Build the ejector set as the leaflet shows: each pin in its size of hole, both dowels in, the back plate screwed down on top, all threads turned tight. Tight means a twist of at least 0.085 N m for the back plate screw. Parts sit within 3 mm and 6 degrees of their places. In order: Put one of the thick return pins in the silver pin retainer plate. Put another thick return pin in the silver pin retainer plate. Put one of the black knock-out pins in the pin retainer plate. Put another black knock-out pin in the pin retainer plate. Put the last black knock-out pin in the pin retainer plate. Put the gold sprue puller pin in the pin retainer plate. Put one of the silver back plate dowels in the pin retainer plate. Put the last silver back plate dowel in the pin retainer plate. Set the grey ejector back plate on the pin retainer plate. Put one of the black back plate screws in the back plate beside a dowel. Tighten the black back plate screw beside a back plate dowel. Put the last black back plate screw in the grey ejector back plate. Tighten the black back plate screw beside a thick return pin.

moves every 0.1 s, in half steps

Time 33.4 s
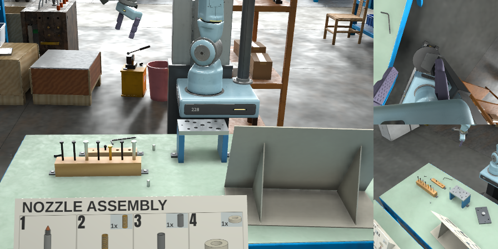C523 R441595704468595500434478572072e527520738

hold
R500492500
R500482497500498500500
R499482490503490500500
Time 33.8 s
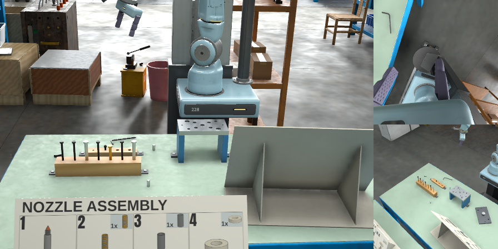C523 R441593704468595500433478571072e527520737

R496492482506480500500
R494498469510468501500
R495500456513454501500
R493500445516444501500
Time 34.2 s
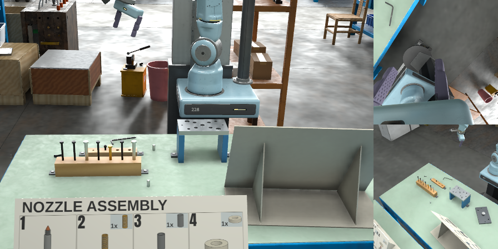C523 R440592696468595499417472548072e523520739

R491500441518440501460
R491500438520436503460
R493500436520434503460
R491500438518436501460
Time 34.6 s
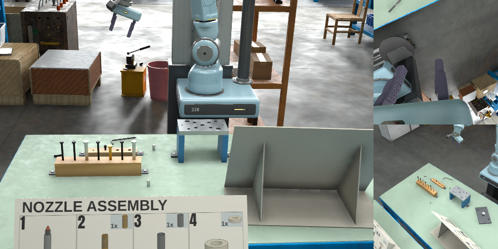C523 R438592682467594497405467499046e511521740

R490498436518436504471e432512500
R491498438518436504500e432516498
R491500441518438504500e435518492
R491500435518436504500
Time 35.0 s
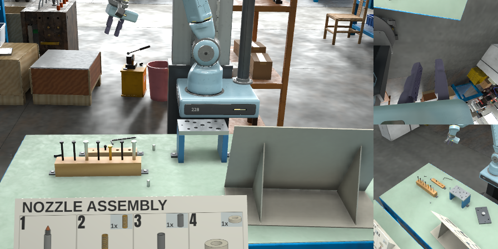C523 R435592669467594495419469451024e496524739

R491500435520436506500
R493500439520436506500
R491500438520436506500
R490500439520436506500e446528469
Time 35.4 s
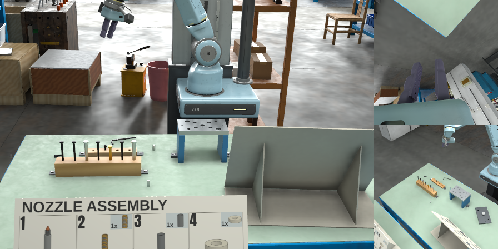C523 R433592655467594493453477415024e485529733

R490500436520436506500e449530466
R491500438518436507500e457530461
R493500436520436508500e464530456
R491498438520436508500e469530455
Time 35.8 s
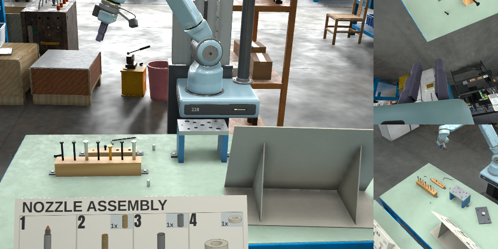C523 R431592641466594491500490400024e475536725

R490498436520436508500e471530452
R490500439520438508500e476532451
R491502438520436508500
R491500438520436508500
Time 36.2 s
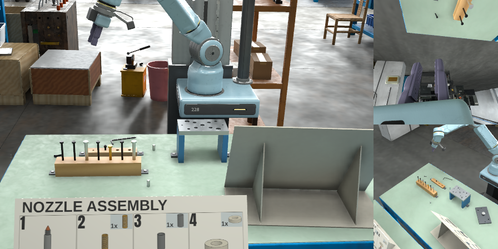C523 R429592628466593489546506412024e469543714

R491498438518436510500
R490500436520436511500
R490502436520436511500
R491502438520436511500
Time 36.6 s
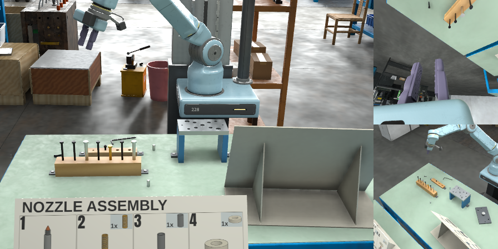C523 R427592614465593486581522446024e468551701

R491502441520436511500e500544438
R491504443520438511500e501546442
R493510448520436511500
R493518453521436513500
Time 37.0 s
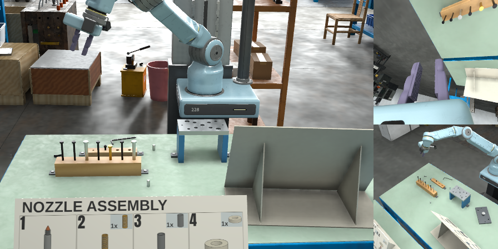C523 R426594602465592484594534492024e468560688

R494522460521436513500
R494530466521438513500
R496534473520438514500
R496540479520438514500
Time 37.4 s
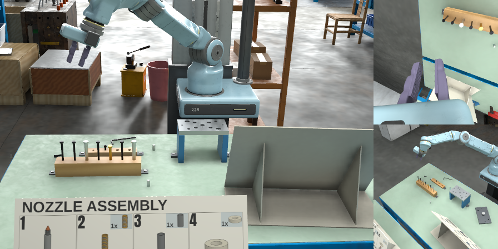C523 R424600595464592483582540542024e469567681

R498548484520438514500
R499554490520438514500e475514511
R499558496521436513500e469516514
R499560499523438514500
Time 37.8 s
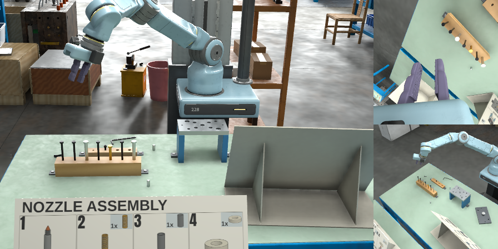C523 R424613594464591480548536580024e465570682

R500560500521440515500
R501562499520438514500
R497562500520438514500
R499562499521438515500
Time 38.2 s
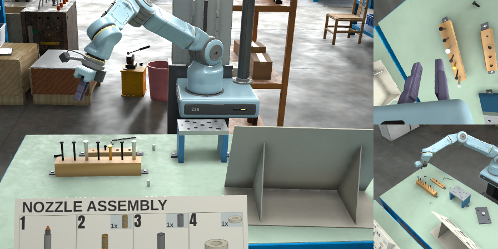C523 R424626594463590478503525597024e460573684

R500562500521440515500e479524504
R500562500521440515500e479526504
R499556499520444517500e483524503
R501548499517452514500
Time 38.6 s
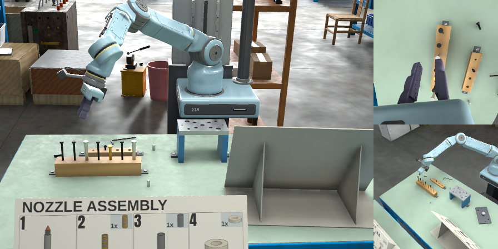C523 R424639593462590476459507591024e456578685

R500540500513462510500
R499532501509476506500
R500530500504488504500
R501522499
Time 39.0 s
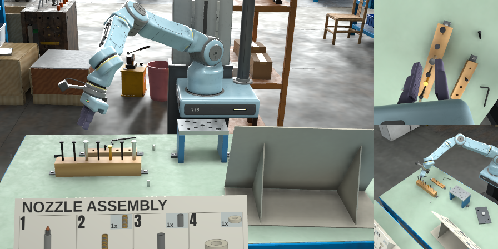C523 R424646593462589476445500584024e455581685

R500508500
hold
hold
R501510499
R504520499
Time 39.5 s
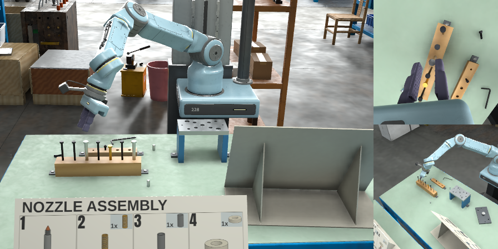C523 R424648593462589475445500584024e455582684

R506530500
R506534500
R504534499
R506532497
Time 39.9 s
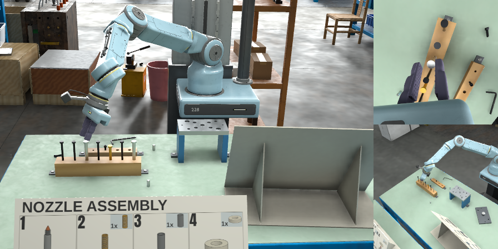C523 R426655593462589476445500584024e454584683

R504524499
R503516500e493514499
R501508499
R500504500
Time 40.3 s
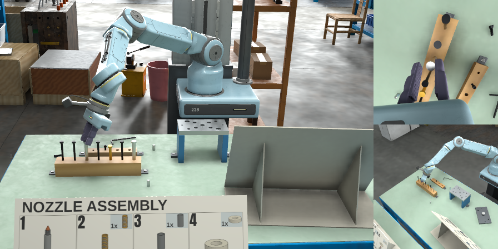C523 R426658593462589475445500584024e453587683

hold
R500498500500500500476
R500498500
R500500500
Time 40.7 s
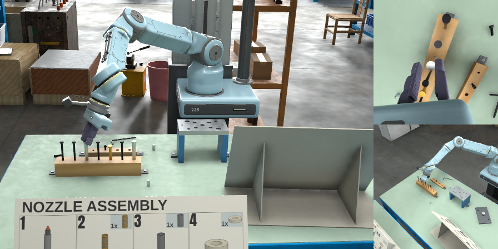C523 R426658593462589475445500584024e453587683

hold
hold
hold
hold
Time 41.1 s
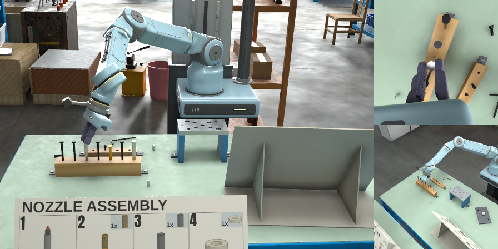C523 R426658593462589475445500584015e453587683

hold
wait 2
R500484500
R500466500
R500436500
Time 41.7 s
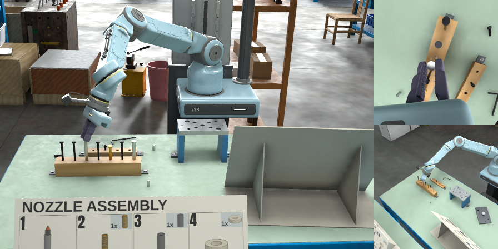C523 R426654593462589475445500584015e454585683

R501414501
R506398503e516454513
R516400504501498499500
R538418510501492499500
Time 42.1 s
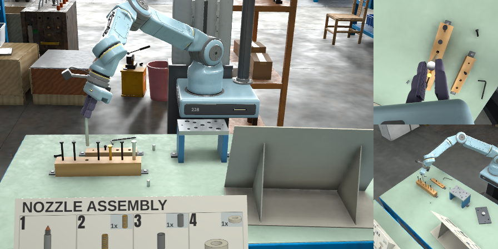C523 R427634593463590475445500583015e457575686

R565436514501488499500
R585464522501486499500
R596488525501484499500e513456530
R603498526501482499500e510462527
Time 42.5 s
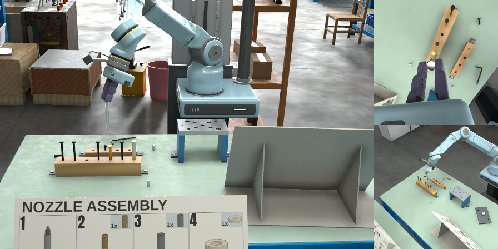C523 R445625597466590472436500577015e462564692

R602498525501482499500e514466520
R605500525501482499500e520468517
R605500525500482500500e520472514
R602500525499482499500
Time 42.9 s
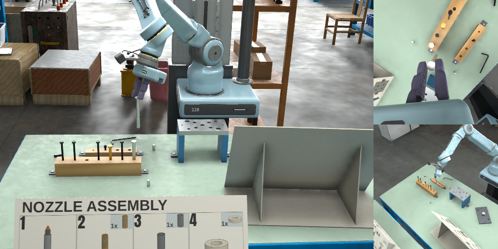C523 R467625603470590468426500568015e465556696

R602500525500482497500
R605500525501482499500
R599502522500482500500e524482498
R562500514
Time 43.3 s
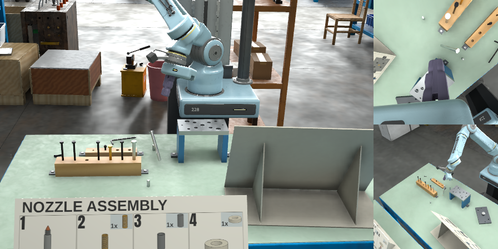C523 R489625608476590464418500557000e471551697

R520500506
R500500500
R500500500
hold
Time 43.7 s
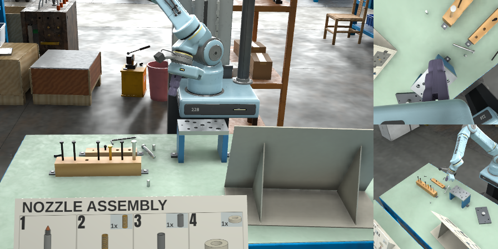C523 R492625609476590464417501556000e472551697

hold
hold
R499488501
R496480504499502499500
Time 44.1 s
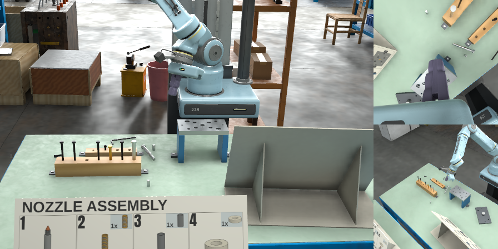C523 R492624609476590464417501556000e472550697

R489484514497512494500
R479494527497522489521
R468500541496532482500
R455502554494542475500
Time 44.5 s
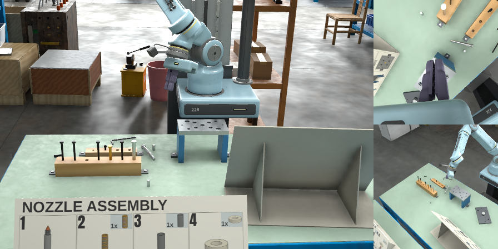C523 R488622614478591465427509568007e470548703

R448506561494550472500e461498562
R449512563496556470500e461502562
R454522558497560469500e466506554
R459530553497560469500e469510545
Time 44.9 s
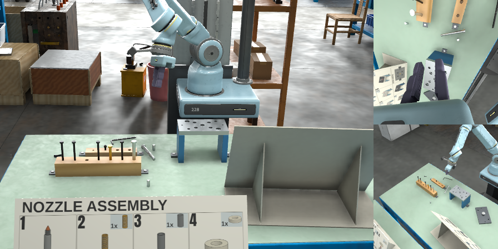C523 R477625628485594469464524590021e462548716

R466540543497558472500e469516531
R472550537498560470500
R479560527500560472500
R485568521501560473500
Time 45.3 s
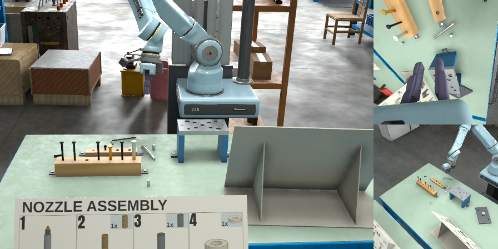C523 R471635636493596472513528595021e455552722

R490578513504562473500e469538483
R496584507504560473500e467548473
R500592503505562475500e470552468
R501592501507560476500e473554465
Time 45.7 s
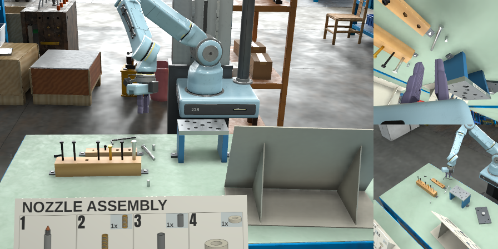C523 R470653638501597477559518579021e449562717

R503590500506558477500e474556463
R500580500506554480500
R501566501506544483500
R500552500506532489500
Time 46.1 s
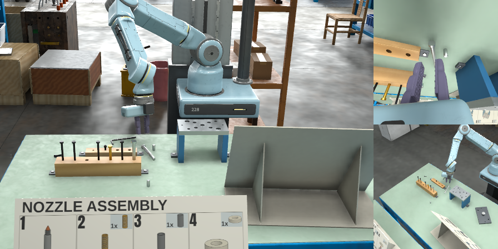C523 R470671638507598480586504550021e444573710

R500538500503520494500
R500530500
R500518500501502499500
R500506500
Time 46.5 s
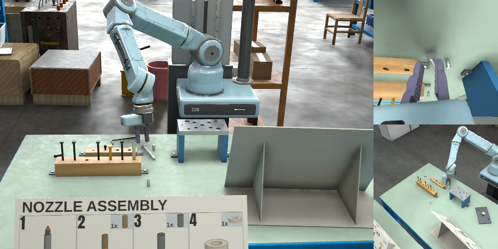C523 R470678638509598481591500542021e442577707

hold
hold
R500512500
R501522501e494518494
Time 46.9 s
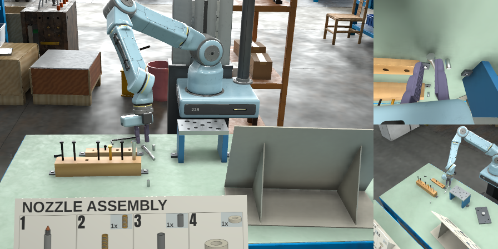C523 R470679638509598481591500542021e442577707

R500524500499500501500e493518496
R499520501
R500512500
hold
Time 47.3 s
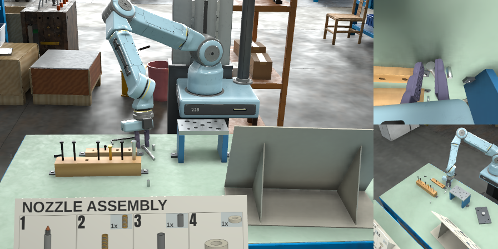C523 R470683638508598481591501542021e441581706

hold
R500500500500500500479
hold
hold
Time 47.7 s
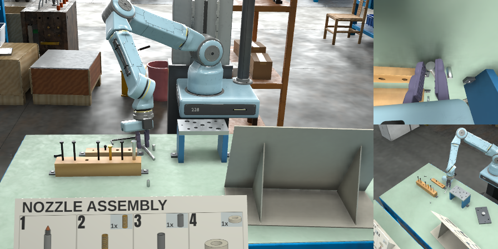C523 R470683638508598481591501542016e441581706

hold
hold
hold
R500486500
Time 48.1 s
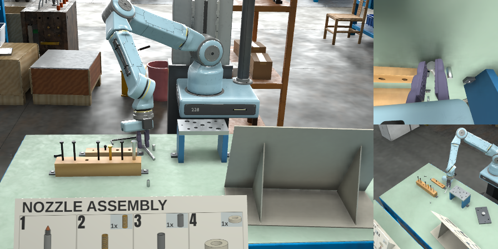C523 R470683638508598481591501542015e441581706

R500470500
R499442501
R499422501503498503500
R499408501507494513500e534434514
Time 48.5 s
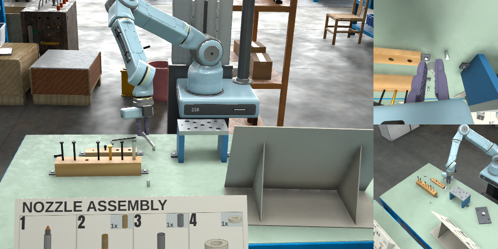C523 R470669638506598482590502543015e444572709

R499410501511490523500e550426501
R497408503519486532500e571418488
R499402504523482539500e586416478
R507404501529480545500e599422468
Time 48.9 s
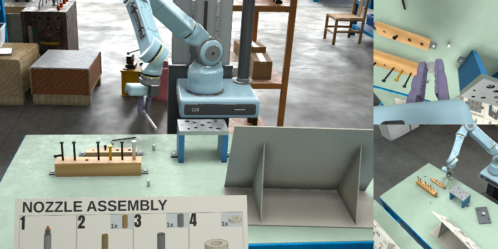C523 R469649639482598496582517554015e458555708

R518406496533478546500e603436455
R540420491536478546500e600458441
R554434486538480546500e601476431
R565456483537482542500e598494423
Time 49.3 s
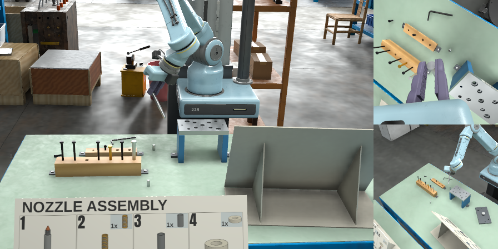C523 R478633637450585515565525572015e479545697

R576472480536484538500e596506420
R579482480534486537500e594518419
R585490477534488534500
R588496474534490531500
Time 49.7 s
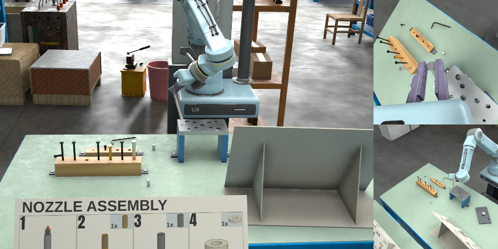C523 R495629632429564529552520583015e500548680

R590496474536490532500
R589494475536492532500
R585494477534494528500
R578494478531494525500e613546462
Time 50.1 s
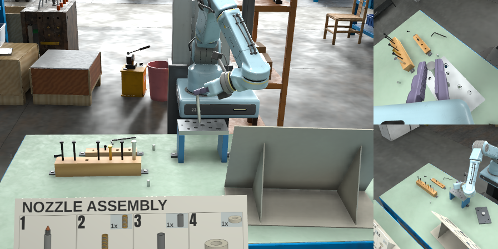C523 R514628627416538538544508590015e525557667

R565496483527496521500e596542474
R545498488520498517500
R527502493511498508500
R513504496506498503500
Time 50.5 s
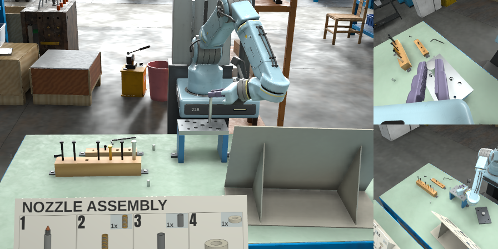C523 R523627624412525540541500591015e542564663

R503502500501500501500
hold
hold
hold
R508502491
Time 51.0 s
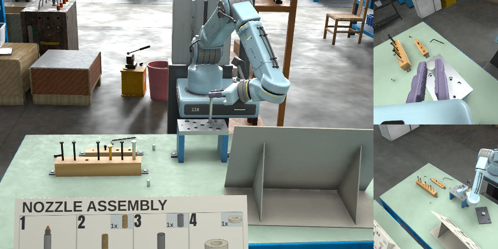C523 R523628624412524540542500591015e543565663

R520504483
R528504480501500499500
R527504481e535518498
R517508486e527516498
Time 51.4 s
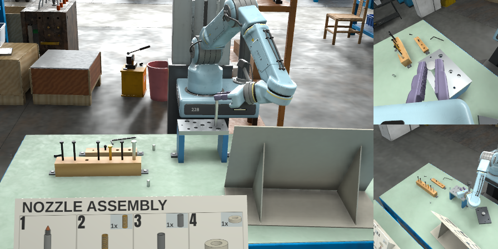C523 R528628621412525541542500591015e549568662

R510514493
R503510497
hold
hold
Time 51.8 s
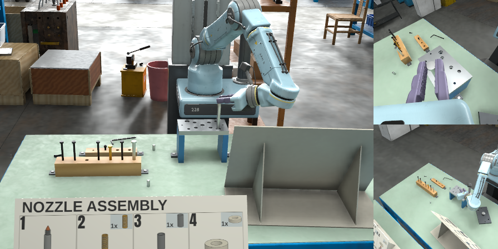C523 R529630619412525540542500591015e550570661

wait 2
R500504500
R500508500
R500512500
R500512500
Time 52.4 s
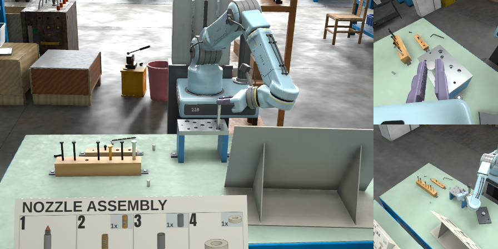C523 R529632619412525540542500591015e550571661

R500500500
hold
hold
hold
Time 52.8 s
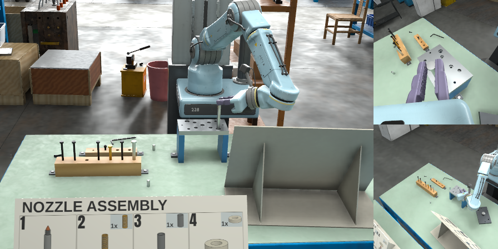C523 R529632619412525540542500591015e550571661

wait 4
R500498500
hold
R503498500
R503502500
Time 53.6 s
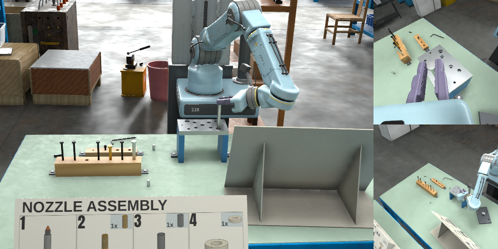C523 R530631619412525540542500591015e550571661

R500508500
R499510501
R500506500
hold
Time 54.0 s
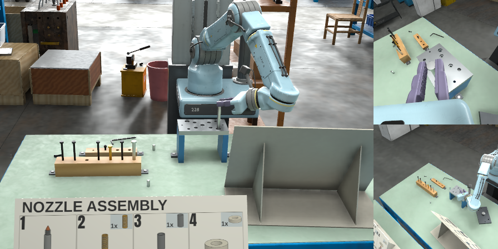C523 R530633619412525540542500591015e550572660

hold
R500514500
R500530500
R500544500
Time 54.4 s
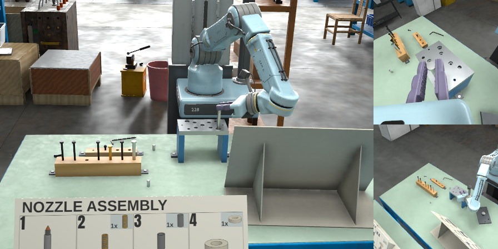C523 R530637619412524540542500591015e550574659

R500548500
R500552500
R500550500499500499500
R500540500e487526485
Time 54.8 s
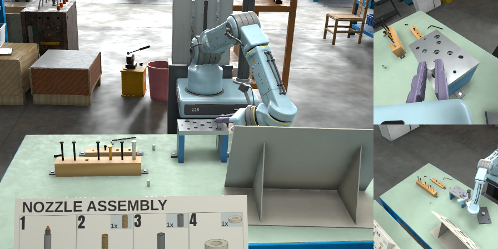C523 R530648619412525540541500591015e549581655

R500528500
R500522500
R500518500500500500510
R500510500500500500507
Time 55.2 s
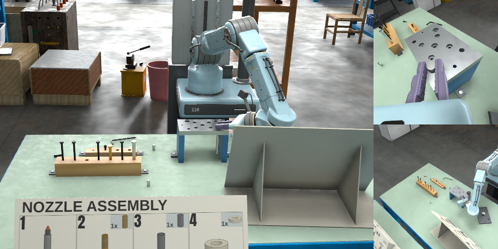C523 R530653619412525540541500591018e548585653

hold
R500500500
hold
hold
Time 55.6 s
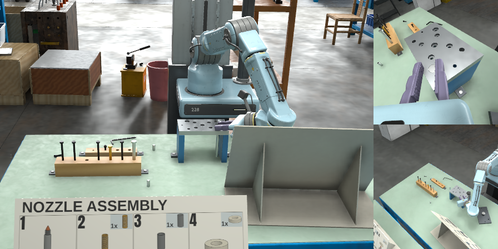C523 R530653619412525540541500591022e548585653

R500486500501500499500
R499474499501498496500
R491470497501494487500
R482476493504490479500
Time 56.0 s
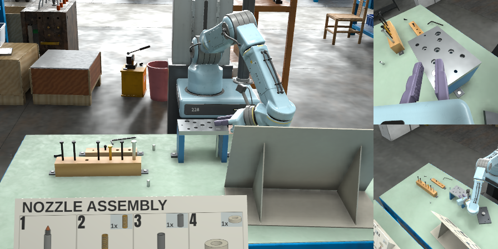C523 R528648619413531538538496592022e546580655

R457488486507486470500
R435500478508482463503e402464505
R412506469507474456500e378462512
R402506465507466453500e371460522
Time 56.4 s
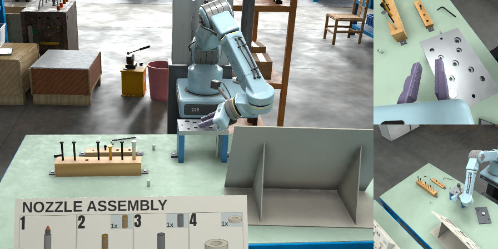C523 R513648614419553527520482596025e527572657

R398504464505460452500e369460533
R395506461504458453500e370468540
R397506462501454456500e373476546
R397504462500452458500e374484553
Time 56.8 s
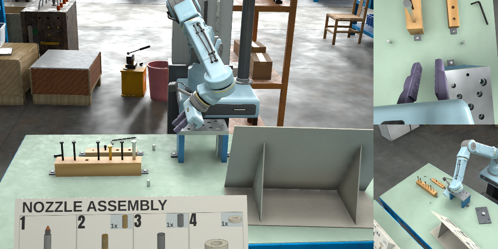C523 R491649606436577505481478596025e500565665

R397502462496448462500e380492556
R398504461493448465500e383504559
R404504464491450472500e394514556
R416502468489456477500e410520549
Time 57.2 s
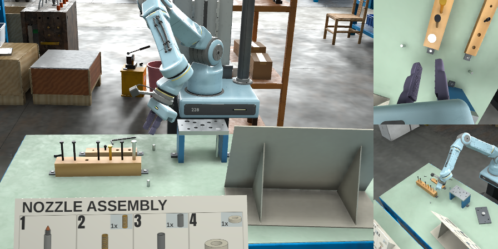C523 R470650598459589482444491582025e476566677

R435500475490464485500e430520540
R453504482491474489500
R474514489496484493500
R487522496
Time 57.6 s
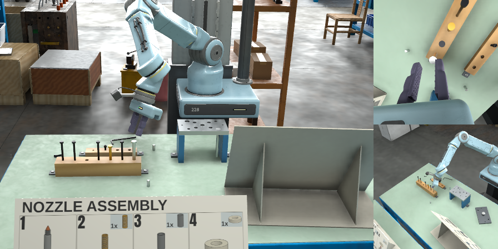C523 R462651595470591471431499572025e465570683

R497516497499498499500
hold
hold
hold
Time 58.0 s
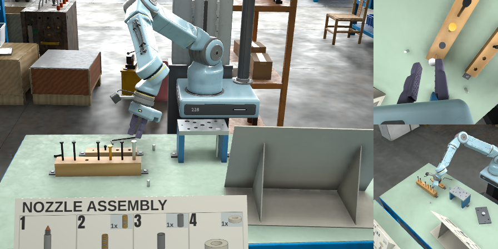C523 R462653595470591471431500572025e464571682

R499514501
R500524503
R500526500
R501520499
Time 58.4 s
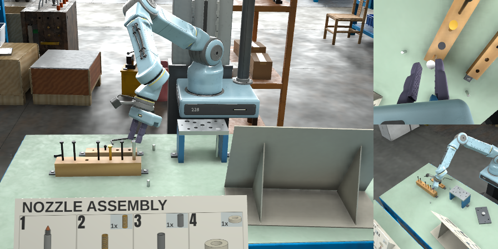C523 R462657595470591471430500572025e463573681

hold
R500504500
hold
R500500500500500500475
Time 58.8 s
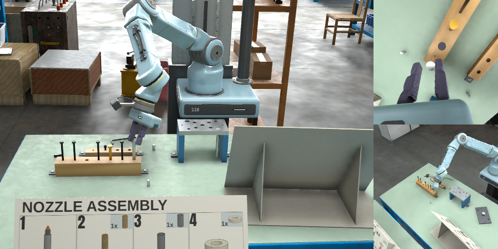C523 R462658595470591471431500572024e463574681

hold
hold
hold
hold
hold
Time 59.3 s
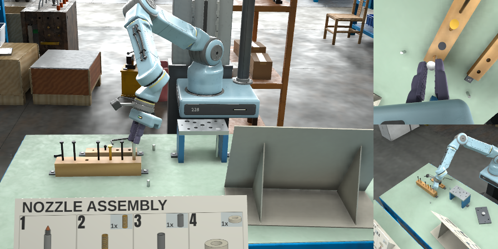C523 R462658595470591471431500572015e463574681

R500484500
R500462500
R500430500e506468520
R501406501e510458527
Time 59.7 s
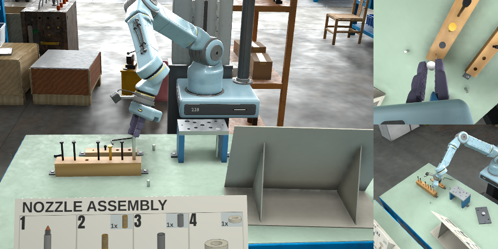C523 R462650595470591471431500572015e464569683

R509398508500498500500e517448531
R520402520e521444535
R541420541501494501500e522440544
R563448559501490501500
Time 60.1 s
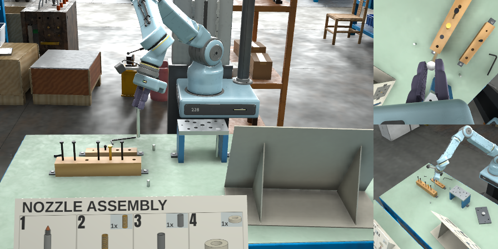C523 R467630599470591470429500570015e468557691

R573476569500488500500
R578494574501488499500
R581502577501488499500e520456545
R580502576501488499500e523460542
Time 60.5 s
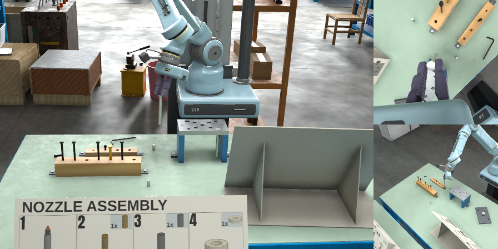C523 R483626615473591467423500563015e473546702

R571502570500490500500e526466537
R565504562500490500500e526470531
R550506546e520480520
R537508534501496499500
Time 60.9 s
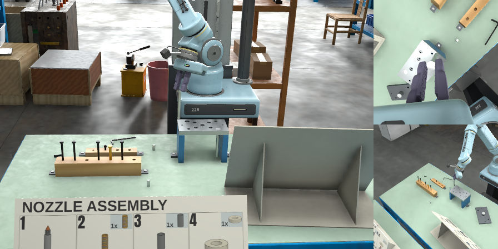C523 R497627628475591466419500558015e479539709

R526512525500496500500
R519516518500496500500
R509512508
hold
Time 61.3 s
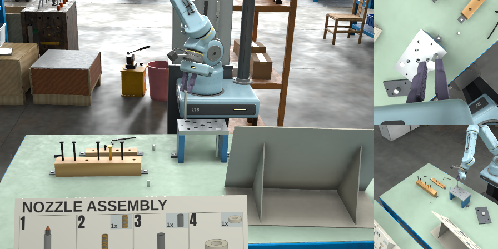C523 R501630632476591465417500556015e480538709

hold
hold
R503502500
R507504501
R509506503
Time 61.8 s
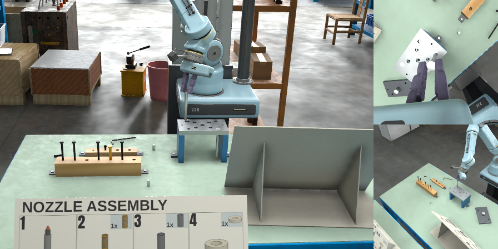C523 R502630632476591465417500556015e480539709

R509508503
R506508503
R504510501
R500510500
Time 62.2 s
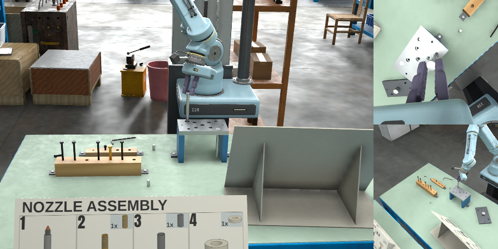C523 R503632633476591465417500556015e481539708

R500512500
R500508500
hold
R500500500
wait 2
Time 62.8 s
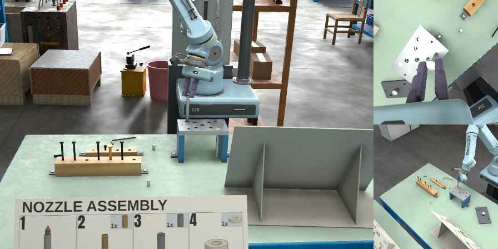C523 R503634633476591465417500556015e480540707

R500508500
R500522500
R500538500
R500554500e483528463
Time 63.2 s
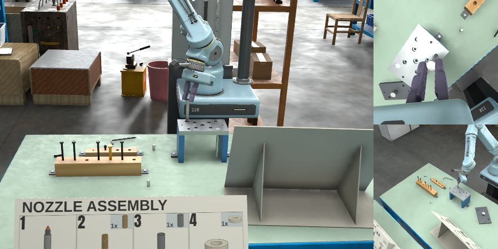C523 R503638633476591465417500556015e479541704

R500562500e480536458
R499558499e484534462
R500544500e489526472
R500530500
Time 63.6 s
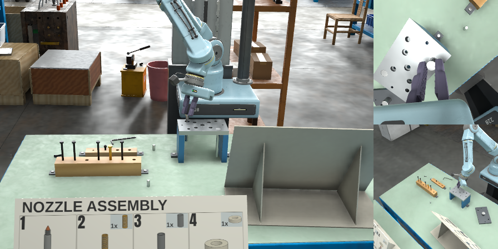C523 R503651632476591466417500556015e476549695

R500520500
R500516500500500500510
R500512500500500500507
R500506500
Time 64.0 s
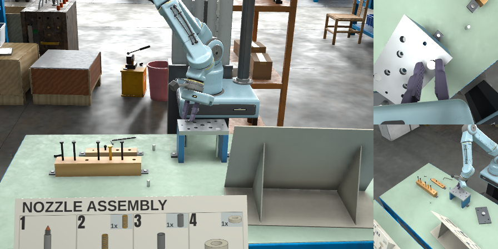C523 R503654632476591466417500556024e475551693

hold
hold
hold
hold
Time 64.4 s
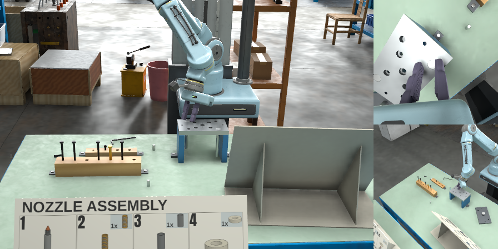C523 R503655632476591465417500556022e475551693

R500486500
R499474499
R486476489500504500500
R467486473500506500497
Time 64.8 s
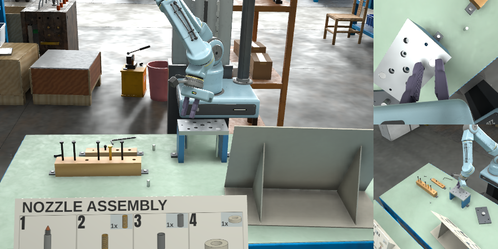C523 R502651632476591466418500557022e476549695

R443496455500508500500e476518499
R423498441500510500500e466530492
R413500434500512500500e467532487
R410500431500514500500e473534485
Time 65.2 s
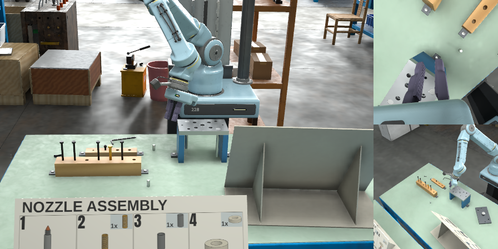C523 R487650620473591468422500563019e470554694

R412500433500514500500e474538480
R415500433497512500500e476540479
R413498431497512500500e480542475
R413498431499512501500e484546470
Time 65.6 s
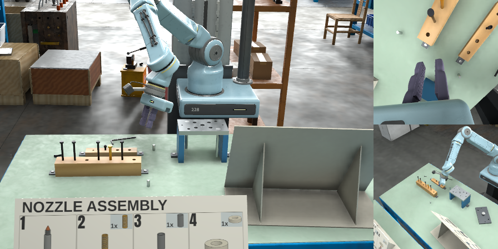C523 R467650605471591470429500570019e465563689

R422500440499510501500e487544470
R435502450500508500500e490542473
R460510469500506500500
R483520483
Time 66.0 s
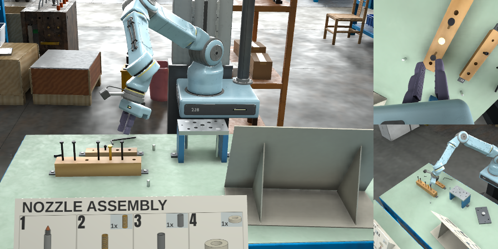C523 R454651595469591472434500575019e463571683

R497514494
R500506500499500501500
hold
hold
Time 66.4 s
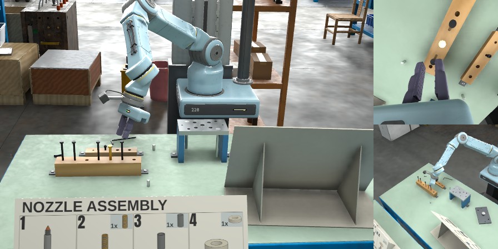C523 R453653594468591472434500575019e462573683

R500510500
R499520501
R500524500
R501518499
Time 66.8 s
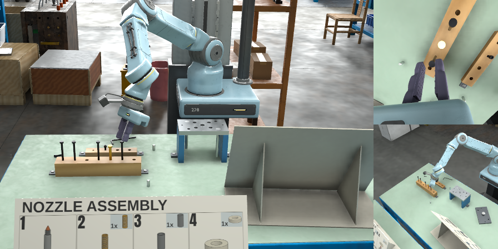C523 R453656594468591472434500575019e462574682

R501510499
hold
hold
R500500500500500500481
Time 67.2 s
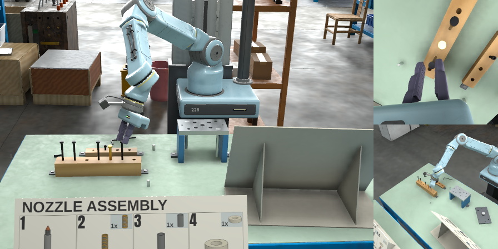C523 R453658594468590472434500575019e462575681

hold
hold
hold
hold
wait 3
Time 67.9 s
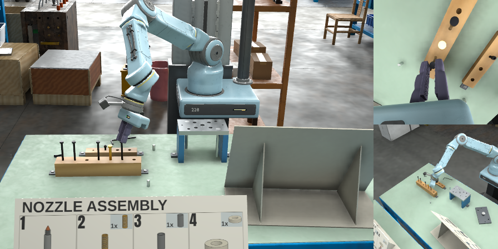C523 R453658594468590472434500575011e462575681

R500484500
R500464500
R501432501e506470517
R503410503
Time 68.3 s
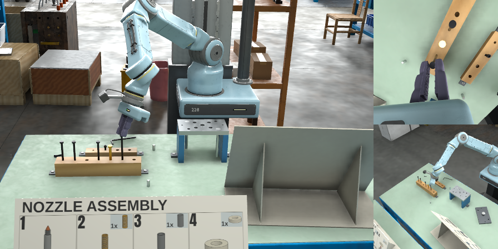C523 R453650594468590472434500575011e463571683

R510398507500498500500
R524404513500496500500
R550422527501492499500
R572452541501488499500e519450538
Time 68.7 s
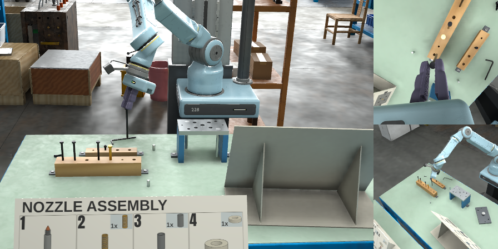C523 R459630597469591471431500573011e468559690

R587476546500484500500e517456537
R594492550501484499500e520458534
R598500552501484499500e523460528
R595502552500482500500e526464525
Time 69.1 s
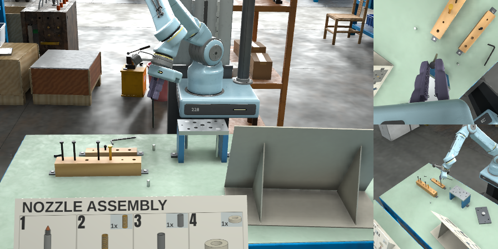C523 R478626608473591468423500564011e472549697

R598504555500482500500e528466522
R599502553501482499500e530470521
R598500552501482499500e533470518
R594502550500484500500e533474515
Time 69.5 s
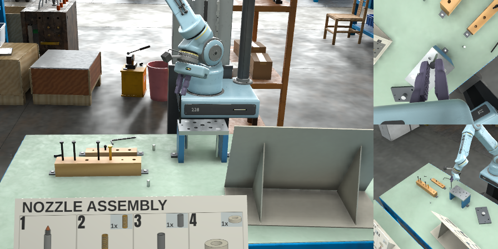C523 R499627619478591464415500553011e479542702

R584502546500486500500e531478511
R568502536500488500500e527484507
R554502528500490500500e520488503
R543506522500492500500
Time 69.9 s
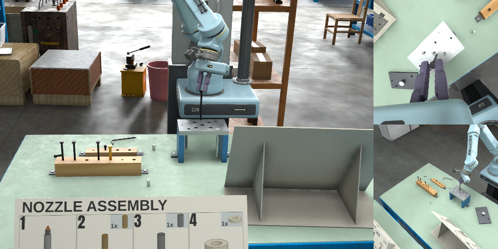C523 R515627627481591462411500545011e485538704

R530512515
R521516513500496500500
R511512506
hold
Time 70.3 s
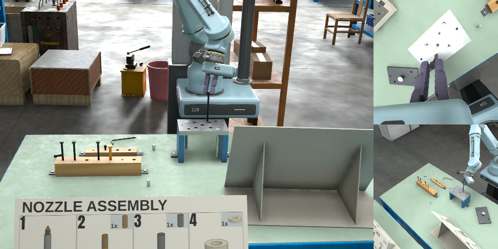C523 R520630630482590461409500542011e487538703

hold
hold
R501502501
R504506504
R507506504
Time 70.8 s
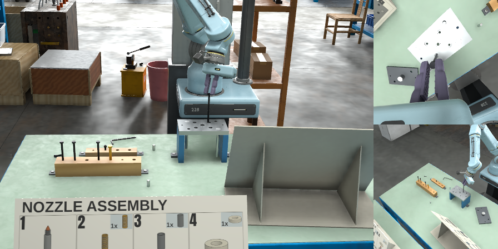C523 R521631630482591462409500542011e487538702

R507506504
R503510503
R500512500
R499512499
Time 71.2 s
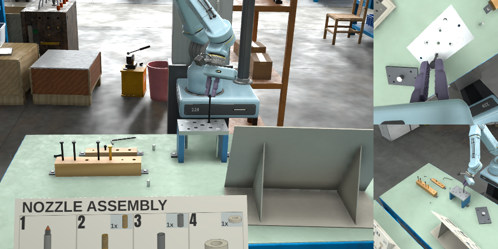C523 R521633631482591462409500542011e487539701

R500508500
R501504501
hold
hold
hold
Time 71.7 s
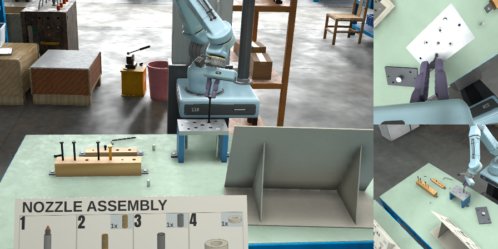C523 R521634631482590461409500542011e487539700

R500514500
R500530500
R500548497e488526466
R501558499e487532456
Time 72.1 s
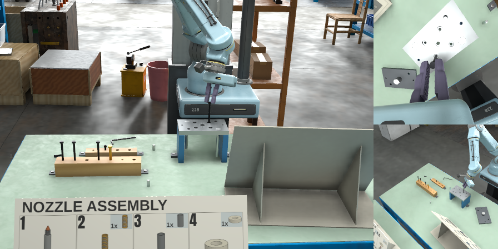C523 R521640631482591462409500542011e486542696

R500560500e491532458
R500554500e493532462
R501540499
R500526500
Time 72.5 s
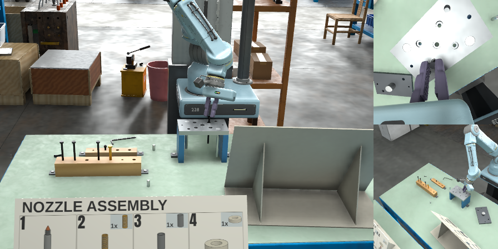C523 R521651631482591462409500542011e485549688

R500520500
R500516500500500500510
R500510500500500500507
hold
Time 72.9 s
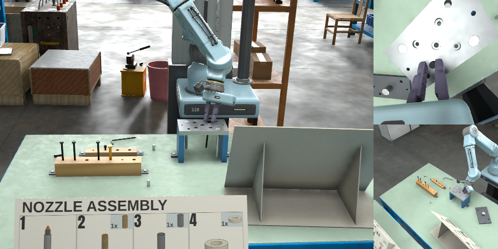C523 R521654631482591462409500542019e484551685

hold
hold
hold
R500486500
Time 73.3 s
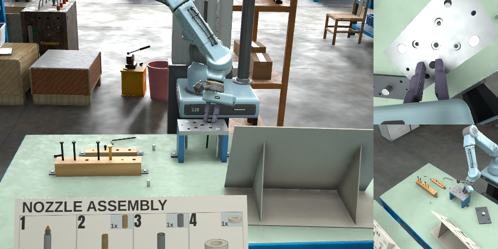C523 R521654631482591462409500542018e484551685

R499474499500502500500
R484478493500504500500
R466488486500506500503
R439494474500510500500e470506513
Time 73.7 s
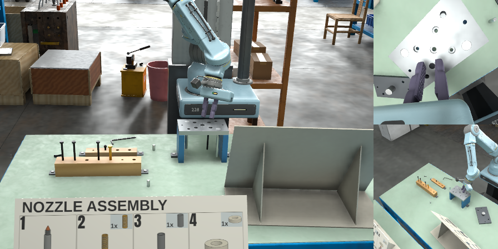C523 R518650629481591462410500545019e484548689

R418498464500514500500e460514512
R402500457501516499500e459518510
R402500457501516499500e463518509
R402500457500518500500e463522506
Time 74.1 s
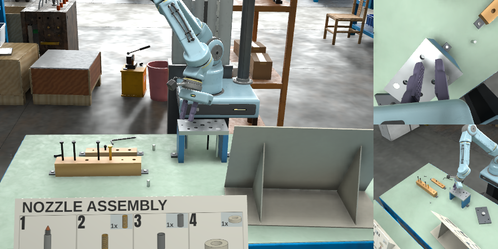C523 R499650621478591465416500554021e476552691

R399500457499518501500e466524503
R402498457499516501500e469526500
R402498457500516500500e470528496
R402500457500516500500e470532493
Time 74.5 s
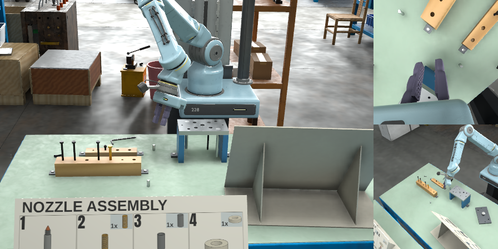C523 R477650611473591468424500565021e468557691

R401500458499516501500e473534490
R401500458499516501500e476536487
R405500457499516501500e477538483
R402500457499516501500e480542480
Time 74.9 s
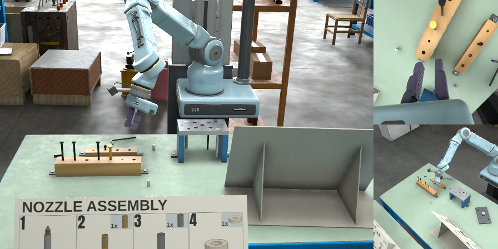C523 R456650602469591471432500574021e463565689

R402500457499516501500e483546477
R416500462499514501500e487542479
R432502469497512503500e490538479
R460512483e494526486
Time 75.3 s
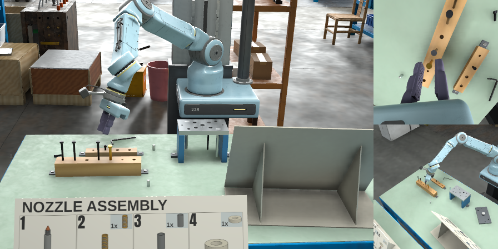C523 R437650594465590474440500580021e460575684

R484518493
R497512497
hold
hold
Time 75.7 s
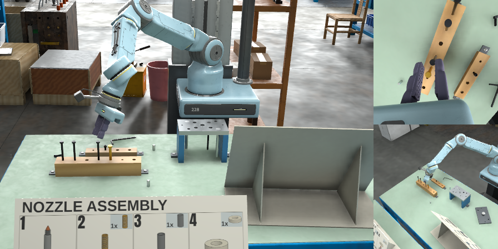C523 R435653593464590474441500581021e459577683

hold
R501512499
R501524499
R500528497
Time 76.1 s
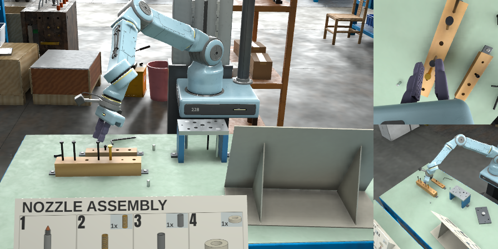C523 R435656593464590474441500581021e459578682

R500520497
R501510499
hold
hold
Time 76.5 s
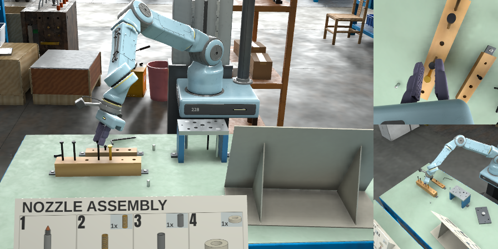C523 R436658593464590474441500581021e459580681

R500500500500502500479
hold
hold
hold
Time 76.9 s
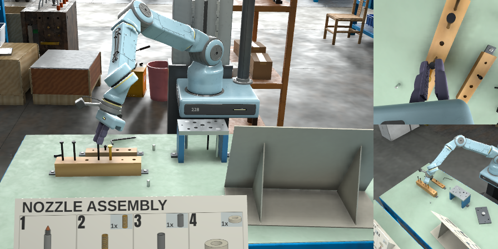C523 R436658593464590474442500581011e459580681

hold
hold
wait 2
R500482500
R500462500
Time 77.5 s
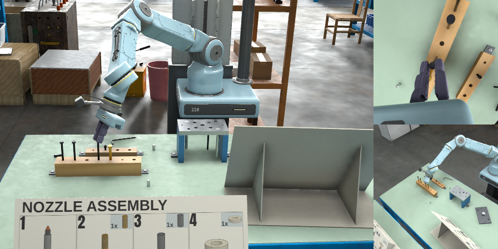C523 R436656593464590474441500581011e459579681

R499430501
R501410501e509462520
R511396506500498500500
R526402508501494499500
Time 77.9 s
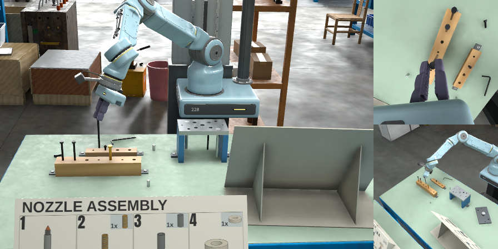C523 R437636594464590474441500580011e462571685

R555422515501490499500
R582452525501486499500
R598476529501484499500e521450532
R603492532501484499500e520458528
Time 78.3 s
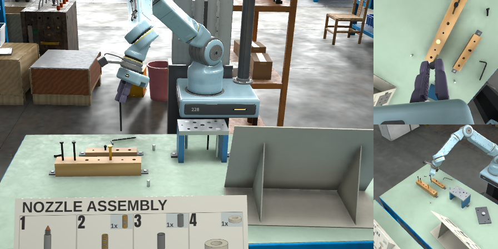C523 R455627599468590471432500574011e467558691

R603502532501482499500e521464524
R608502533501480499500e527464521
R608500533500482500500e528466517
R606500532500482500500
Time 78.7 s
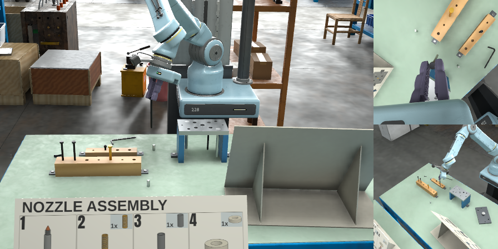C523 R478627606472590467423500564011e473550696

R609502532500482500500
R606500532500482500500
R606500532499482499500e531478505
R603500532499482499500e528482503
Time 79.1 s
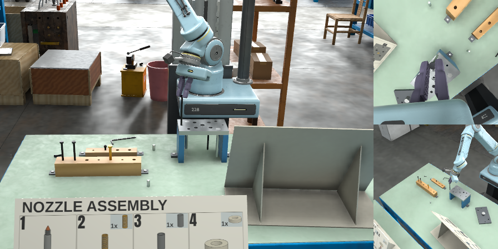C523 R501627613478590462415501552011e480544697

R592500529500484500500e530484498
R575500524500488500500e528488497
R558504518500490500500e521492496
R547506515500492500500
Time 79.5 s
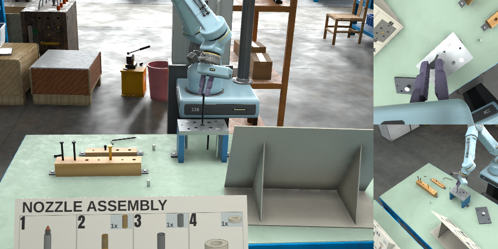C523 R516627617481590460410500544011e486541697

R535512510500494500500
R524518507500496500500
R511512503
hold
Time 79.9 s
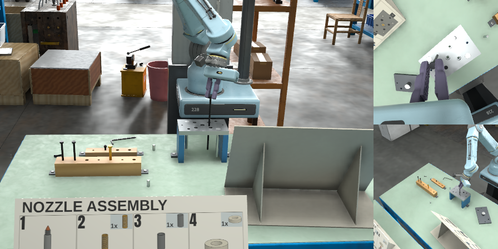C523 R521630619482590460409500542011e488541695

hold
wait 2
R501504501
R506508503
R507508504
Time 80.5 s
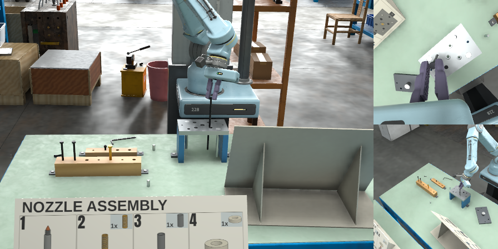C523 R522631619482590460409500542011e489542695

R506508506
R503510503
R500512500
R500510500
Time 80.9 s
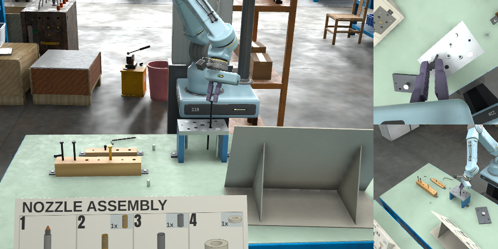C523 R522633620482590460409500542011e489542694

R500506500
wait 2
R500500500
hold
R500510500
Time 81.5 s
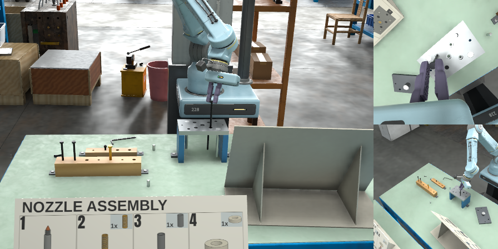C523 R522634619481590460409500542011e489543693

R500524500
R500542500e491522477
R500556500e490530468
R499560499e493530465
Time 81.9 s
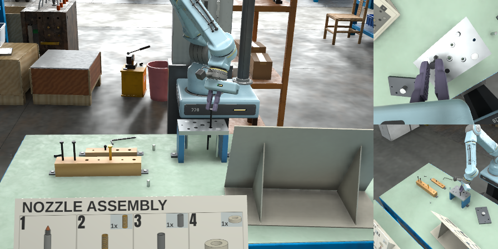C523 R522642620482590460409500542011e488547688

R500554500e494528466
R499544501
R500530500
R500520500
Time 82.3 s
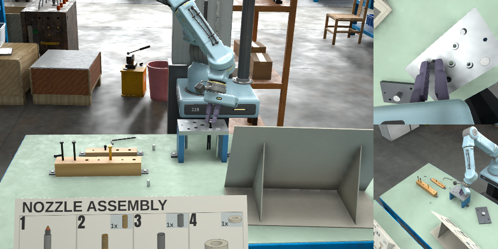C523 R522652620482590460409500542011e487552682

R500516500500500500510
R500512500500500500507
hold
hold
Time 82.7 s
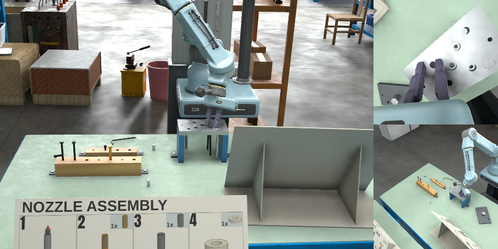C523 R522655619481590460409500542018e487553681

hold
hold
R500486500
R496474499
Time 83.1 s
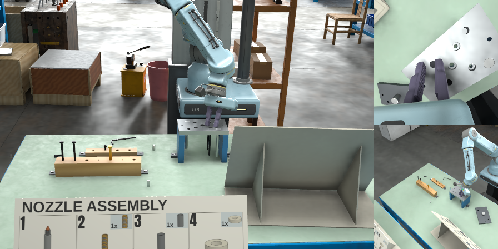C523 R522653620481590460409500542018e487553681

R482476496500504500500
R462488490500508500500
R433496482501510499500e468506516
R411500477501514499503e455514517
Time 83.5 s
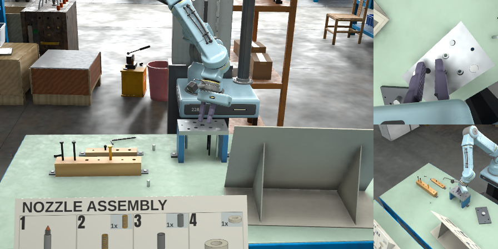C523 R514650617480590461412500547018e484551685

R398500472501516499500e456516516
R397500471501516499500e459516513
R395500470500516500500e460518512
R392500470500518500500e460522509
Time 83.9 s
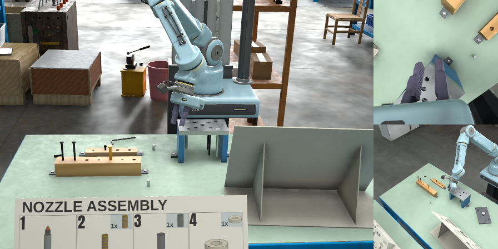C523 R491650611476590465418501557021e474555688

R395500472500518500500e465524507
R395500472500516500500e468524504
R394500471500516500500e467528502
R394500471500516500500e469532497
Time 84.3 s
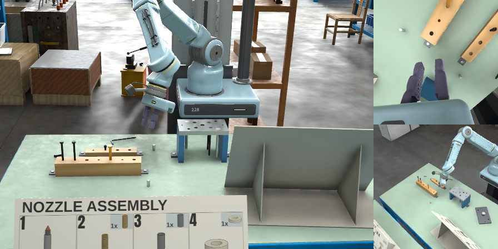C523 R468650605472591468426501567021e467561689

R394498471499516501500e470536493
R394498471499518501500e473538490
R394500471499518501500e476542487
R397500471499516501500e479544482
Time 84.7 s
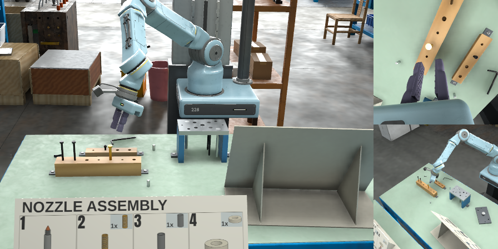C523 R445650599468590472435500576021e461569687

R394500471499516501500e480550478
R398500472499516501500e483554475
R409500475499514501500
R426502481500512503500
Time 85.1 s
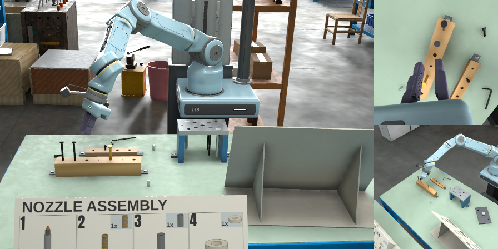C523 R423650593464590476445501583021e457580683

R456512488
R483520492499502501500
R494514497
hold
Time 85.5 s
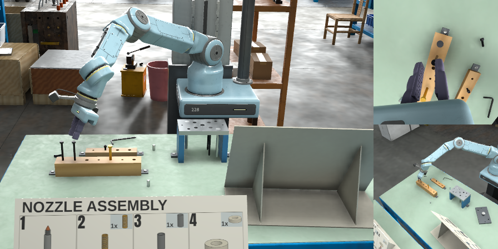C523 R417653591463590477447500585021e457586680

hold
hold
R501514501
R503526503
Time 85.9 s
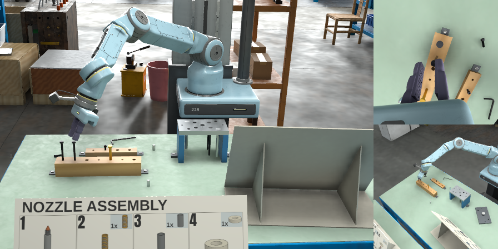C523 R417655592462590476447500585021e456586680

R503528503
R503520500
R501512499
hold
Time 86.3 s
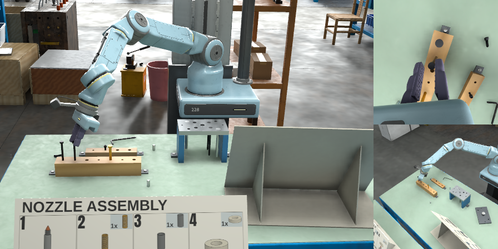C523 R418659592462590476447500585021e456588679

hold
R500498500500500500479
hold
hold
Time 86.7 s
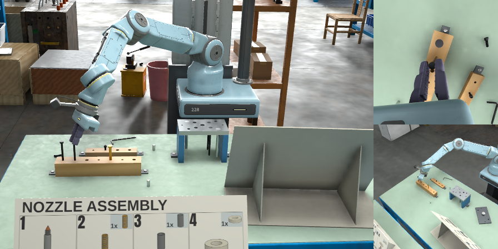C523 R418659592462590476447500585011e456588679

hold
hold
hold
R500484500
R500464500
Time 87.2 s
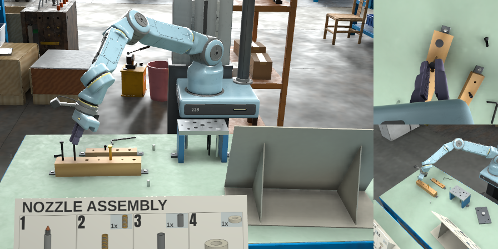C523 R418658592462590476447500585011e456587679

R501432501
R501410501e511462511
R510396504e514454514
R521400510501498499500e517446520
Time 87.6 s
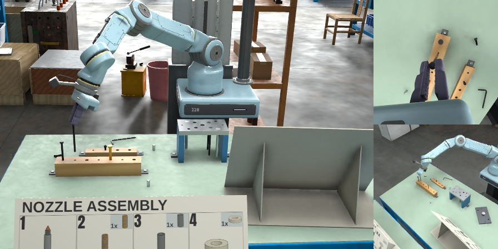C523 R419640592462590476447500585011e459579682

R548422519501492499500e517434531
R574446531500488500500e517426545
R591472539500486500500e517430548
R598492540501486499500e517440545
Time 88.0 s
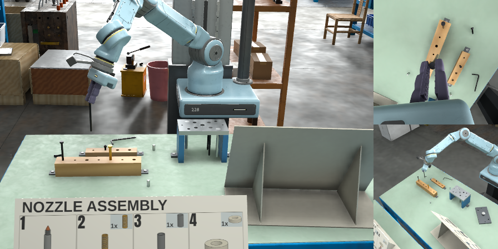C523 R433627598465590473441500580011e463564691

R599500542501486499500e519446541
R604502543501484499500e523450537
R601502543501484499500e526454534
R599502542501486499500e528458528
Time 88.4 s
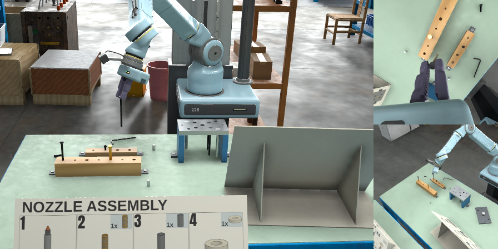C523 R454627607468590470432500573011e468552699

R602502542501486499500e530460527
R601502543500484500500e533462524
R602502542500484500500e535464521
R602500542500486500500e535466518
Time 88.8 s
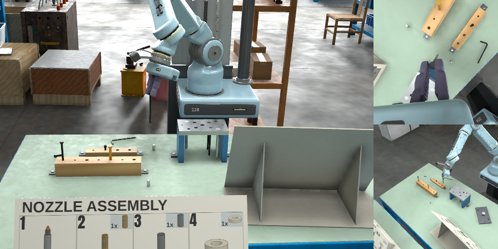C523 R476627616472590467424500565011e475544704

R599500542500486500500
R596500542500484500500
R585502536500486500500
R567502526500490500500
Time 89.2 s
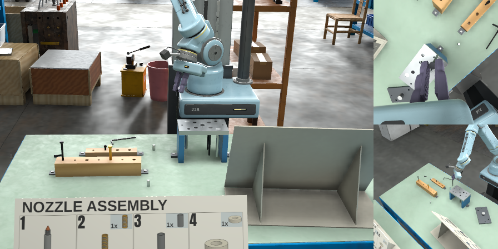C523 R497627625475590464417500556011e484537707

R552504521500492500500e517492503
R544506518500494500500
R530512513500496500500
R521516507500496500500
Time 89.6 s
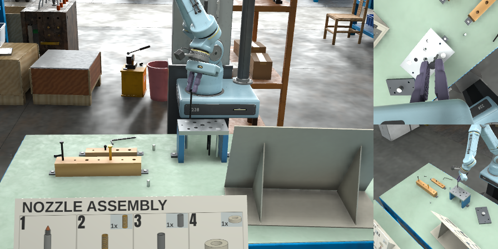C523 R507629629477590462415500552011e487536707

R511512506
hold
hold
hold
hold
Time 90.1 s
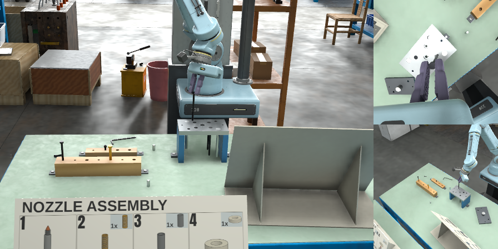C523 R508630629477590462414500551011e488536706

R503504500
R507506501
R509508503
R509508503
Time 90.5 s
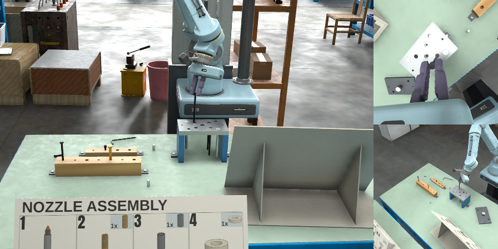C523 R509631630477590462414500552011e488536706

R504510501
R501510501
R500510500
R501508499
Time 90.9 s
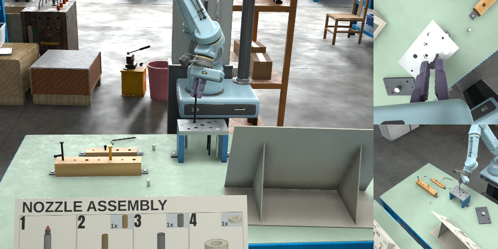C523 R510634630477590462414500551011e488537704

R500506500
hold
R500500500
hold
R500504500
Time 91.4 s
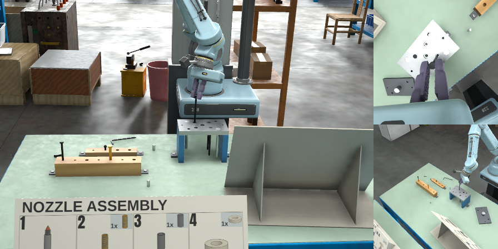C523 R510634630477590462414500551011e488537703

R500516500
R499532499
R499550499
R499560501e481532459
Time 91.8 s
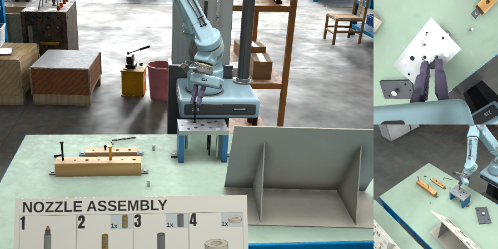C523 R510641630477590462414500552011e487540699

R499558501
R499548501
R500534500
R500524500
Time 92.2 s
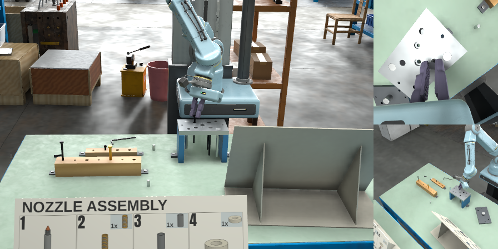C523 R510651630477590462414500551011e484546692

R500518500
R500514500500500500510
R500508500500500500507
hold
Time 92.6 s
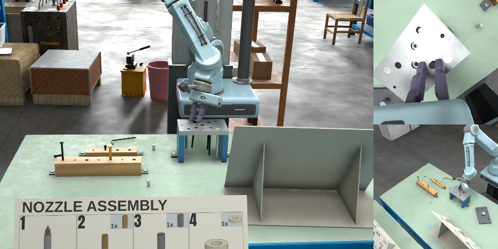C523 R510654630477590462414500551018e483548689

hold
hold
hold
R499486499
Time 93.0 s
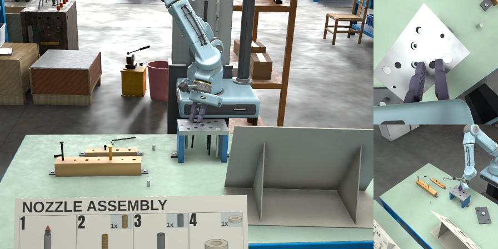C523 R510654630477590462414500551018e483548689

R494476497500502500500
R477478492500504500500
R453490482500506500503e477504514
R426498472501510499500e463514512
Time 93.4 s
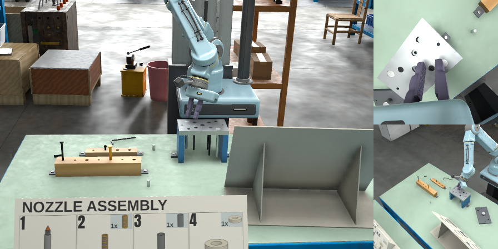C523 R504650628476590463416499554019e482546693

R409500464501514499500e460518509
R401500461500516500500e463520506
R402500462500514500500e463522503
R402500462500514500500e462524502
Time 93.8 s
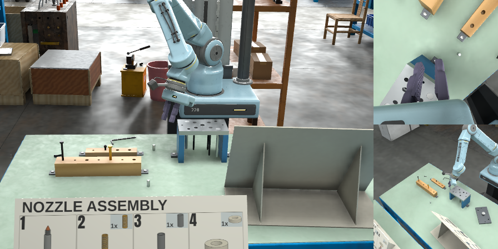C523 R484651620473590466422500563021e474551694

R401500461500514500500e465528499
R399500462500514500500e466532497
R401500461500514500500e467534493
R401500461499516501500e469536492
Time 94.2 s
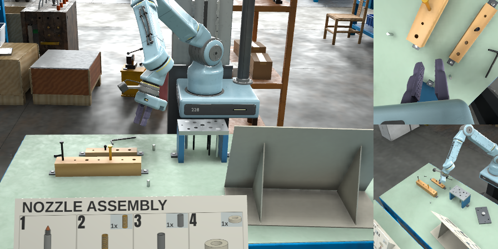C523 R462651612470590470429500570021e466558693

R398500461499516501500
R401500464499514501500
R402498462499514501500
R402500460499514501500
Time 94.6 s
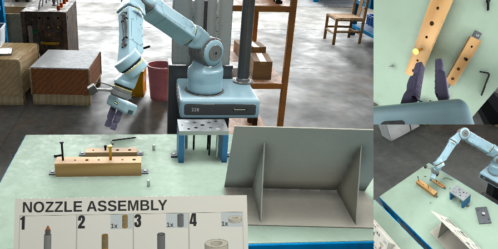C523 R440651604466590473438500578021e460567690

R401500461499514501500e476558473
R401500461499514501500e479564470
R399500462499514501500e487568465
R414500465499514501500e496566462
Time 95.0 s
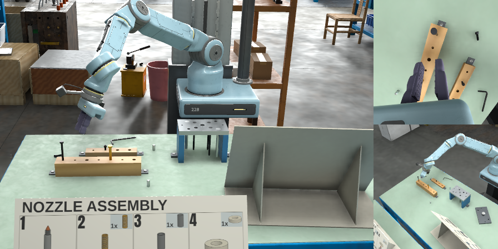C523 R419651595462590476446500584021e456580683

R431504474499510501500
R457512483499506501500
R483520492
R496514496
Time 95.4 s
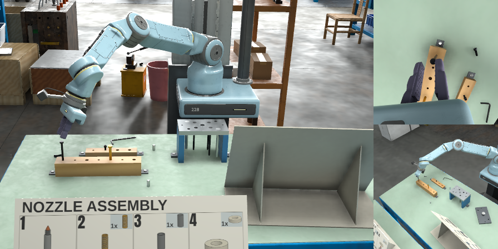C523 R409653592461589478451500587021e456590678

hold
hold
hold
R500508500
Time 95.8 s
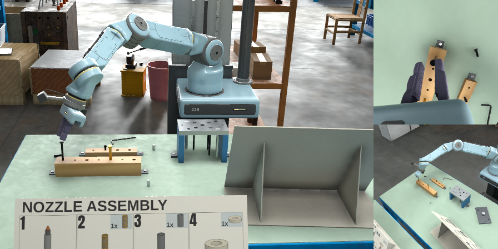C523 R409654591461589478451500587021e456590678

R500518500
R501522499
R501516499
R501508499
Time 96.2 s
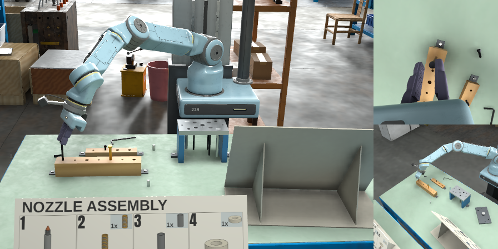C523 R409658591461589478451500587021e456592677

hold
R500500500500500500479
hold
hold
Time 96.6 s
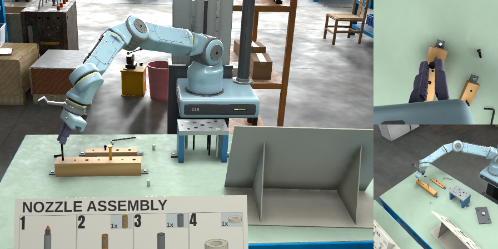C523 R409658591461589478451500587011e456592677

hold
hold
hold
R500484500
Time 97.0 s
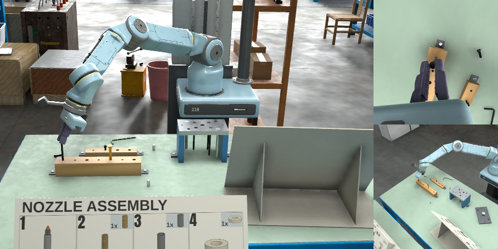C523 R409658591461589478451500587010e456592677

R500462500
R500428500
R504404501
R516396504500498500500
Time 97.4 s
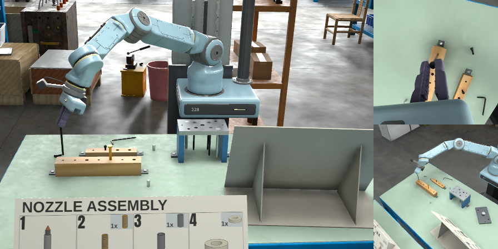C523 R409641591460589478451500587010e458586678

R531398508500496500500e516440521
R560426517501492499500
R585454525501486499500
R602478528501484499500
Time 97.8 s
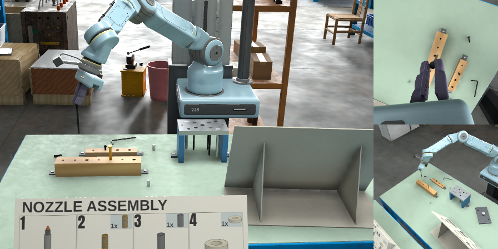C523 R424627595463589475444500583010e462570685

R606494529501484499500
R606502529501484499500e517446539
R612502532501484499500e519452535
R612502532500484497500
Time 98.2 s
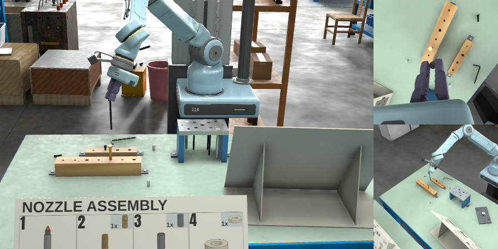C523 R447627602466590471434500576010e466557694

R609502529500484497500
R611502530500482500500
R609500529500482500500e533464518
R611500530500484500500e531468514
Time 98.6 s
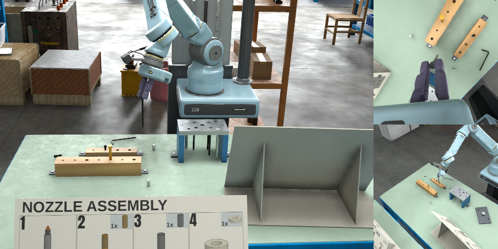C523 R471627608471590467425500566010e473548699

R608500530500484500500
R609500529500484500500
R603502529500484500500
R591502525500486500500e531482503
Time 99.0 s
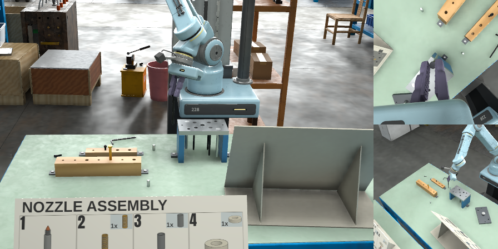C523 R494627615474589463418500557010e482541700

R577502522500488500500e524488501
R561502518500490500500e520490500
R550504512500492500500
R534512508500494500500
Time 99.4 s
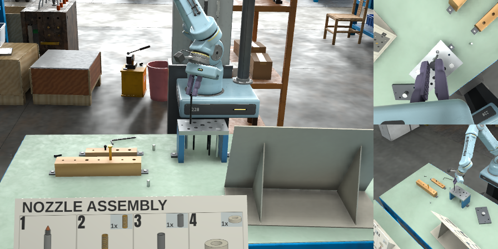C523 R507628618477589461414500551010e487539700

R523518506
R513514504
hold
R500500500
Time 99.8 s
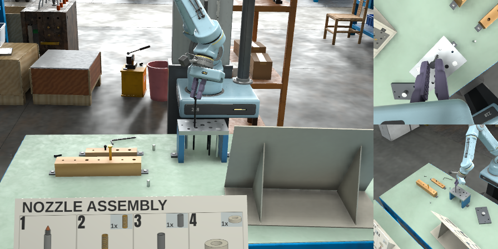C523 R509630619477589461414500550010e488540699

hold
hold
R503502500
R506506503
R507508504
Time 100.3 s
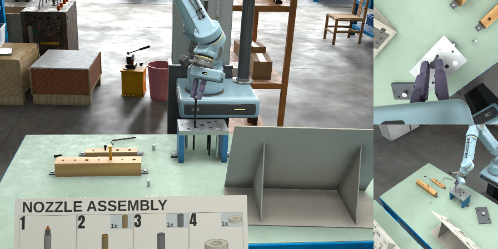C523 R509631619477589461414500550010e488540698

R504510501
R500512500
R500512500
R500506500
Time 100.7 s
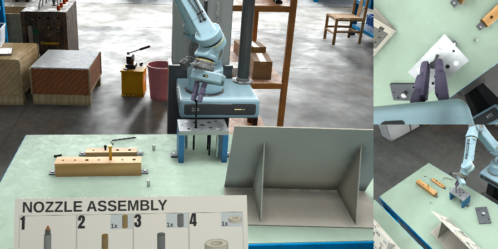C523 R510633619477589461414500550010e488540697

R500502500
hold
R500500500
hold
R500510500
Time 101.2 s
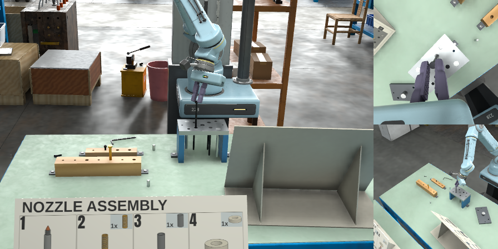C523 R510633619477589461414500550010e488541697

R500524500
R500542500
R500556500e488528469
R500560500e487532465
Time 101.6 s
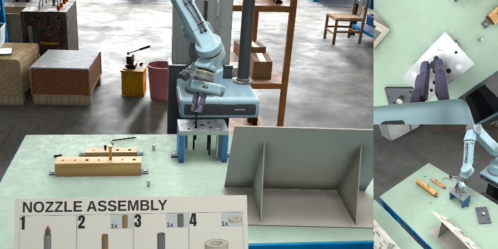C523 R510643619477589461414500550010e487544692

R500558500e488530466
R500544500
R500530500
R500522500
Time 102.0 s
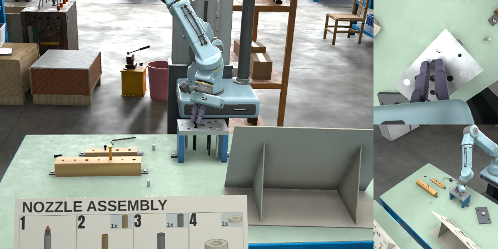C523 R510652619477589461414500550010e485550686

R500518500500500500510
R500512500500500500507
hold
hold
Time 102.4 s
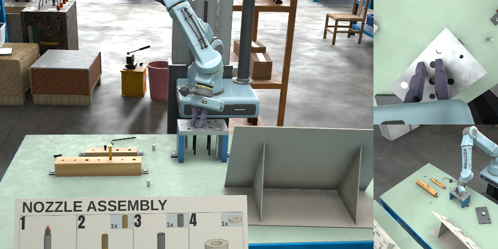C523 R510654619477589461414500550018e485551684

hold
hold
hold
R497488500
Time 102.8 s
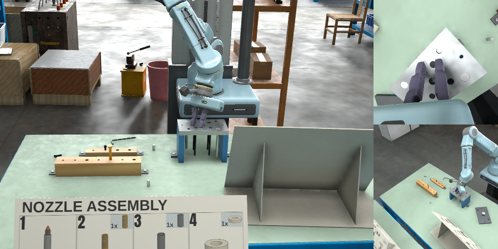C523 R510654619477589461414500550018e485551684

R491480497
R469484489500504500500
R446494478501508499504
R422498468501512499500e463516506
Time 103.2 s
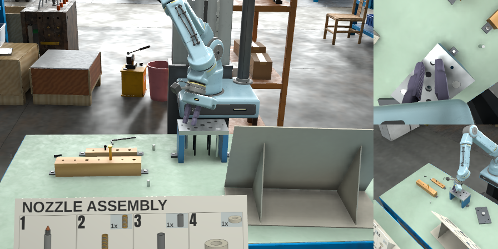C523 R502651616476590462416500554021e483550687

R406500464501516499500e458522506
R399500462501516499500e460526503
R398500461500516500500e462526502
R398500461500516500500e463530497
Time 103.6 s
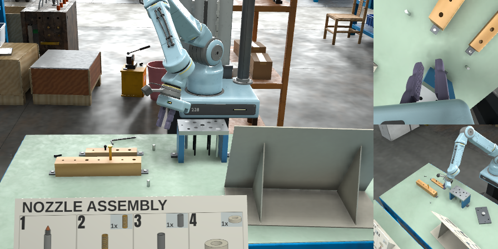C523 R480651608472590466423500564022e475556687

R399500460500516500500e465534496
R401500461500516500500
R401500461500516500500
R401498461500514500500
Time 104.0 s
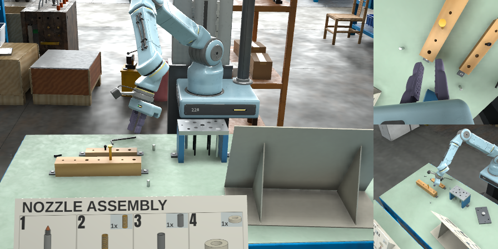C523 R458651599469590470431500572022e468564685

R404500464500514500500
R426506472499512501500e477540486
R453514482499510501500
R476522490
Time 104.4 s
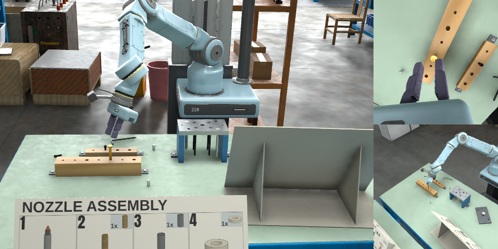C523 R444653594466590473437500578021e463572682

R494528494
R501520499
hold
hold
hold
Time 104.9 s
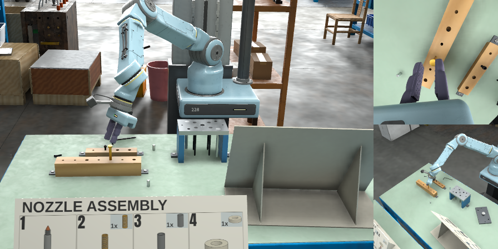C523 R444657594466590473437500578022e463574681

R499512501
R500522503
R501526501
R501518499
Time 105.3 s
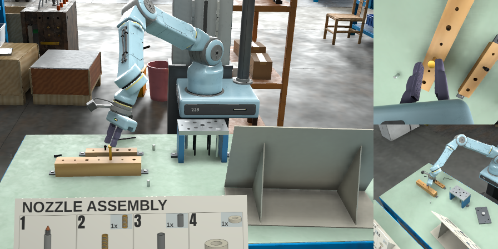C523 R444660594466590473437500578022e462576680

R501510499
hold
hold
R500500500500500500478
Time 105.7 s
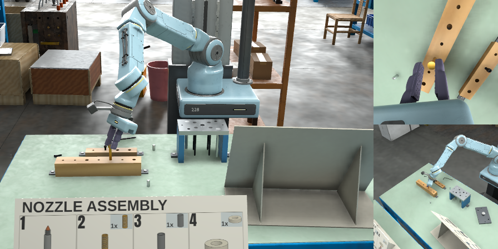C523 R444662594466590473437500578022e462577680

hold
hold
hold
hold
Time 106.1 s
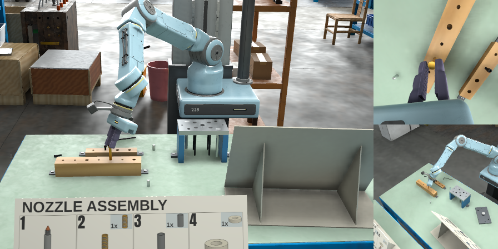C523 R444662594466590473437500578013e462577680

hold
R500484500
R499464501
R499432501
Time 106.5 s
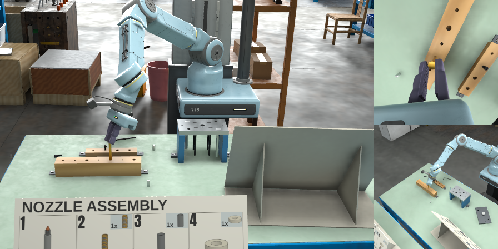C523 R444656594466590472437500578013e463575681

R501408501e510458524
R511396506e514450528
R526398511501496499500
R551426522501490499500
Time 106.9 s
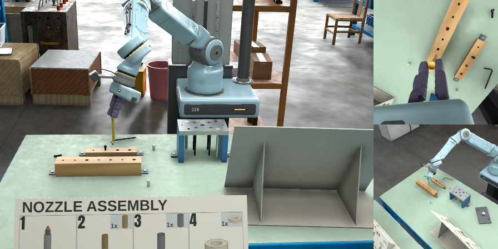C523 R448635595467590472435500576013e466564686

R577450533500488500500
R591476542500486500500
R601492543501484499500e526456531
R599502545501484499500e524464527
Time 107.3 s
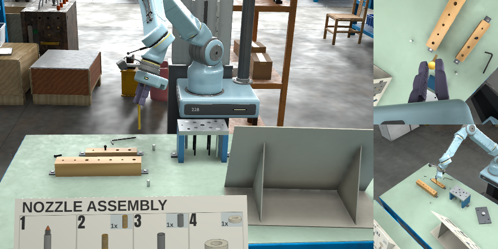C523 R468630604471590469427500569013e472552694

R598502543500482500500e528464522
R602500545500482500500e531464520
R602502545501482499500e534466517
R602502545501484499500e538470515
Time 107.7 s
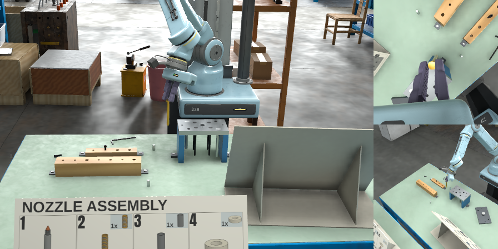C523 R490631614475590465419500559013e479544698

R598500543500484500500e537474514
R588500539500486500500
R574502533500488500500
R555504524500490500500
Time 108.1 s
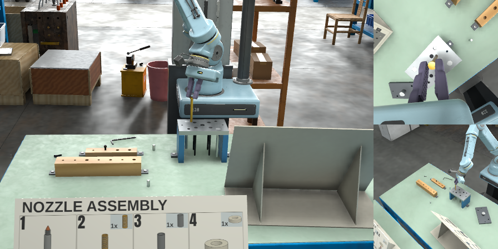C523 R508631622479590462413500550013e487539701

R544506518500492500500
R531512514500494500500
R523516508
R513512504
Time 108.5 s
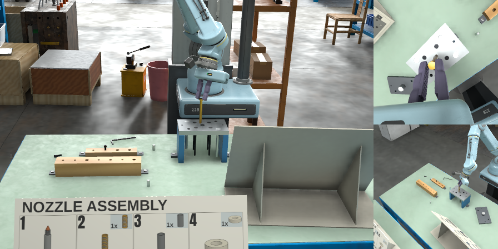C523 R514633624480590462412500547013e490538700

hold
hold
hold
R501502501
R504504504
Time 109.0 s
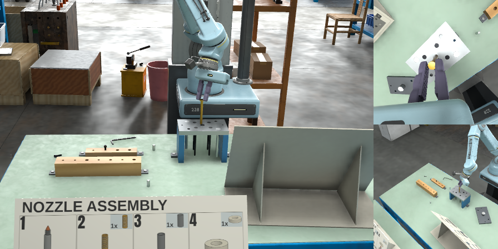C523 R514634625480590462412500547013e490538700

R507506504
R506508503
R503510503
R501510501
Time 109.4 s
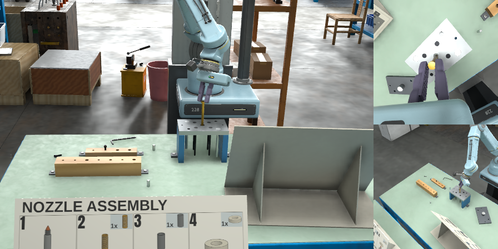C523 R515636625480590462412500547013e491538699

R500512500
R500510500
hold
hold
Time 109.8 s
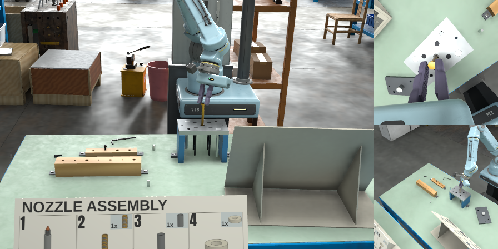C523 R515637625480590461412500547013e491539697

R500518500e490510487
R500536500
R500554497
R500560500
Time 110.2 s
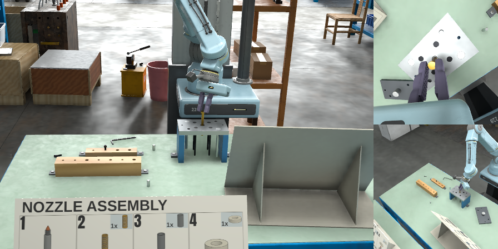C523 R515646625480590462412500547013e489543693

R500552500
R500534500
R500524500
R500520500500500500510
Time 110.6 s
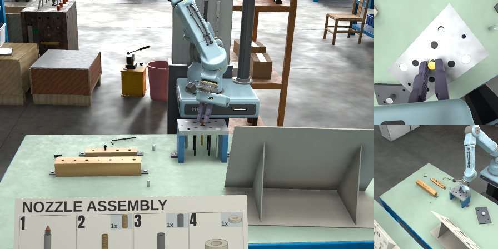C523 R515654625480590462412500547013e488547687

R500512500500500500507
Re493506499
hold
hold
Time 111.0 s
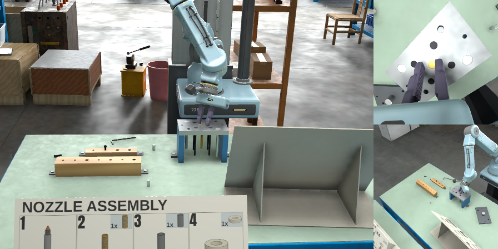C523 R515655625480590462412500547020e487549686

hold
R500486500
R496476501
R480478506500506497500
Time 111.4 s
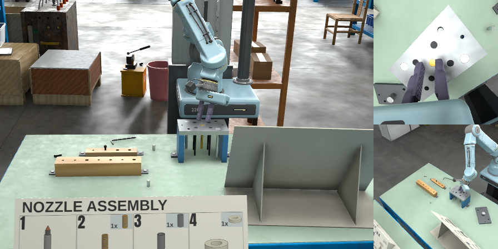C523 R515651625480590462412500547020e488547688

R459490510503512494500
R435498515507518490500
R417500519508522489500e449502537
R404500523508526489500e444504540
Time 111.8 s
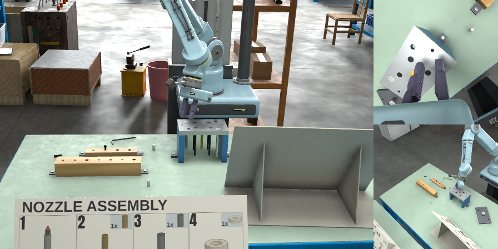C523 R500651629481593469420504560020e481546694

R401506526511528489500e447508537
R403520525511532489500e446520526
R411538522513536487500e446534512
R434562516513536490500e453548488
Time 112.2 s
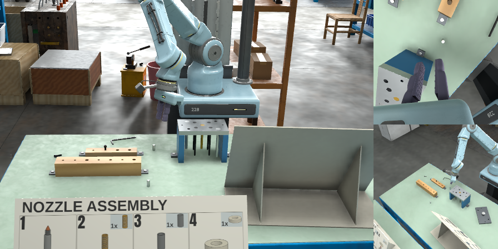C523 R480656634484597482437504578020e469550700

R458582512514534491500
R479584507511528494500
R494570503507522496500
R501552501
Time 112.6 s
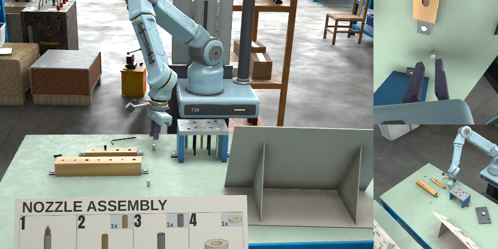C523 R476673636486599492454500589020e463562692

R499536499501504499500
R500518500
hold
hold
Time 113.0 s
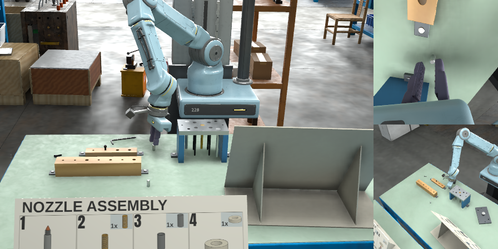C523 R476677635486599492455500589020e462565690

hold
R500508500
R503516500
R503518497
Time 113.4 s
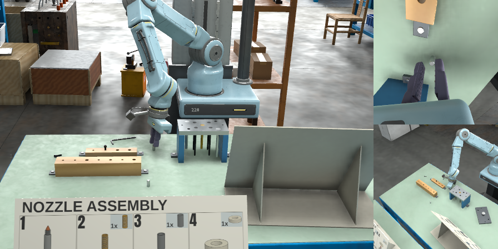C523 R476679635486599492454500589020e462566689

R503516497
hold
hold
R500500500
R500500500500500500480
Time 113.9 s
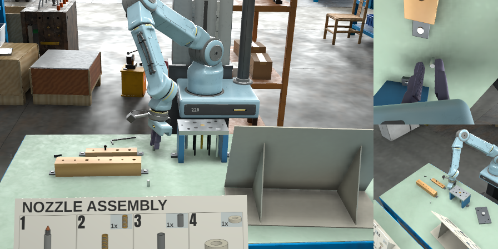C523 R477680635486599492454500589020e462567687

hold
hold
hold
hold
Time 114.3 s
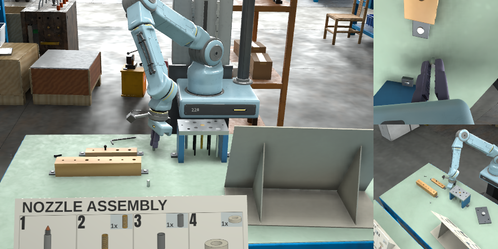C523 R477680635486599492454500589009e462567687

hold
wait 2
R500484500e497492509
R500464500e502478518
R504434501e512458531
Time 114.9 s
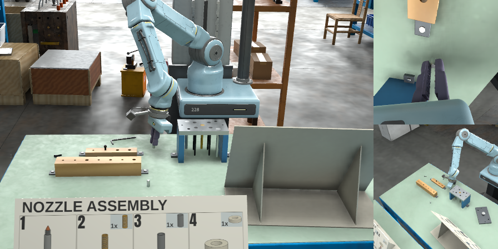C523 R476677635486599492454500589009e462565689

R513410501e520444539
R530400501e530438538
R548408500e540442528
R571426500e548454514
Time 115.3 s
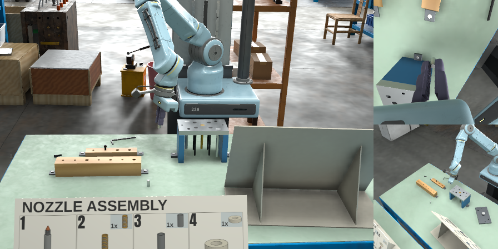C523 R482657635486599492455501589009e468553697

R591442499e551464500
R602466499e551476483
R606482498e551486471
R610494499e552494464
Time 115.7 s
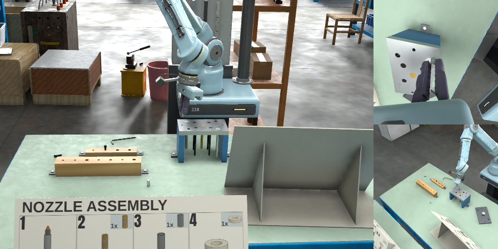C523 R503648635486599492455500589009e479547694

R609498501e552500461
R599500499e548502463
R579504499e541506467
R548512500e524510473
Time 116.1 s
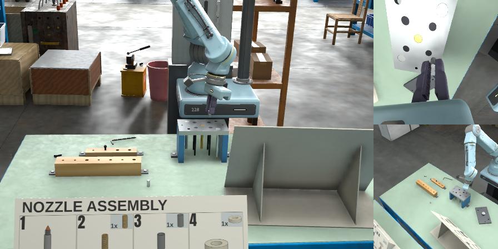C523 R525648635486599492455500589009e490547687

R523520500e510512479
R506514500e503508489
R500506500500500500500e501504496
Re500502500
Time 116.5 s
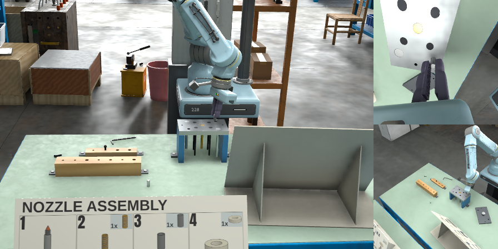C523 R527651635486599492455500589009e491548684

R500500500
hold
R503500500
R504502499
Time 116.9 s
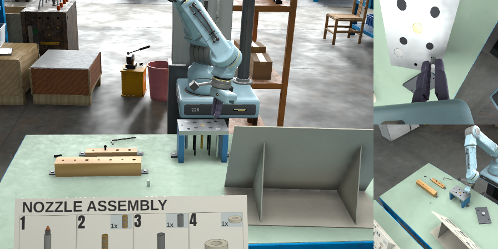C523 R528651635486599492455500589009e491549684

R503506500
R500508500
R500510500
R500512500
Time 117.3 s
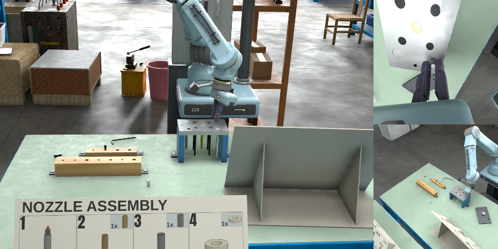C523 R528653635486599492455500589009e491549683

R500514500
R500510500
hold
hold
R500500500
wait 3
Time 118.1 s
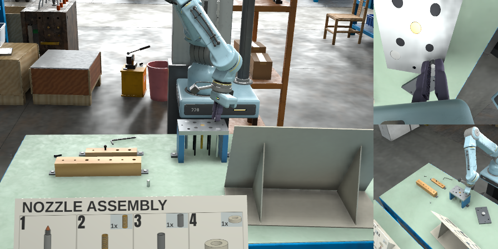C523 R528654635486599492455500589009e492550682

R500500500500500500510
R500500500500500500507
hold
hold
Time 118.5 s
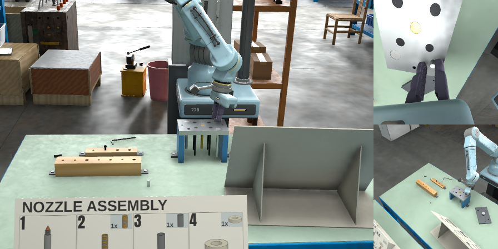C523 R528654635486599492455500589016e492550682

R500496500
R499486499
R493480493499498501500
R479484476497494503500
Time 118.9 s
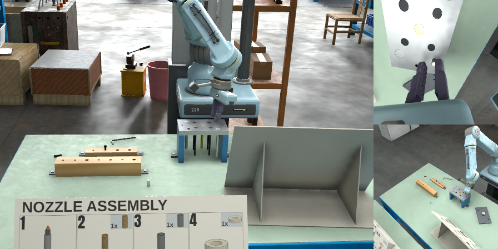C523 R527651633485599491454501589016e492549683

R463492458496490501505
R446498438494486503500
R433498425493482504500
R429498418493480504500
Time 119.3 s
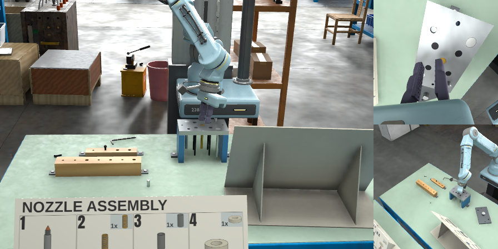C523 R515651619484598486444503583021e487552682

R429500418493482504500e467534485
R429500418492482506500e467536482
R429498418492480506500e472536483
R429498418490480507500e476538482
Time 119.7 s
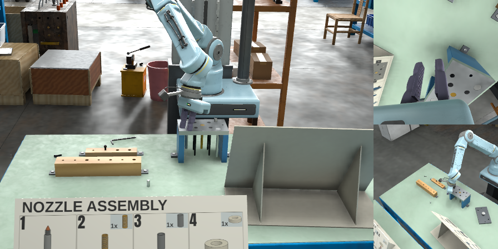C523 R499650602483596478432505573021e481559679

R427500417490480507500e479542479
R429500418493482507500e479546476
R430504420492482509500
R432518421490478510500
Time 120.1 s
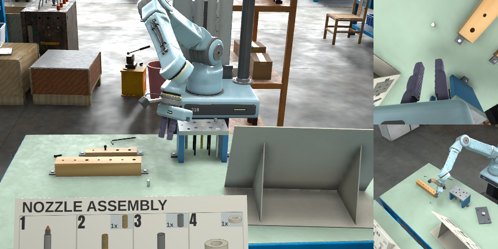C523 R484651584481593470422504563021e476569674

R437538427490476510500
R452564444489476511500
R466582458490478513500
R484584476492480511500e487558479
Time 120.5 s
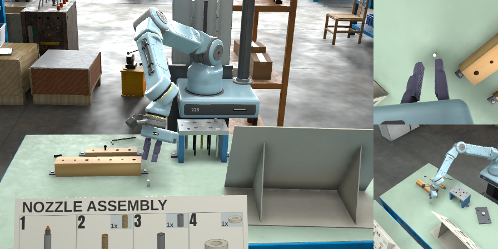C523 R474665573479590461413501549021e473583667

R496574490493486507500
R499556499496492504500
R501534499
R503516500
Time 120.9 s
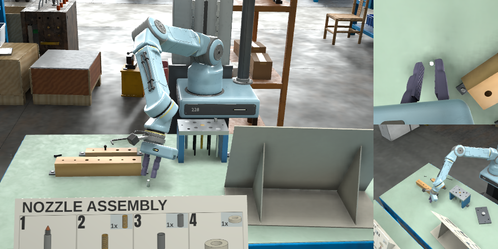C523 R474676573479588458410499544021e472590665

hold
hold
R504510499
R506518497
R506522497
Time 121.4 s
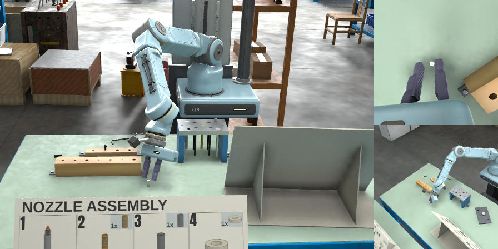C523 R474678572479588458410499544021e473592664

R504516499
R503510500
hold
hold
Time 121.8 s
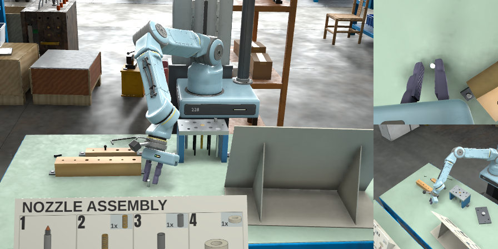C523 R475680572479588458410499544021e473593663

R500500500500500500479
hold
hold
hold
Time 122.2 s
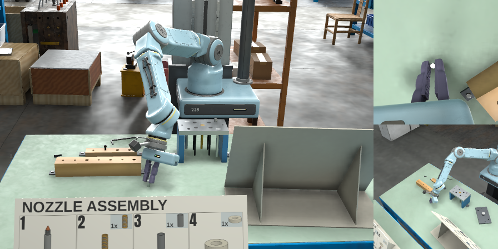C523 R475680572479588458410499544009e473593663

hold
hold
R499484501
R500462503
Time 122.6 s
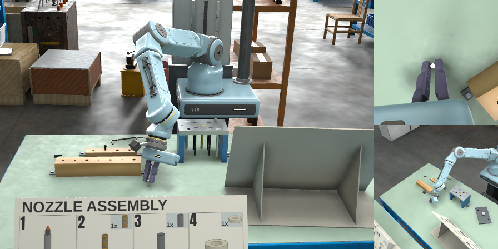C523 R475679572479588458410499544009e473592663

R503430506
R507408510e497444528
R517400525
R527406544
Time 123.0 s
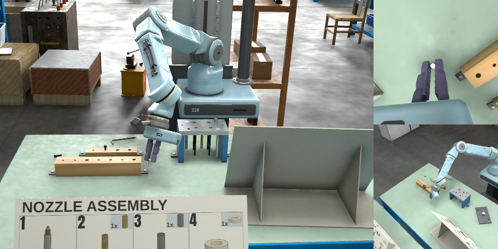C523 R476662575479588458410500544009e473580669

R541422561
R550444577501500499500
R557468587e510426552
R560486590e513438547
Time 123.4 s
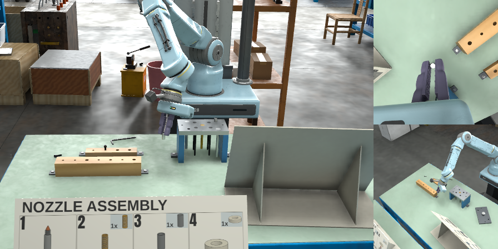C523 R487648590479588457410500544009e476562680

R561496594e520442542
R559500592500500500500
R553502583
R547506569
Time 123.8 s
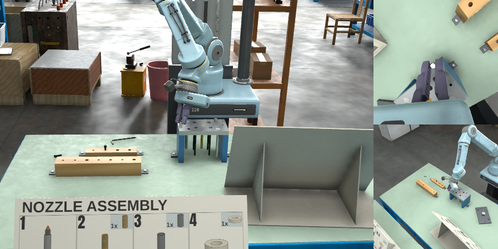C523 R499647610479588457410500544009e481551688

R530514544
R516522521
R503518506
R501506501
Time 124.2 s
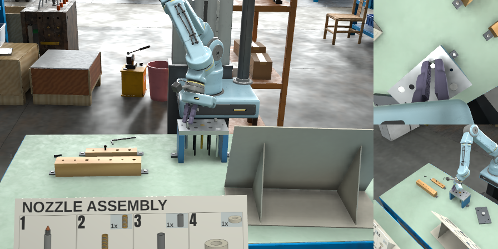C523 R503651616479588458410500544009e483549688

hold
hold
hold
R503502500
R507504501
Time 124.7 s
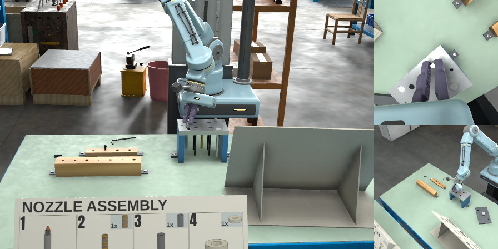C523 R504651616479588458410500544009e483549688

R507506501
R503508500
R500512500
R500512500e490512493
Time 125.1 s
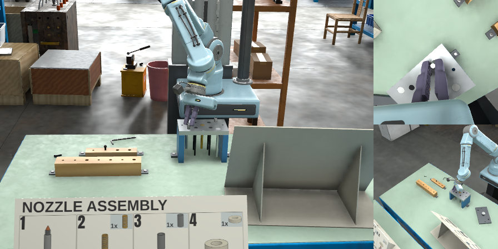C523 R505653616479588458410500544009e484550687

R500512500
R500510500
hold
hold
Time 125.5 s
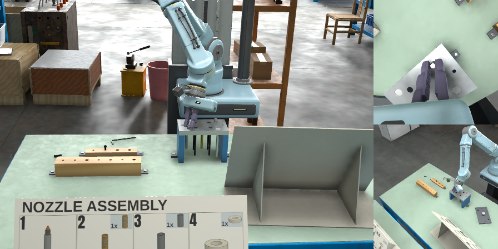C523 R505654616479588457410500544009e482552686

R500500500
hold
hold
hold
R500500500500500500510
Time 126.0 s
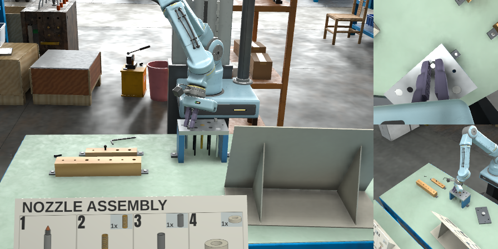C523 R505654616479588458410500544009e482552686

R500500500500500500507
hold
hold
R500498500
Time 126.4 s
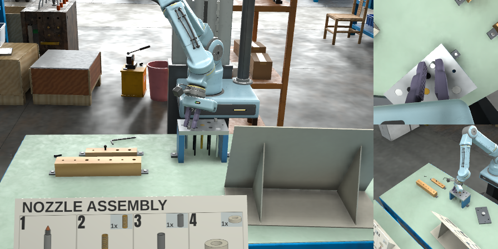C523 R505654616479588458410500544016e482552686

R503488500
R510480501
R533482507
R558490512501498499524
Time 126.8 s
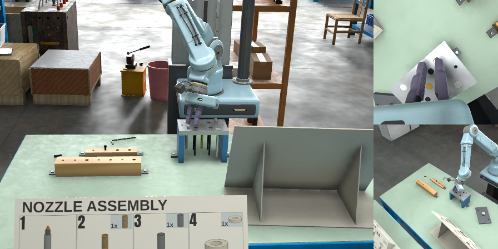C523 R508651617480588457410500544016e485549687

R579496519e534494486
R592500523501500499500e542498477
R601500523503500500500e551498474
R602500525504498499500e554500474
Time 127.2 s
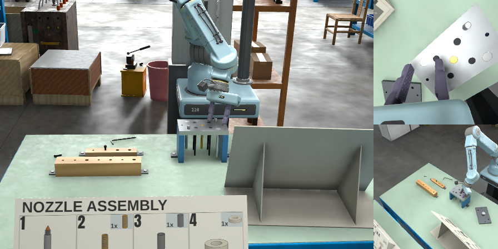C523 R527651621480589459410500543040e494548683

R602500525e554502474
R599500525501500499500e555504473
R602502525503500497500e559508471
R602502525e561510473
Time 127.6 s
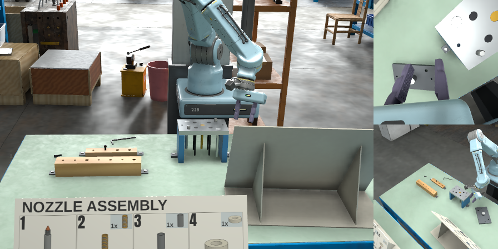C523 R549651626482590460409501543040e506549677

R598506523503498500500e562514471
R595516523503498500500e563522467
R585540519504500499500
R568562517
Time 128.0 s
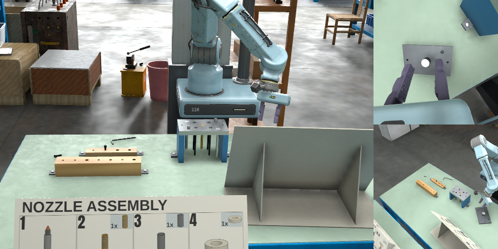C523 R569655631483591462409500542040e519554670

R541572510503500497500
R518568504501498499500
R506554500e510540470
R503534500
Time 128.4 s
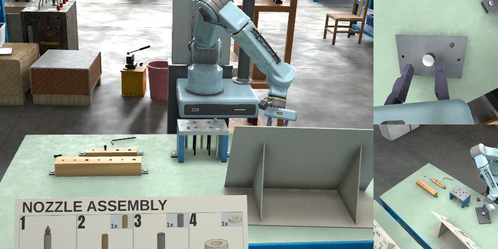C523 R575669632483591463409500541040e526564661

R499516501
R499504501
hold
hold
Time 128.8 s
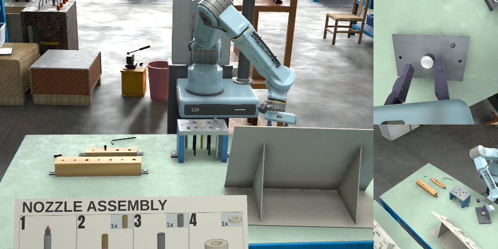C523 R575671632483591463409500541040e526566660

R501512499
R503524497
R504530496
R504528496
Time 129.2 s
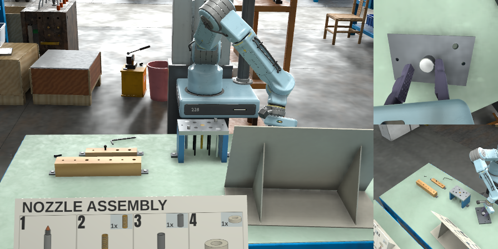C523 R575676632483591463409500541040e528569658

R503526497
R504520499
R503510500
hold
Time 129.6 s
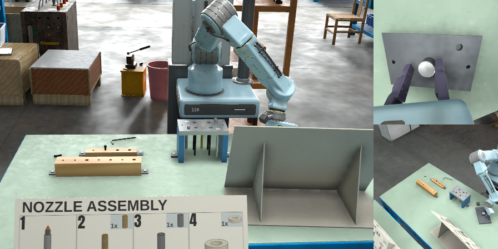C523 R576679632483591463409500541040e529572657

hold
R500500500500500500460
hold
hold
hold
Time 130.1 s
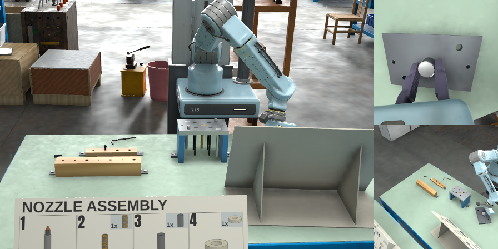C523 R576679632483591463409500541025e529572657

hold
hold
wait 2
R500490500
R500478500
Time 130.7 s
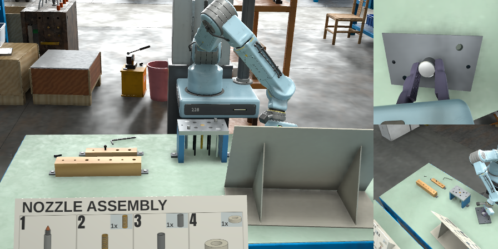C523 R576679632483592463409500541025e529572657

R500454500501496499500e482470519
R503430500500490497500e473452530
R500404503499484499500e468438541
R496396501499478499500e464432548
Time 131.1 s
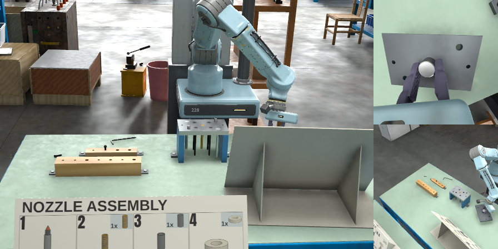C523 R576667632486592464406499535025e525564662

R483398497500474497500e451432555
R467406496501470499500e441438560
R448416493501468499500e431444564
R433428491499466499500
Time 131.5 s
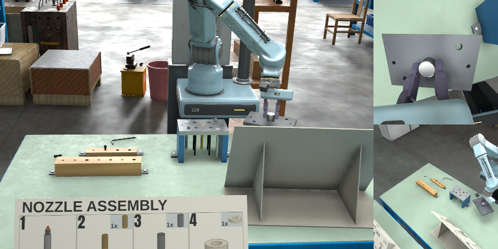C523 R569649631495593463401500514025e512551674

R419448488497468497500
R414466488497472500500
R408480488497474500500
R408488488497476497500e420504539
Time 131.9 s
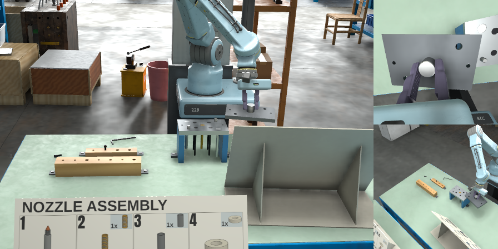C523 R551642628503593462400500491025e496546685

R409490489497478497500
R418492489497480500500
R435496492497482500500
R458502495497486497500
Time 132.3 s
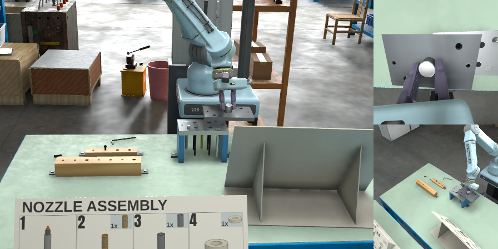C523 R534643626510592462403500475025e481548692

R476508499497492497500
R493508501499496499500
R501504504
R500496503
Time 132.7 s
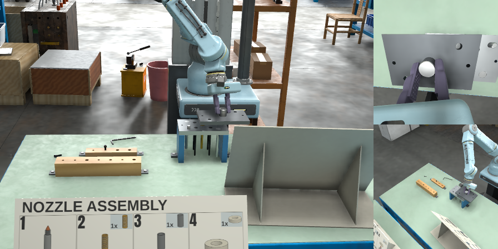C523 R531646625512592462404500471025e478550691

hold
hold
R490492501
R476492499
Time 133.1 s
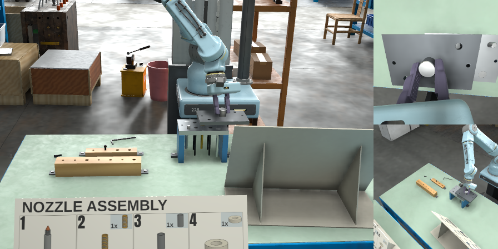C523 R530646625512592462404500471025e478550692

R455490497
R442490496500502497500
R442490496500504497500e465514521
R452492495e472514517
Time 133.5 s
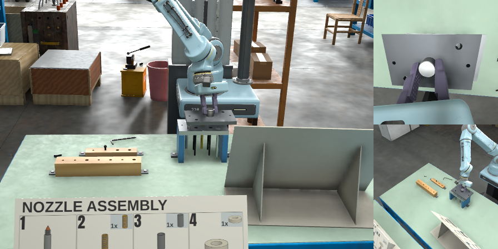C523 R519646624512592462404501472025e471552696

R470498496e482510510
R484504502e492510500
R494506503e499508496
R500502503e501506496
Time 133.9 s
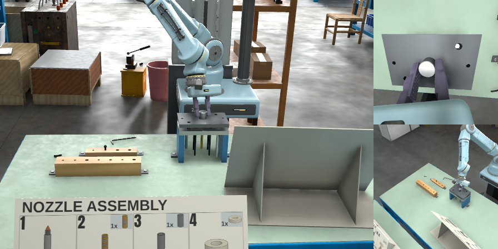C523 R514648623512592462404501473025e468554696

R500496503499500499500e501504499
R500492503e500504500
hold
hold
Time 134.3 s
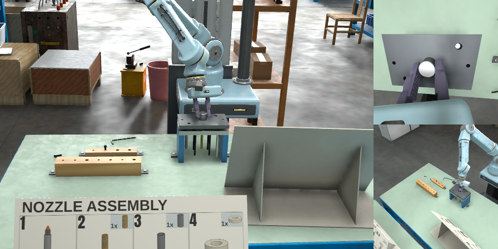C523 R514649623511592462404501473025e468554696

R500496503
R500500503
R500502503
R500502503
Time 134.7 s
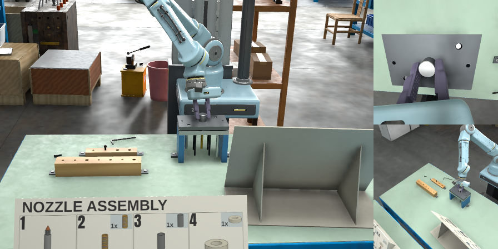C523 R514650623511592461404501473025e468555695

hold
R501502501500500500510
R501502501500500500509
hold
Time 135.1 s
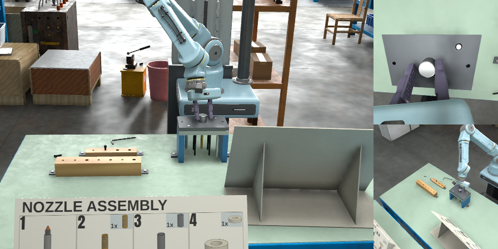C523 R514651623511591461404500473035e469554694

hold
hold
hold
R501486501
R497472500
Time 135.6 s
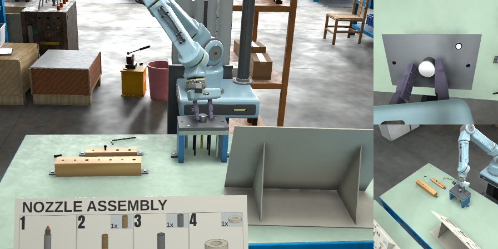C523 R514650623511592461404500473034e469554695

R482470502501506499500
R458478503503512500486
R429488500503516500500
R407496501501522501500e468506536
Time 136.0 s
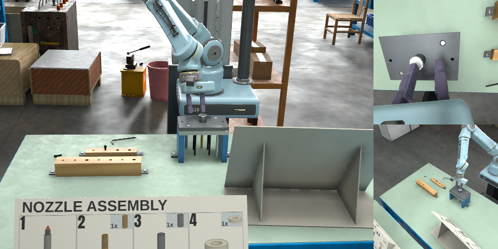C523 R506645623509592462402501480026e466552701

R394502502501526501500
R391502502503526500500
R391500502501528501500
R391500502501528501500
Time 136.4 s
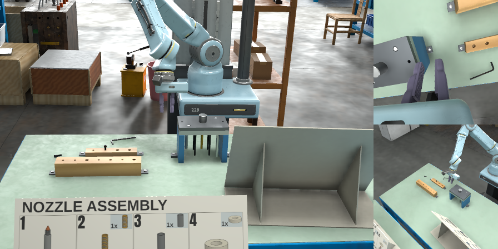C523 R483645624500593462400500500020e460554708

R390500501501528501500e473512527
R390500501499528501500e470516524
R391502502499528501500
R391506502499528501500
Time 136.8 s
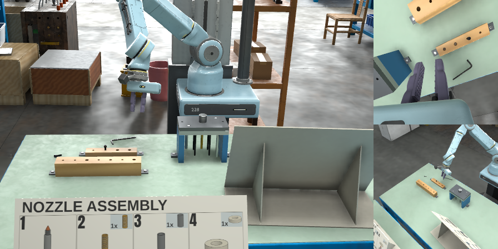C523 R458645625492593463402500521020e454557714

R397524502497530503500
R405544502496534501500
R429568500496534501500e484534476
R451588502494534503500e487540462
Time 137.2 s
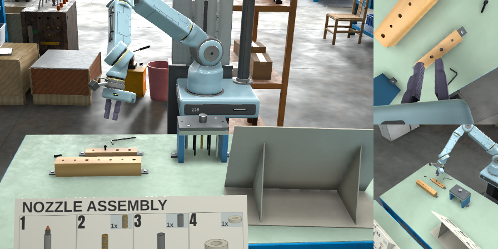C523 R438655625482592464410500544020e450563712

R476588499494528503500e493536459
R493578499496522501500e497532460
R501560499496512501500e496528470
R501540499
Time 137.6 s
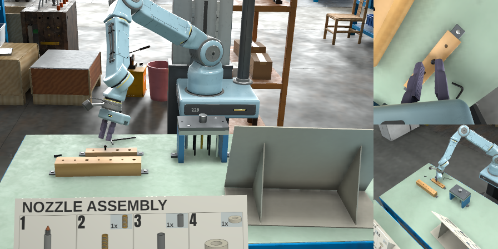C523 R435671625475590465419500558020e448570704

R501520501500502500500
hold
R501500499500500500500
hold
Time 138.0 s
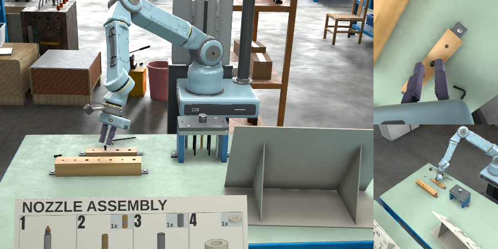C523 R435674625475590465419500559020e448572703

R500500500
hold
R501504501
R503510500
R504514499
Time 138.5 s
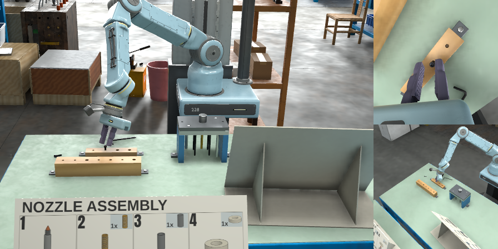C523 R435675625475590465419500559020e448572703

R504514499
R503510497
R501506499
hold
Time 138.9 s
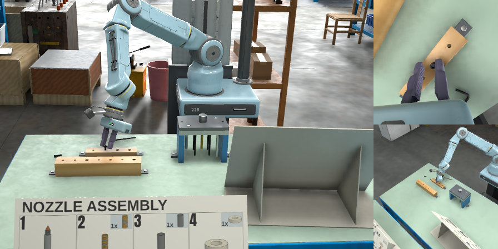C523 R436677625475590465419500559020e447574701

hold
R500498500500500500480
hold
hold
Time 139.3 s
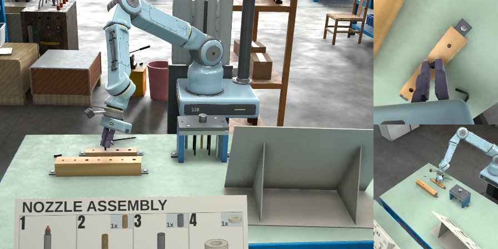C523 R436677625475590465419500559009e447574701

hold
hold
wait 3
R500486500
R500466500
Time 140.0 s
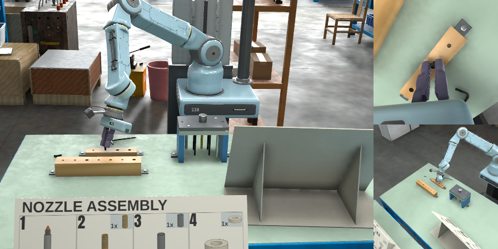C523 R436676625475590465419500559009e448573702

R501436501500498500500
R504414501e517450534
R516400501500496500500e521446538
R527402501500496500500e530444535
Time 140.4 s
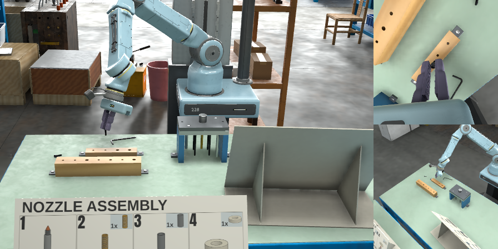C523 R437658625475590464418500557009e452562708

R547410501500494500500e537444525
R564420501500494500500e541446521
R581436501501494499500
R595454501501496499500
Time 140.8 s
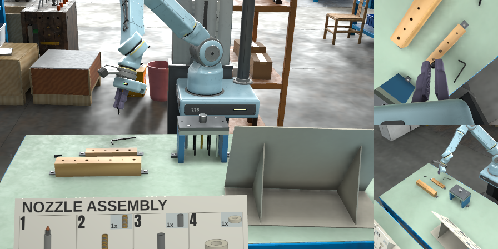C523 R450641625477590463416500554009e461551713

R603472501500496500500
R606486501501496501500e549470484
R605494499500496500500e542478480
R605498499500496500500e542480477
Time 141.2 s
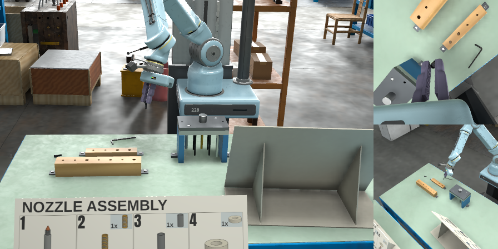C523 R472637625478590463414500552009e471544710

R609500501500494500500
R607502502
R606502504501496499500
R607500502501496499500e544494470
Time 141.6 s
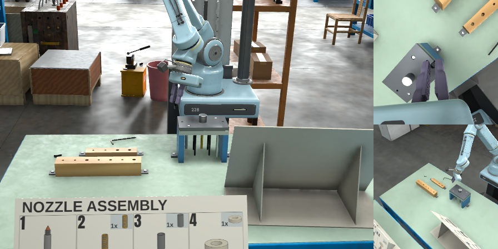C523 R496637626479590462413500549009e482540704

R606500501500496500500e539498469
R606500501500496500500
R605500502500496500500
R605502502500496500500
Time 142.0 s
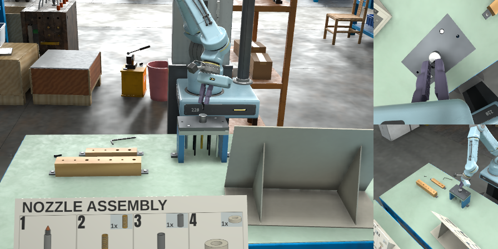C523 R519637626480590462411500546009e492539697

R586514501500496500500
R565528500500496500500e524520456
R535536498
R514534500499498499500
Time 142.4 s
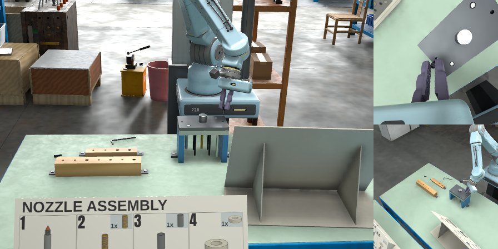C523 R533642626480590461410499544009e498543688

R503522500
hold
hold
hold
R499502501
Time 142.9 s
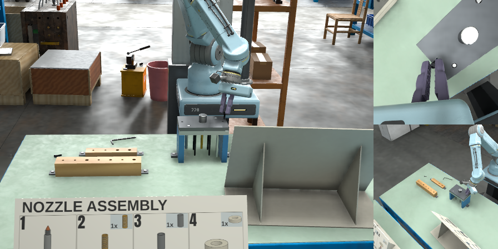C523 R534645626481590461410500543009e498544686

R496506501
R494510500
R494510500
R497510500
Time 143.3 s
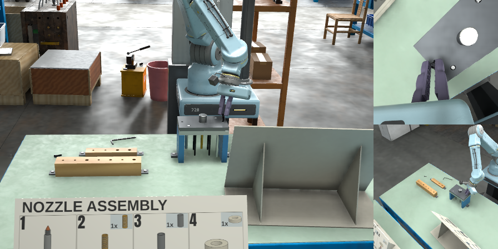C523 R533647626481590461410500543009e498545685

R499510501
R500510500
R500510500
R500512500
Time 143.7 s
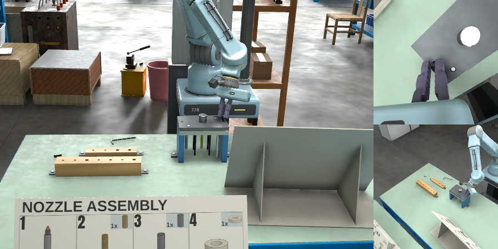C523 R533649626481590461410500543009e498546684

R500512500
R500510500
R500506500
hold
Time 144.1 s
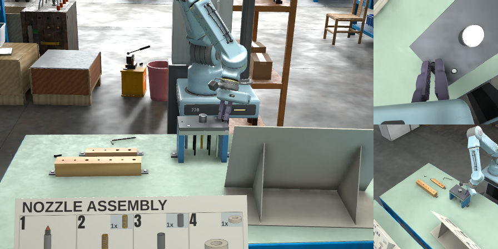C523 R533651626481590460410500543009e498547683

hold
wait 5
R500500500500500500510
R500500500500500500507
hold
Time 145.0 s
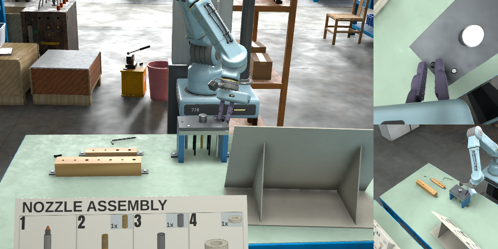C523 R533651626481590460410500543016e498547683

hold
R499500501503500500500
R496498501508500497500
R496498501516500493500
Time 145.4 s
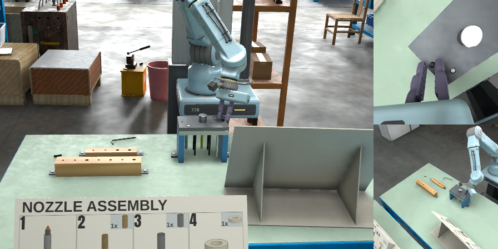C523 R532651626483592464410500543016e497547683

R497496503527500487500
R500494503537500483500
R501494501541500481500
R503496500538500481500
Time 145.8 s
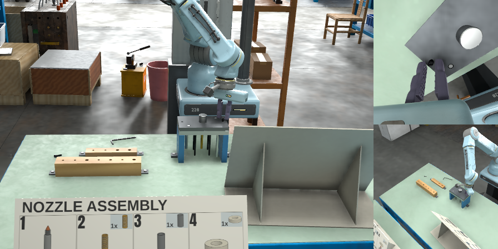C523 R532650626494599490410499543016e490552681

R503498500528500486500
R500500500517500491500
hold
hold
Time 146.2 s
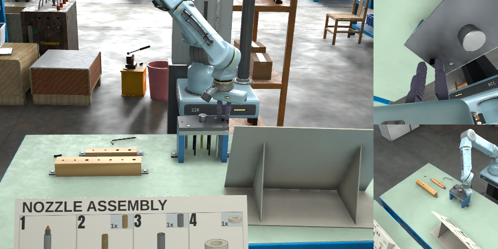C523 R532650626500600500410500543016e485556679

hold
R501504501
R501510501
R500510500
R501506499500500500484
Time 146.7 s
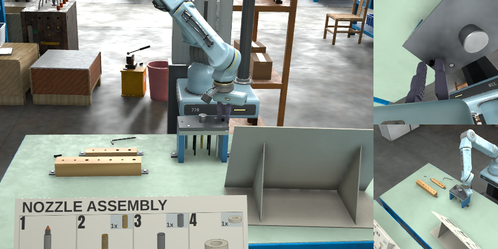C523 R532651627500600500410500543016e486557678

hold
hold
R500500500
hold
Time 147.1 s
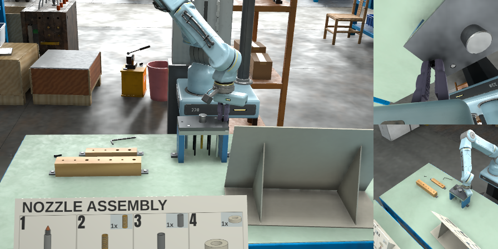C523 R533651626500600500410500543009e486557678

hold
R499500501500504500500
R499500501500524500500e500500500
R500500503500548500500
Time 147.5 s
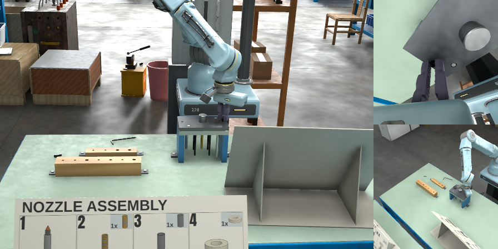C523 R533651626500600500416500554009e486557678

R501502504500576500500e547466510
R503500503501596501500e565454514
R503500503501606501500
R503500503500608500500
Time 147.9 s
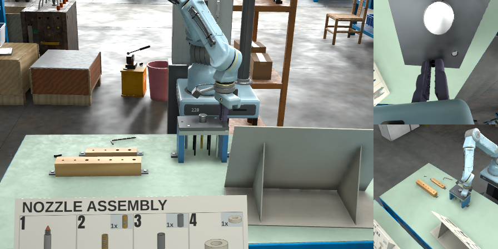C523 R534651627500600500472500596009e495551680

R504500501500606500500
R503500500501608501500
R503500500501608501500
R503500500500610500500
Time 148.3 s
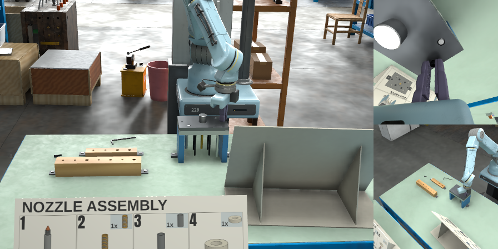C523 R534651627500600500550500586009e503547681

R501502499500612500500
R503502497501614501500e534490500
R501502499501614501500
R500502497501612501500
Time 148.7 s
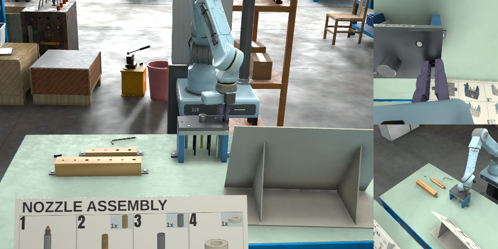C523 R535651626500600499598500520009e511544681

R500502497503612500500
R500502497501614499500
R499502499500614500500
R499502499501612501500
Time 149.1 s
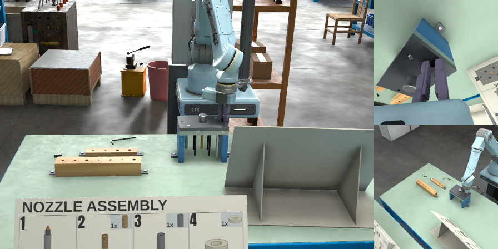C523 R535651625500600499580500439009e520543682

R497502500503614500500
R497502500501612499500e527500501
R497502500501612499500
R496502501501614499500
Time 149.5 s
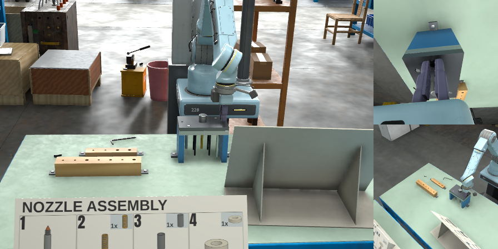C523 R534651625500600500507500400009e527542682

R497502503500612500500
R497502503501612501500
R497504503501612499500
R499504504501610499500
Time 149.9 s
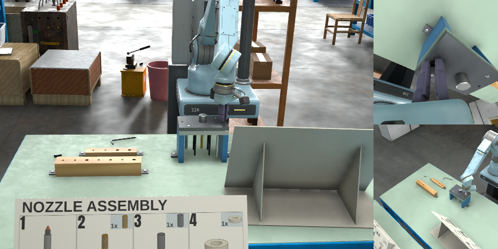C523 R533651625500600500430500428009e535542683

R499504504500596500500e528502503
R499504504500572500510
R497504503500542500508
R497502500
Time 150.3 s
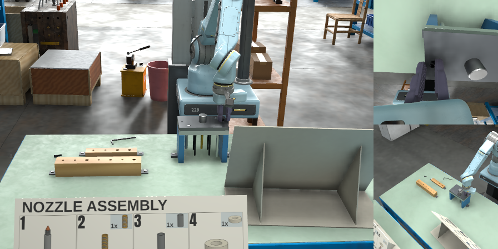C523 R532652626500600500405500467017e540543683

R497498497500486500500
R499498496500458500500
R501498496500428500500
R503500494500402500500
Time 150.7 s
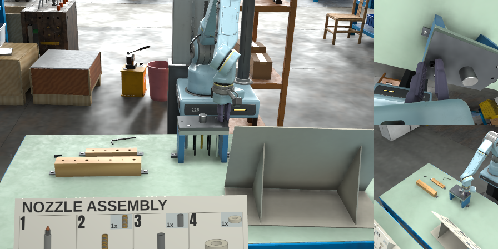C523 R532651625500600500425500434017e537543683

R506500494500390500500
R507500496500384500500
R507500499500386500500e459500496
R507500499500384500500
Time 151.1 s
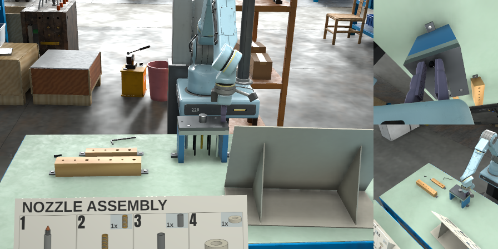C523 R534651624500600500501500400017e530543682

R507500501500386500500
R509500503500386500500
R506500506500386500500
R506500506500384500500
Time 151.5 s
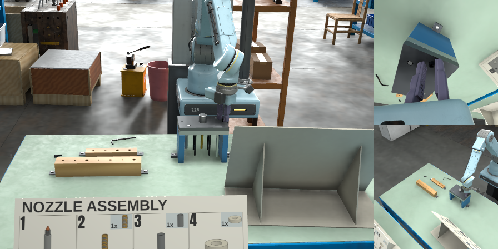C523 R535651625500600500577500436017e522543682

R504500507500386500500e460504497
R501500507500386500500e458506497
R499498507500386500500
R500498508500388500500
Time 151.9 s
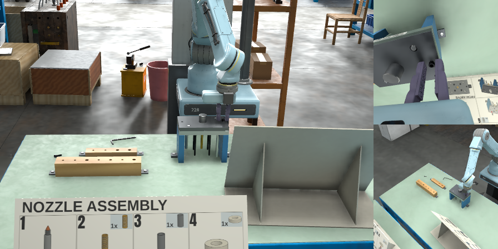C523 R536651626500600500599500516017e514544681

R499500507500384500500
R496502507500384500500
R494500506500384500500
R493498504499386499500e455514497
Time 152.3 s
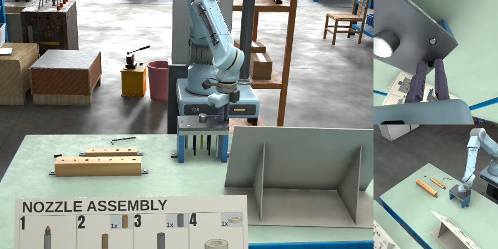C523 R535651628499600500551500586017e506546681

R493500501499390499500e455516497
R492500500500390500500
R493500501500392500500
R493500499500396500500
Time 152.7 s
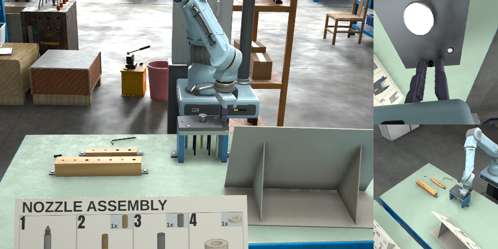C523 R533651628500600500472500596017e498549681

R491500497500396500500e458524492
R496500496500396500500e456528490
R494500494500398500500
R497500494500396500500e455538489
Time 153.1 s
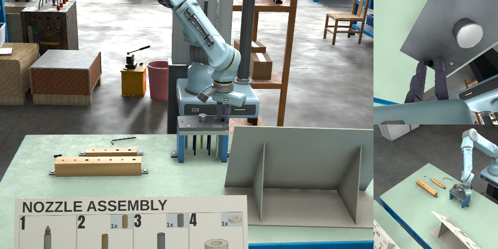C523 R532651627499600500413499549017e489554679

R497502494500400500500e433560482
R496502493500416500500e448552485
R503502494500438500500e479526490
R504500499500466500500
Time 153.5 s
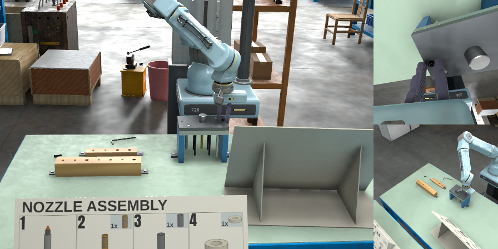C523 R532651626500600500400500494017e480563676

R500500500500490500500
hold
hold
R503500500501500499483
R506500500501504499500
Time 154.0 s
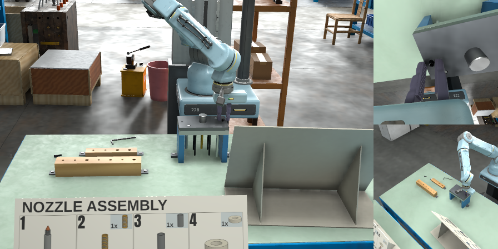C523 R532651626500600500400500492015e479563676

R506502500500524500500
R501502501500550500500
R503502503501580501500e548456511
R503504503501602501500e589426518
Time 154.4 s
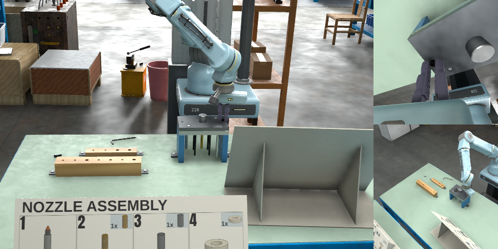C523 R533651626500600501404500528009e484559677

R503502503500610500500e586436518
R504502501500610500500
R504502501500610500500
R504502501500610503500
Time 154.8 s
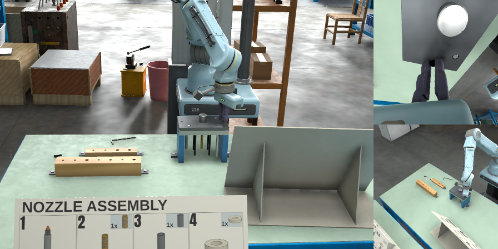C523 R534651627501600501455500590009e498549680

R504502501501608501500
R506502500500610500500
R504502499500610500500
R504502499501614501500e535490501
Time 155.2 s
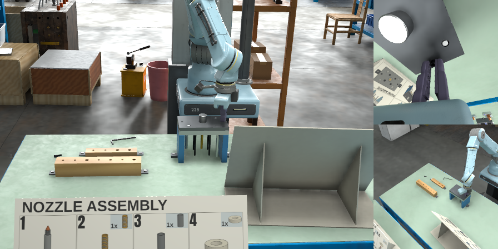C523 R534651627501600500535500594009e506546681

R504502499501614501500
R504502499501616501500
R503502497503612500500
R503504497503616500500
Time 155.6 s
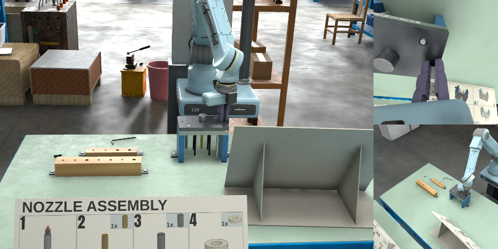C523 R535651626500600500594500535009e514544681

R501504499501616501500
R501504499501612501500
R501504499501614499500
R501504499501614499500
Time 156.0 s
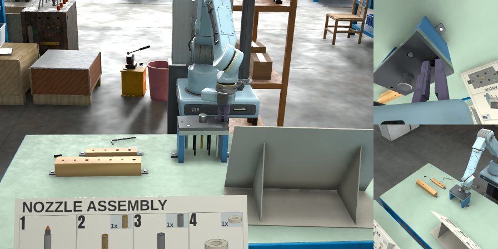C523 R535651625500600500588500452009e523542682

R500504500503616500500e531500500
R500504500503616500500
R500504500501614499500
R501504501501612499500
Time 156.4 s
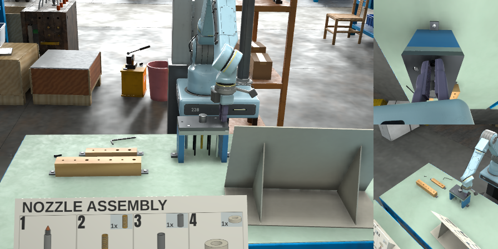C523 R534651625500600500519500402009e531542682

R500504503501612499500
R500504503501616499500
R500504503501614499500
R501506504501614499500
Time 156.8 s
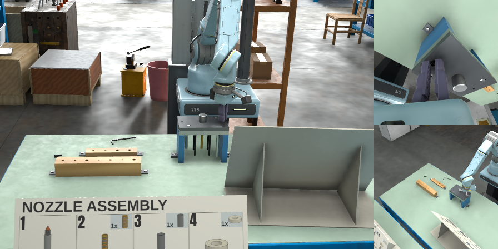C523 R533651625500600500438500421009e539543683

R503504503500596500500e531506500
R503504503501574501510
R501504501501544499508
R499504499
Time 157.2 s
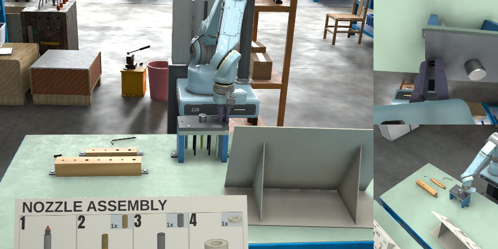C523 R533651625500600500406500466016e545544683

R499502499500486500500
R500500497500458500500
R501500496500428500500
R503500494500404500500
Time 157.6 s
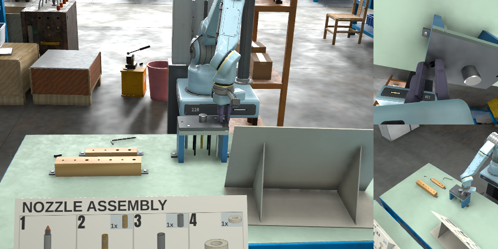C523 R533652625500600500420500441017e542544683

R506498494499390499500
R507498496499386499500
R507500499500386500500
R508500500500384500500e459500496
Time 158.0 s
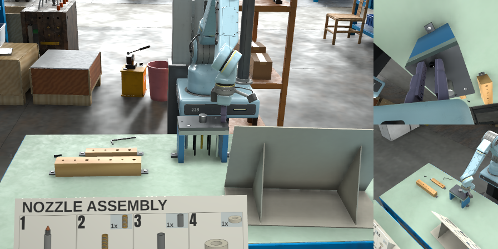C523 R534651624500600500491500400017e534543682

R507500501500388500500
R506500503499386499500
R507500504500384500500
R506500506500386500500
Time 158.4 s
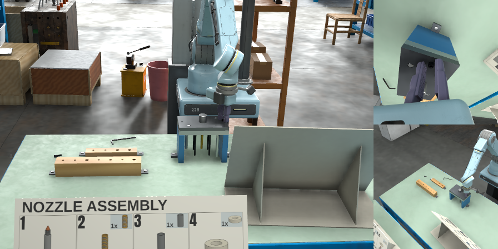C523 R535651624500600500570500428017e526543682

R504500507500386500500
R501500507500386500500
R501500507499386499500e458504500
R499500507499388499500
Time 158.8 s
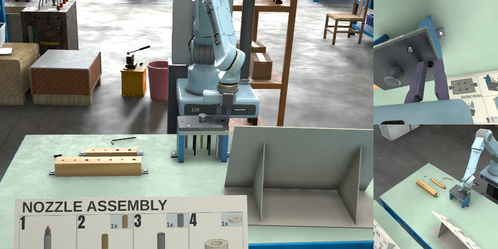C523 R536652626500600501600500506017e518543681

R496500507500386500500
R496500507500388500500
R496500507499386499500
R493500504499384499500
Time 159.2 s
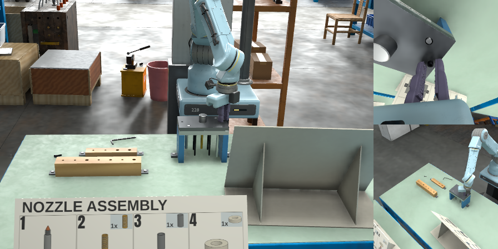C523 R535652627500600500561500579017e509545681

R493500501500388500500e456514496
R492500500500390500500
R492500500500390500500
R493500499499392499500
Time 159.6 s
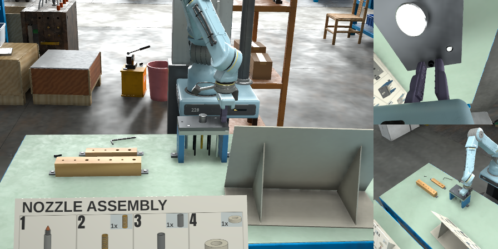C523 R534651628500600501481499598017e501548681

R494500497499394499500
R493500496500394500500
R496500496500392500500e443536486
R497502494500392500500e411566479
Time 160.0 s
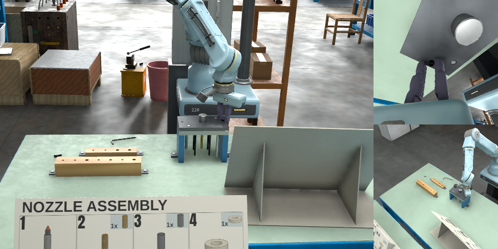C523 R533651627500600500416500555017e492553679

R494500492500398500500e414574479
R499500493500416500500e449552486
R503502497500444500500
R503502500500474500500
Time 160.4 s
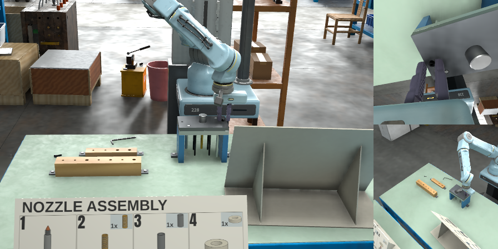C523 R532652626500600500400500496017e480563676

hold
R500500500
hold
R500500500500500500483
R501500499
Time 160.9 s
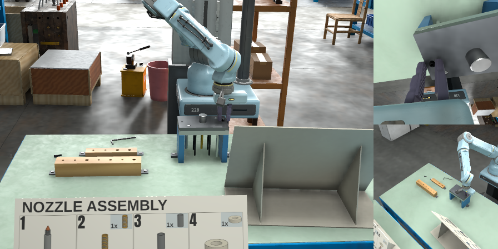C523 R533652626500600500400500493016e480563676

R503500500500510500500
R501500501500532500500
R501500501500558500500e518480504
R503502503501586499500e555448512
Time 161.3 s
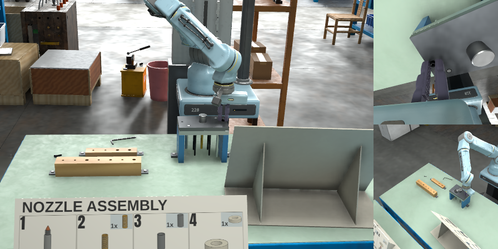C523 R533652626500600500401500516009e482561676

R504502504501604499500e588430519
R503502503501606501500
R504500501500604503500
R504500501499606501500
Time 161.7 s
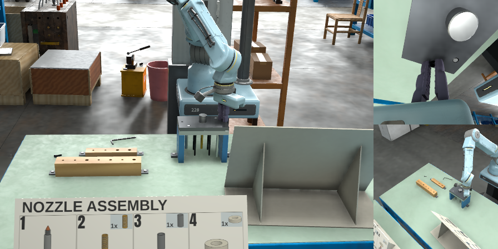C523 R533652627500600501442500581009e496551679

R504500501500608500500
R506500500500606500500
R506500500501608501500
R506500500501610501500
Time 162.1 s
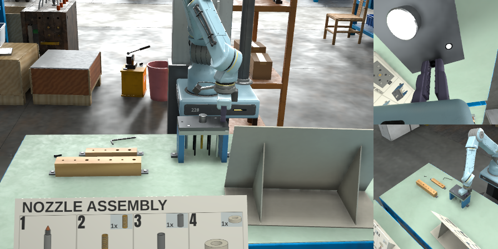C523 R534652627500600500519500598009e504547681

R504502499501612501500
R506502497501612501500
R504502496500614500500
R503502497500612500500
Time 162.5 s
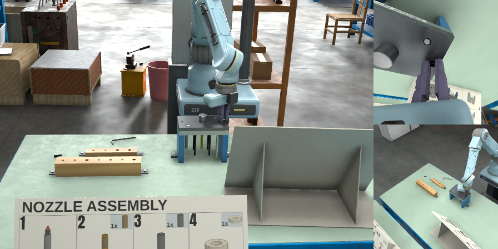C523 R535652626500600500587500550009e513544681

R503502497503614500500
R501502496503614500500
R501502496501616501500
R500502497500616500500
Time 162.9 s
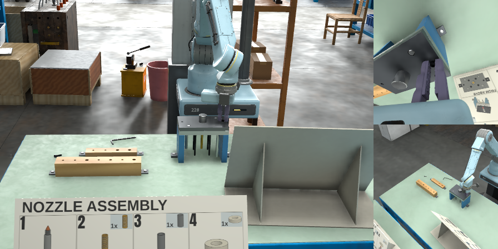C523 R535652625500600500594500467009e522543682

R500502497501614499500e530498501
R499502499501616499500
R499502499503614500500
R499502501503614500500
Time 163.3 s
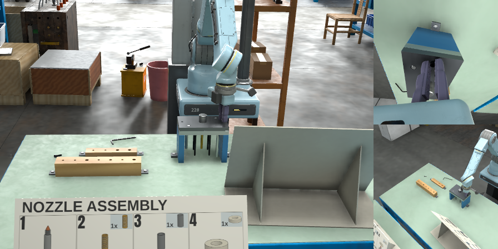C523 R534652625500600500536500407009e529543682

R499502501501614499500
R499504501500614500500
R500504503503614500500e534504500
R500504503503614500500
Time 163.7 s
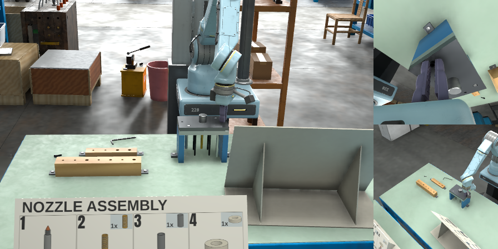C523 R533652625500600500453500412009e537543683

R500504503501612499500
R501504504500592500500
R501504504500568500510
R501504501500538500508
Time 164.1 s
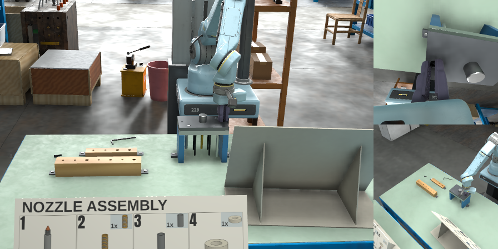C523 R533652625500600500408500462012e545544683

R497504500501510499500
R499502499501480499500
R499500496500452500500
R501498496500422500500
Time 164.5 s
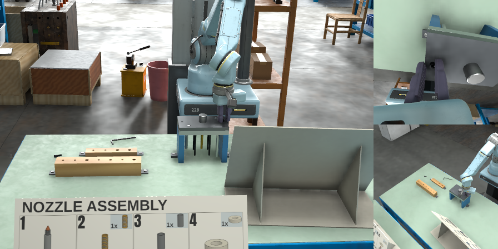C523 R532652625500600500412500452017e543544683

R504498496499398499500
R504500496499390499500
R506500497500386500500e456496496
R508500497500386500500
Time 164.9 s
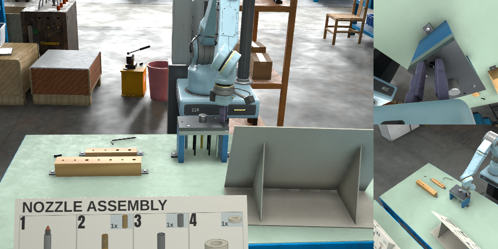C523 R534652624500600500474501404017e535543682

R507498499499386499500
R507500501499384499500
R507500504500384500500
R507500504499386501500
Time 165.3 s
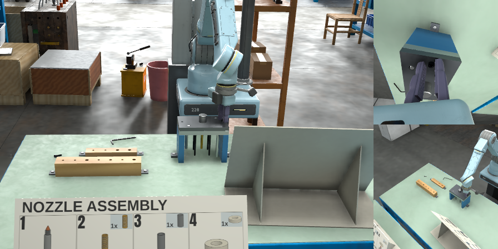C523 R535652624500600501557500418017e527543681

R506500506499388501500
R504500507500386500500
R503500508500386500500e456504499
R500500508499384499500
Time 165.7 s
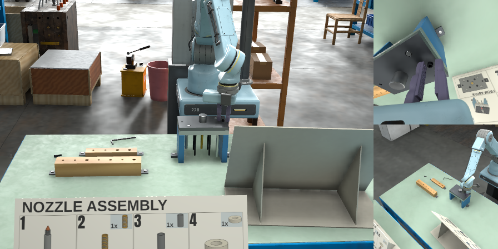C523 R536652626500600500599500489017e519543681

R497500509499386499500
R497500506500386500500
R497500506500388500500
R494500506500386500500
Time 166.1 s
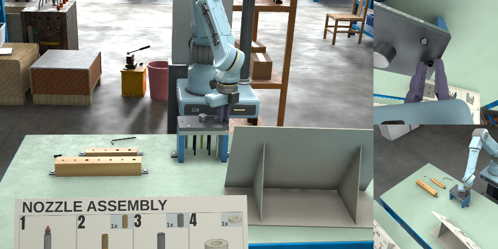C523 R536652627500600500574500568017e511545681

R492500506500386500500
R492500503499388499500
R493500501499390499500
R493500499500390500500
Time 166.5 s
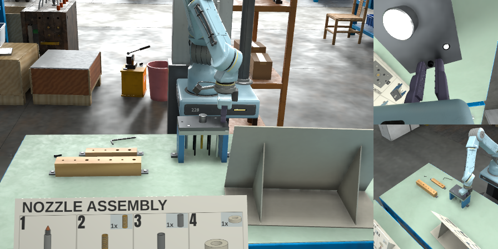C523 R534652628500600500498500600017e503547681

R493500496500392500500e458520495
R493500496499394499500e458520495
R493500496499396499500e460520495
R496500496500392500500e441540486
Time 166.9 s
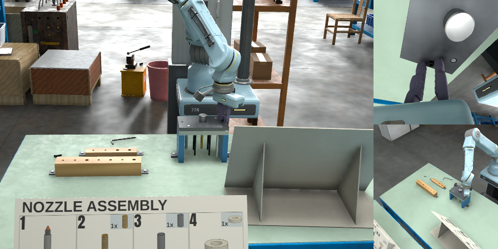C523 R533652627500600500427500568017e494551680

R496500493500388500500e412570478
R496500493500402500500e421570481
R500502494500424500500e460542486
R504502496500450500500
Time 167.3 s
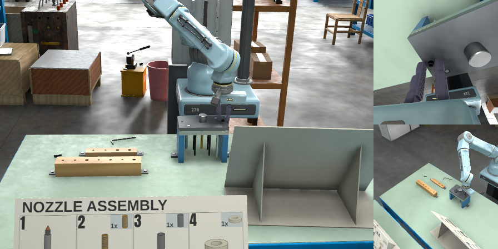C523 R532652626500600500400500502017e480563676

R501502499500478500500
hold
R500500500
hold
R500500500500502500483
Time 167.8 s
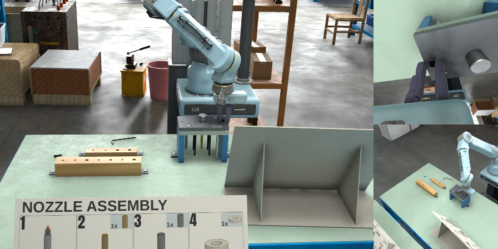C523 R532652626500600500400500492017e480564676

R503500500
R504500501500514500500
R501500501500536500500
R500500503500564500500e526476508
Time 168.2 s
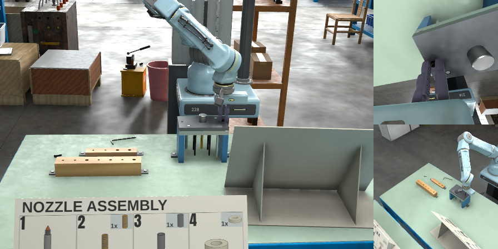C523 R533652626500600500400500505008e481563676

R501502504500592500500e565442517
R504502504500606500500e588430519
R504500504500608500500
R504500504501606501500
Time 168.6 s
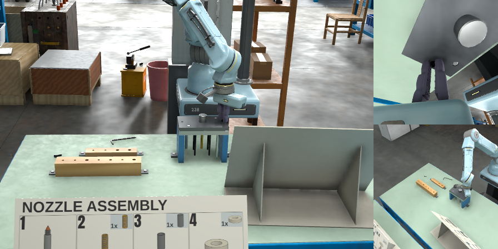C523 R533652626500600500429500570008e494552679

R506500503501608501500
R506500503500608500500
R506500500500610500500
R506500500500610500500
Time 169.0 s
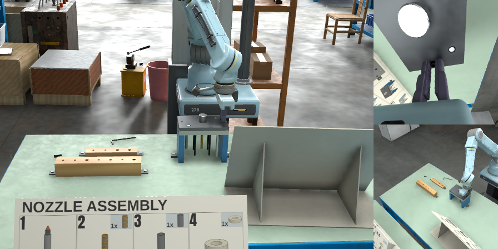C523 R534652627500600500504500600008e502548680

R507500499500610500500
R507500499500612500500
R506500497503614500500
R506500497503612500500
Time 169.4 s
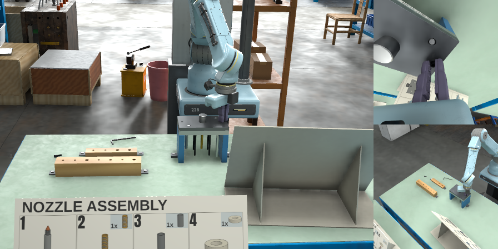C523 R535652626500600500577500564008e511545681

R504500496500614500500
R504500496500616500500
R501502496500614500500
R501502496503614500500
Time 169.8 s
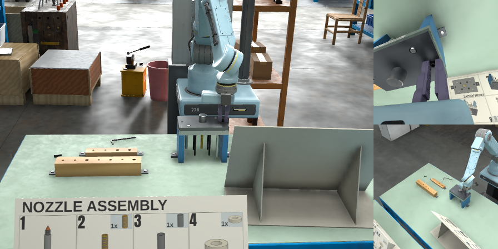C523 R535652626500600500598500483008e520543682

R501502496503612500500
R500502497501616499500e533500501
R500502497500616500500
R499502499501616499500
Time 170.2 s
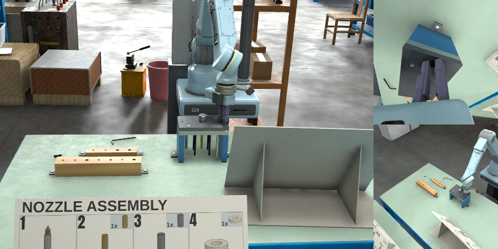C523 R534652625500600500552500414008e528543682

R499502499501614499500
R497502500501614499500
R499502501501614501500e534502500
R499502501501612501500
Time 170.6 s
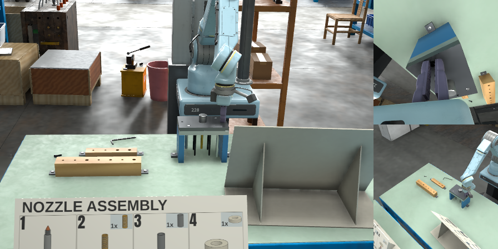C523 R533652625500600500468500405008e536543682

R500502503501612499500
R500502503501608499500
R501502504500586500500
R500502503500562500510
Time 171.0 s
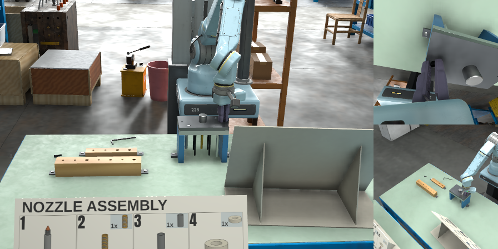C523 R533652625500600500411500454008e544544683

R499502501500532500508
R497502500500504500500
R499502499501474499500
R499500496501446499500
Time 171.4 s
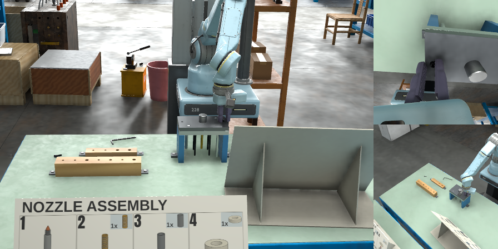C523 R533652625500600500408500460016e544544683

R501500493499416499500
R506500494499394499500
R507498496500386500500
R507498496499386501500
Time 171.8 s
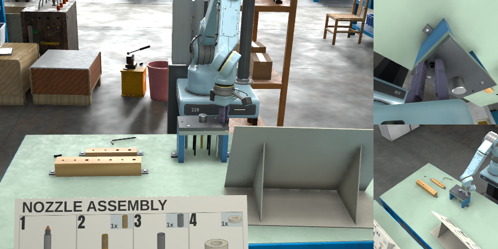C523 R533652624500600501457501410016e537543682

R507500499497382500500e455498497
R507500501499384499500
R506500503500384500500
R507500504500382500500
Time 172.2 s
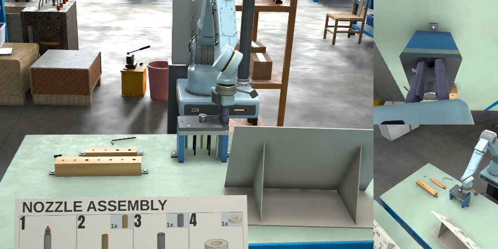C523 R535652624500600500543500410016e528543682

R506500506500386500500
R503500506500386500500
R504500507500384500500
R501500507500382500500
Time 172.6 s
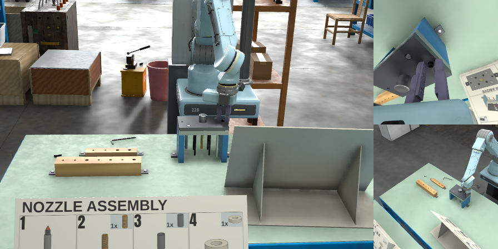C523 R536652625500600501597500474016e521543681

R499500507499386499500
R499500507499386499500e456506499
R496500507499384501500
R496500507499386501500
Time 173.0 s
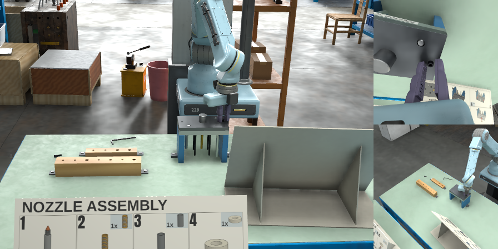C523 R535652627500600500582500557016e512544681

R494500506500386500500
R492500503500384500500
R493500501499386499500
R494500500499392499500e453516496
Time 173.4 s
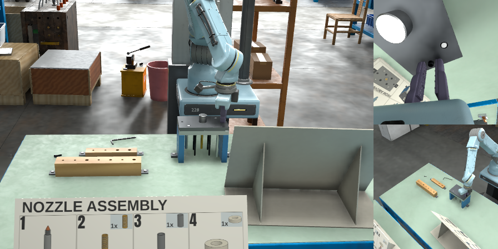C523 R534652628500600500510500599016e504546681

R493500499500412500500
R496502496500436500500
R500502497500464500500
hold
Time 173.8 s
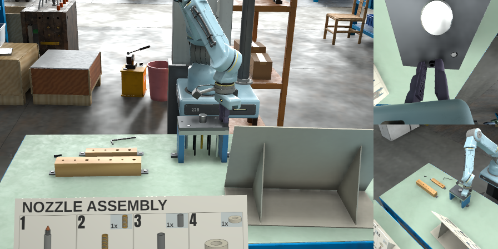C523 R534652627500600500461500592016e498549680

hold
R501500499500500500484
R500500497500504500500
R501500499500524500500
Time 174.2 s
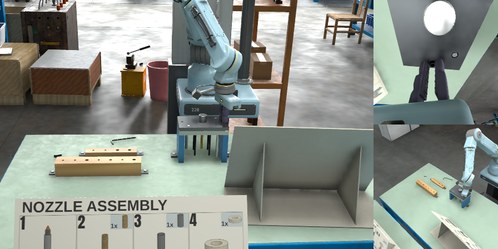C523 R534652627500600500462500592010e498549680

R501500499500546500500
R503500500500576500500
R503500500500598500500
R504500499501606499500
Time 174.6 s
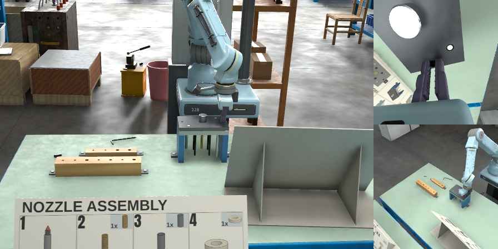C523 R534652627500600500513500599009e504547680

R504500499501608499500
R503500497501610501500
R503500497501608501500
R503500497501608501500e531492503
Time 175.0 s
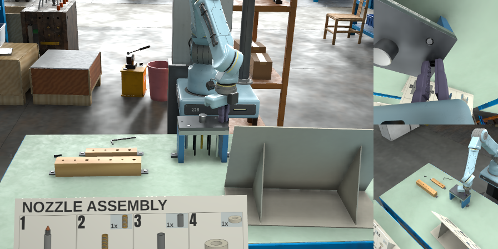C523 R535652626500600500581500559009e512544681

R503500497501606501500
R501500499500588500500
R501500499500574500500
R500500500501566499500
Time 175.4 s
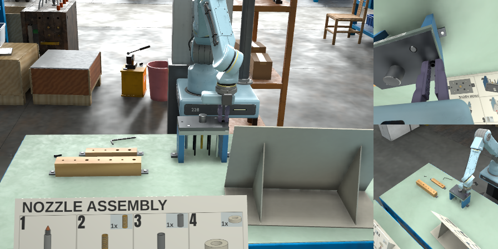C523 R535652625500600499600500494009e518543681

R500500500503566500500
R500500500503566500500
R501500499501560499500
R501500499500546500500
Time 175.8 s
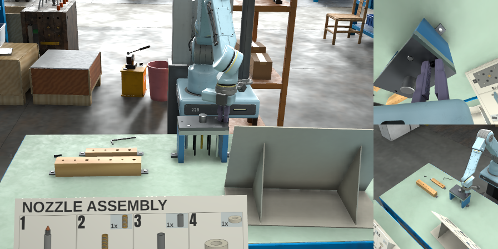C523 R535652625500600500586500449009e522543682

R501500499500530500500
R501500499500522500500
R501500499500522500500
R501500499500520500500
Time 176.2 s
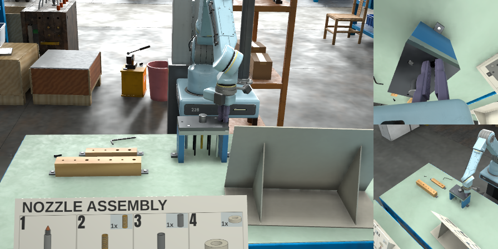C523 R535652625500600500573500432008e525543682

R501500499500522500500
R499500499500538500500
R499500499499554499500
R499500499500546500500
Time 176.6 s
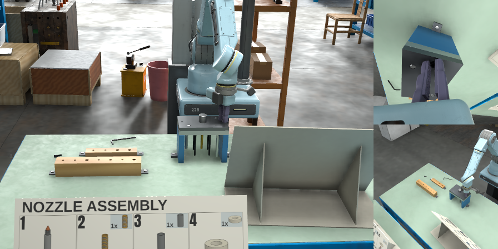C523 R535652625500600500551500414009e528542682

R500500500501530499500
R500500500500490500500
hold
hold
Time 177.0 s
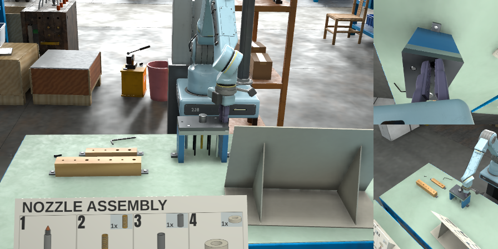C523 R535652625500600500548500412009e528543682

hold
hold
R494500503500514500500
R490502507500532500500
R489502511500552500500
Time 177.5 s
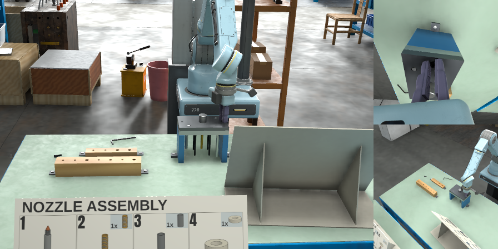C523 R534652625500600499539499408009e529542682

R489502514503570500500
R490502518504582501500
R492502520504586501500
R496502521506588500500
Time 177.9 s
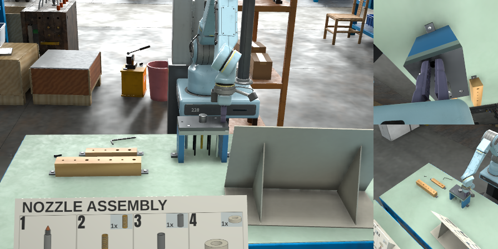C523 R534652625500600497485497401009e534542683

R502502521507586499500
R504502521507580499500
R506502520506568497500
R507502518506544497500
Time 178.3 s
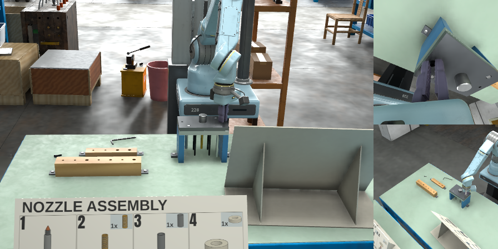C523 R533652625500600497434498425009e541542684

hold
hold
R509502508
R506502503
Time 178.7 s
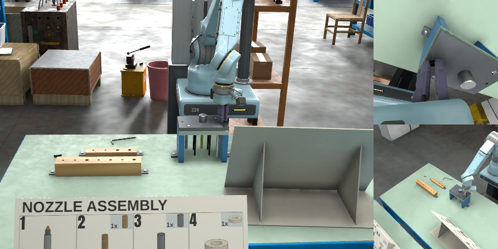C523 R533652625500600498428498431009e541543684

R504502499
R504502499501500499510
R504502499500500500507
hold
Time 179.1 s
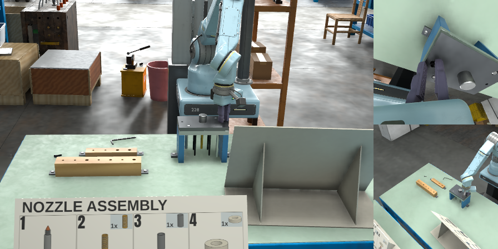C523 R533652625500600499428499430018e542543683

hold
hold
R503498500
R501494499
R500480500500502500500e490490510
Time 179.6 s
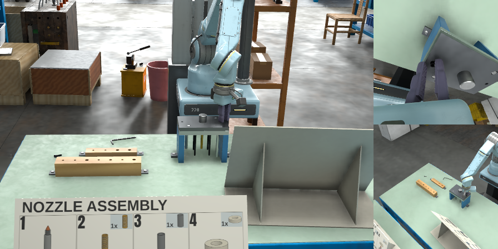C523 R533651625500600500428500431016e542543683

R494466500500504500500e489484517
R479458499500512500500
R459462496500520500500
R428478496500526500500
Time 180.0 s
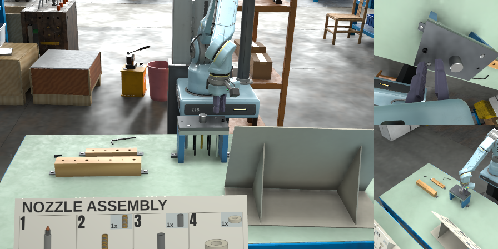C523 R526643624500600499421499439016e539540687

R401492495499528501500
R391500494499528501500
R385500494499530501500
R388502494499530501500
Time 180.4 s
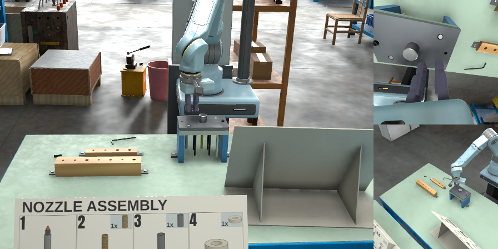C523 R503643623499600499409498458016e531541684

R388500494499530501500
R388500494499528501500
R390500492497528500500
R391502494497528500500
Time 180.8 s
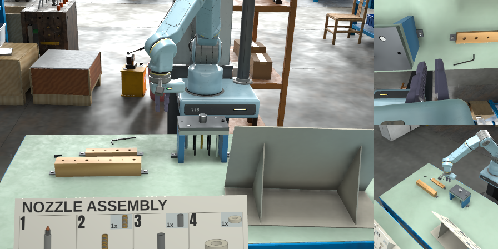C523 R478643622498600498402498479016e521545679

R388500494499530501500e440526481
R390500495499530501500e440528481
R387500495497528500500
R388500494497528500500
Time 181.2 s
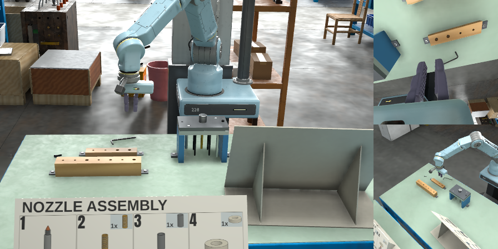C523 R454643621497600497400497500016e508552674

R390502492497530500500
R388502494497530500500
R387500495497528500500
R390500495499528501500
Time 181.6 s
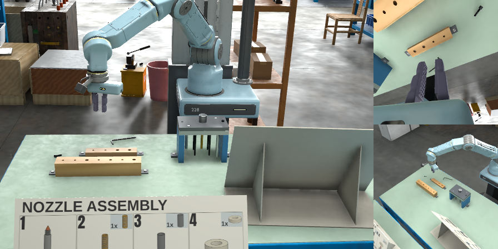C523 R430643620497600496403498523016e493562670

R390504495499530501500
R391514494497532500500
R392526495496534501500
R404548495496536501500
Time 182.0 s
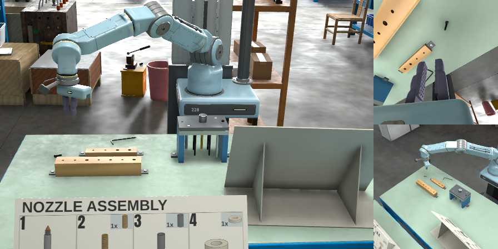C523 R407647619495600496411498546016e477578668

R418570495494540500500
R439590496496540499500
R462600496497536500500
R482596496496530501500
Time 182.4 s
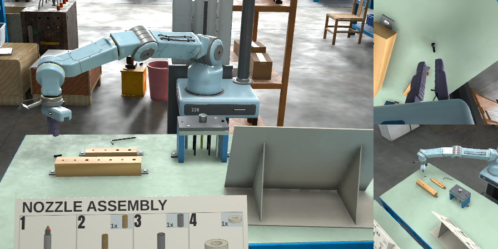C523 R395666618494600495427500569016e464599668

R494590497496524501500
R500566497497514500500
R501544499
R500520500
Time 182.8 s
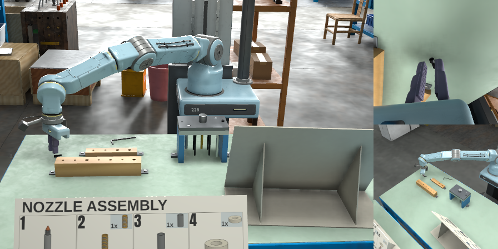C523 R395679618494600494434501575016e463607667

hold
hold
R500500500
R500502500
R503510500501502501500
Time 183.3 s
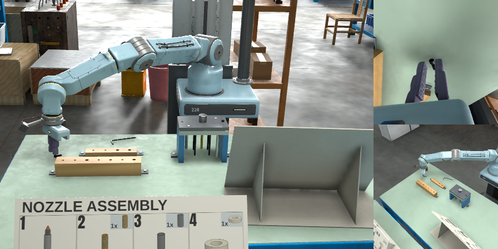C523 R395679618494600494434501575016e463608667

R506520500
R507522499
R504518499
R503510497
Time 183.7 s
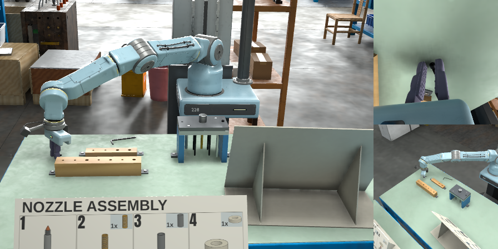C523 R396683618493600494434500575016e464609666

R501504499
hold
R500502500500500500484
hold
hold
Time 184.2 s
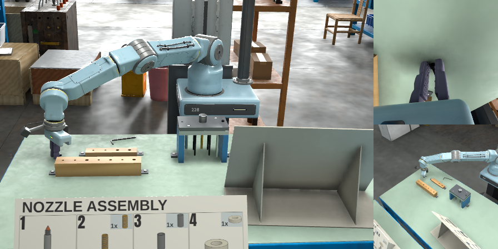C523 R396683618493600494434500575009e464610665

hold
hold
hold
R500486500
R500468500499498499500
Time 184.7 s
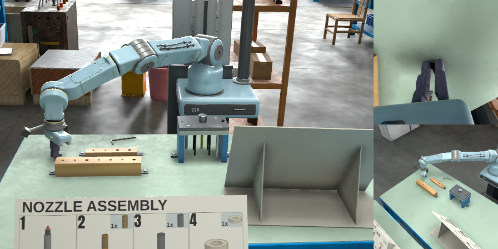C523 R396683617493600494434500575009e464609665

R501452499497490494500
R503442500494480489500
R504426499490470482500
R507410499487462476500
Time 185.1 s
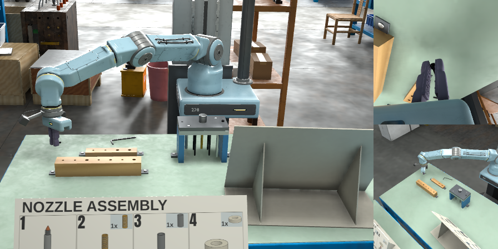C523 R397670617502599490425508565009e461603669

R520406500480454472500
R535410501476450470500
R555426501472450472500
R572450501470452473500
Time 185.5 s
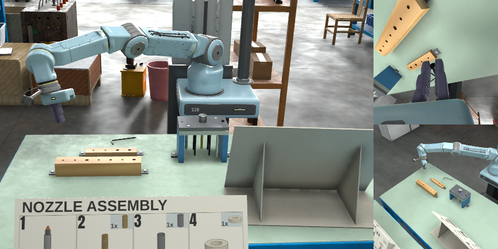C523 R404652617527594478411533532009e455596676

R586468504470456476500
R592484506470460479500
R602492505467462479500
R610494505462462479500
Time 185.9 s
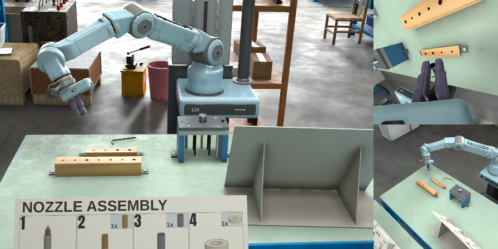C523 R423647618550581470414551495009e461580679

R613494508459462479500
R617494509457464480500e504452532
R617494509453466482500
R617494509450468482500
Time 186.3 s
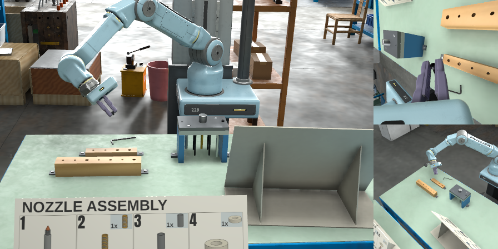C523 R448646620569562462428553456009e463569685

R613494508450472482500
R613494508449476483500
R612492509446478483500
R613492511445480485500
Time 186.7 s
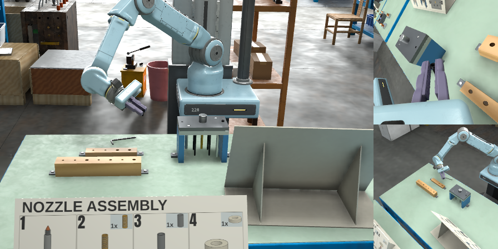C523 R472644621582537457444538426009e461566690

R609494509446484486500
R603494509448488488500
R591496508453492488500
R572496507462496490500
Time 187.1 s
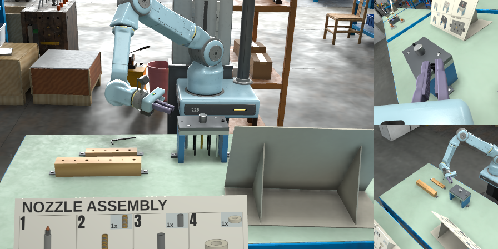C523 R494643623589513455454510412009e457570692

R551500505473498493500
R527506504484498496500e483524500
R511510503e486518500
hold
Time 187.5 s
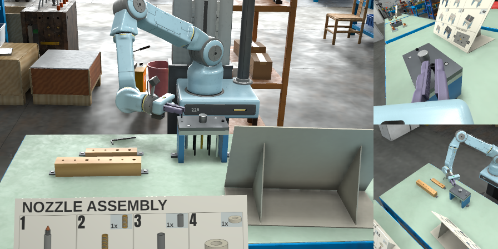C523 R501644623589504455455500411009e453574692

R503502500
R501500499500500500500
hold
R500502500
R500506497
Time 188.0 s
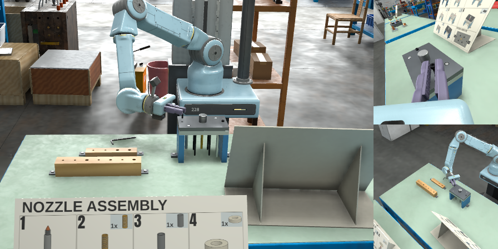C523 R501644623589504456455500410009e453574692

R500510494
R501510493
R500510497
R499510499
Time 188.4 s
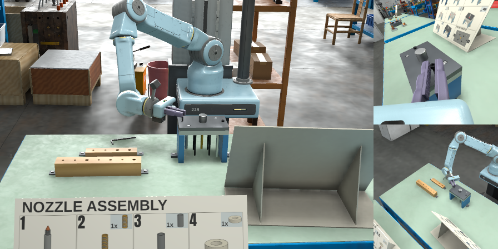C523 R501646622590504456456500410009e453576690

R499510499
R500510500
R500512500
R500512500
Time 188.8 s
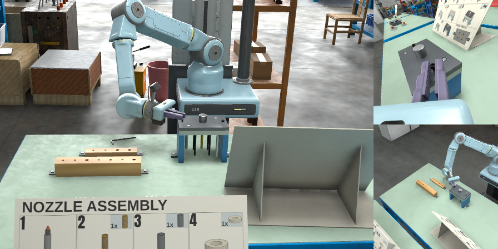C523 R501649622589504456455500410009e452578690

R500512500
R500508500
R500504500
hold
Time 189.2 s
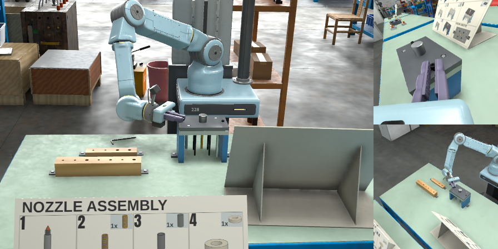C523 R501650622590504456456500410009e452580689

hold
hold
R500498500500500500510
R500498500500500500507
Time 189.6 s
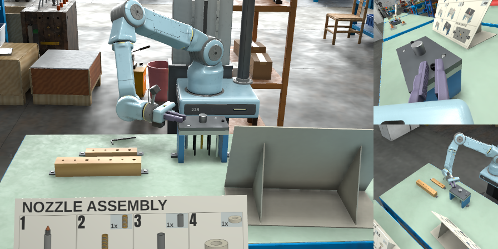C523 R501650622590504456456500410017e452580689

R500500500
hold
R500500500500500503500
R500500500503500508500
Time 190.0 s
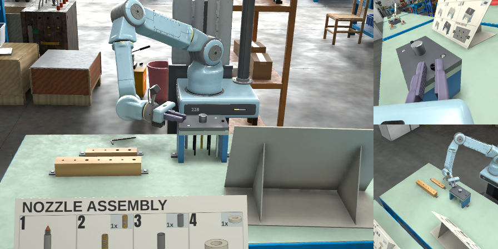C523 R501650622589505456456499410016e452579689

R499500499509500517500
R497502497514500528500
R497500497517500537500
R499500499517500542500
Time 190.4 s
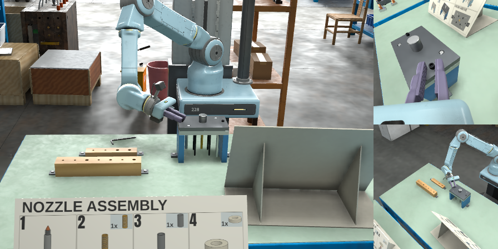C523 R500651622586529457456499410016e460569688

R499500501509496542500
R501498501495490540500
R501498501483482543500
R500498500473472550500
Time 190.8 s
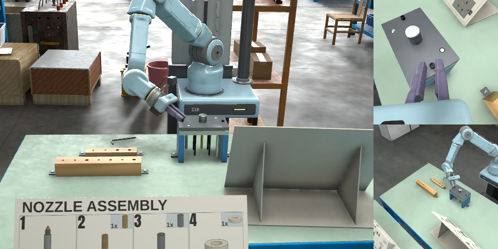C523 R501650622576553463468480407016e471558688

R500498500465462555500
R499500501458452557500
R499502501458444557500
R499504501459440558500
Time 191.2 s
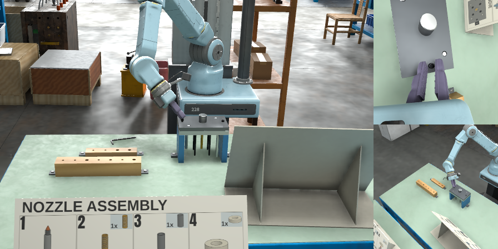C523 R502649623562572470517450415014e479550690

R500506500462436555500
R501506501466432554500
R501506501469428551500
R503504503475426548500
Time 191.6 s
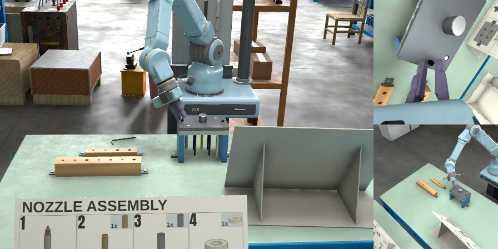C523 R501649623544587478573451452016e486546690

R504504504479422547500
R504502504483422545500
R501502504488422541500
R501502504492420540500
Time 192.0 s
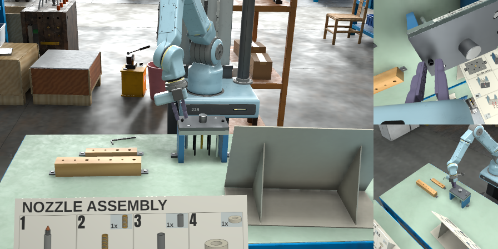C523 R502650624524596488597477509016e495543689

R500502503497422537500
R500502503502428533500
R499502504503438525500
R499502504503450520500
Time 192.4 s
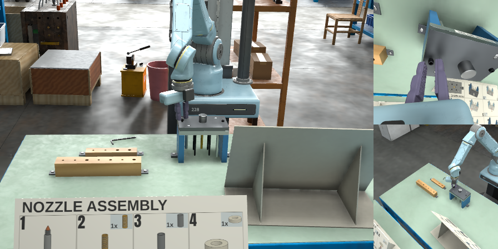C523 R502650625506600497582497557016e501543686

R499500501504464516500
R500500500504478510500
R499502501501488504500
hold
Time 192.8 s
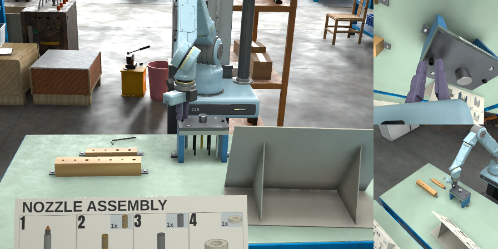C523 R502650625500600499572501569016e503543685

R500500500
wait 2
R500500500503500500500
R499502499
R497504497
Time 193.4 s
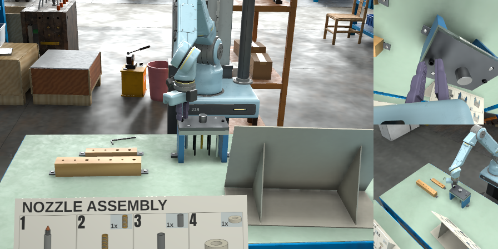C523 R502650625500600500573500569016e503543685

R499504499500500500484
hold
R499502499
hold
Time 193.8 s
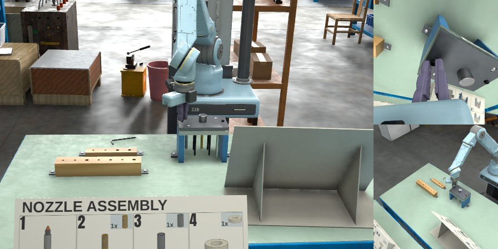C523 R501651624500600500573500569008e503544684

hold
hold
R501502501500504500500
R501502501500524500500
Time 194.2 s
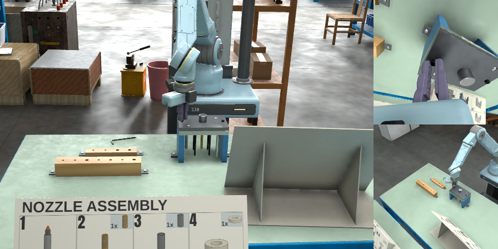C523 R501651624500600500575500566008e503544684

R503502500500550500500
R501502499500580500500
R503502497501606499500
R503502497503614500500
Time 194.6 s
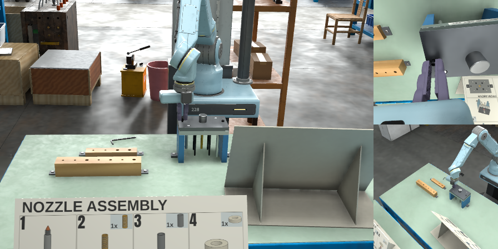C523 R501651624500600500600500508008e509543683

R501502496503616500500
R500502497501618499500
R500502497500618500500
R500502497501618501500
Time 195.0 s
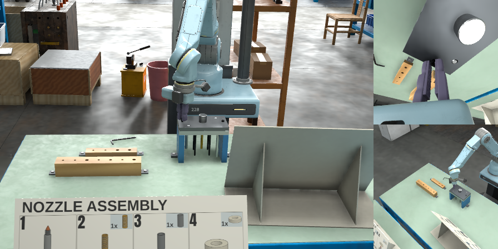C523 R501650623499600500571500430008e517544681

R499502499501618499500
R499504499501620499500
R499504499501616499500
R497504500500616500500e535510490
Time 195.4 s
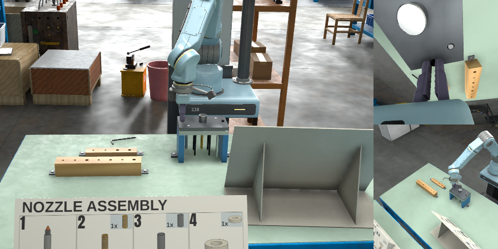C523 R500650623500600500491500400008e526545678

R499504501500618500500
R499504501501618499500
R499504501501616499500
R500504503500618500500
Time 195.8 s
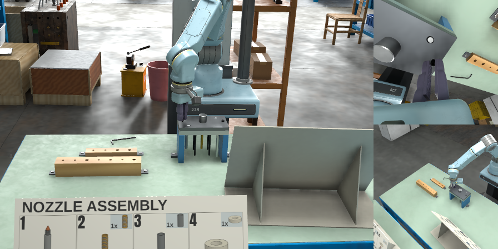C523 R499650623500600501418500443008e535548676

R500504503500614500500
R500504503500594500500
R500504503501568501510
R499504501500536500509
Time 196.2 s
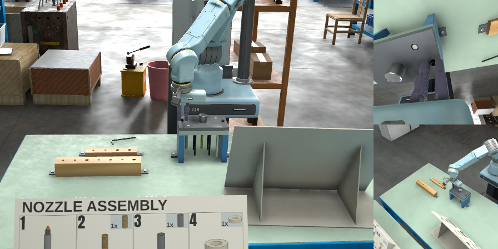C523 R499650624500600501400500500016e543552674

R496504499500508500500
R496502499500478500500
R496502496500450500500
R499498496500420500500
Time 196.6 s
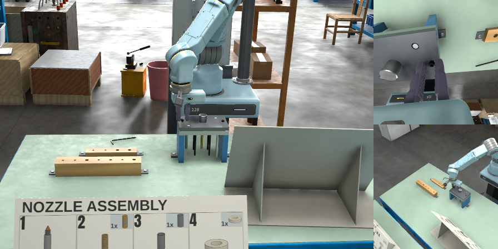C523 R498651623500600500403500478017e541551674

R501498493500396500500
R504498493499386499500
R506500494499384499500
R507500496500384500500
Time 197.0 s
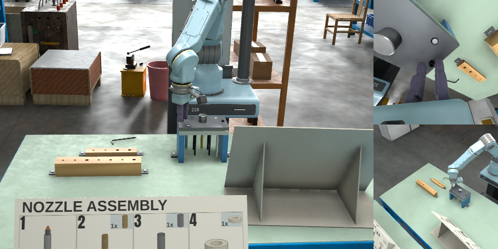C523 R499651622500600500452500412017e532548676

R507500496500386500500
R507498499500386500500
R507498501499384499500
R509500503500386500500
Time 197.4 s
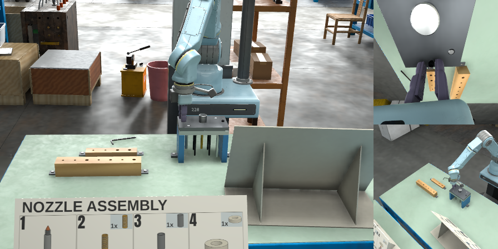C523 R501651622500600500535500406017e523545679

R506500503500384500500
R506500506500384500500
R504500507499388499500
R504500507499388499500
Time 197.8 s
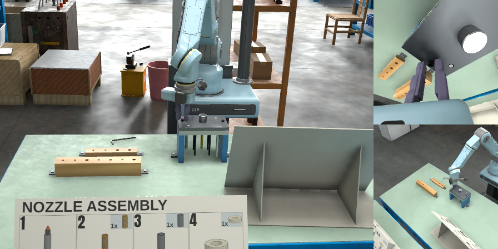C523 R502651623500600500594500465017e515544681

R501498507500384500500
R499498507500384500500
R499500507500386500500
R496500507499386499500
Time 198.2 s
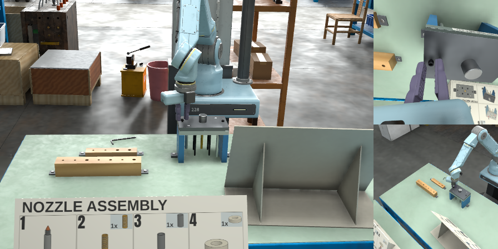C523 R502651625500600501587500550017e507543683

R496500507499388499500
R493500507500388500500
R493500504500384500500e453508510
R493500501499386499500
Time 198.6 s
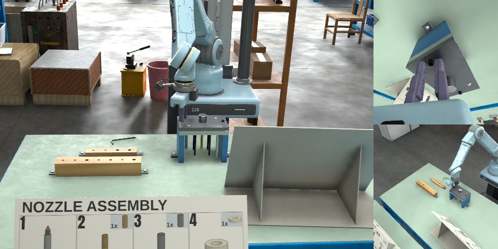C523 R501651626500600501520499598017e498544686

R492500500499386499500
R493500499500388500500
R491500497500392500500
R493500496500392500500
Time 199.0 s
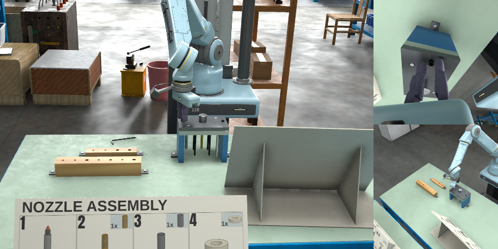C523 R499651625500600501441499580017e489547687

R494500494500394500500
R497502494500408500500
R499502496500430500500
R503500497500460500500
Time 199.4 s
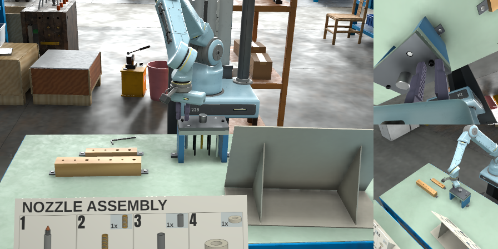C523 R499651624499600500405499531017e484550687

R501502499
hold
R500500500
R500498500501500499483
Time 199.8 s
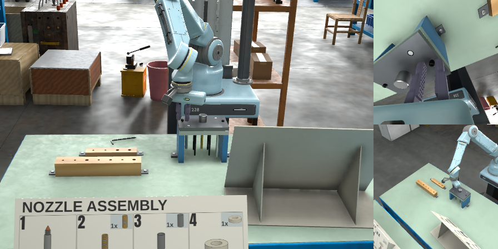C523 R499651624499600500404499529017e483550687

R501498499500500497500
R500500497499502499500
R499500499500520500500
R499500499500544500500
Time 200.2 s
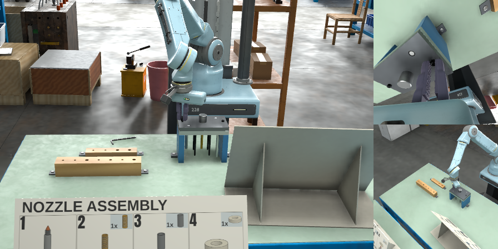C523 R499651624501600501407500538008e483550687

R500500500500572500500
R501500501500596500500
R503500503500610500500
R503500503501614501500
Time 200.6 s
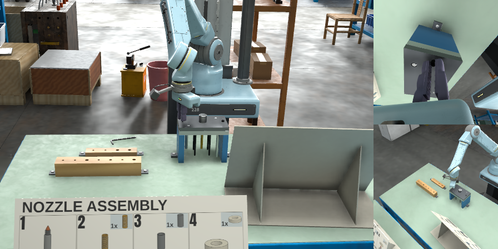C523 R500651624501600500456500590008e489547687

R504500501501614501500
R506500500500612500500
R506502497500614500500
R506502497503612500500
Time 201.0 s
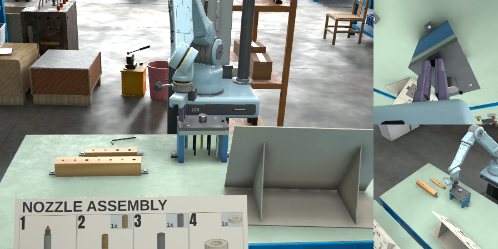C523 R500651625501600500539500592008e497545685

R504502496503614500500
R506502494500614500500
R504502493500614500500
R503502491501614501500
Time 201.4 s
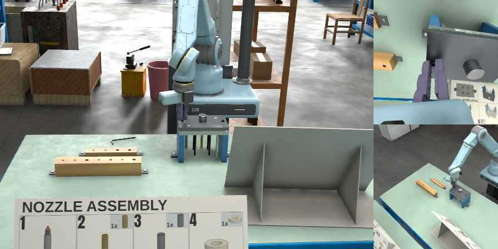C523 R501651624501600500595499530008e506543684

R501502490501612501500
R500502492500614500500
R499502490500616500500
R497502492501612499500
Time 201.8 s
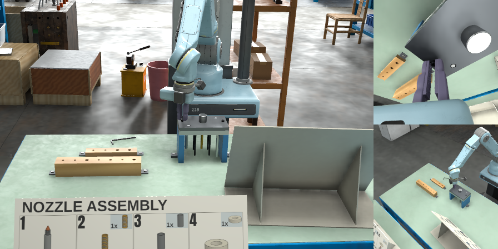C523 R501651623501600500585500448008e515544681

R497502492500612500500e530506490
R496504493501614501500
R494504494501616501500
R494504494500616500500
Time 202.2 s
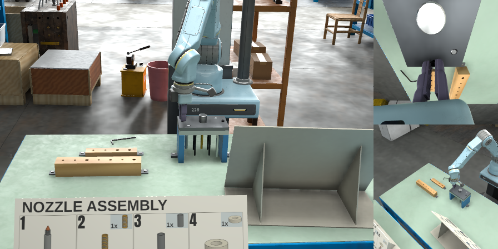C523 R501651623500600500516500401008e522545679

R493504496500616500500
R493504499501614499500
R493504499501614499500
R494504500501616501500
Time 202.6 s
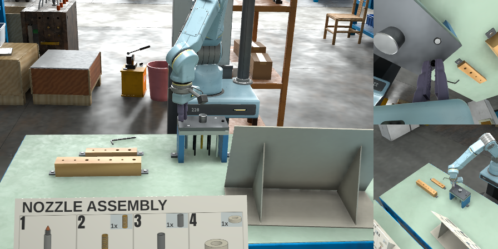C523 R500650623501600500435501424008e531547677

R494504503501614501500
R494506503501612501500
R497506503503598500500
R497506503503576500510
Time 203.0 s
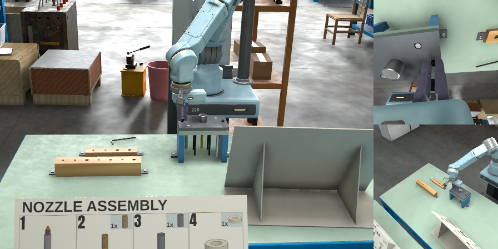C523 R499650623501600500401501490008e541551674

R496504501500544500509
R496504501
R494502500500486500500
R497500497500458500500
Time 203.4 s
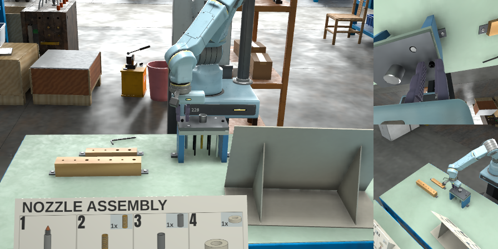C523 R498651623501600500400501495017e542552673

R499498496499428501500
R503498494499402501500
R503498494499390499500
R504500493499386499500
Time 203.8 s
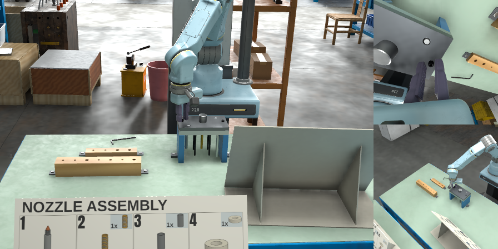C523 R499651622501600500429501429017e534549675

R506500494497386500500
R508498497499384501500
R507498499499388501500
R507500499500386500500
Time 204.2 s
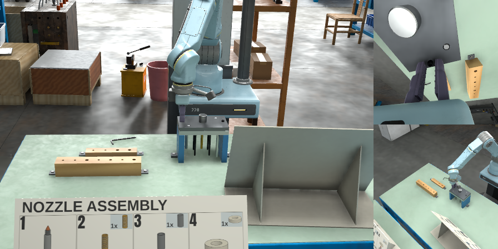C523 R500651621500600500507500400017e526546678

R507500501500384500500
R507498504499384499500
R506498506497386500500
R506500506499386501500
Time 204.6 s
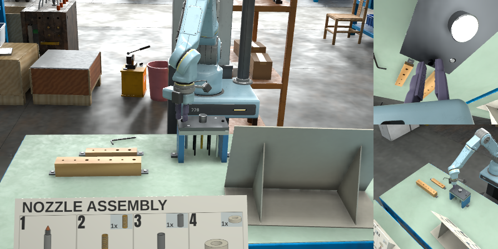C523 R502651622501600500581499441017e517544680

R504500507500386500500
R503500508500386500500
R500500508497386500500
R499500507497386500500
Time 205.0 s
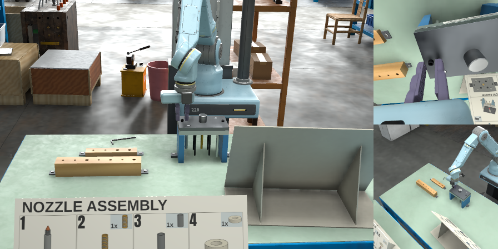C523 R502651624500600500597500523017e510544683

R496500507500386500500
R496500507500386500500
R494500506499384499500
R492500506497386500500e451506510
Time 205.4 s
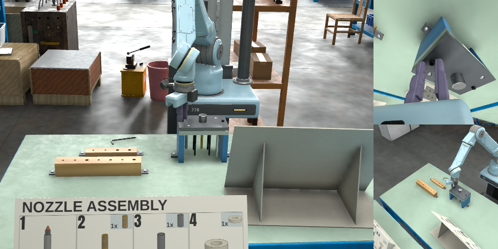C523 R501651625501600500546500589017e501544685

R492500503497388500500
R492500500500386500500
R493500499500386500500
R491500497499392499500
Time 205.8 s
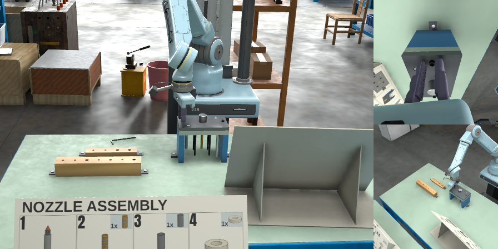C523 R500651625500600500463500593017e491546687

R493500496499390499500
R494500494499392501500
R497502494499404501500
R499500496500422500500
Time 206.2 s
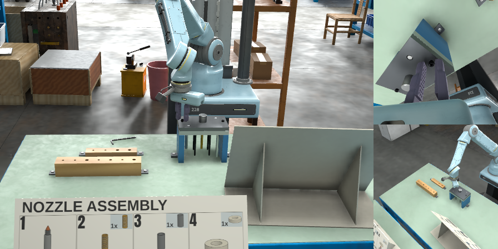C523 R499651624500600500410500543017e484549687

R500502497500450500500
R501502499500480500500
hold
hold
R501500499500500500483
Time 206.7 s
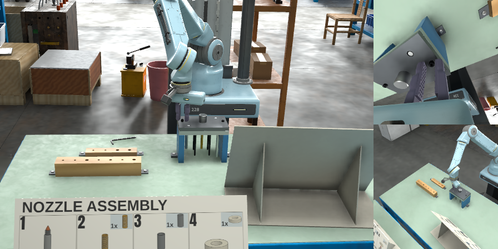C523 R499651624500600500404500529017e482551687

R504500499500504500500
R503500500500524500500
R501500501500550500500
R503500503501578499500
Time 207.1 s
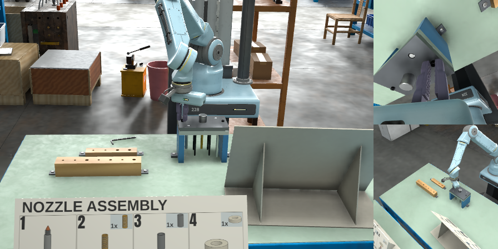C523 R499651624500600500411500546009e484550687

R503500503501598499500
R503500503500608500500
R504500501500614500500
R506500500500614500500
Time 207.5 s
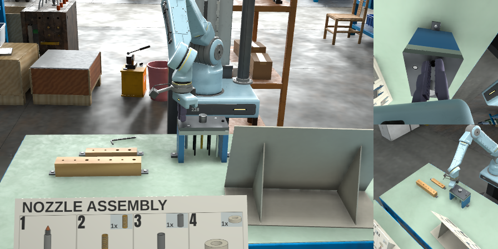C523 R500651625501600500469500595009e491547686

R507500499501616501500
R506500497501614501500
R507502496500612500500
R506502494500616500500
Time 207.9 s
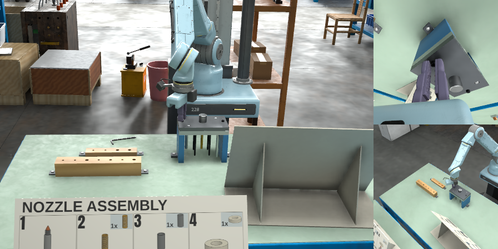C523 R501651625500600500552500585008e500544685

R504502493500614500500
R503502491500616500500
R503502491501616499500
R501502490501614499500
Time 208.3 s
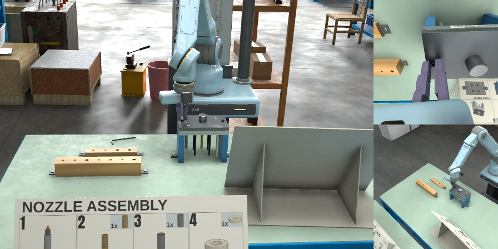C523 R501651624501600500599499515008e508543683

R500502492501612501500
R499502493501614501500
R499502493500614500500
R497502494501614499500
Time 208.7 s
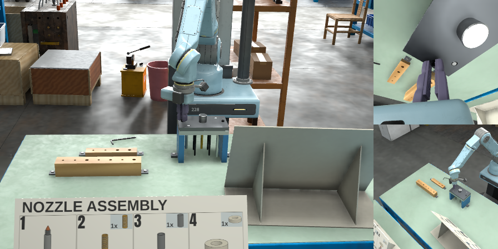C523 R501651623500600500576500435008e517544681

R497502494501612499500
R496502496503614500500e532508490
R496504496501616501500
R496504499500614500500
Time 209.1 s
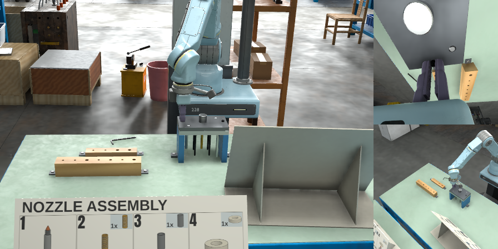C523 R500651623500600501500501400008e525545678

R496504499500612500500
R496504499501612499500
R497504500501614499500
R497504500501614501500
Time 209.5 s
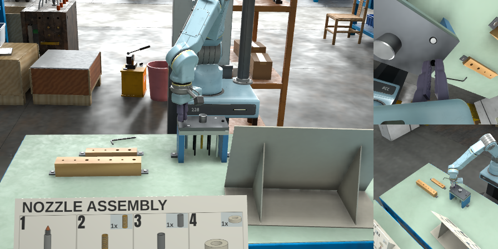C523 R500651623501600500424501435008e534548676

R499504501501610501500
R499504501500594500500
R499504501500568500510
R497504500500536500509
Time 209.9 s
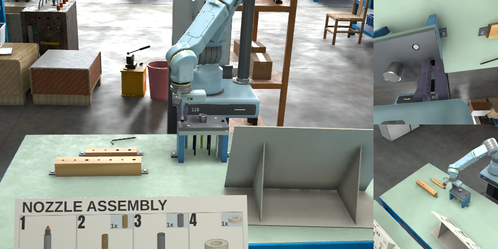C523 R499651624501600500400501498008e542552674

R494504500
R494502497500480500500
R496502496500452500500
R499498496499422501500
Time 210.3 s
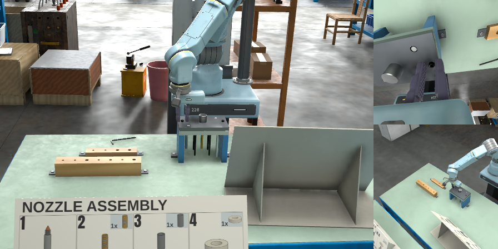C523 R498651623501600500401501486017e540552673

R503498494499398501500
R506500494499388499500
R506500494499388499500
R506498494497384500500
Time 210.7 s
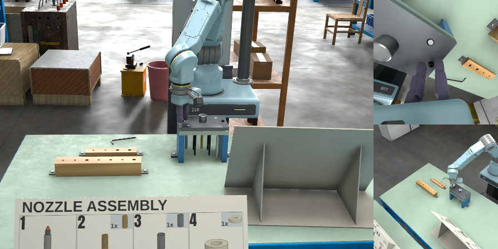C523 R499651622501600500441500419017e531548676

R507498496499384501500
R507500499500386500500
R507500501500388500500
R509500503499386501500
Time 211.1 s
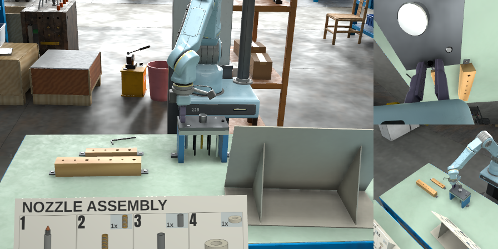C523 R501651621501600500522500403017e523546678

R507498504497384500500
R506498506499388499500
R503500506500388500500
R504500507499388501500
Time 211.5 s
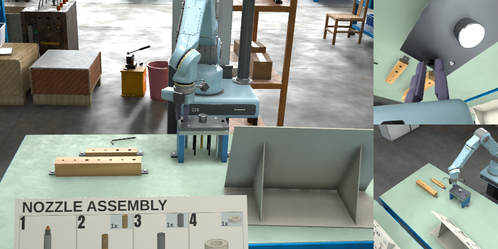C523 R502651622501600500589499454017e515544681

R503500508499388501500
R500500508499388501500
R499500507499386499500
R496500507499386499500
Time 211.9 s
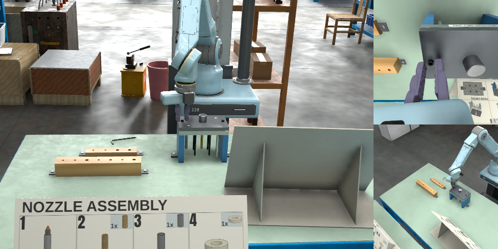C523 R502651624501600500593500538017e507544683

R493500507500388500500
R494500506499388501500e453506510
R494500503497388500500e453508510
R492500503499388499500
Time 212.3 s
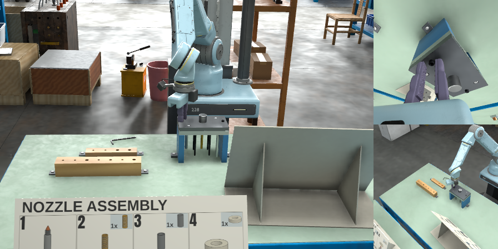C523 R501651625500600500533500595017e497545686

R492500500500386500500
R491500497499388501500
R491500497499390499500
R493500496500392500500
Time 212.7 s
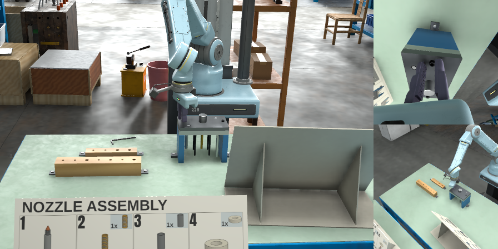C523 R499651625501600500451500587017e489547687

R493500496500392500500
R499500496500408500500
R500502494499428499500
R501502496499456499500
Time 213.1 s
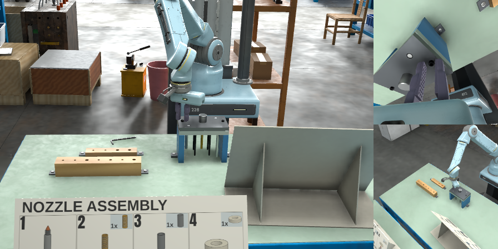C523 R499651624501600500407501536017e482551687

R501502499500484500500
R500500500
hold
R500500500500500500483
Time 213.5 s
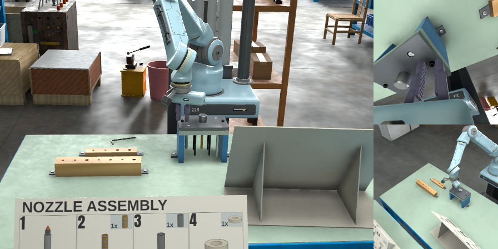C523 R499651624501600500404501529017e482551687

hold
R503500500
R500500500500518500500
R501500501500542500500
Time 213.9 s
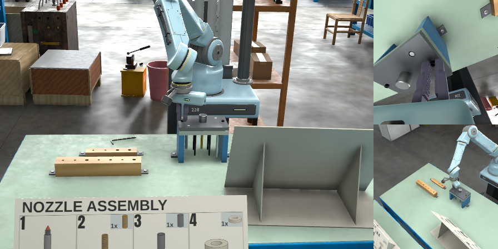C523 R499651624501600500406501533009e482551687

R501500501501570501500
R503500503501594501500
R503500503500606500500
R504500501500610500500
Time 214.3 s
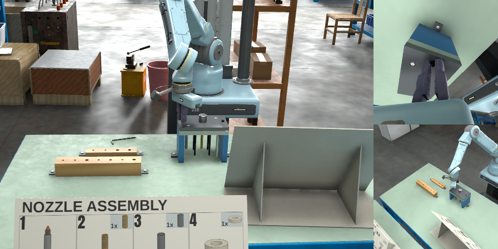C523 R500651624500600500445500583008e489548686

R506500500500614500500
R506500500500614500500
R506500497500612500500
R507500496500614500500
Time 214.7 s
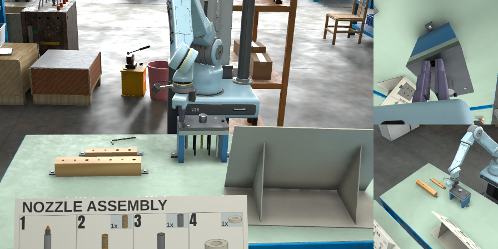C523 R500651625501600500527500596008e497545685

R506500494500612500500
R506500494500616500500
R503502494503614500500
R503502494503614500500
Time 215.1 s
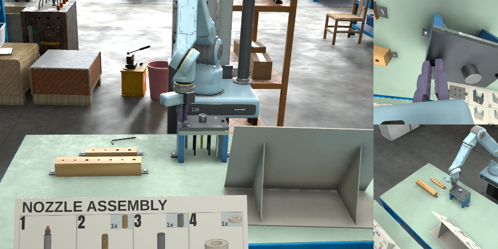C523 R501651624501600500590499543008e505544683

R501502493500616500500
R501502493500614500500
R499502493501614499500
R499502493503614500500e531504488
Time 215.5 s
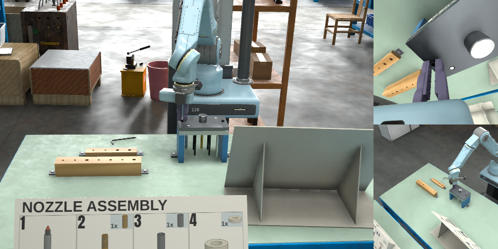C523 R501651623501600500591499459008e514544681

R499502493501612501500
R497502494500614500500
R497502494500612500500
R496502496501616499500
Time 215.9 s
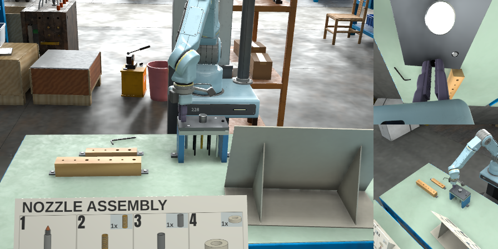C523 R501651623500600500528500404008e522545679

R497504497500614500500
R496504499500616500500
R496504499500614500500
R497504500501614499500
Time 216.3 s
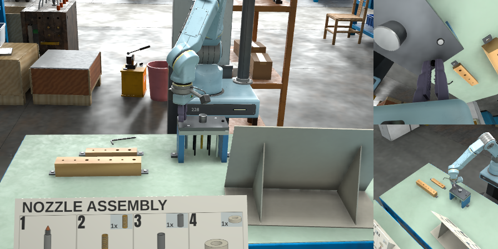C523 R500651623500600500445500416008e531547677

R497504500501612499500
R499504501501614501500
R499504501501600501500
R499504501500576500510
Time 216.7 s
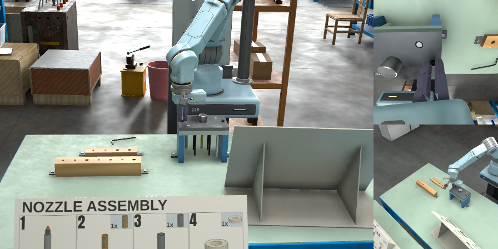C523 R499651623500600500402500482008e540551674

R497504500500548500509
R496504499500520500500
R496502499500488500500
R494502497500460500500
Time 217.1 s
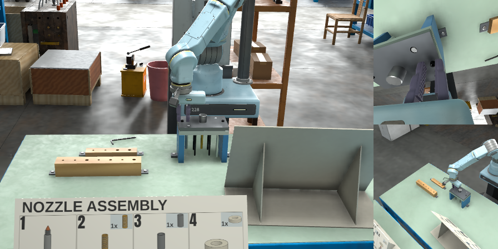C523 R499651623500600500400500499017e542552673

R499500496500432500500
R501498496497406500500
R503498494497388500500
R503500494500386500500
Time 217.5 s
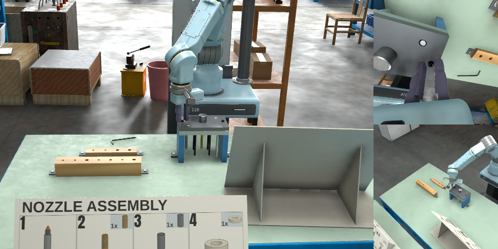C523 R499651622500600500421500439017e534549675

R507500493500384500500
R507500496499386499500
R507498499497386500500
R508498500499388501500
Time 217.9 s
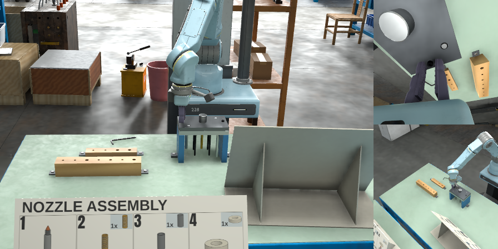C523 R500651621501600500495500400017e525546677

R509500503500386500500
R509500503500384500500
R506498506499388501500
R506500506499386501500
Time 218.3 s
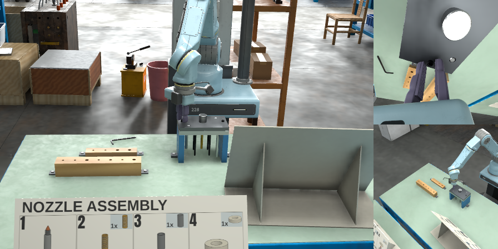C523 R502651622500600500573500432017e518544680

R503500506500388500500
R501500507500386500500
R500500508499386499500
R500500508499386499500
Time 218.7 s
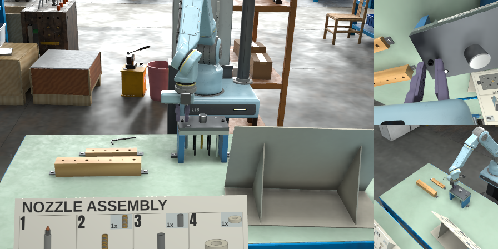C523 R502651624500600500599500510017e509544682

R497500509500386500500e453502513
R496500507499388501500
R493500504497388500500
R493500504499388499500
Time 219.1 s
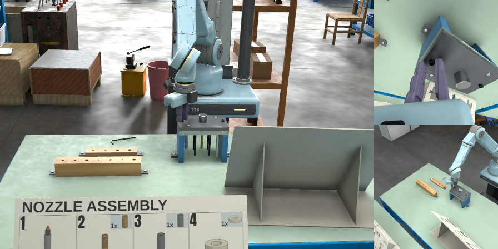C523 R502651625500600500557500582017e500544685

R492500503500386500500
R492500500500386500500
R493498499500388500500
R493500499499392499500
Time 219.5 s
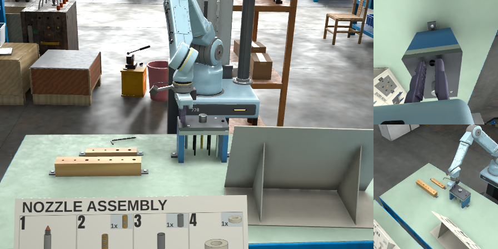C523 R500651625500600501476500597017e491547686

R493500496499390499500
R493500496500392500500
R496502496500402500500
R499502496500420500500
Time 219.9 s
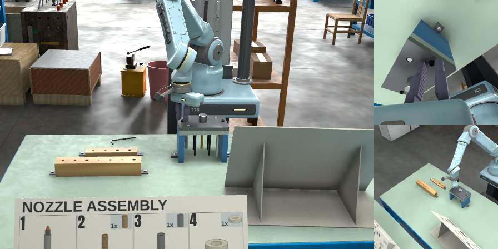C523 R499651624500600500414500551017e484550687

R501502496499446499500
R501500496499476499500
R500500500
hold
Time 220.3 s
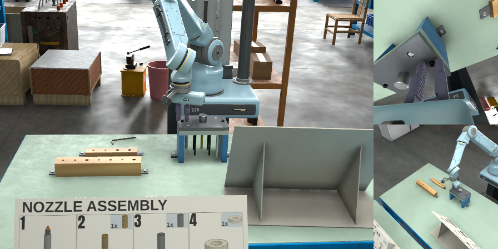C523 R499652624501600500404501528017e481551687

hold
R501500499500500500483
R504500499501504501500
R503500500501522501500
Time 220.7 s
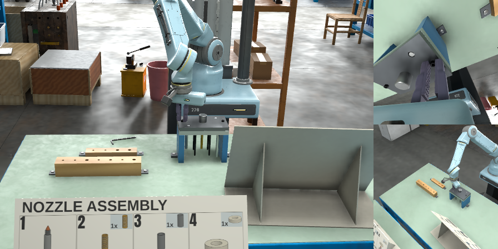C523 R499652624500600500405500531009e482551687

R501500501500546500500
R501500501500574500500
R503500503500596500500
R503500503500604500500
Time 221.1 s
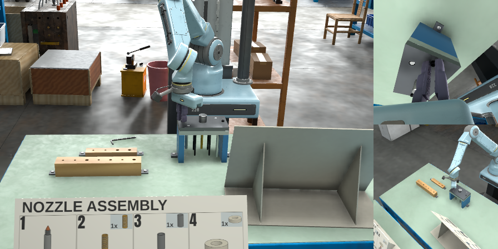C523 R499652624500600500439500579008e487549686

R504500501500602500500
R504500501500578500500
R504500499500552500500
R504500499500538500500
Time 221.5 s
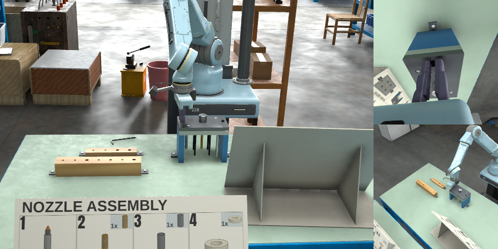C523 R500651625500600500487500599008e492547686

R503500497500534500500
R503500497500534500500
R503500497500538500500
R506500497500564500500
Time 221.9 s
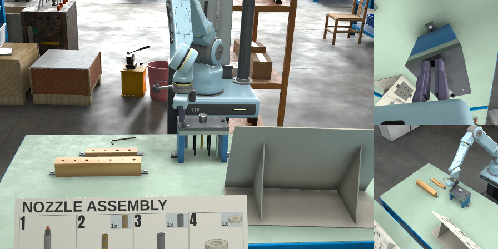C523 R500651625500600500518500598008e495546685

R506502497500590500500
R506502494500602500500
R506502494500606500500
R504502493500606500500
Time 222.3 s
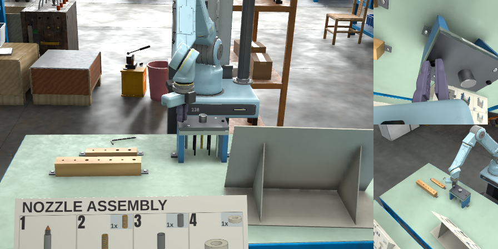C523 R501651625500600500581500558008e502544684

R503502491500608500500
R503502491501606501500e530500490
R500502492501604501500e530502490
R500502494500578500500
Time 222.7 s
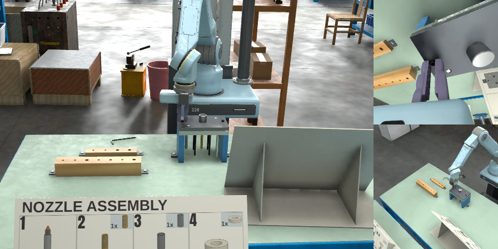C523 R501651623500600500599500485008e510544682

R500502497500550500500
R501502499501536499500
R501502499501534499500
R501502499500536500500
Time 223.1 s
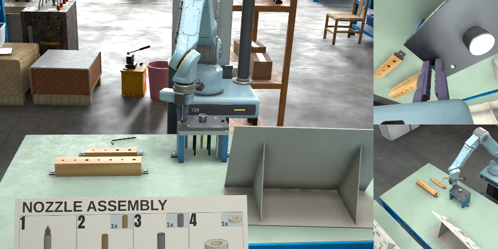C523 R501651623500600500591500458008e513544681

R500500500500492500500
hold
hold
hold
R500500500500498500500
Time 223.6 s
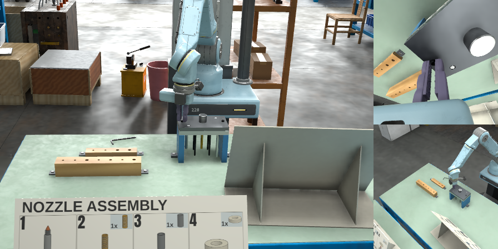C523 R501651623500600500593500464008e513544681

R500500500500502500500
R496502499500516500500
R492502500499534499500
R487502501500556500500
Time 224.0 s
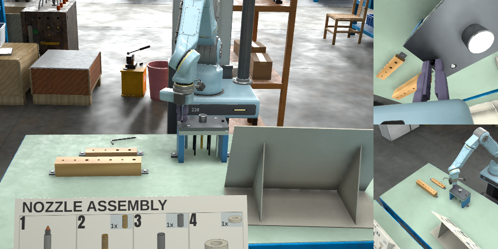C523 R501651623500600500589500454008e513544681

R484504504501574501500
R486504506501582501500
R487504510501584501500
R489504511501586501500
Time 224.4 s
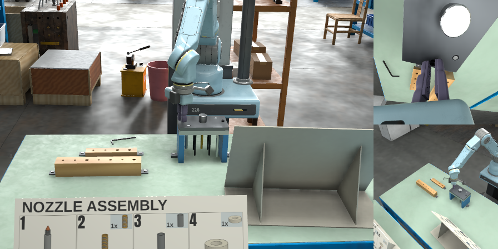C523 R501651623501600499550499413009e518544680

R490504513504584501500
R490504513504578501500
R492504514504566501500
R493504516503538500500
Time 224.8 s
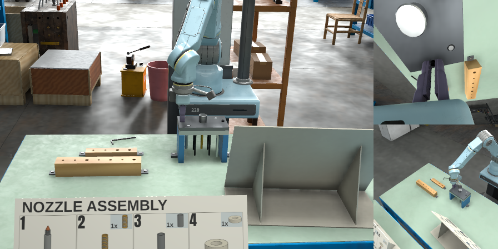C523 R500651623500600498497498400008e525545679

R494504514
hold
hold
R497504506
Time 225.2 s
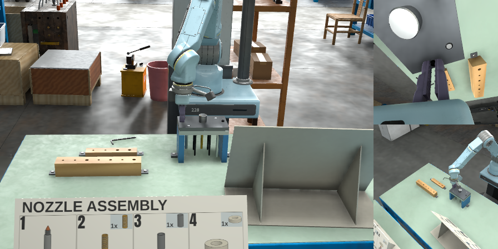C523 R500651623500600498491498400008e525545679

R500504500
R501504499
R500504497501500501510
R500504497500500500508
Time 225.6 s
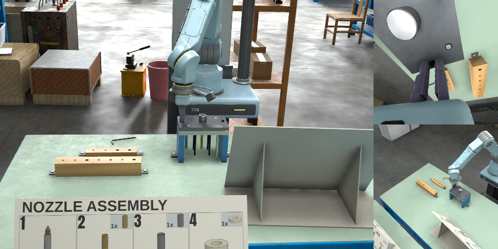C523 R500652622500600500491500400016e526546678

hold
hold
R500498500
R500496497
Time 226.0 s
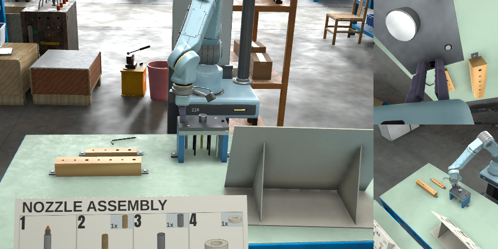C523 R500652622500600500491500400016e525546678

R500492497
R500482497
R500468500500500500514
R501450507493500501500
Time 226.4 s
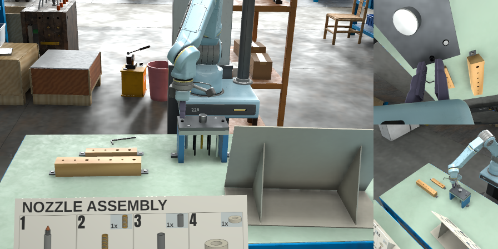C523 R500646622500600499491499400019e526544680

R501436513486500503500
R506434525475500506500
R506446534465500507500
R506454537462500507500
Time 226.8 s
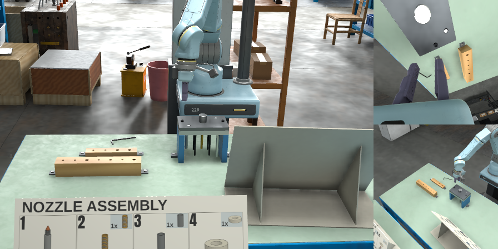C523 R501634628496597478491478403030e527534695

R504460532466500506500
R504472521476500504500
R504482513486500503500
R501492504493500501500
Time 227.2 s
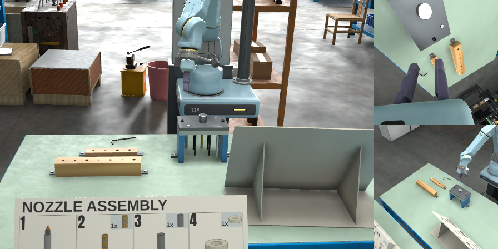C523 R502628632493593463492462408030e526527709

R500498503
hold
hold
hold
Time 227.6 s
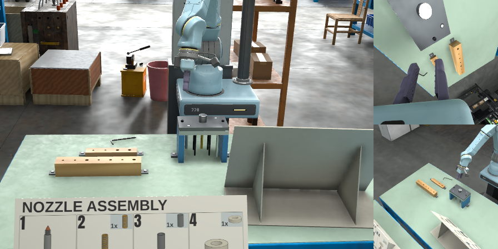C523 R502628632493592462492462408030e526527710

hold
hold
hold
hold
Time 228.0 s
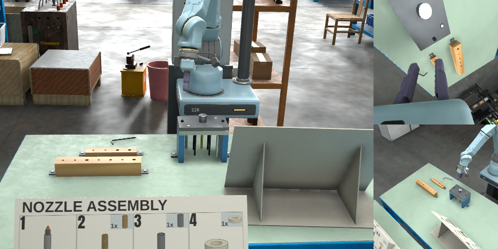C523 R502628632493592462492462408030e526527709

done
